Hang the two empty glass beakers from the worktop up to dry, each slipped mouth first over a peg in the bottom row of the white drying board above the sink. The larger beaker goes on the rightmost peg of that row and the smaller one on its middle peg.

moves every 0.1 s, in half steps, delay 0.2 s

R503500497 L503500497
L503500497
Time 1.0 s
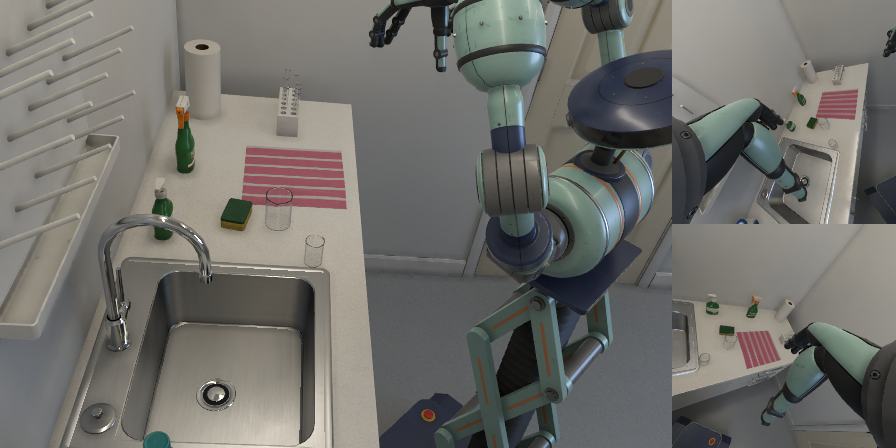C539 R582635567500600500428500569096t515488623i521606624m504606625r487607622e665619592 L544612498499600500572501431096t515512623i521394624m504394625r487393622e578626427

L499502497
L492506499503498499500
L484512498505494498500
L475516498506492496500e484502509
L469522498508492494500e485502507
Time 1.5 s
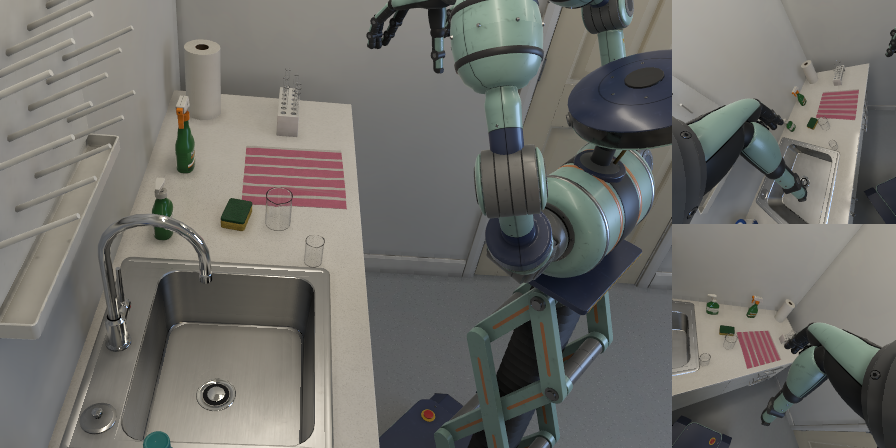C539 R582635567500600500428500569096t515488623i521606624m504606625r487607622e665619592 L542613499500600502573501431096t515512623i521394624m504394625r487393622e577626427

L463530497508492494500e481506506
L456536497511490493500e475512504
R503498499 L452542498512488491500e474514501
L446552498512486489500e472516501
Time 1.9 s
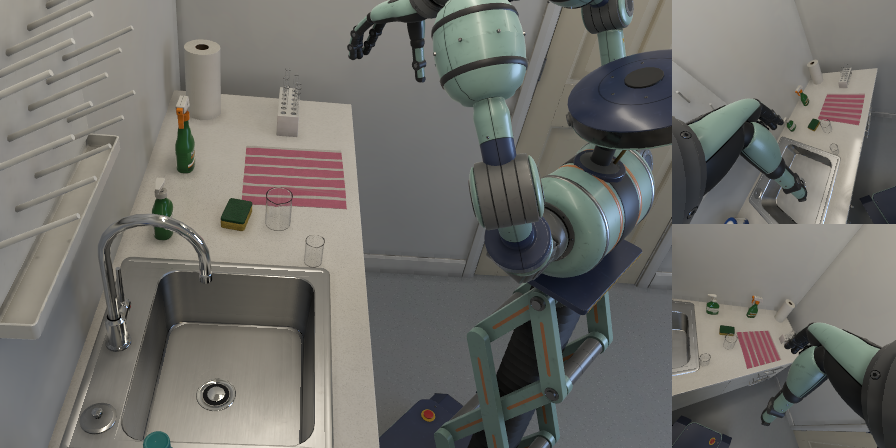C539 R582635567500600500428500569096t515488623i521606624m504606625r487607622e665619592 L534618499504600507577502436096t515512623i521394624m504394625r487393622e576629424

L441560498515486488500e471518498
L439568498515486486500e472522496
L439578500516484484500e469524498
L442588501517484483500e467526497
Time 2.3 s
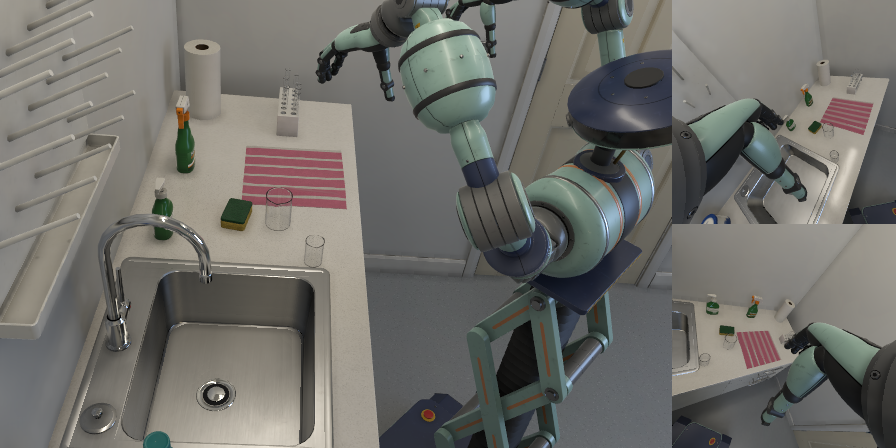C539 R582635567500600500428500569096t515488623i521606624m504606625r487607622e665620592 L522630500511598518583501444096t515512623i521394624m504394625r487393622e572634420

L444596503519484481500e467530497
L447604505520484479500e467532497
L453614507521484478500e465534498
L463618508521484478500e465534498
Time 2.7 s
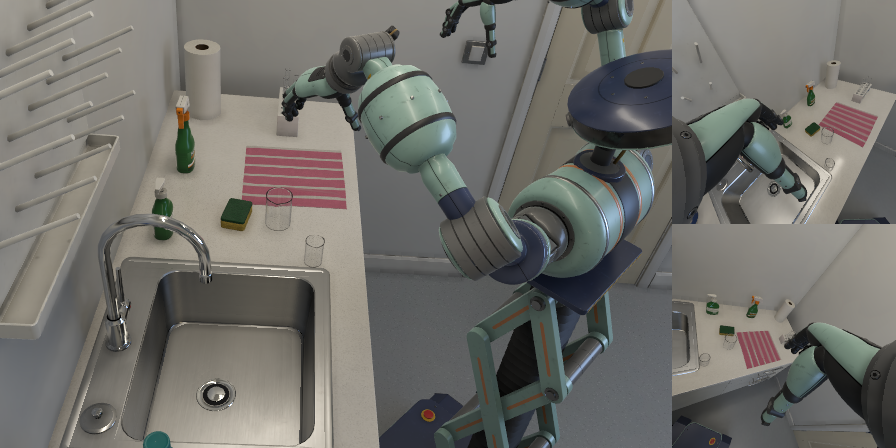C539 R582635567500600500428500569096t515488623i521606624m504606625r487607622e665619592 L511646501520593530588497453096t515512623i521394624m504394625r487393622e568642414

L474626512519484475500e464538500
L485634518521486471500e463540504
L497636520521486469500e462542506
L510636525522486468500e460546505
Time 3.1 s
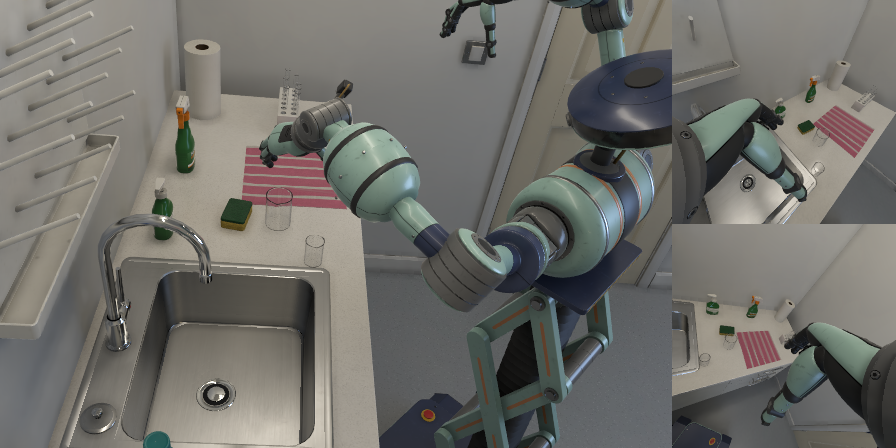C539 R582635567500600500428500569096t515488623i521606624m504606625r487607622e665619592 L501675505533581549592485463096t515512623i521394624m504394625r487393622e564653409

L524634528522486468500
L537628532520486467500
L547624536520488467500
L555616536522488468500e453574513
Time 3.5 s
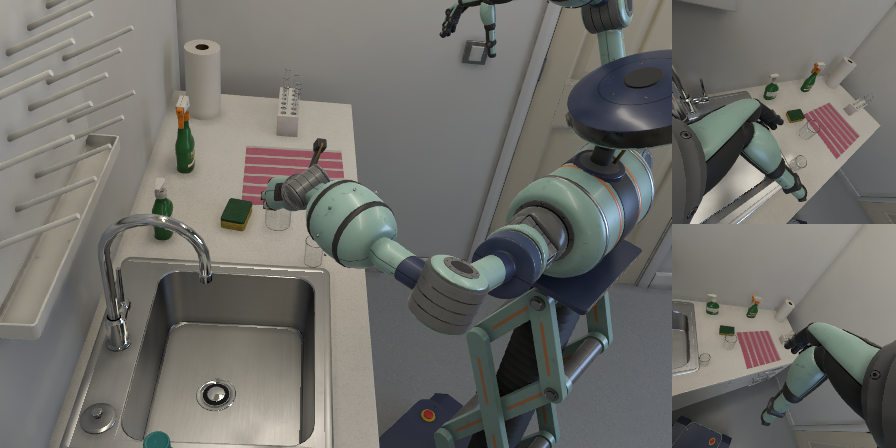C539 R582635567500600500428500569096t515488623i521606624m504606625r487607622e665619592 L503703513544562565590469468096t515512623i521394624m504394625r487393622e560663407

L558604535523488472500e455582514
L554592532522490480500e458576517
L546580527521490488500e462568518
L534568516520488498500e469562517
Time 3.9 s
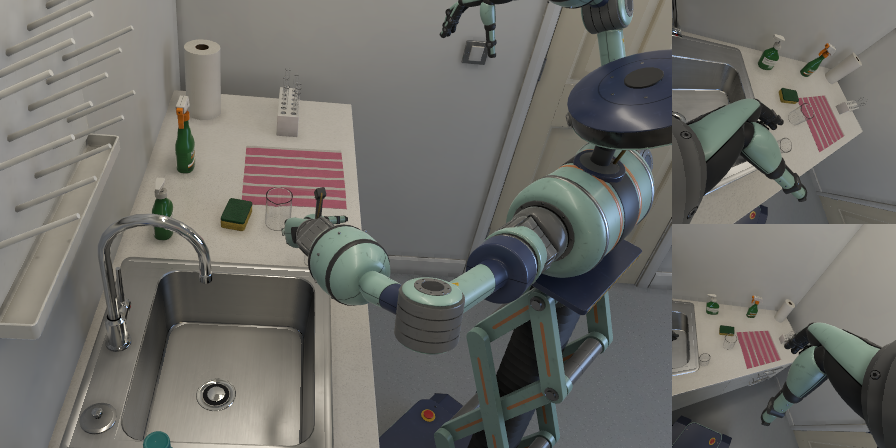C539 R582635567500600500428500569096t515488623i521606624m504606625r487607622e665620592 L512724521549541577584456470096t515512623i521394624m504394625r487393622e555674407

L521556507516486508500e473554516
L511546500514486515500e476544513
L505538493514488520500e480540514
L498536489512488521500e483544511
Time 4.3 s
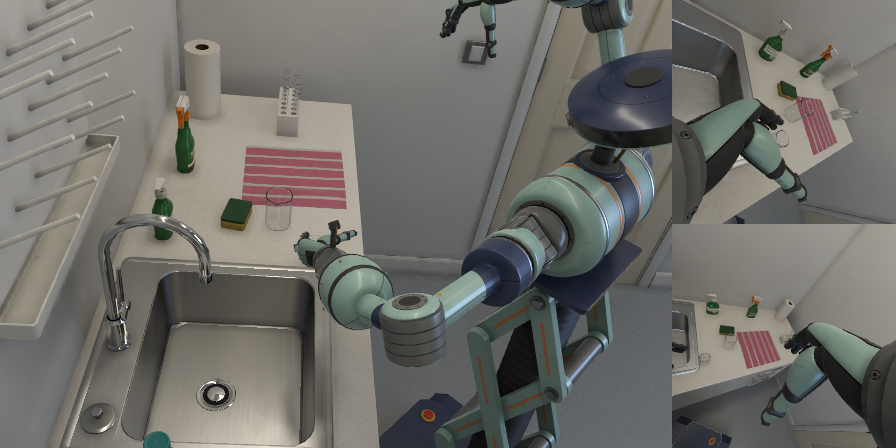C539 R582635567500600500428500569096t515488623i521606624m504606625r487607622e665619592 L519740528542528586587459472096t515512623i521394624m504394625r487393622e551683408

L494524487508488524500
L496528486507488524500
L496520486505490523500
L496516486503490520500
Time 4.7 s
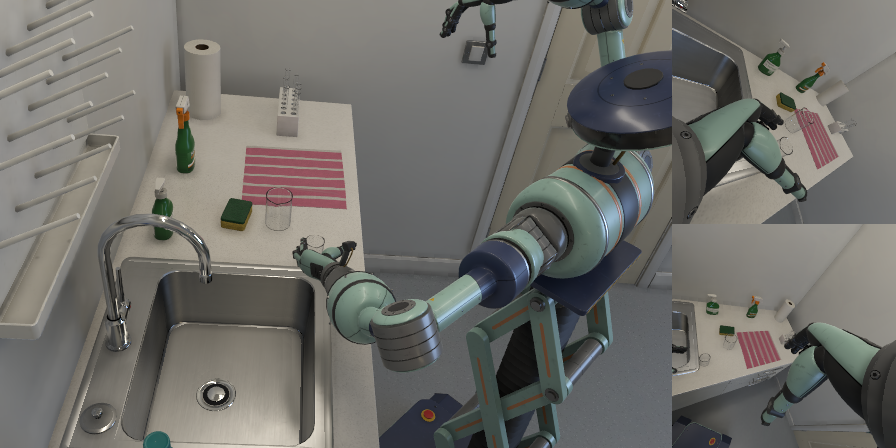C539 R582635567500600500428500569096t515488623i521606624m504606625r487607622e665620591 L519747528531527591594474476096t515512623i521394624m504394625r487393622e549688409

L497514484502490518500
L499514485503490516500
L498510487501492515500
L500508487500494513500
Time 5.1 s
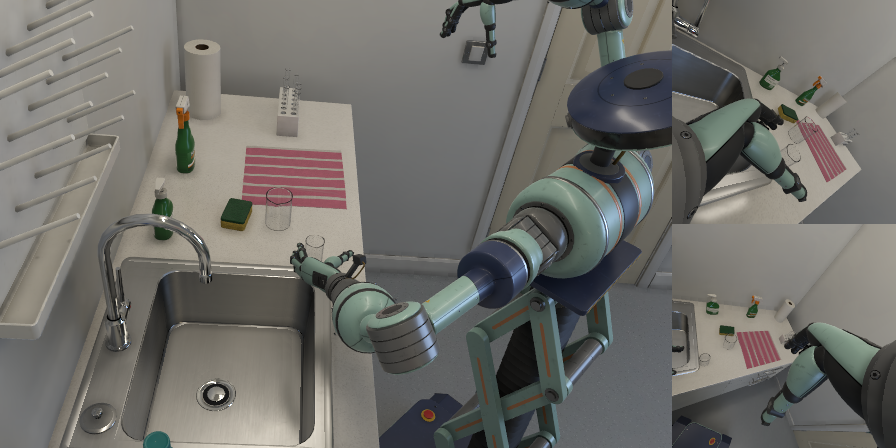C539 R582635567500600500428500569096t515488623i521606624m504606625r487607622e665620591 L517751526519528594598491483096t515512623i521394624m504394625r487393622e548690410

L501506490501494509500
L503504492502496507500
L502502494501498504500
hold
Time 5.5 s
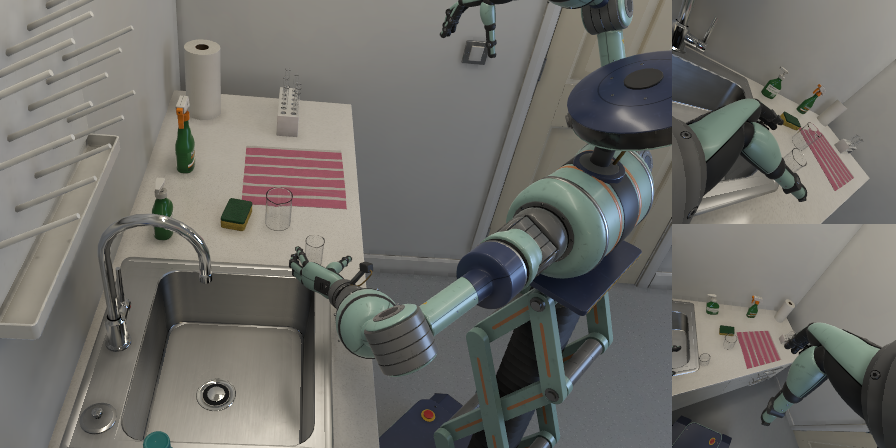C539 R582635567500600500428500569096t515488623i521606624m504606625r487607622e665620592 L517753524512529595599499488096t515512623i521394624m504394625r487393622e548692410

hold
hold
hold
L502498494
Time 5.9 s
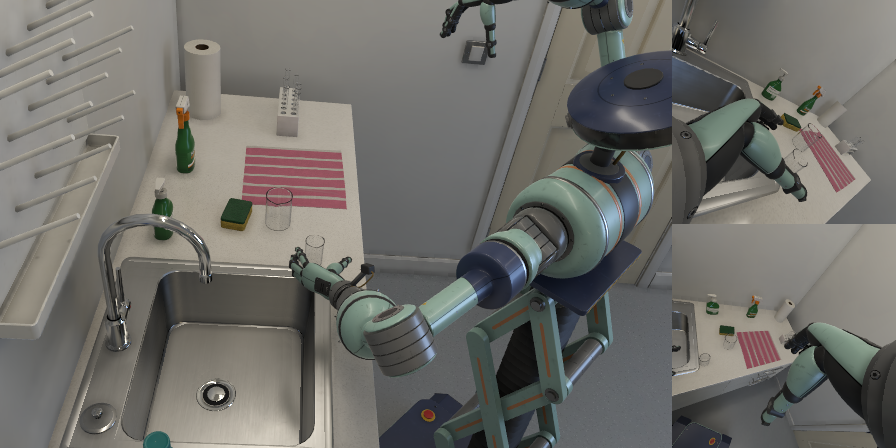C539 R582635567500600500428500569096t515488623i521606624m504606625r487607622e665620592 L517753524511529595599500489096t515512623i521394624m504394625r487393622e548692410

L503498492
L503498492
hold
hold
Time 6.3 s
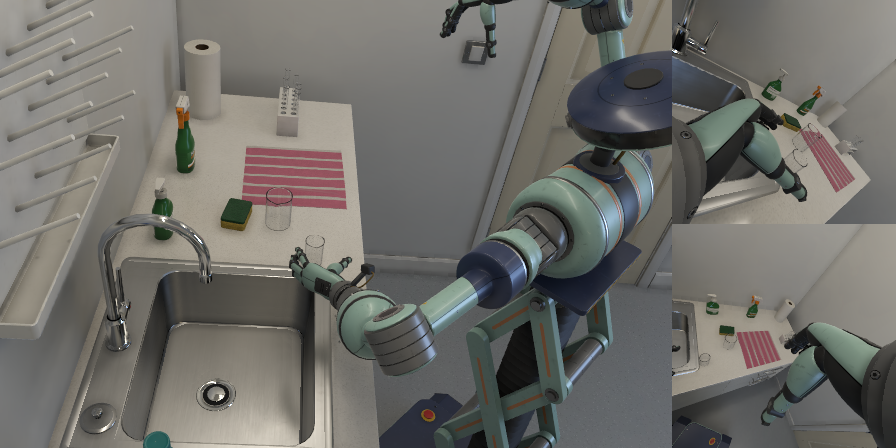C539 R582635567500600500428500569096t515488623i521606624m504606625r487607622e665620592 L517753524511529595599500489096t515512623i521394624m504394625r487393622e548692410

L496512505502500501500t500499500i500501500m500501500r500501500
L488528515504500499500t500496501i500504501m500505500r500505500
L483544530509500499500t500492501i500507501m500508500r500508500
L482552545511500500500t500492501i500508501m500505500r500505500e470594549
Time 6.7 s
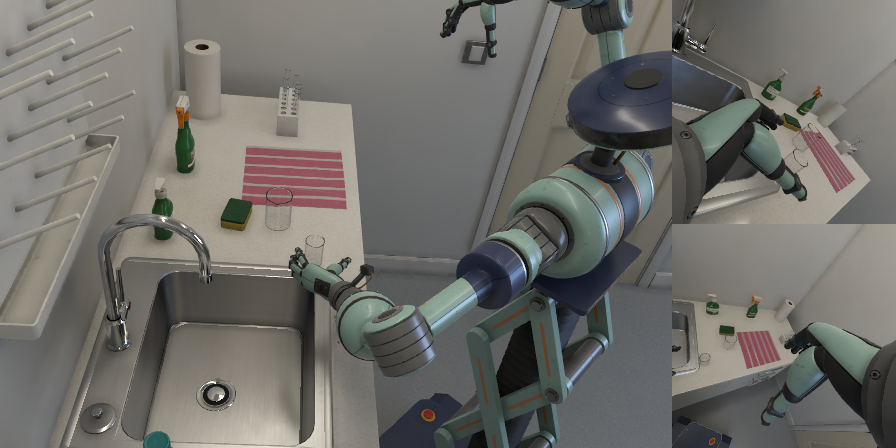C539 R582635567500600500428500569096t515488623i521606624m504606625r487607622e665620592 L516754525511528595599501488096t515511623i521395625m504394625r487394622e547693410

L486552557511500498500m500505500r500505500e472596556
L492544565513500498500t500495501m500502500r500504500
L501540562509498499500t500485501i500507501m500505500
L505524563506498500500t500500499i500501500m500502500
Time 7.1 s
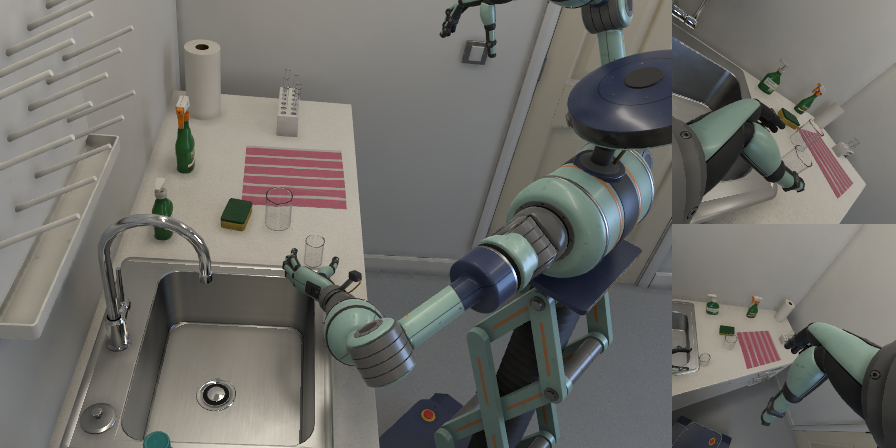C539 R582635567500600500428500569096t515488623i521606624m504606625r487607622e665619592 L512764536512520597599500488085t515503624i521404626m504402625r488402622e543709418

L507512553t500495500i500503500m500503500
L506508542502500501500t500504499i500498499r500502500
L505502529t500498500i500502500m500505500r500505500
L504500518i500503500m500505500r500505500
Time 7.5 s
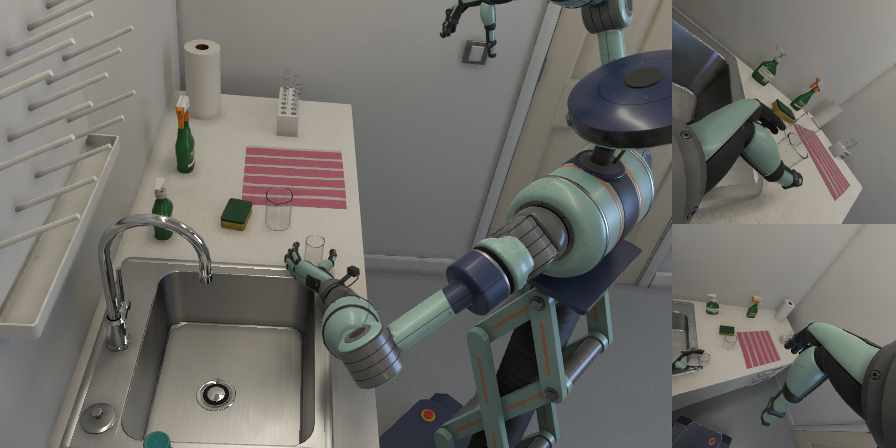C539 R582635567500600500428500569096t515488623i521606624m504606625r487607622e665619592 L513770548511515598599500489075t515496625i521408626m504405625r488404622e541722427

Lt499500500i500499500m499500500r500505500
Lt500490500i500505500m500502500
L501498496t500500499i500500499r500501500
Lt501500500i500499500m500501500
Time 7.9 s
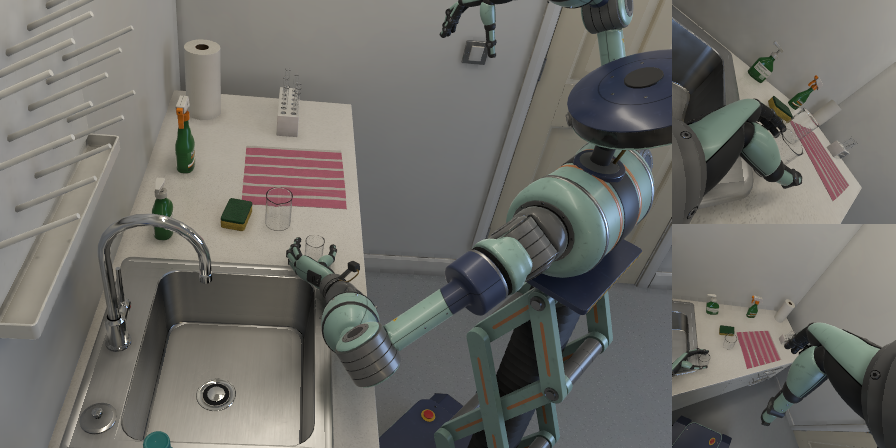C539 R582635567500600500428500569096t515488623i521606624m504606625r487607622e665619592 L513770552511515598599501489072t515496625i521408626m504409625r488410621e540726431

Lt500501500i500499500m500501500r500502500
Lt500495500i500505500m500504500r500505500
Lt500491500i500509500m500508500r500509500
Lt500489500i500511500m500510500r500510500
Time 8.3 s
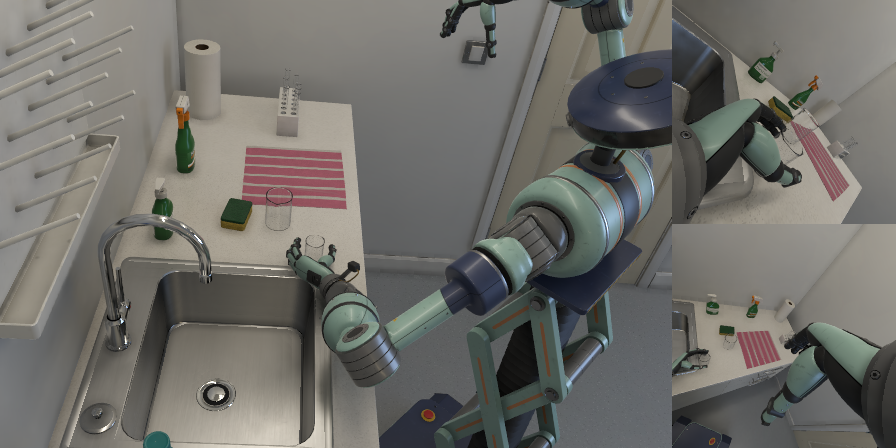C539 R582635567500600500428500569096t515488623i521606624m504606625r487607622e665619592 L513770552511515598599501489068t515493624i521409626m504411625r488412621e540726431

Lt500489500i500511500m500511500r500511500
Lt500490500i500511500m500511500r500511500
Lt500491500i500511500m500511500r500510500
Lt500498499i500501499m500500499r500501500
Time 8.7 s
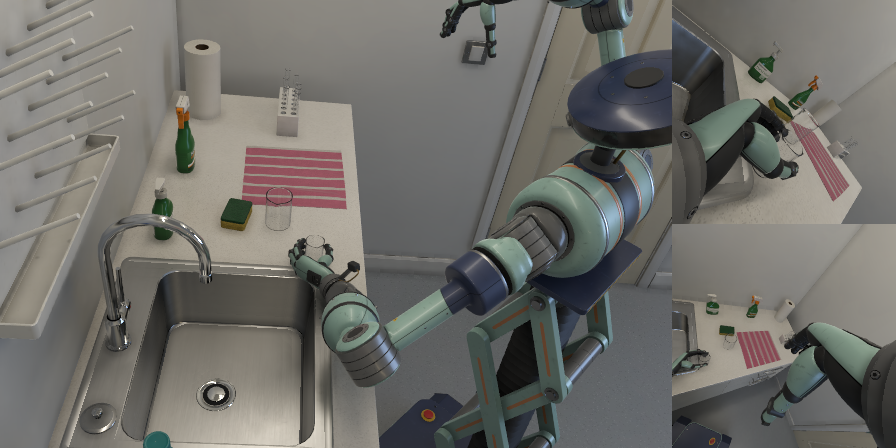C539 R582635567500600500428500569096t515488623i521606624m504606625r487607622e665619592 L513770552511515598599501489043t515481625i521423626m504423625r488424622e540726430

Lt500487497i500502499m500500499r500502499
Lt501478494i500506498m500501498r500502499
L503498499t501478495i500509499m500505499
L503492499t500478495i500512498m500507499
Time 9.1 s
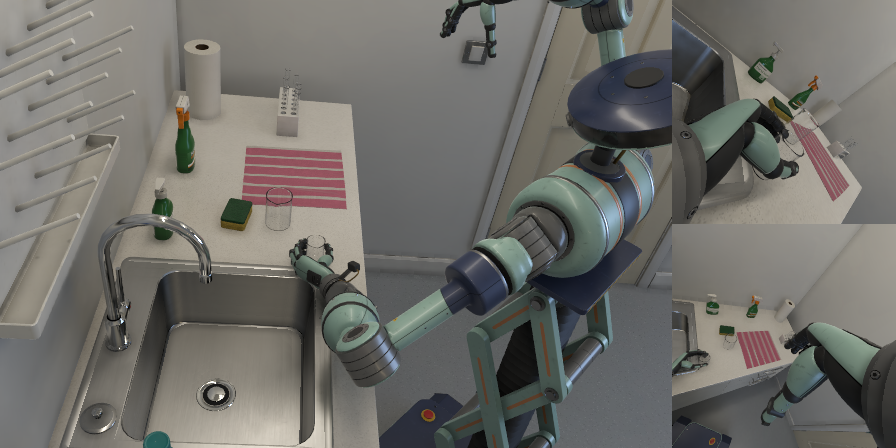C539 R582635567500600500428500569096t515488623i521606624m504606625r487607622e665619592 L513770552511515598599501489041t516481624i521425625m504424625r487426622e540726430

L503484499m501508499
L503470497t499480495
L504458495t499479495
L506448494i499511498
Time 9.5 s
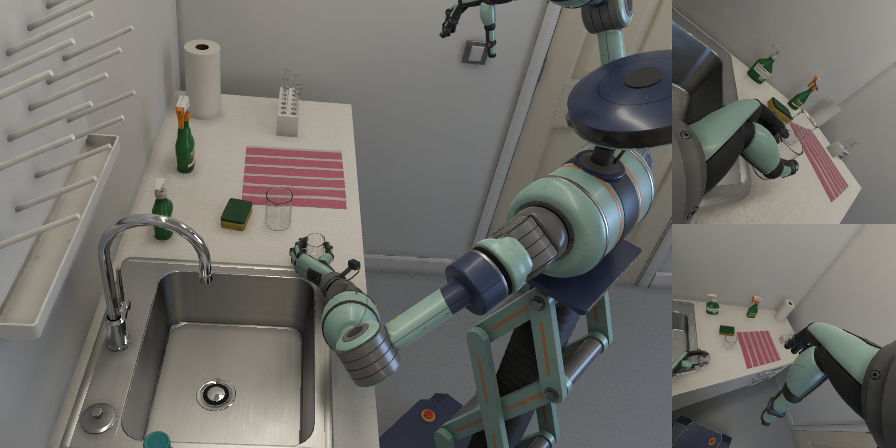C539 R582635567500600500428500569096t515488623i521606624m504606625r487607622e665619592 L513768552511515598599501489039t516480624i521426625m504425625r487425622e540725430

L509444493
L510452491
L508464490
L506478494
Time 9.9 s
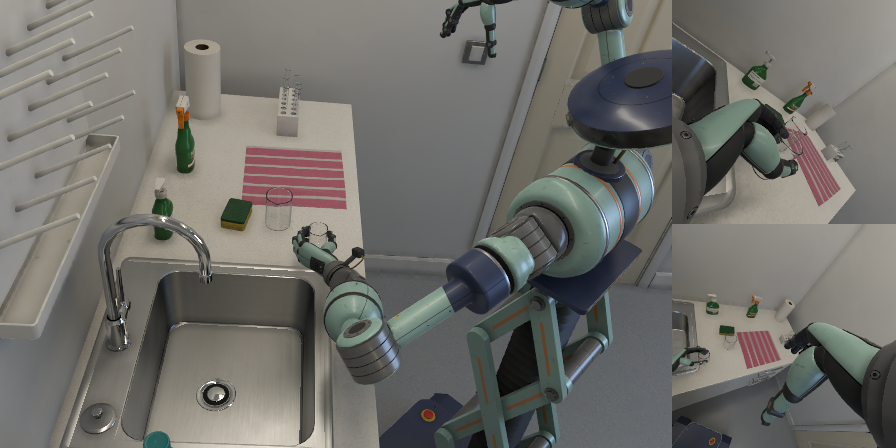C539 R582635567500600500428500569096t515488623i521606624m504606625r487607622e665619592 L514757551511515598599501489039t516480624i521426625m504425626r487425622e539719427

hold
hold
hold
hold
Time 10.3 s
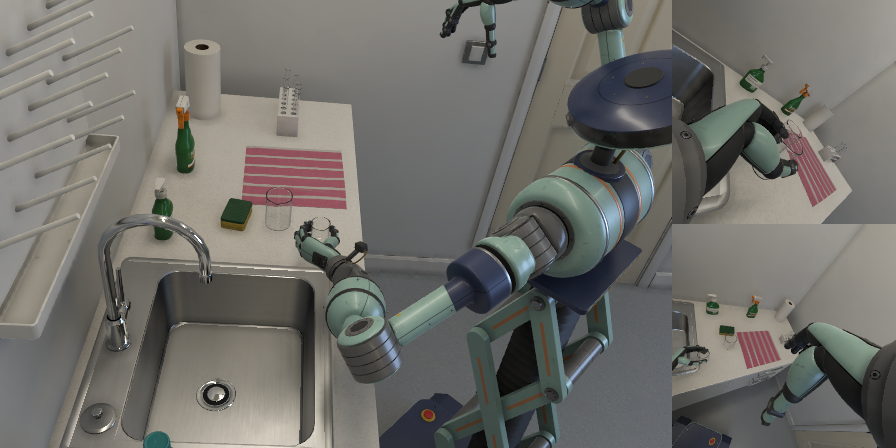C539 R582635567500600500428500569096t515488623i521606624m504606625r487607622e665619592 L515754551511515598599501489039t516480624i521426625m504425626r487425622e540716425

L499486496499500508500
L496470492498498516500
L490448486498496529500
L488432481496494541500
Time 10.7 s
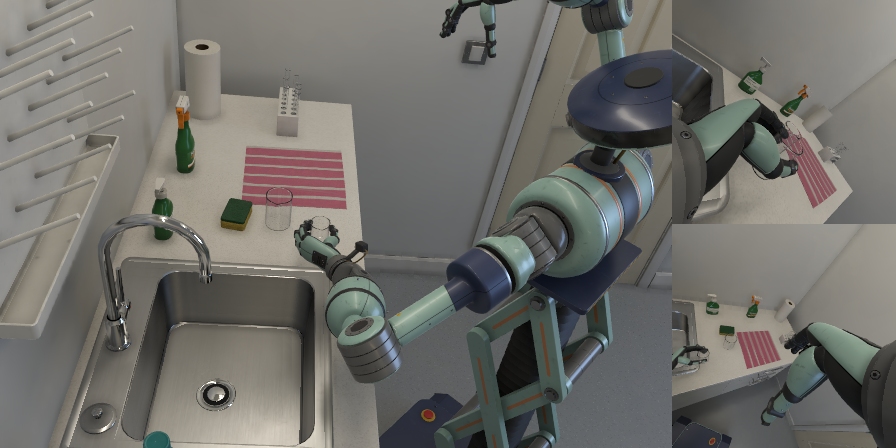C539 R582635567500600500428500569096t515488623i521606624m504606625r487607622e665619592 L515752550510516598599504489039t516480624i521426625m504425626r487425622e540716425

L483420475493490549500
L481418470493488550500
L476420466493486550500
L473422463492484552500
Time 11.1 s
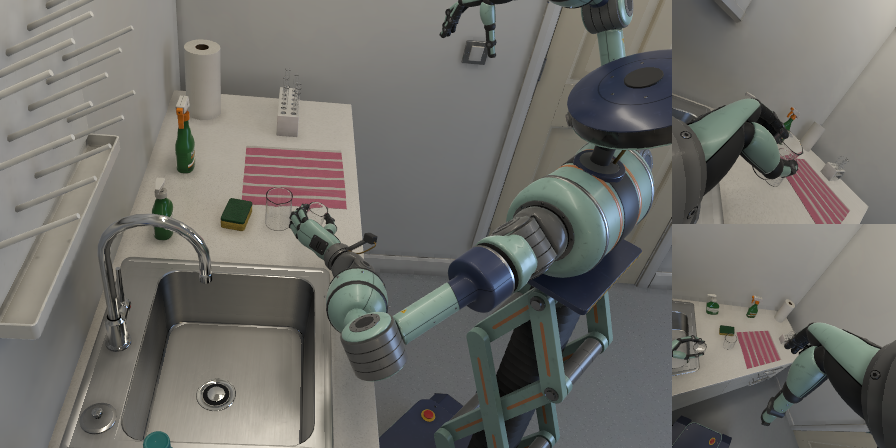C539 R582635567500600500428500569096t515488623i521606624m504606625r487607622e665619592 L512740547501521598595529493039t516480624i521426625m504425626r487425622e540710421

L472426460490482552500t498479495m500507498r501504499
L470430458489480549500
L469430455488480547500
L468430453488478547500
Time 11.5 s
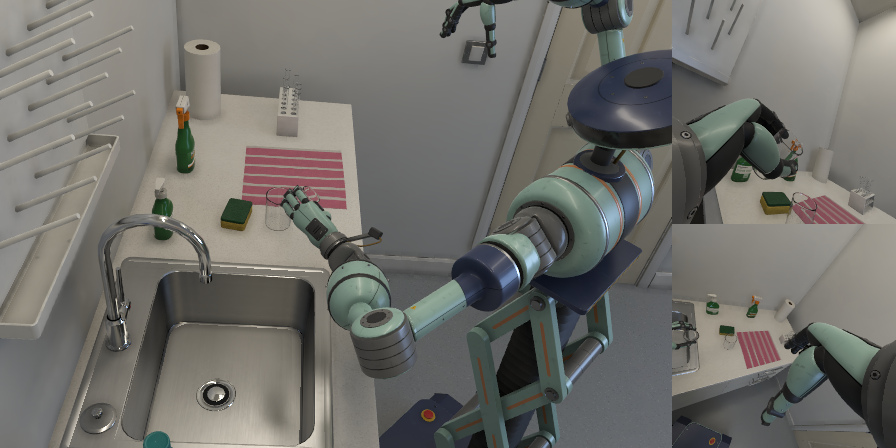C539 R582635567500600500428500569096t515488623i521606624m504606625r487607622e665619592 L504722538478525594575566500039t515480624i521426625m504425625r487425622e543701416

L468434453488476547500
L466436452486474546500
L465436449486472546500
L467438448487472544500
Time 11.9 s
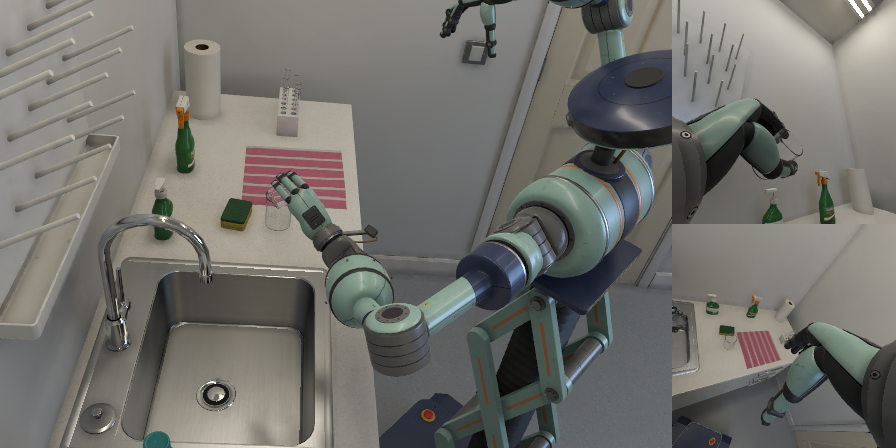C539 R582635567500600500428500569096t515488623i521606624m504606625r487607622e665619592 L496707529454522586548588503039t515480624i521427625m504425625r487425621e547693411

L467440448485472543500
L466440448483470543500
L464440447483470541500
L466440448485468541500e495512502
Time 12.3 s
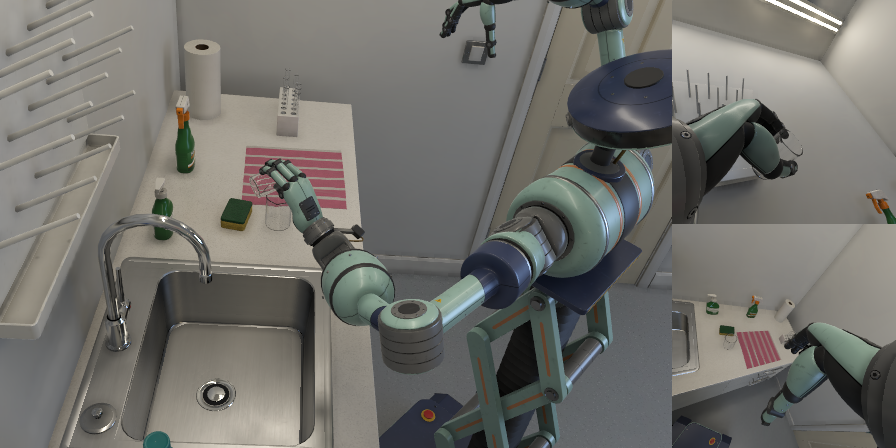C539 R582635567500600500428500569096t515488623i521606624m504606625r487607622e665619592 L488694517432513572517599499039t515480624i521427625m504425625r487425621e551687408

L466442448483468541500e495516502
L467444448483468541500
L466446446482466538500
L466444446482466538500
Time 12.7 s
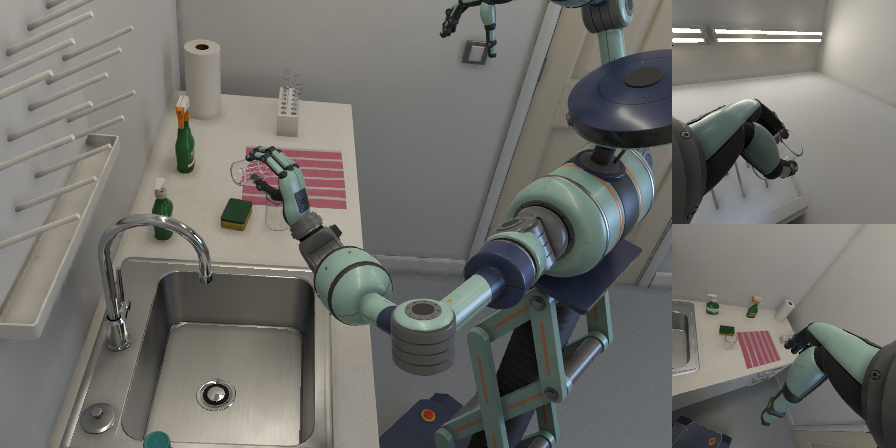C539 R582635567500600500428500569096t515488623i521606624m504606625r487607622e665619592 L479681506415497553488598487039t515480624i521427625m504425625r487425621e554683405

L468446446482464538500
L466448446482464538500
L466448448483464536500
L466448448482462534500
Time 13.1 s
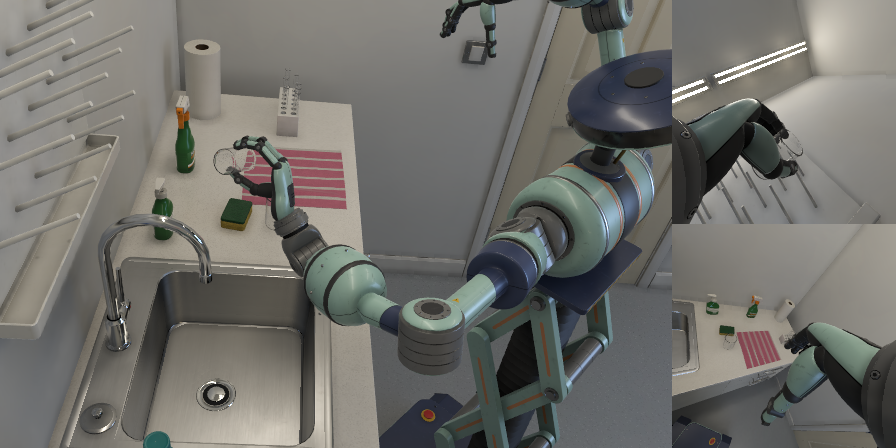C539 R582635567500600500428500569096t515488623i521606624m504606625r487607622e665619592 L472670495408480534470591470039t515480624i521427625m504425625r487425621e557681403

L467452448482462534500
L469452449482462534500t500479495i500510498r501503499
L469454451482460532500
L468454453483460530500
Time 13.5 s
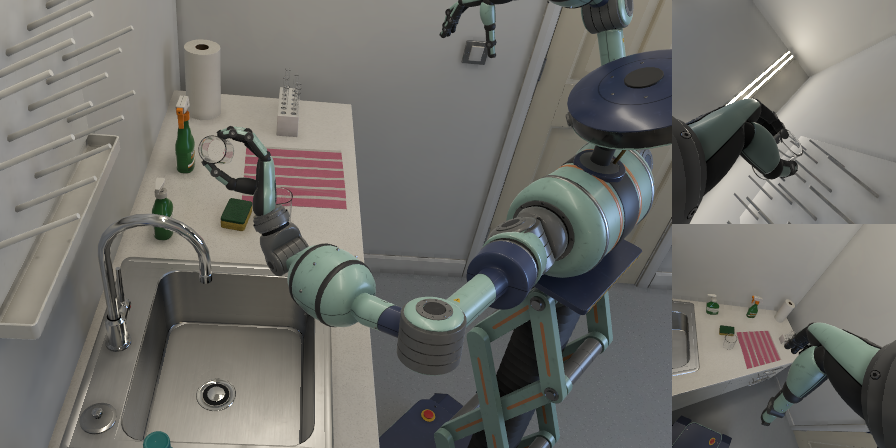C539 R582635567500600500428500569096t515488623i521606624m504606625r487607622e665619592 L464657482411457510458573446039t515480624i521427625m504425625r488425621e557681403

L468456453483458530500
L467460455483458530500
L468464459482458528500
L467466461482456526500
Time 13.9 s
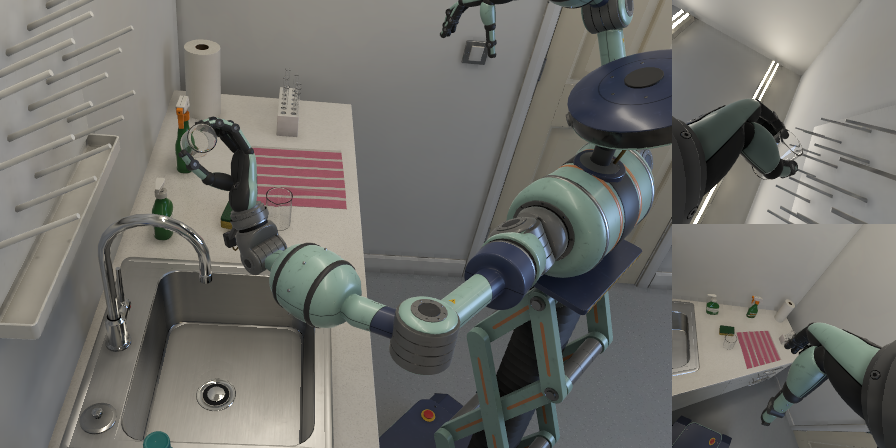C539 R582635567500600500428500569096t515488623i521606624m504606625r487607622e665619592 L457647471423437491464556425039t515480624i521427625m504425625r488425621e555683405

L467470463483456524500
L463474466484454522500
L462480470484452520500
L460486475486452516500
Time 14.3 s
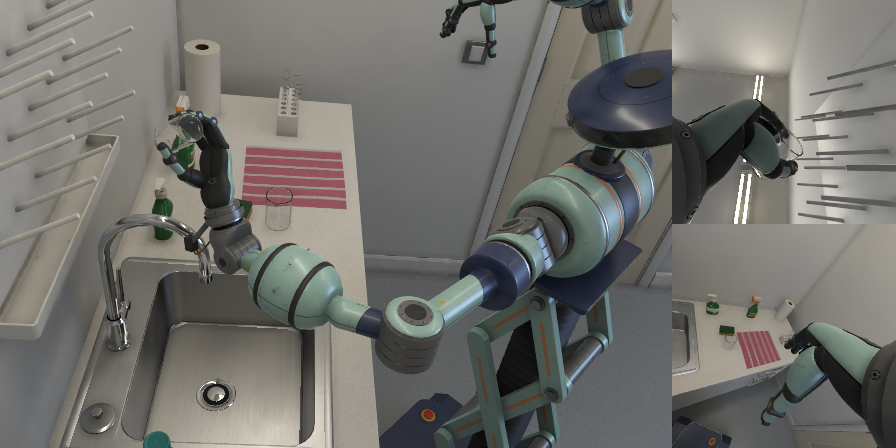C539 R582635567500600500428500569096t515488623i521606624m504606625r487607622e665619592 L449639463441422478483539410039t515480624i521427625m504425625r488425621e550687408

L466492484488458511500
L472496488491466507500
L482498491494476504500
L491500495496484501500
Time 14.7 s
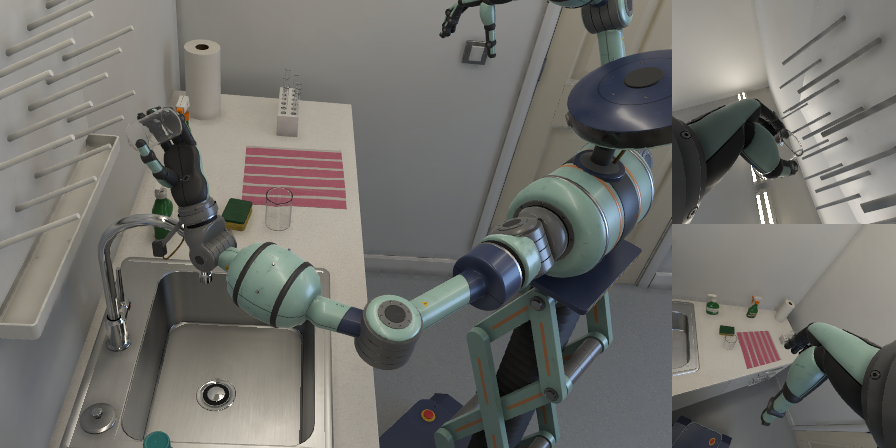C539 R582635567500600500428500569096t515488623i521606624m504606625r487607622e665619592 L442637458457415470507530405039t515480624i521427625m504425625r488425621e543693415

L499500497
L504498495500498500500
hold
L508500496
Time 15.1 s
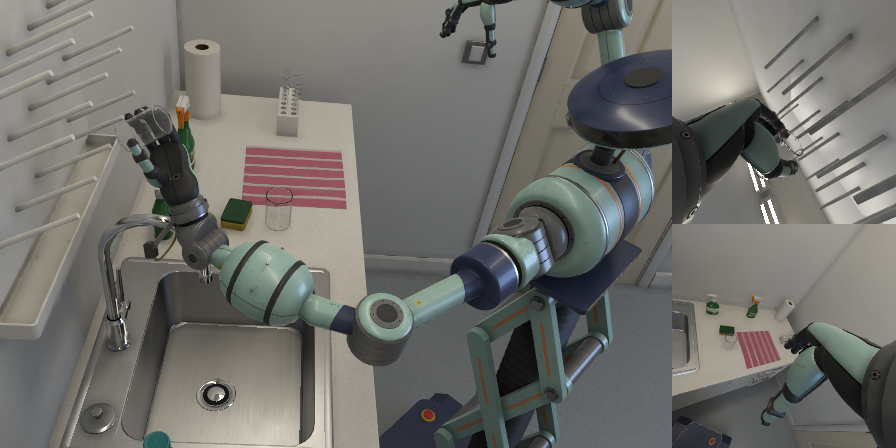C539 R582635567500600500428500569096t515488623i521606624m504606625r487607622e665619592 L438637458463413468520527406039t515480624i521427625m504425625r488425621e541696418

L503500497
L484502490
L467508486
L463516491
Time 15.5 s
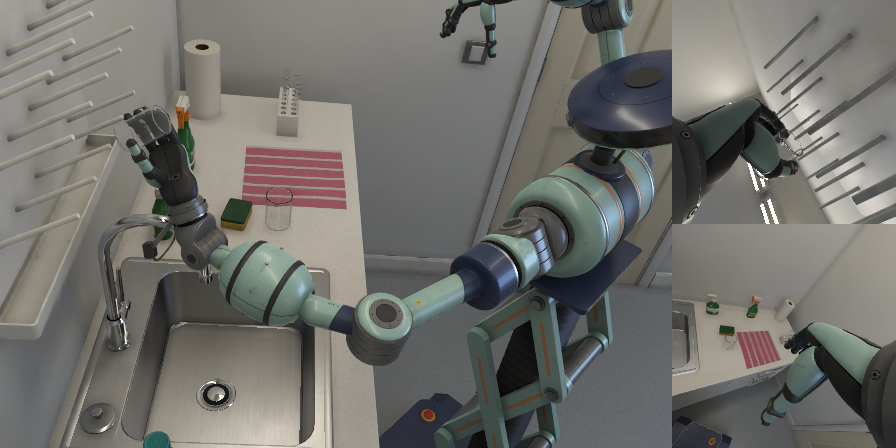C539 R582635567500600500428500569096t515488623i521606624m504606625r487607622e665619592 L437637457463413468520527406039t515480624i521427625m504425625r488425621e540696419

L467522497500500500500
L472528496
L474532495
L478530496
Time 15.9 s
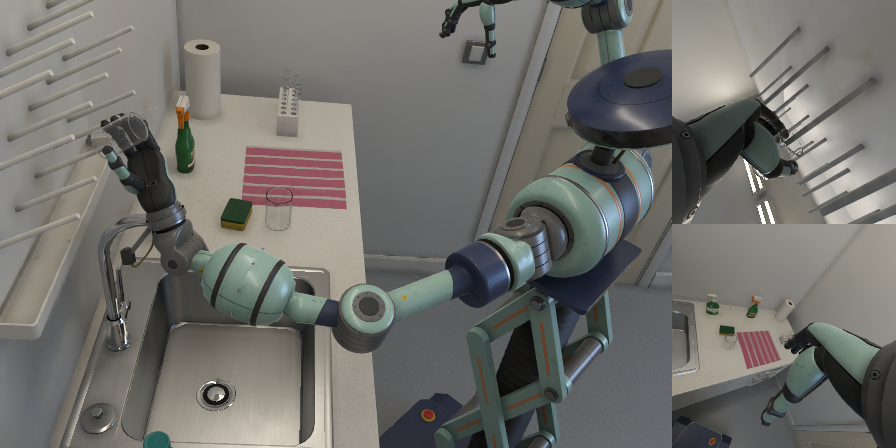C539 R582635567500600500428500569096t515488623i521606624m504606625r487607622e665619592 L428641456463413468519527406039t515480624i521427625m504425625r488425621e535700428

L484524498
L490520499
L496514499500500500500
L503508497t501479495m500507498r500502500
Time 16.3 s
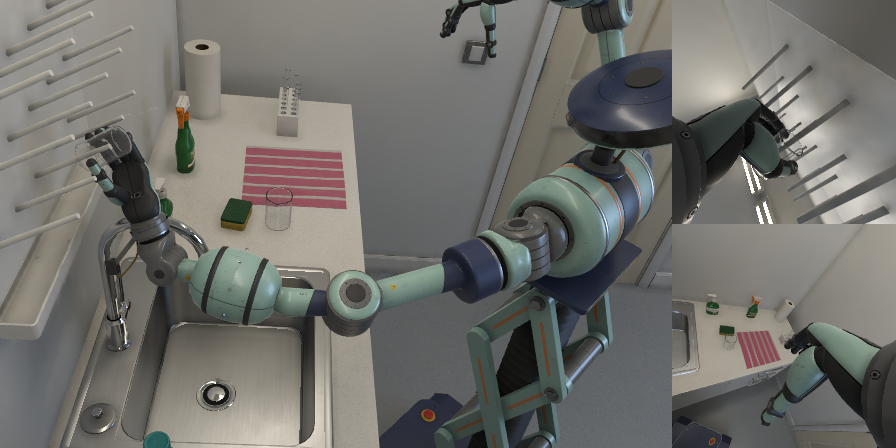C539 R582635567500600500428500569096t515488623i521606624m504606625r487607622e665619592 L422647456463413468519527406039t515480624i521427625m504425625r488425621e530702437

L508504496
L510502495502500501500
hold
hold
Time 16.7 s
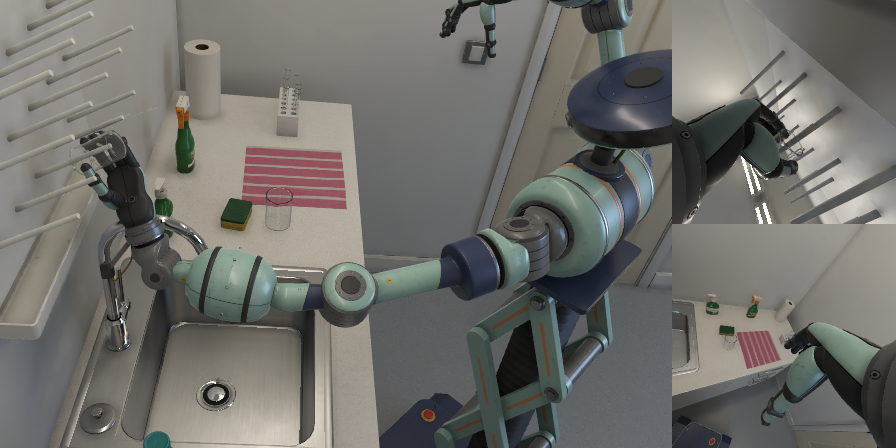C539 R582635567500600500428500569096t515488623i521606624m504606625r487607622e665619592 L420649455463413468519527406039t516480624i521427625m504425625r488425621e528701442

hold
hold
hold
L515500499
hold
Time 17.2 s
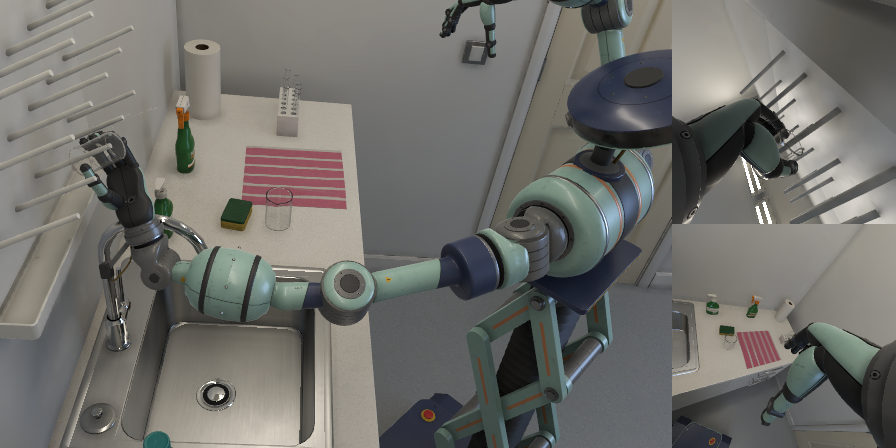C539 R582635567500600500428500569096t515488623i521606624m504606625r487607622e665619592 L420649456463413468519527406039t516480624i521427625m504425625r488425621e528701443

hold
hold
Lt500484497i500508499m500505499
Lt500495500i500503500m500502500r500501500
Lt500501500i500499500m500499500r500499500
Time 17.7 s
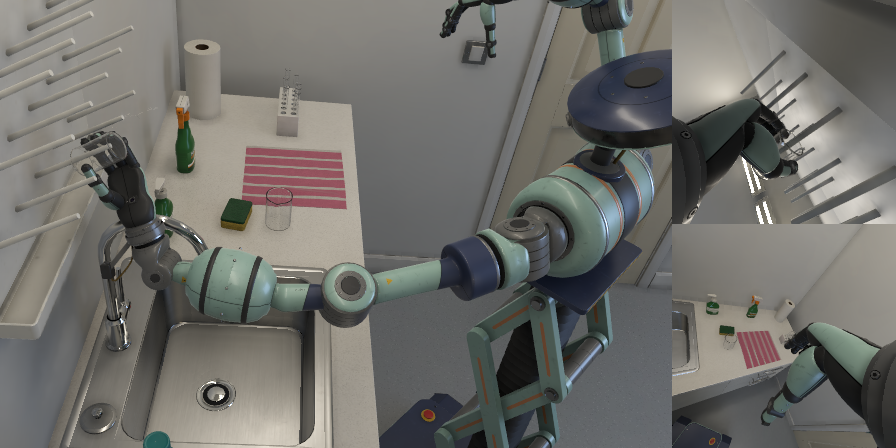C539 R582635567500600500428500569096t515488623i521606624m504606625r487607622e665619592 L420649456463413468519527406039t516480624i521427625m504425625r488425621e528702442

hold
Li500499500r500498500
Lt500503500i500497500m500497500r500497500
Lt500506500i500495500m500495500r500495500
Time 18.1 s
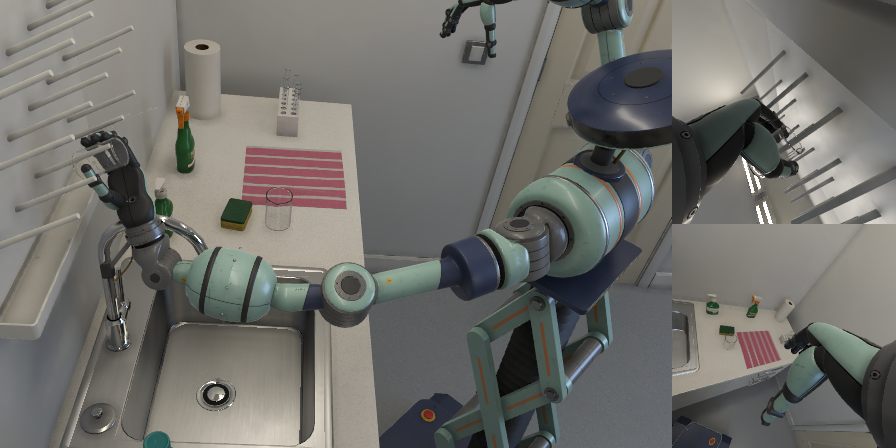C539 R582635567500600500428500569096t515488623i521606624m504606625r487607622e665619592 L420649456463413468519527406041t516481624i521426625m504425625r488424621e528702442

Lt499508500i500492500m500492500r500492500
Lt499509500i500491500m500491500r500490500
Li500493500r500494500
Lt500504500
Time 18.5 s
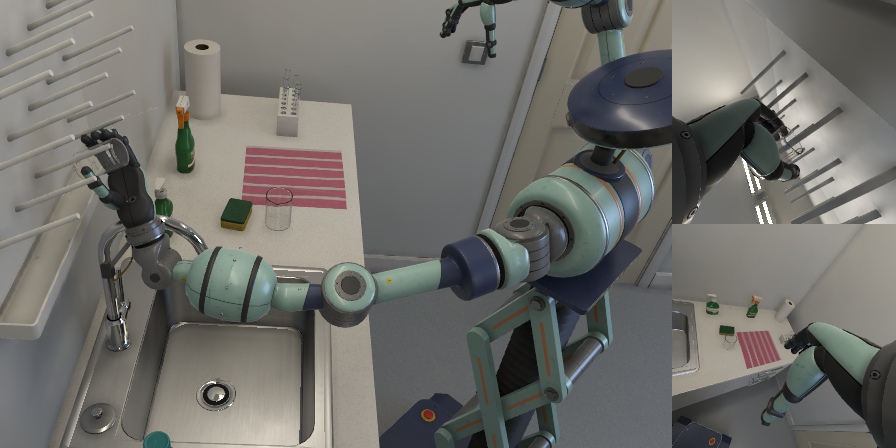C539 R582635567500600500428500569096t515488623i521606624m504606625r487607622e665619592 L420649456463413468519527406054t515488624i521419625m504418625r488417621e528702442

hold
L513502498
L522506499
L534510501
L548510502
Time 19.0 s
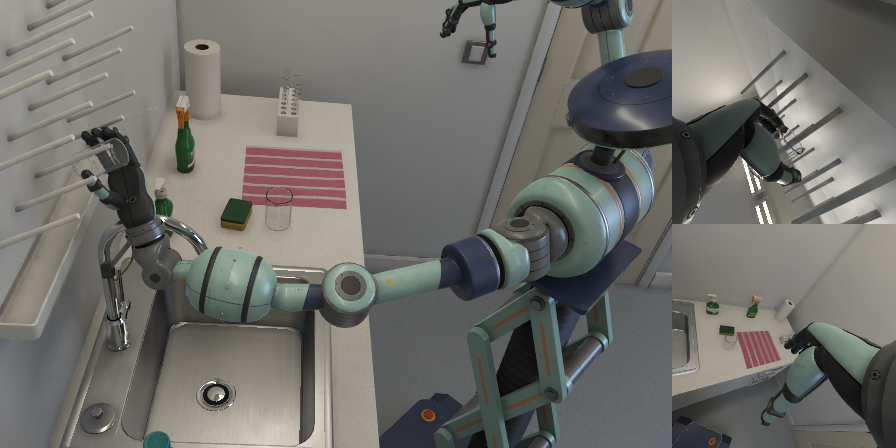C539 R582635567500600500428500569096t515488623i521606624m504606625r487607622e665619592 L420649456463413468519527406064t515493624i521414625m504413625r488413621e528702442

L563506503
L573496503
L582486503
L588476503
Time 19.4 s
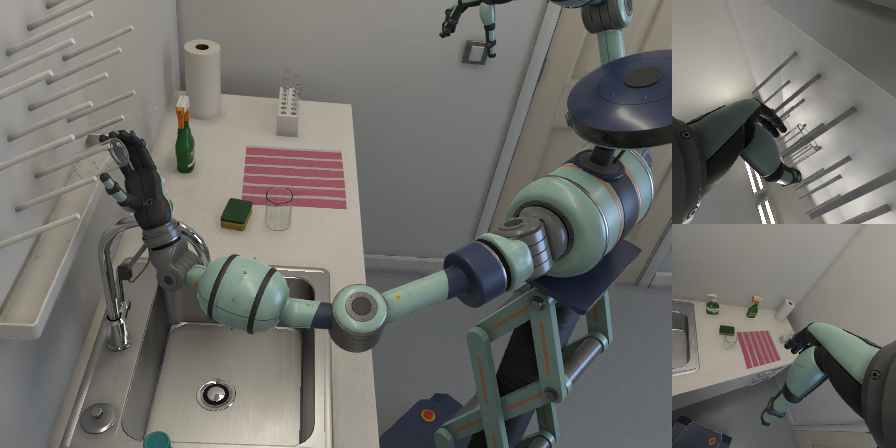C539 R582635567500600500428500569096t515488623i521606624m504606625r487607622e665619592 L428651458463413468519527406064t515493624i521414625m504413625r488413621e534704429

L589470502500500500500
L573472498
L554480498500500500500
L530488498
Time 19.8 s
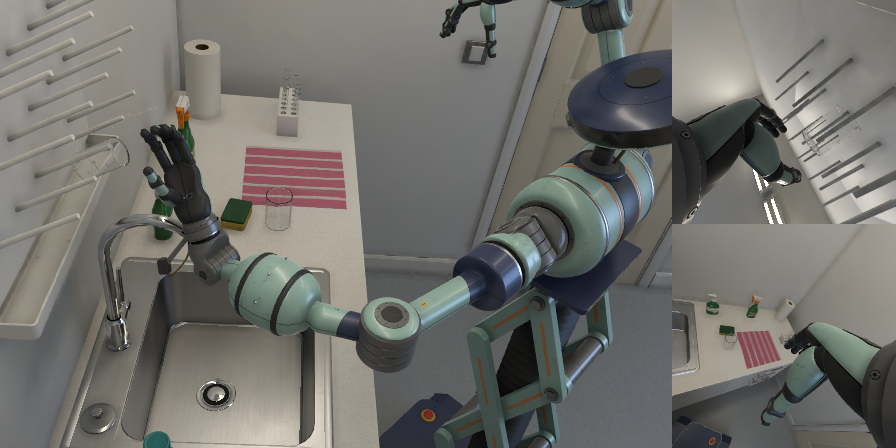C539 R582635567500600500428500569096t515488623i521606624m504606625r487607622e665619592 L444646460463413468519527406064t515493624i521414625m504413625r488413621e545692413

L513496498
hold
hold
L508498496502502501500
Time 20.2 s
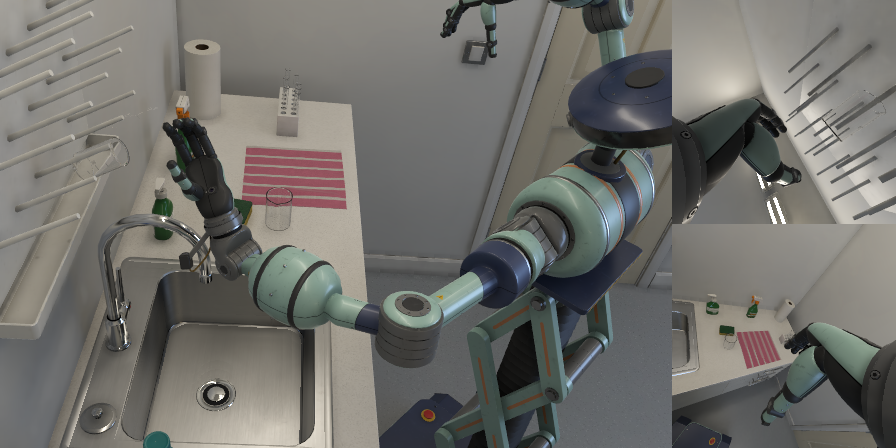C539 R582635567500600500428500569096t515488623i521606624m504606625r487607622e665619592 L451643460463413468519527406064t515493624i521414625m504413625r488413621e549685409

L514496496504508499500t500504500i500497500m500497500r500496500
L522498497507516498500t500507500i500493500m500493500r500493500
L532500501511528498500t500510500i500490500m500490500r500490500e492522504
L540504506517538495500t500511500i500489500m500489500r500490500
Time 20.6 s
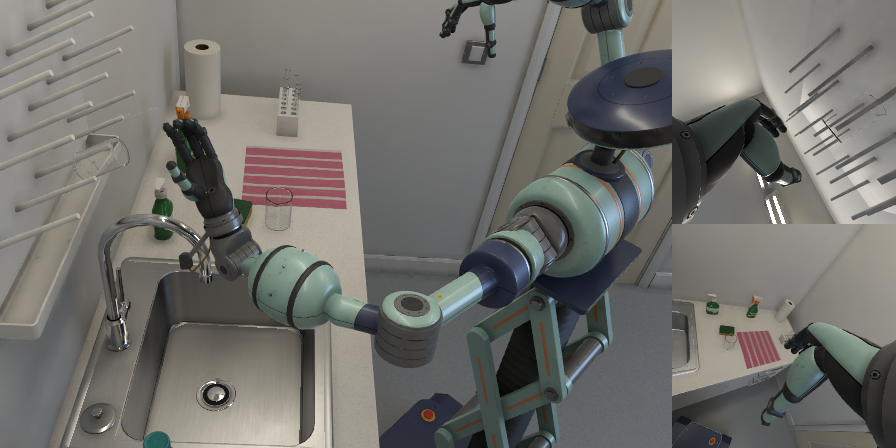C539 R582635567500600500428500569096t515488623i521606624m504606625r487607622e665619592 L452643460462413468517528406066t515493624i521413625m504413625r488412621e549684409

L545510512522546493500t500511499i500490500m500489500r500491500
L545518516522548491500t500509498i500493499m500491500r500493500
L545522522522550491500t500505499i500495499r500494500
L543526528523550489500r500496500
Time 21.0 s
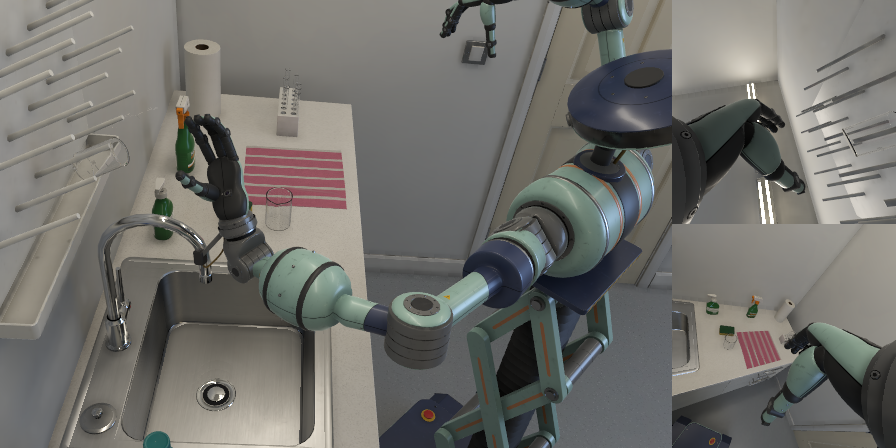C539 R582635567500600500428500569096t515488623i521606624m504606625r487607622e665619592 L457644461453418469498537407089t515505624i521401625m504401625r488401621e553682406

L541532534521548488500t500501500
L542536536524548487500r500499500
L539540539524548485500
L538544543524546485500
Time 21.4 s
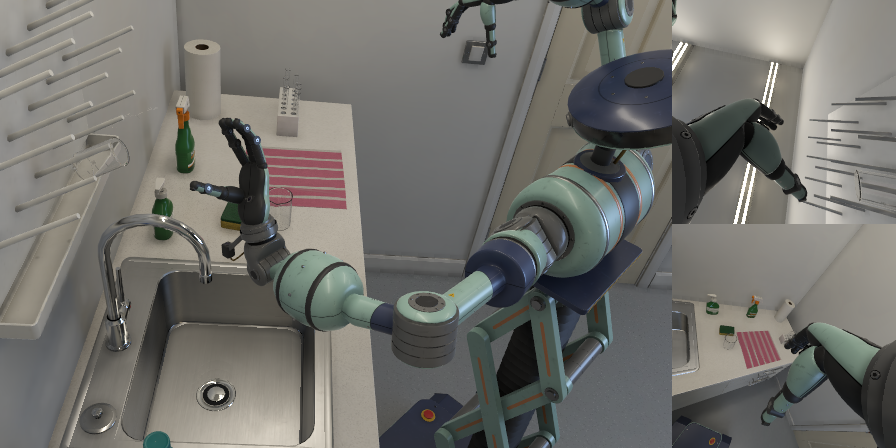C539 R582635567500600500428500569096t515488623i521606624m504606625r487607622e665619592 L465650468436427477469553421096t515512623i521394624m504394625r488394621e554680406

L538546547526546486500
L540548550527546484500
L539550552528544482500
L539552552530542481500
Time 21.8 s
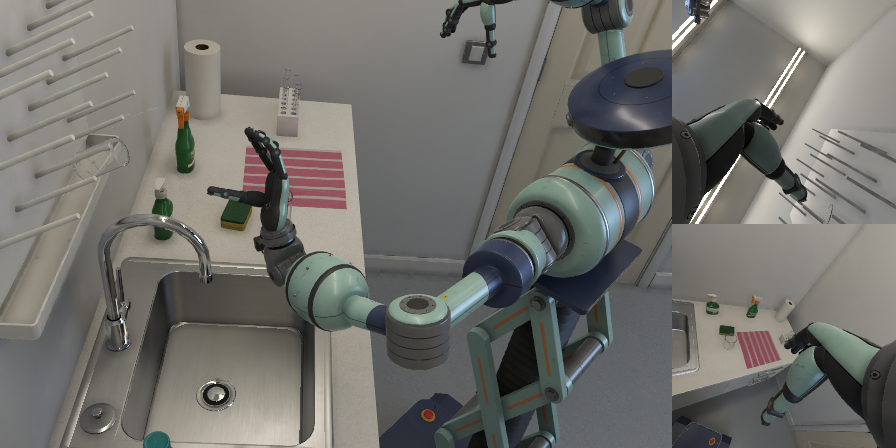C539 R582635567500600500428500569096t515488623i521606624m504606625r487607622e665619592 L473661479421439491450571450096t515512623i521394624m504394625r488393621e552684407

L540552554531542479500
L539552556530540476500
L541554559530540476500
L541556559530538475500
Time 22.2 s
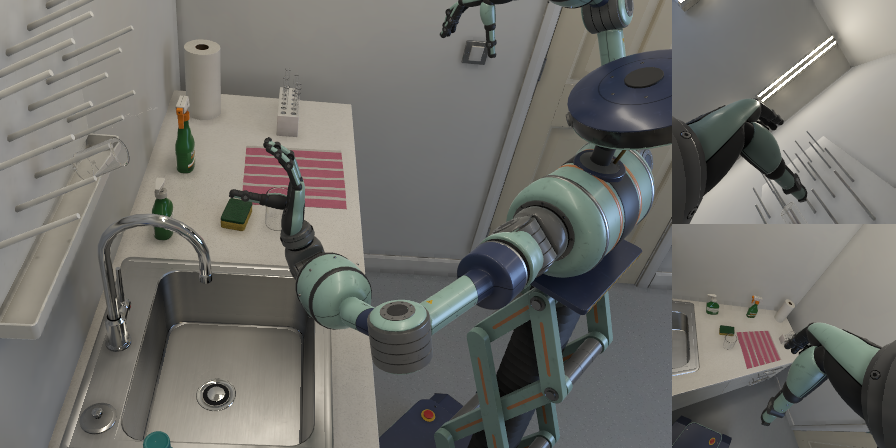C539 R582635567500600500428500569096t515488623i521606624m504606625r487607622e665619592 L480673492413451507451586484096t515512623i521394624m504394625r488393621e547692411

L539556558531536473500
L540556561530534470500
L541558563530534468500
L541558563529532466500
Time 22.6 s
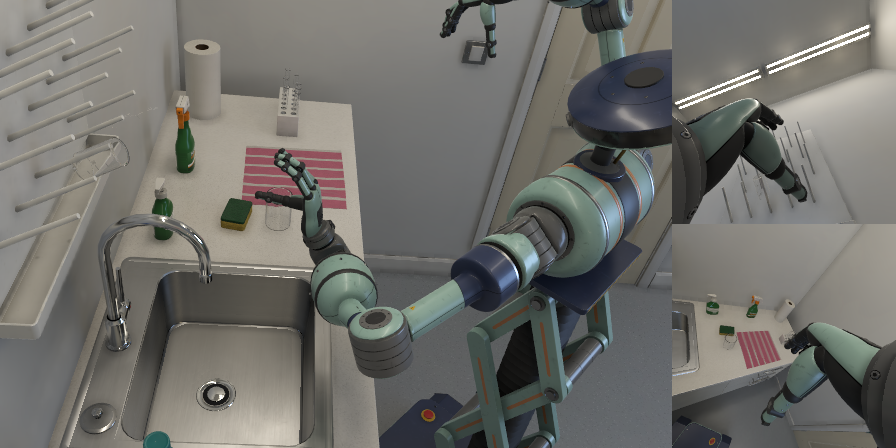C539 R582635567500600500428500569096t515488623i521606624m504606625r487607622e665619592 L488686506409465523468593516096t515512623i521394624m504394625r488393621e541704419

L541558563528530463500
L541558563529528461500
L539558563529524461500e492574576
L541558563527524459500
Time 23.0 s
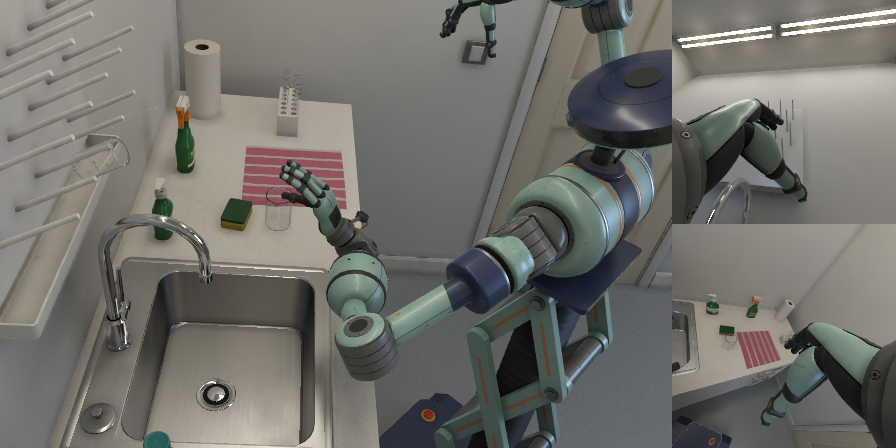C539 R582635567500600500428500569096t515488623i521606624m504606625r487607622e665619592 L495698519409479537495592539096t515512623i521394624m504394625r488393621e538720429

L541558565524522456500
L540560567522522455500
L537560568522518455500
L534560567521516452500
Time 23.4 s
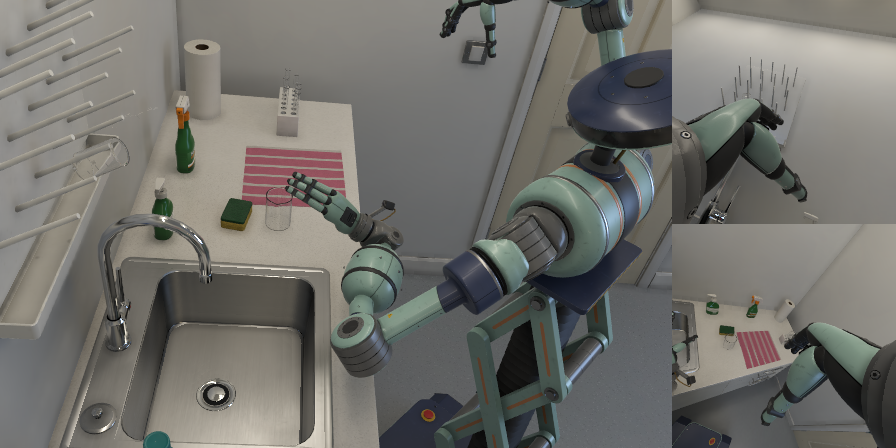C539 R582635567500600500428500569096t515488623i521606624m504606625r487607622e665619592 L503712534414497551530578555096t515512623i521394624m504394625r488393621e538734443

L529562568520514450500e519550579
L524562566520512450500e531554575
L515560565518508449500e546564574
L508560560516504448500e561568574
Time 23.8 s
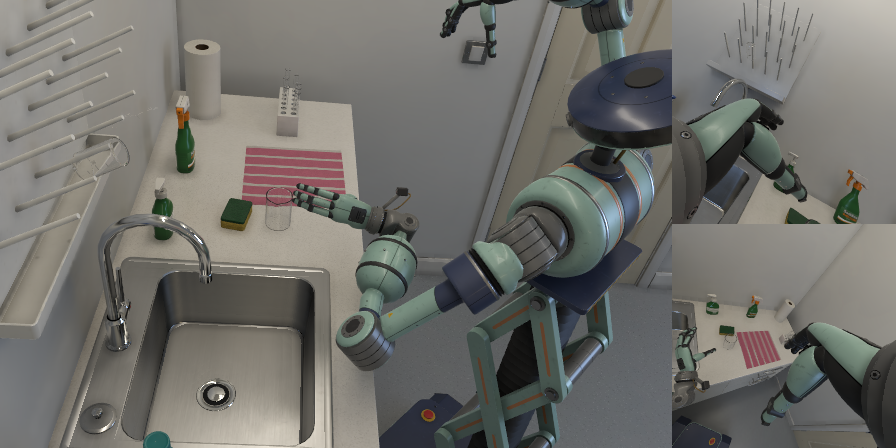C539 R582635567500600500428500569096t515488623i521606624m504606625r487607622e665619592 L510726549424516563561552560096t515512623i521394624m504394625r488393621e543747457

L501552551513502456500e561558568
L497542539511500464500e553542561
L496526524507498475500e536526547
L497516514503498484500e523514536
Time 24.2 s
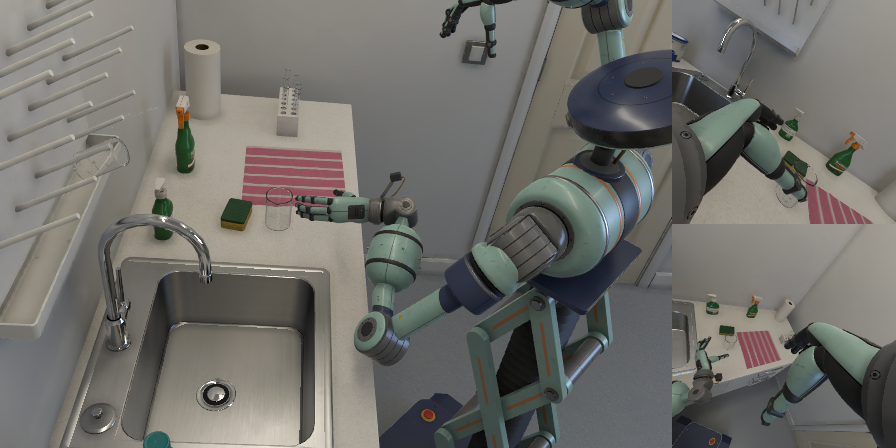C539 R582635567500600500428500569096t515488623i521606624m504606625r487607622e665620592 L513742565438535570578513562096t515512623i521394624m504394625r488393621e555760471

L499508504e509506522
L501500498501500498500
hold
hold
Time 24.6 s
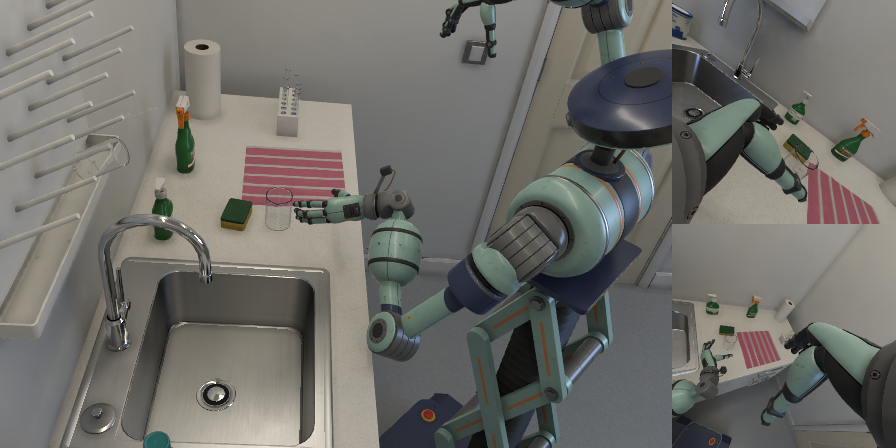C539 R582635567500600500428500569096t515488623i521606624m504606625r487607622e665619592 L512747569442540571578501563096t515512623i521394624m504394625r488393621e561765476

hold
hold
L500498500
L498496499
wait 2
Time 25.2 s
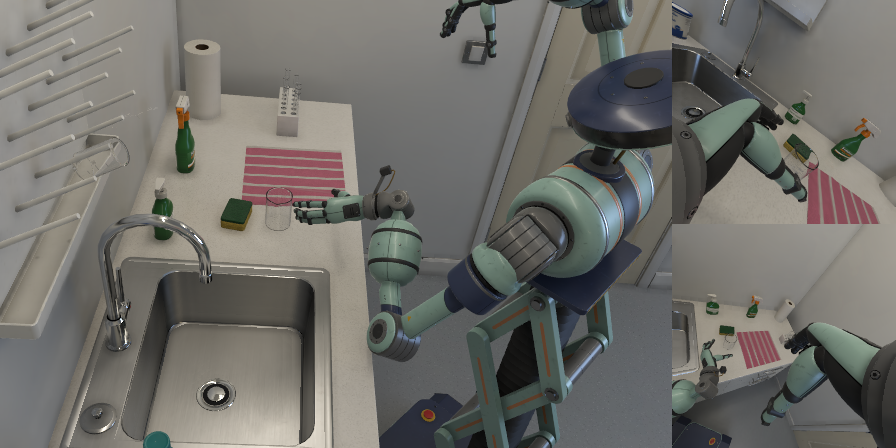C539 R582635567500600500428500569096t515488623i521606624m504606625r487607622e665620592 L512747569443540571578500563096t515512623i521394624m504394625r488393621e561765476

hold
Le485488507
Le465472503
L503498499e449460499
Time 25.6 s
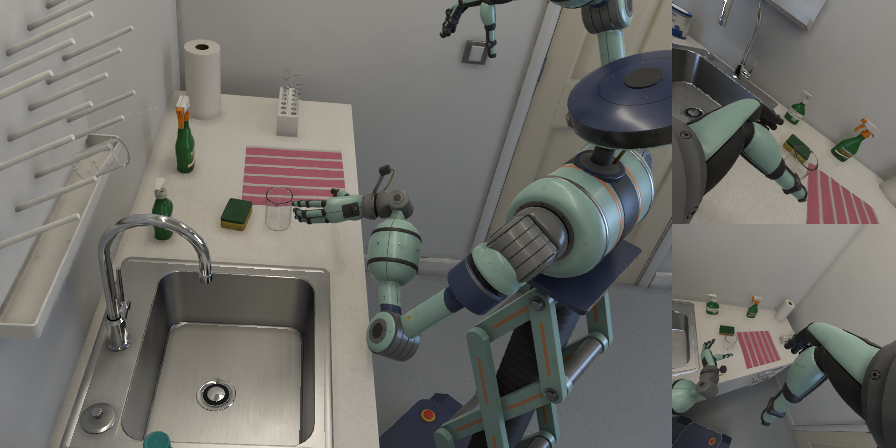C539 R582635567500600500428500569096t515488623i521606624m504606625r487607622e665620592 L511746569443540571578500563096t515512623i521394624m504394625r488393621e560765476

L503500499e447456500
Le448454503
Le460462505
L501498496
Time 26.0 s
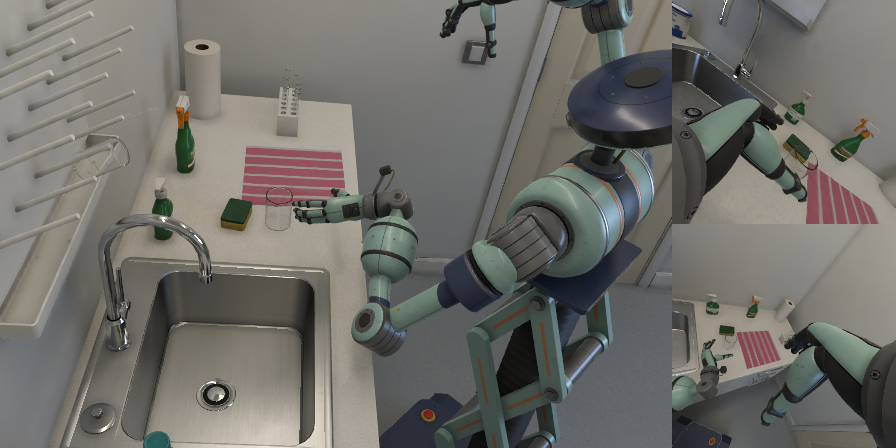C539 R582635567500600500428500569096t515488623i521606624m504606625r487607622e665619592 L512747569442540571578500563096t515512623i521394624m504394625r488393621e552758474

hold
hold
hold
L496510501e510510508
L486524504503500503500e523524506
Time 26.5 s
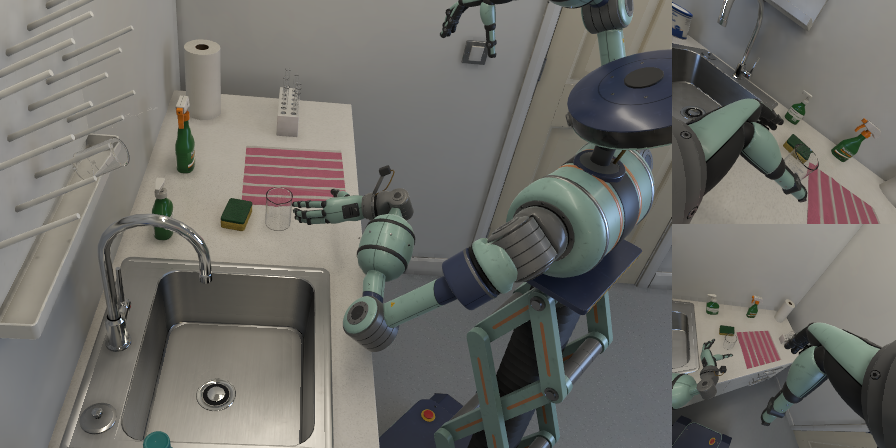C539 R582635567500600500428500569096t515488623i521606624m504606625r487607622e665619592 L511746569442540571578500563096t515512623i521394624m504394625r488393621e547753473

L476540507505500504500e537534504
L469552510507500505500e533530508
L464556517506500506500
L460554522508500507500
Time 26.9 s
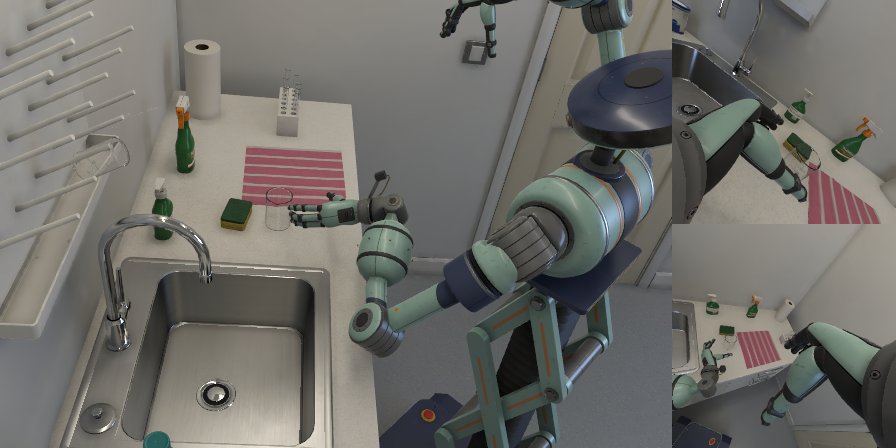C539 R582635567500600500428500569096t515488623i521606624m504606625r487607622e665620592 L509750570442539572578501563096t515512623i521394624m504394625r488393621e551757472

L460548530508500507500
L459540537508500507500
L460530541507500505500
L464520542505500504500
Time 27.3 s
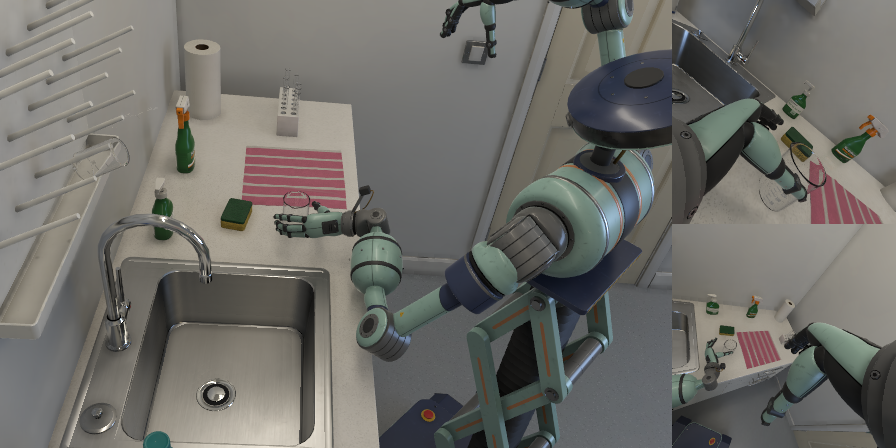C539 R582635567500600500428500569096t515488623i521606624m504606625r487607622e665619592 L500762574440532574578501563096t515512623i521394624m504394625r488393621e555760474

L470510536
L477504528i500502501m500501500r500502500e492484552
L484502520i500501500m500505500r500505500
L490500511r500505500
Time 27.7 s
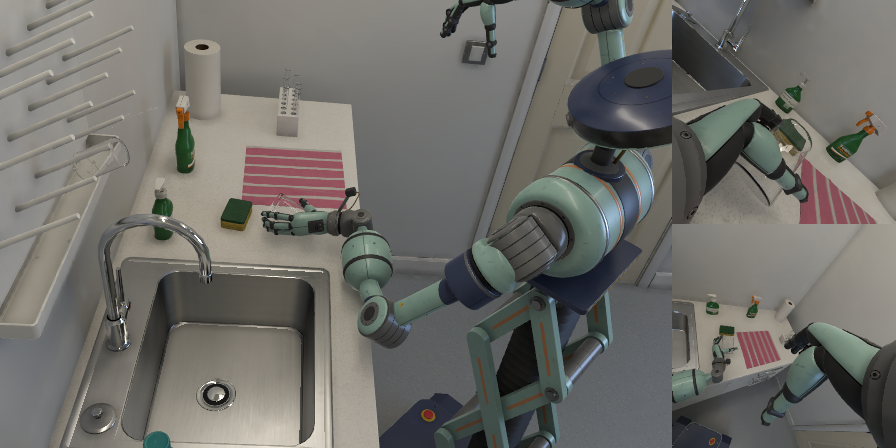C539 R582635567500600500428500569096t515488623i521606624m504606625r487607622e665619592 L491768584439527575578501563096t516513623i521394624m504394625r488393621e555760483

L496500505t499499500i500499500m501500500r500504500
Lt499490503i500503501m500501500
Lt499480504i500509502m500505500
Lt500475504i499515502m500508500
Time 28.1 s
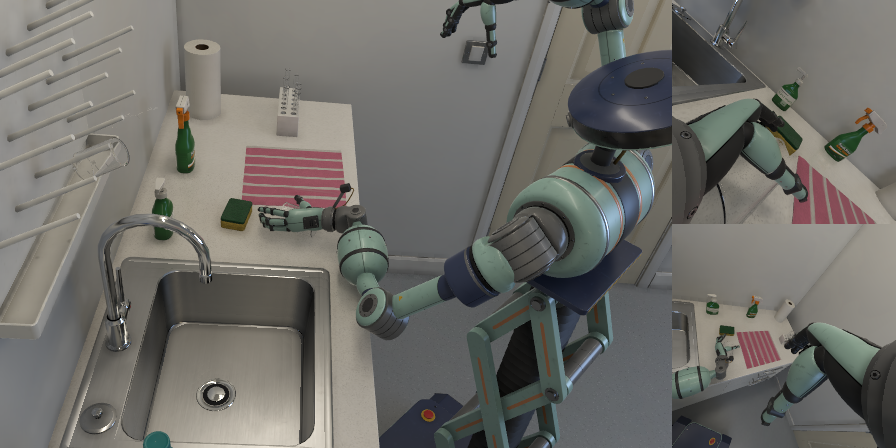C539 R582635567500600500428500569096t515488623i521606624m504606625r487607622e665620592 L489768588439527575578501563096t516513623i521398626m504398625r488398621e554758486

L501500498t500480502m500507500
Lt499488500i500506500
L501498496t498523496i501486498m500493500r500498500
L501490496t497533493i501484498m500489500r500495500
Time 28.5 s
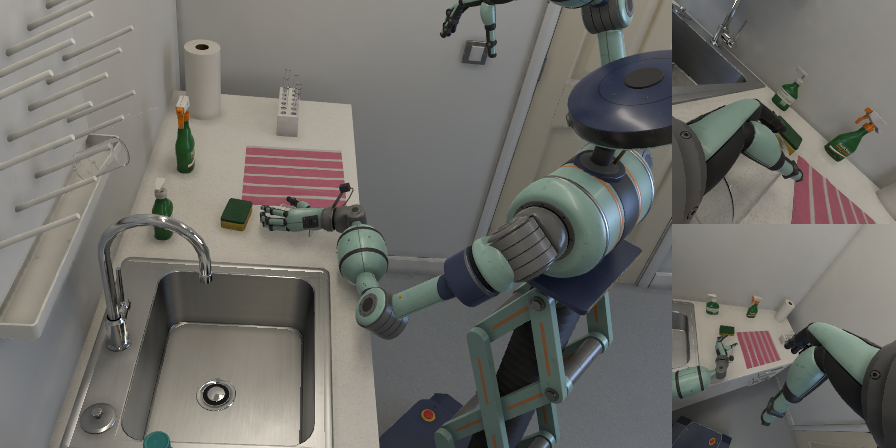C539 R582635567500600500428500569096t515488623i521606624m504606625r487607622e665620592 L488768588440527575578500563065t517488628i520412627m504405625r488399621e554758487

L504478495500500500500t497533491i500486497
L506460494498496495500t498517494
L509450493491492488500t500499500i500497499
L515452495484486479500t501492503e508488556
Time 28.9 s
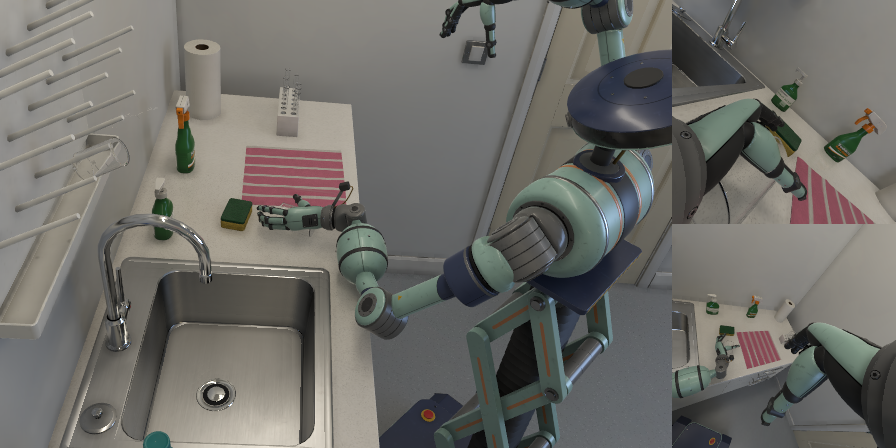C539 R582635567500600500428500569096t515488623i521606624m504606625r487607622e665620592 L488767588440528575578500563096t515515622i521398625m504396625r488395622e554758486

L517462495478480471500t501492503e527494580
L516476497476478466500e531490592
R503500499 L516484497475476463500
L516486497476476466500
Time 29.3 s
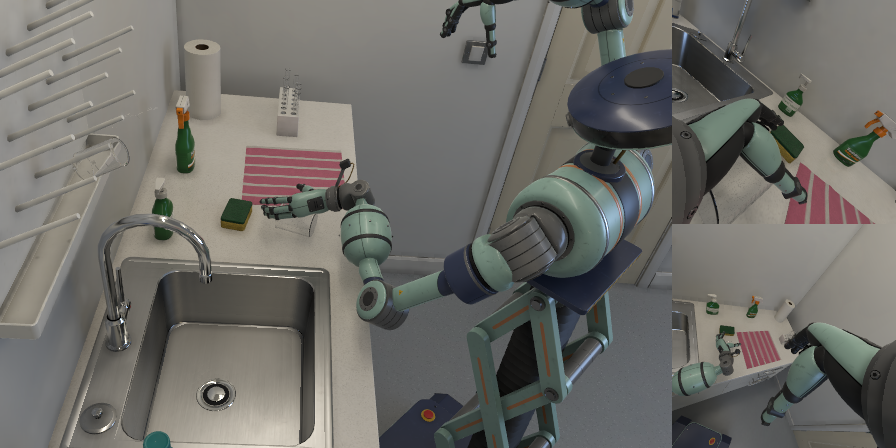C539 R582635567500600500428500569096t515488623i521606624m504606625r487607622e665619592 L490758586438544565571496570096t515513622i521395625m504395625r488395622e556757494

L515486495476476466500e518458593
L513490494476478466500e530456595
L517494495475478463500e522444593
L518496496474478465500e497426575
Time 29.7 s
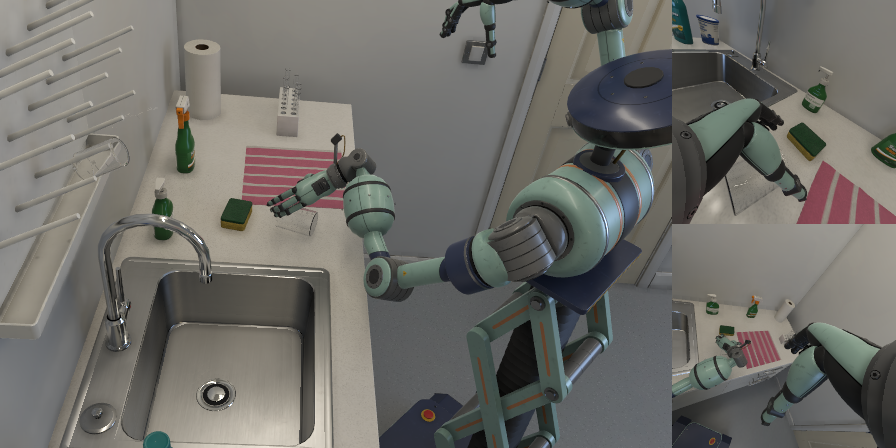C539 R582635567500600500428500569096t515488623i521606624m504606625r487607622e665620592 L493757585444570544556493583096t515512623i521395625m504395625r488395622e560752510

L515494495475476468500e508422579
L512494491479478469500e540428591
L520502490480482472500e550432586
L524506492485488482500e534442561
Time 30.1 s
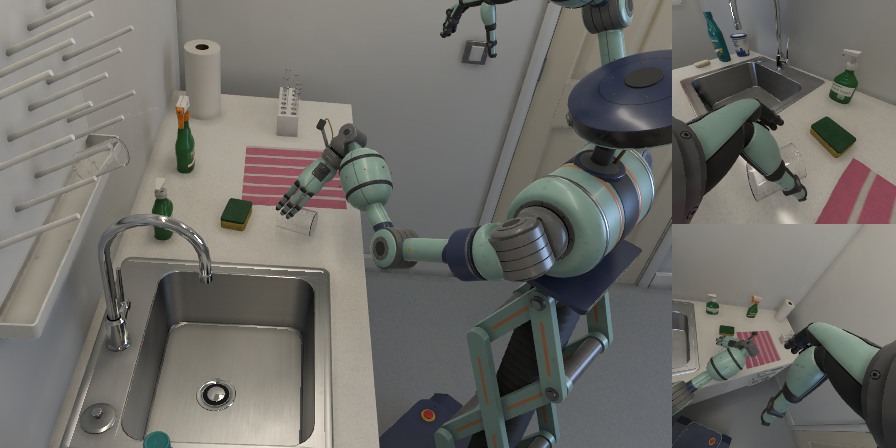C539 R582635567500600500428500569096t515488623i521606624m504606625r487607622e665619592 L497757584459589521539496592096t515512623i521395625m504395625r488395622e563741526

L520502492491494490500e516454538
L512500491495496496500
hold
hold
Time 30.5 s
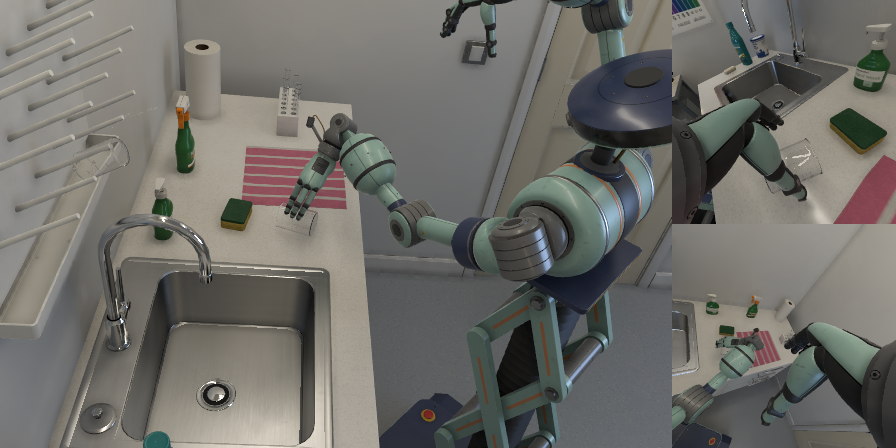C539 R582635568500600500428500569096t515488623i521606624m504606625r487607622e665619592 L501758582473596508530500595096t515512623i521395625m504395625r488395622e572734537

L500498494
hold
hold
L502510494
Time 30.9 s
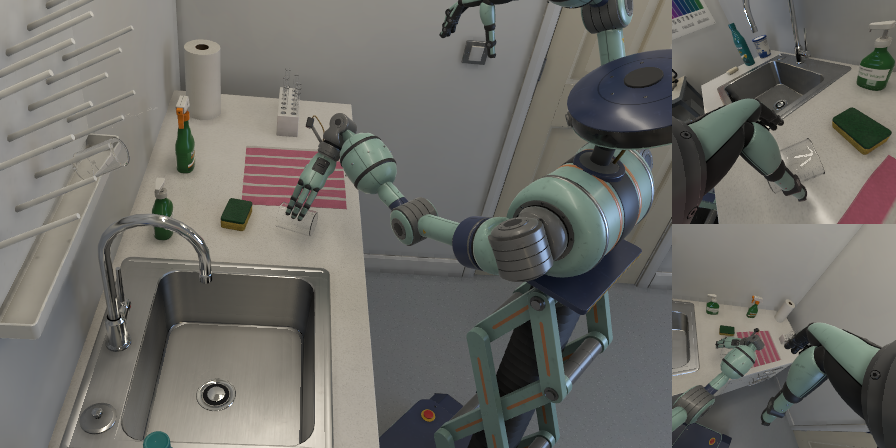C539 R582635567500600500428500569096t515488623i521606624m504606625r487607622e665619592 L502758582473596507529501596096t515512623i521395625m504395625r488395622e573734538

L501526496e473482497
L500544500e464482489
L495550496500500500500e463478491
L495546496e473474499
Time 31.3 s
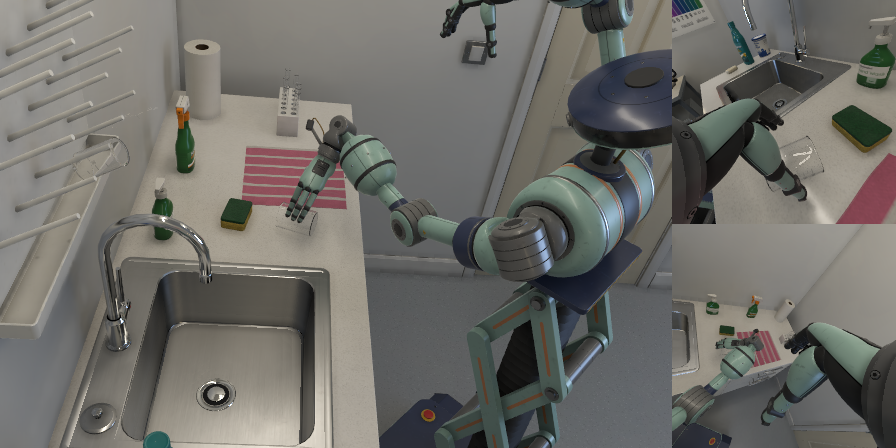C539 R582635567500600500428500569096t515488623i521606624m504606625r487607622e665619592 L502761583473596507529501596096t515512623i521395625m504395625r488395622e572735537

L498536495t500494502i500502501m500501500r500502500e477470505
L501524496i500505501m500505500r500505500e482468509
L502512494e485466512
Lt500495501i500501500m500501500
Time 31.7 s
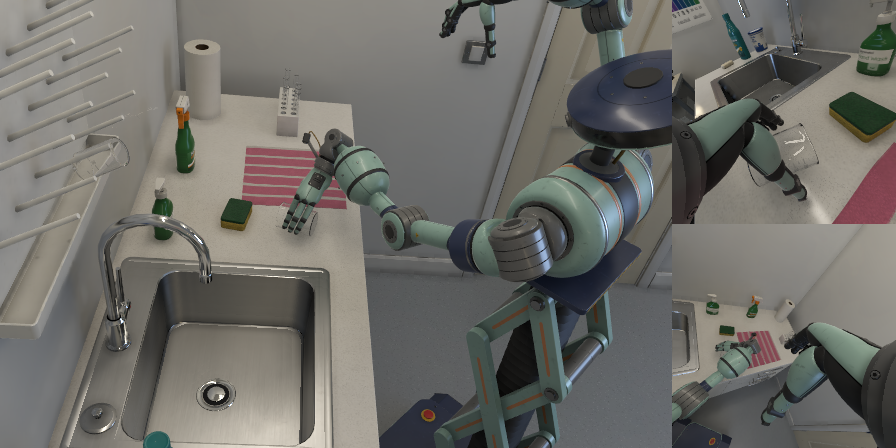C539 R582635567500600500428500569096t515488623i521606624m504606625r487607622e665620592 L500771583473596507529501596096t515512623i521395625m504395625r488395622e567736534

Lt500489501i500503501m500501500
Lt500501500i500499500
Lt500499500i500504500m500503500r500504500
L505496493t500504499i500499499m500501500r500502500
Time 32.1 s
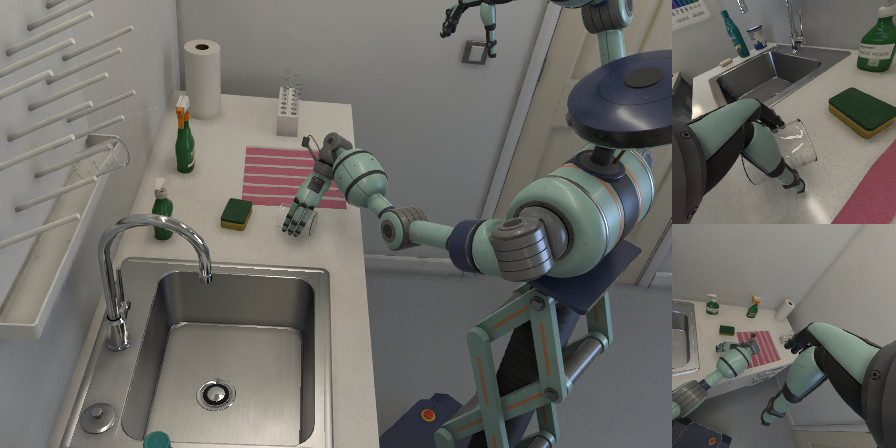C539 R582635567500600500428500569096t515488623i521606624m504606625r487607622e665619592 L500774583473596507529501596090t515504625i521400626m504399625r488399621e566735533

Lt500497499i500502499m500504500r500504500
Lt500495499i500504500m500507500r500506500
Lt500493499i500509500m500510500r500509500
Lt500491499i500510500m500510500r500510500
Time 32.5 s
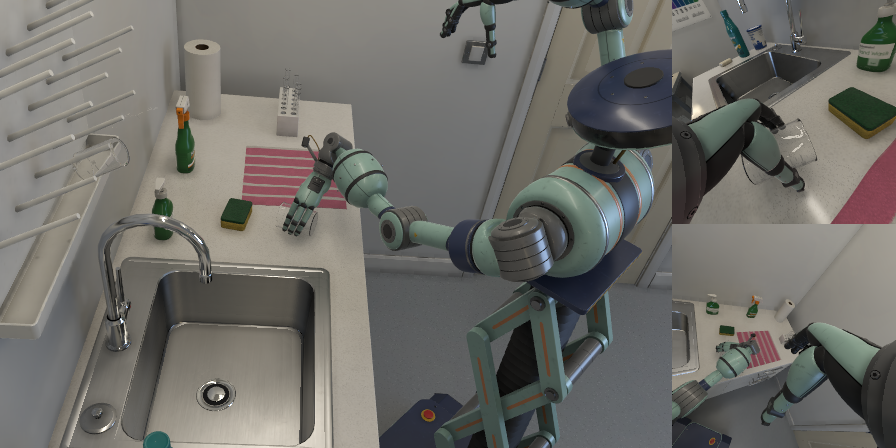C539 R582635567500600500428500569096t515488623i521606624m504606625r487607622e665619592 L500774583473596507529501596085t515502626i521402625m504401625r488402621e566735533

Lt500490500i500511500m500510500r500511500
Lt500490500i500511500m500511500r500511500
Lt500496500i500501500m500501500r500501500
Lt500485499i500503500m500500499r500501500
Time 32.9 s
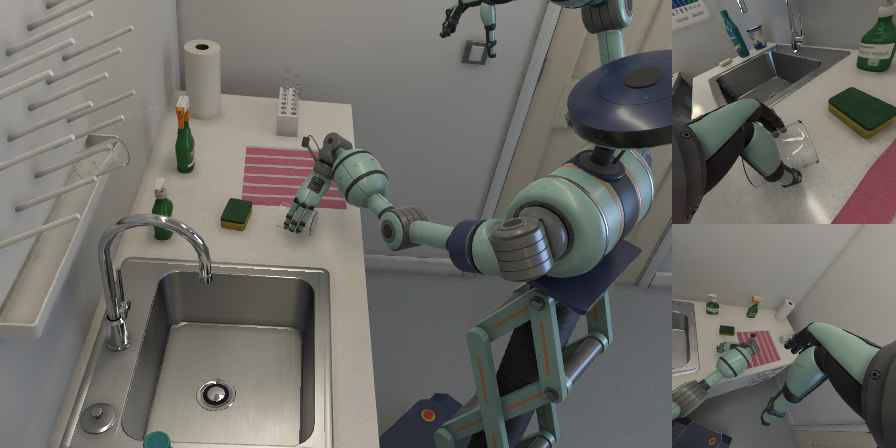C539 R582635567500600500428500569096t515488623i521606624m504606625r487607622e665619592 L500774583473596507529501596067t515494624i521412625m504412625r488412621e566735533

Lt500476498i500507500m500501499r500501500
Lt500476498i500511500m500505499
L505492493t500477497i500514499m500508499
L505486493
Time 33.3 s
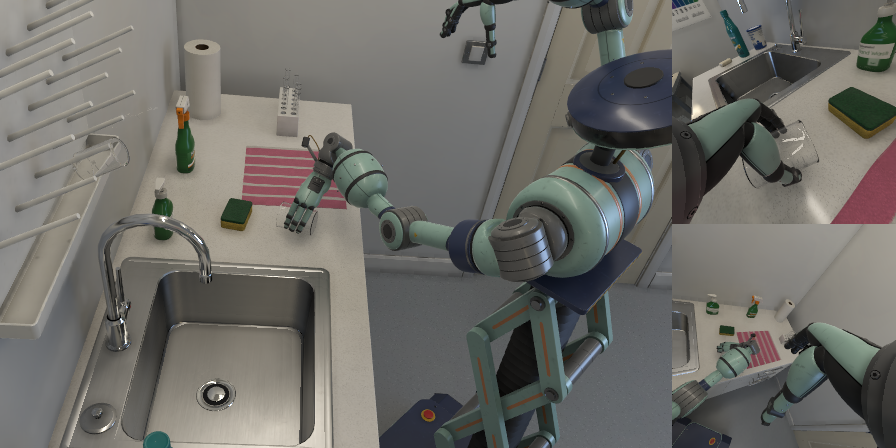C539 R582635567500600500428500569096t515488623i521606624m504606625r487607622e665619592 L500774583473596507529501596064t516492624i521414625m504413625r487414622e566735533

L503474492t499478497e483462511
L503462492e481460512
L503452492500500500500e496460522
L504448495e514460533
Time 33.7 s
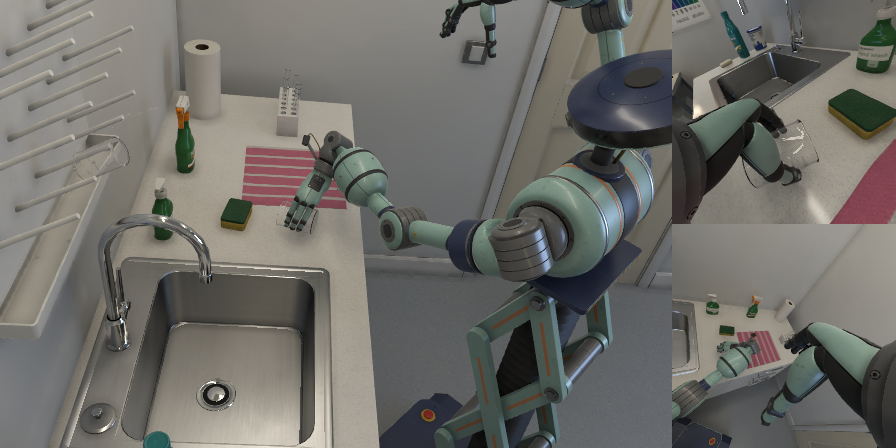C539 R582635567500600500428500569096t515488623i521606624m504606625r487607622e665619592 L500772584473596507529501596063t516491624i521414625m504414625r487414622e566735533

L506450496e515460535
L504458495e509460529
L505472493e501464522
hold
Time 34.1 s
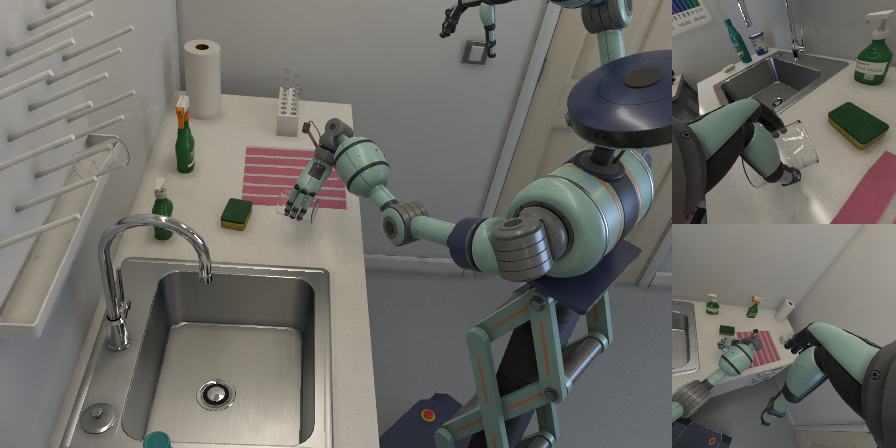C539 R582635567500600500428500569096t515488623i521606624m504606625r487607622e665620592 L500762584474596508529500596063t515492624i521414625m504414625r487414622e568733536

hold
hold
hold
L498484493498506506500
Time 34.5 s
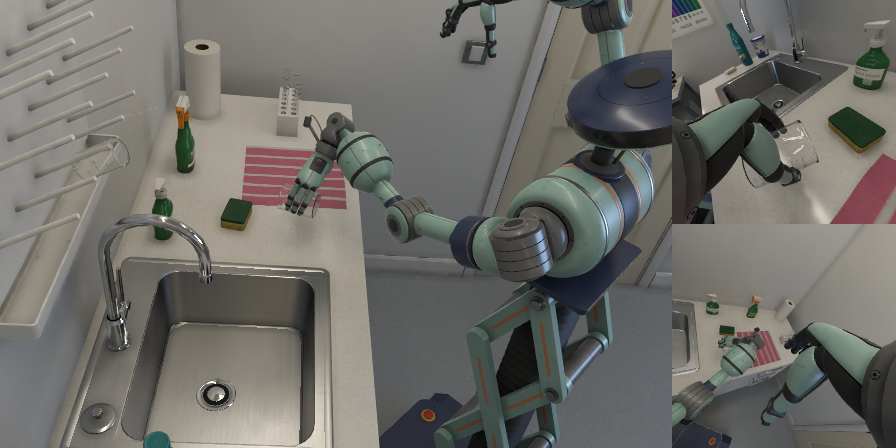C539 R582635567500600500428500569096t515488623i521606624m504606625r487607622e665620592 L500759584473596508530501595063t515492624i521414625m504414625r487414622e570732537

L492468493493512513500
L482446490486520521500e474482495
L475428487480526527500e463484485
L469414479474528531500e457486478
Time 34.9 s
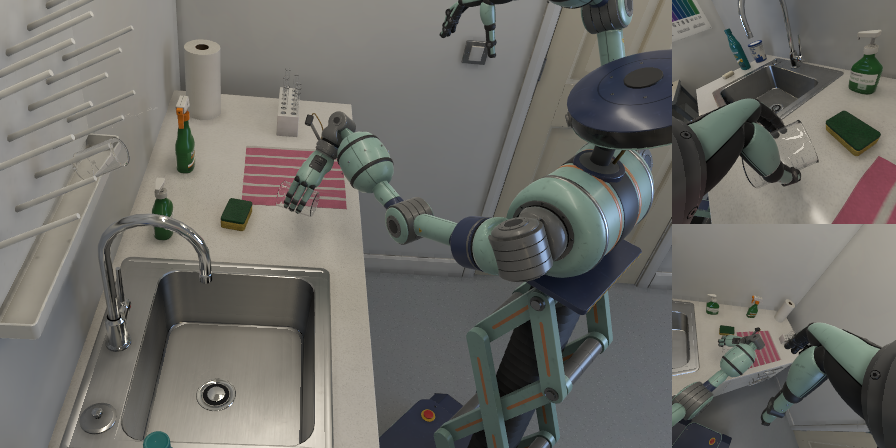C539 R582635567500600500428500569096t515488623i521606624m504606625r487607622e665620592 L499756583470595507534504594063t515492624i521414625m504414625r487414622e570733537

L468404472469528534500e452486474
L465398460465524534500e451484472
L464394451461520533500
L467392444458514530500
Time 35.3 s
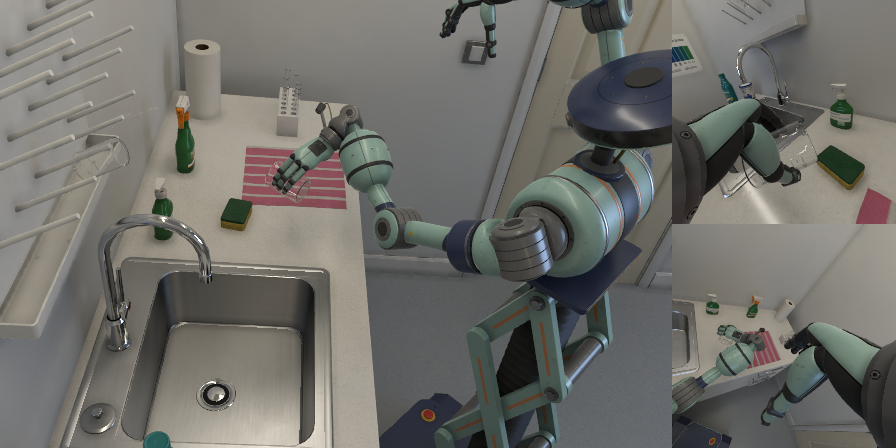C539 R582635567500600500428500569096t515488623i521606624m504606625r487607622e665619592 L491739580451587498548529583063t515492624i521414625m504414625r487414622e561734530

L468394436456508529500
L467398431456504529500
L468400427457500527500
L469400425457496525500e467488463
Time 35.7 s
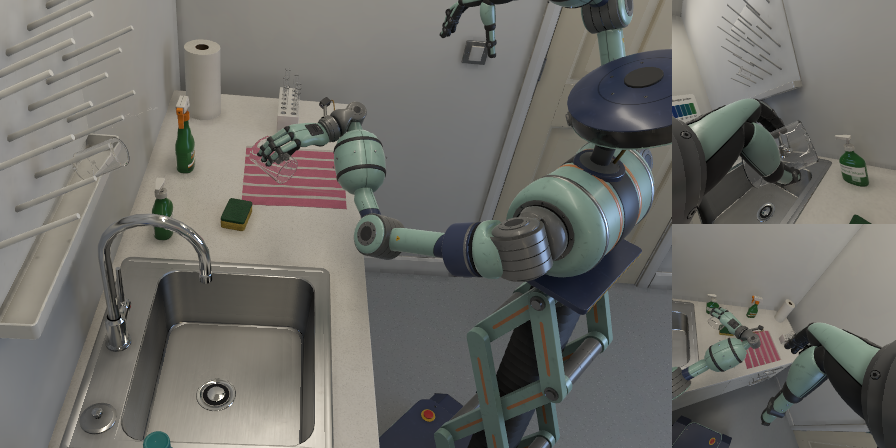C539 R582635567500600500428500569096t515488623i521606624m504606625r487607622e665619592 L482716568432570480546563562063t515492624i521414625m504414625r487414622e550733520

L472402422456494523500
L474406423454492522500
L471402420454490522500
L471406420453490519500
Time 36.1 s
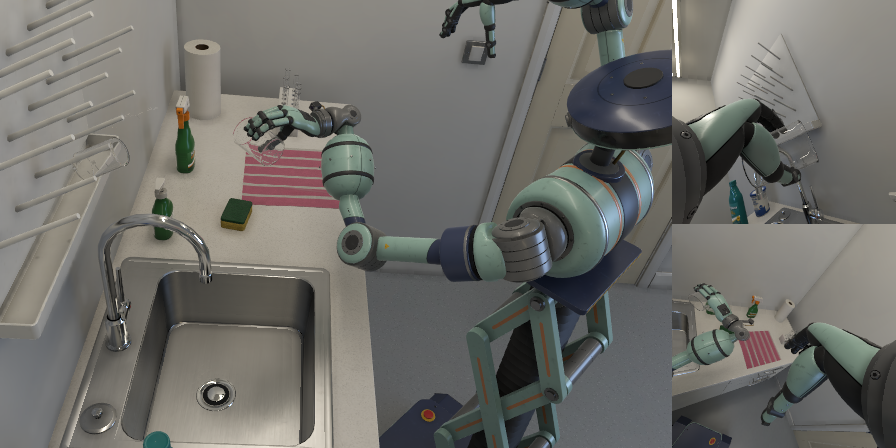C539 R582635567500600500428500569096t515488623i521606624m504606625r487607622e665620592 L476696554422549461533585541063t515492624i521414625m504414625r487414622e540731507

L472406418451488519500e461462425
L472408418449486518500
L470410417450484516500
L470418422449484512500
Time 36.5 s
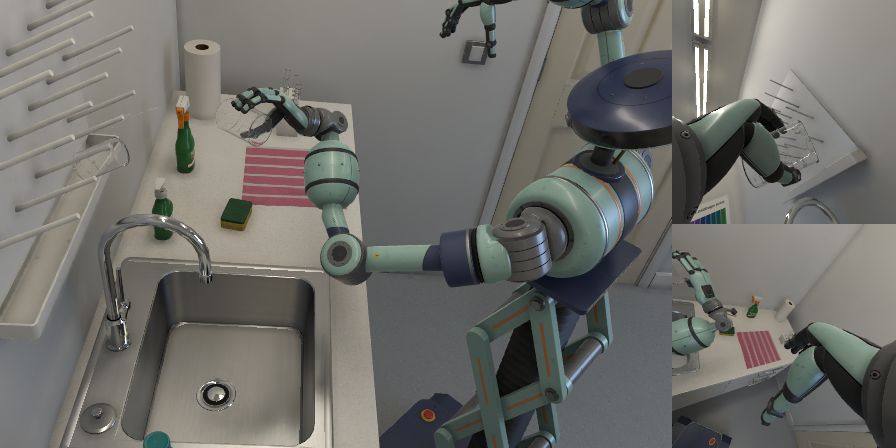C539 R582635567500600500428500569096t515488623i521606624m504606625r487607622e665620592 L469672534421517441516598506063t515492624i521414625m504414625r487414622e531725490

L470420424448482509500
L468426429447482507500
L468434436448484503500e494458432
L465442443448484498500e499458438
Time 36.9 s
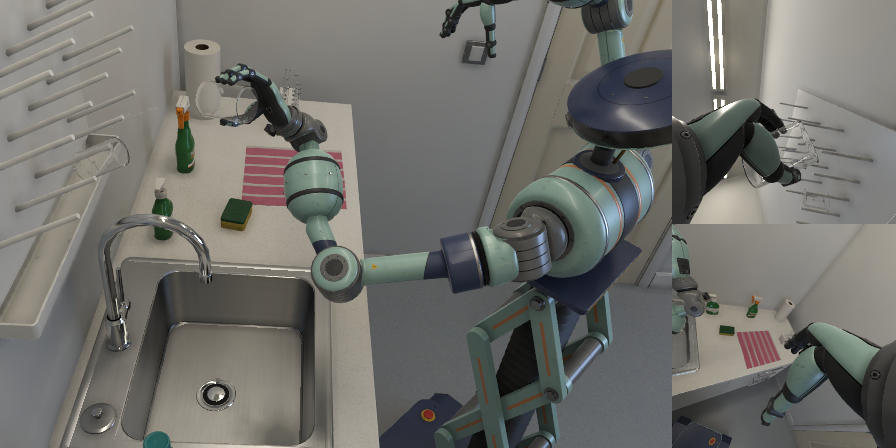C539 R582635567500600500428500569096t515488623i521606624m504606625r487607622e665620592 L463655519427489432509596474063t515492624i521414625m504414625r487414622e526717469

L461450448448486497500e502462446
L455464459448488492500e505470455
L454474467449490488500e506474466
L457486476455492488500e502478482
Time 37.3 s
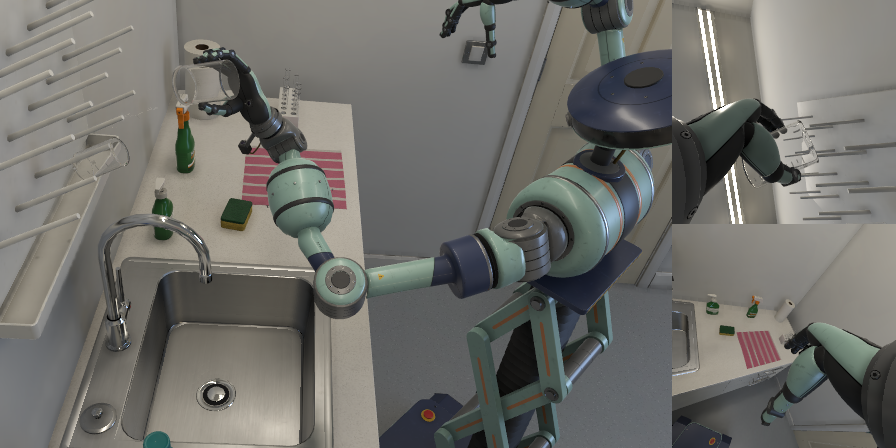C539 R582635567500600500428500569096t515488623i521606624m504606625r487607622e665619592 L455640507436461433514579440063t515492624i521414625m504414625r487414622e526707451

L466492484465496490500
L477498492475498491500
L485498495485500495500
L494500498492500497500
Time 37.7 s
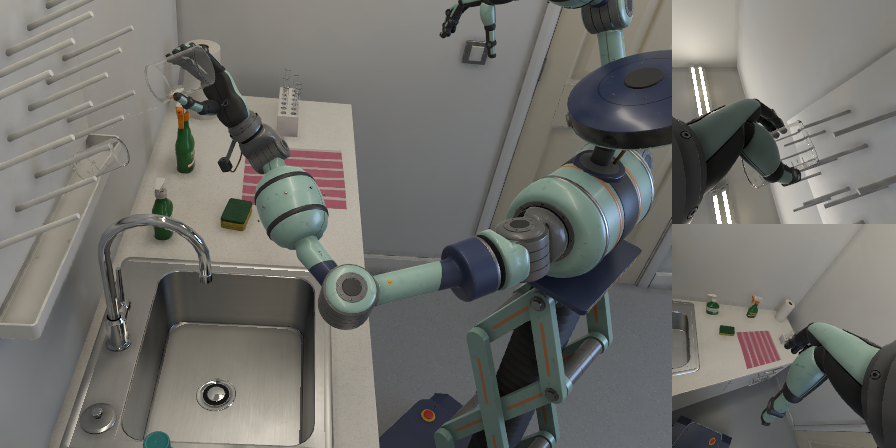C539 R582635567500600500428500569096t515488623i521606624m504606625r487607622e665620592 L445635501437445445525552418063t515492624i521414625m504414625r487414622e529701440

hold
L505496498501500498500
hold
hold
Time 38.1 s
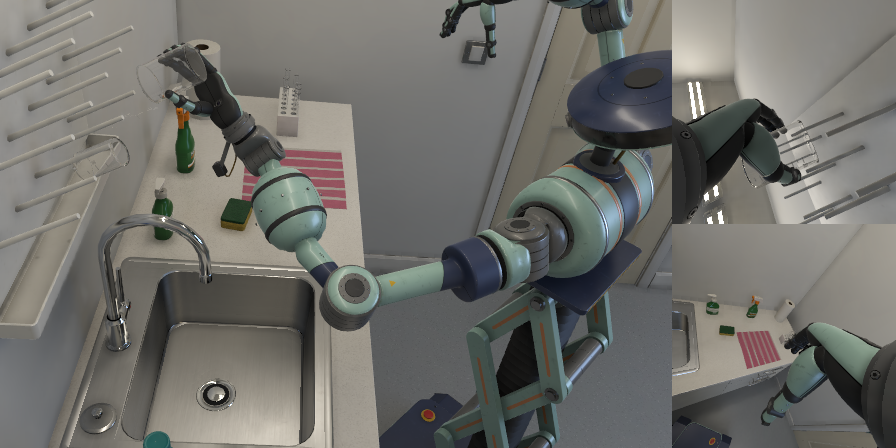C539 R582635567500600500428500569096t515488623i521606624m504606625r487607622e665620592 L442635501435442451527542414063t515492624i521414625m504414625r487414622e529700439

hold
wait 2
L506500496
hold
hold
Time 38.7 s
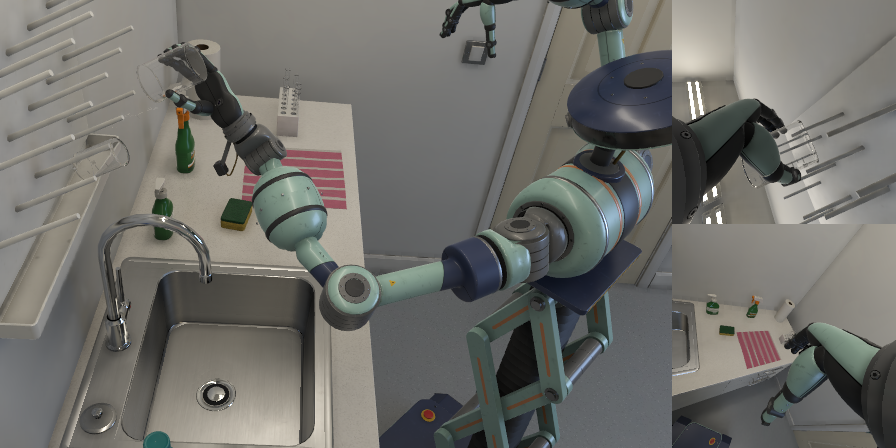C539 R582635567500600500428500569096t515488623i521606624m504606625r487607622e665620592 L442635501435442451527542414063t515492624i521414625m504414625r487414622e529700439

hold
L480506491
L458516487
L455522490
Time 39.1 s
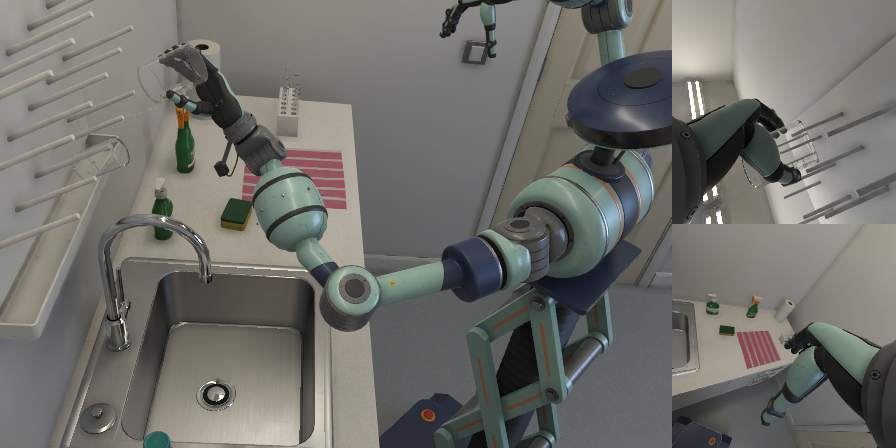C539 R582635567500600500428500569096t515488623i521606624m504606625r487607622e665620592 L442636501435442451527543414063t515492624i521414625m504414625r487414622e529700439

L463522496
L463522496
L463526496
L465534496
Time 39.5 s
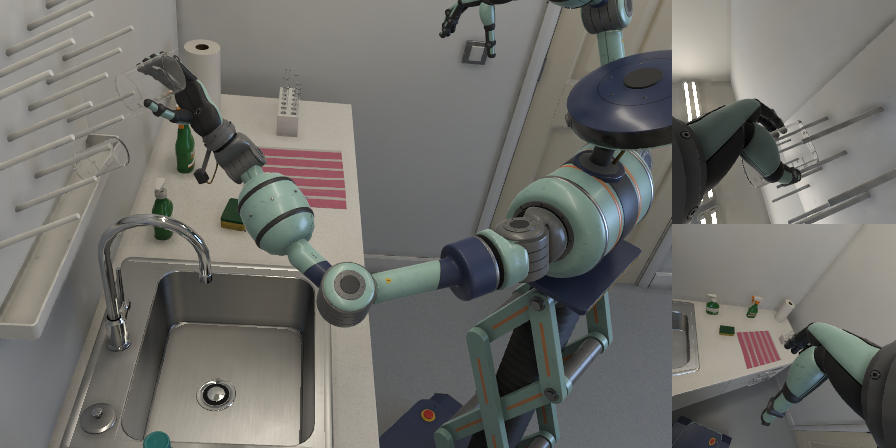C539 R582635567500600500428500569096t515488623i521606624m504606625r487607622e665620592 L433640499435442451527543414063t515492624i521414625m504414625r487414622e528702442

L470542496
L476540496500502500500
L484534497
L491524497500500500500
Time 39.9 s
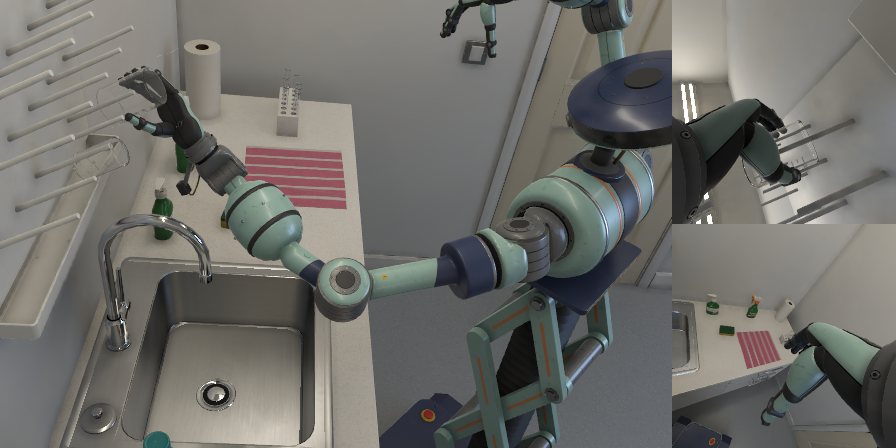C539 R582635567500600500428500569096t515488623i521606624m504606625r487607622e665620592 L424649499435442451527542414063t515492624i521414625m504414625r487414622e527704447

L495516496
L498510495
L501506496
L504502495
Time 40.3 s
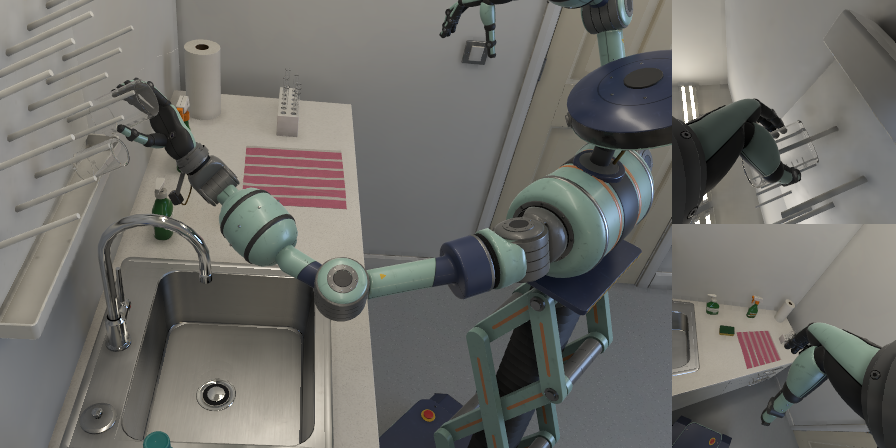C539 R582635567500600500428500569096t515488623i521606624m504606625r487607622e665620592 L421653499435442452527542413063t515492624i521414625m504414625r487414622e526706449

hold
L506498496t500476498i499513500m501507500r501503499
hold
Lt500482499i499509500m500505500
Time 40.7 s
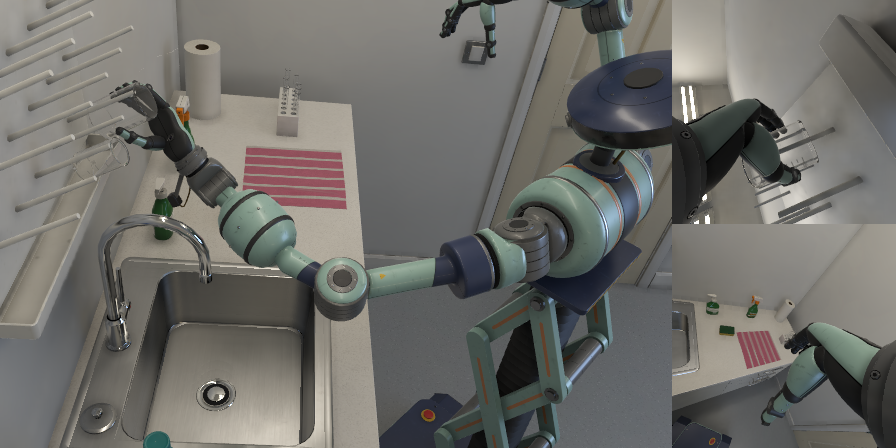C539 R582635567500600500428500569096t515488623i521606624m504606625r487607622e665620592 L420655499434442452527542413063t515492624i521414625m504414625r487414622e526706450

Lt500494500i500503500m500502500r500501500
Lt500500499i501500500m500500499r499500501
Lt500501500i501499500m500499500r499499501
Lm500499500r500499500
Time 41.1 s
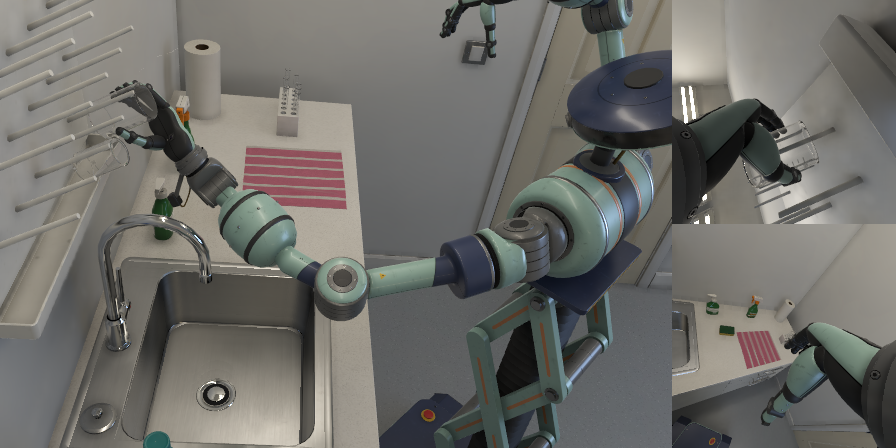C539 R582635567500600500428500569096t515488623i521606624m504606625r487607622e665620592 L420655499434442452527542413064t516493625i521414626m504414626r488414621e526706450

Lt499500500i500499500m500498500r500498500
Lt500502500i500497500m500497500r500496500
Lt500507500i500494500m500494500r500493500
Lt500509500i500491500m500491500r500491500
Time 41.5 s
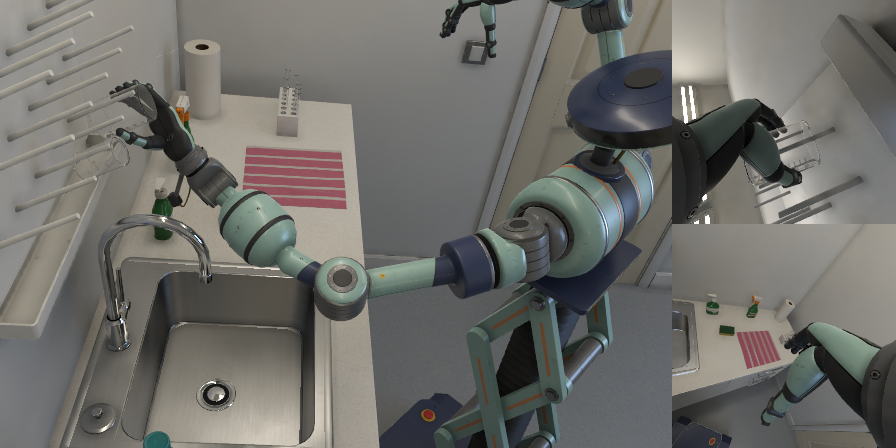C539 R582635567500600500428500569096t515488623i521606624m504606625r487607622e665620592 L420655499434442451527542413068t515495624i521412626m504412625r487412622e526706450

Lt500508500i500492500m500492500r500493500
Lt500504500m500496500
Lt500501500
L508500496
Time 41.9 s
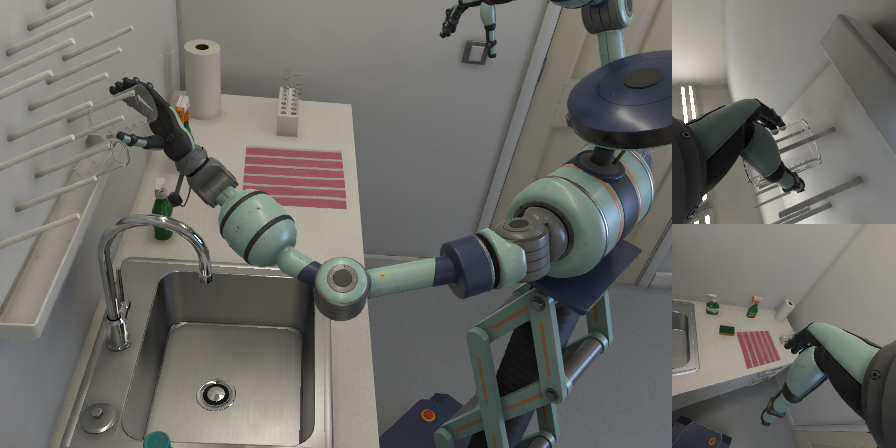C539 R582635567500600500428500569096t515488623i521606624m504606625r487607622e665620592 L420655499434442451527542413085t515503624i522403626m504403625r487403622e526706450

L519502500
L532502505
L554496510
L574490511e503506492
L587482512e505502487
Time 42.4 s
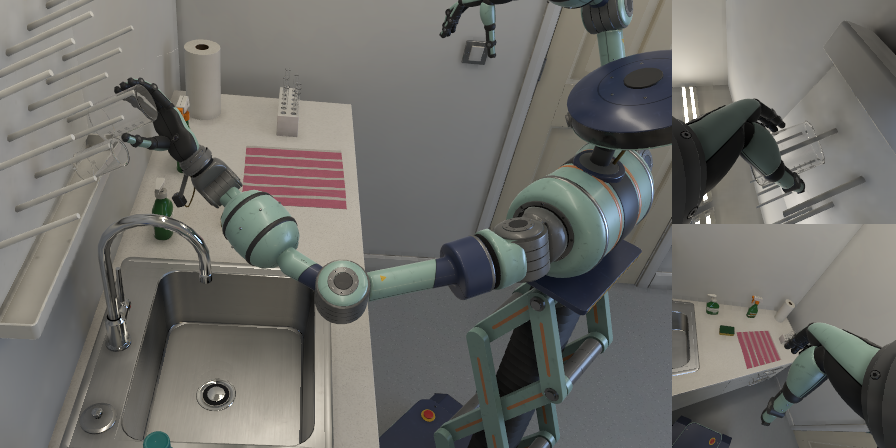C539 R582635567500600500428500569096t515488623i521606624m504606625r487607622e665620592 L423655500434442452527542413087t515504624i522402626m504402625r487402622e527707448

L592474509e504500489
L593466507e503498491
L587464505e502496494
L568468501
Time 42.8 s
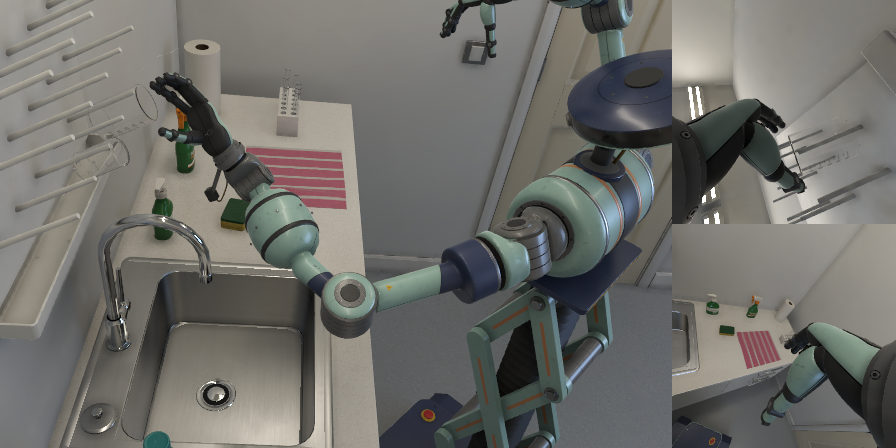C539 R582635567500600500428500569096t515488623i521606624m504606625r487607622e665619592 L440652504434442452527542413088t515504624i522402626m504402625r487402622e530706439

L545478499
L522488497
hold
L503498497
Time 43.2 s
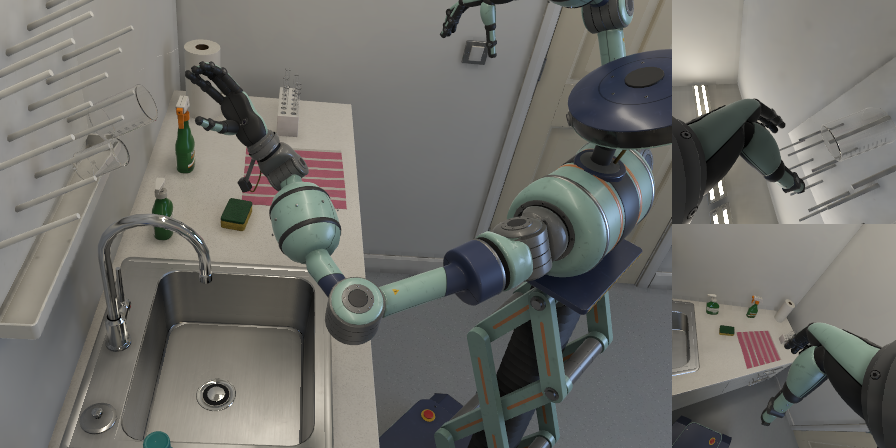C539 R582635567500600500428500569096t515488623i521606624m504606625r487607622e665619592 L454646505434442452527542413088t515504624i522402626m504402625r487402622e532703434

hold
hold
hold
hold
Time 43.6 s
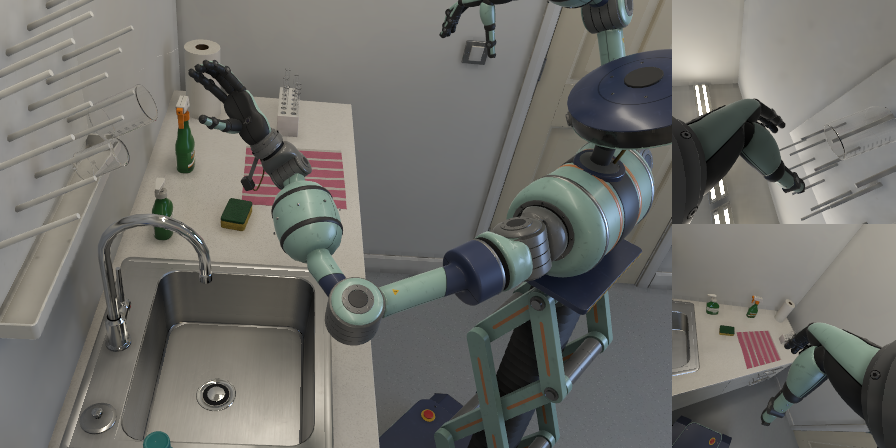C539 R582635567500600500428500569096t515488623i521606624m504606625r487607622e665619592 L454646505434442452527542413088t515504624i522402626m504402625r487402622e532703434

hold
hold
hold
hold
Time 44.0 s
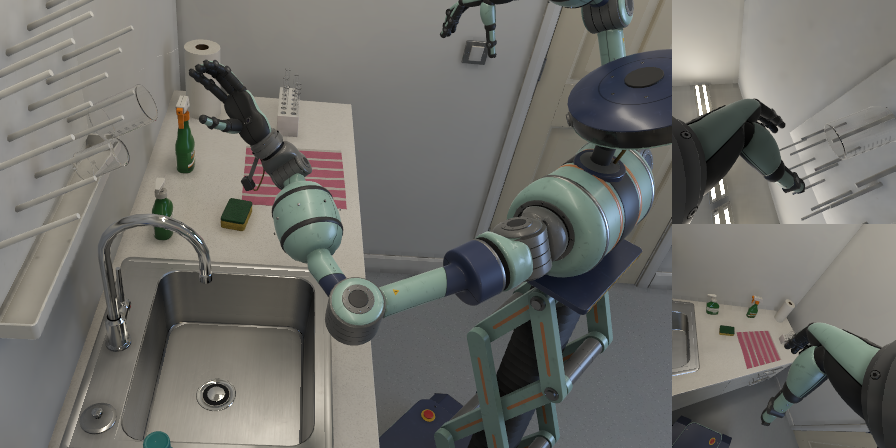C539 R582635567500600500428500569096t515488623i521606624m504606625r487607622e665619592 L455646505435442452527542413088t515504624i522402626m504402625r487402622e532703434

hold
hold
hold
hold
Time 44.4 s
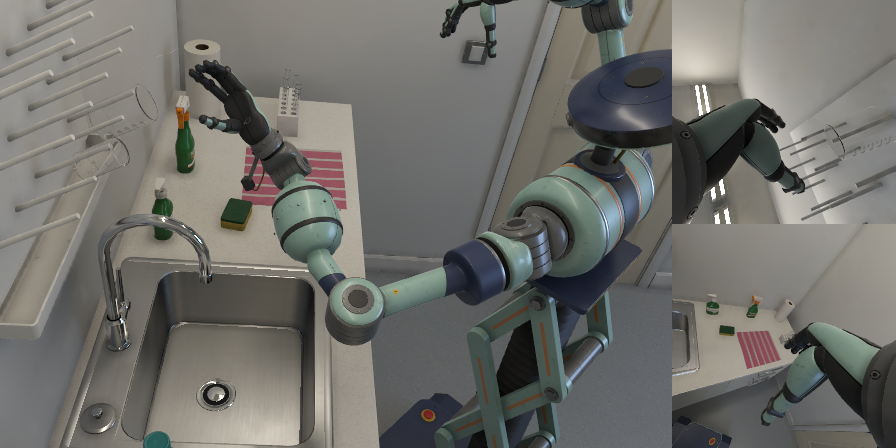C539 R582635567500600500428500569096t515488623i521606624m504606625r487607622e665619592 L455646505435442452527542413088t515504624i522402626m504402625r487402622e532703434

done
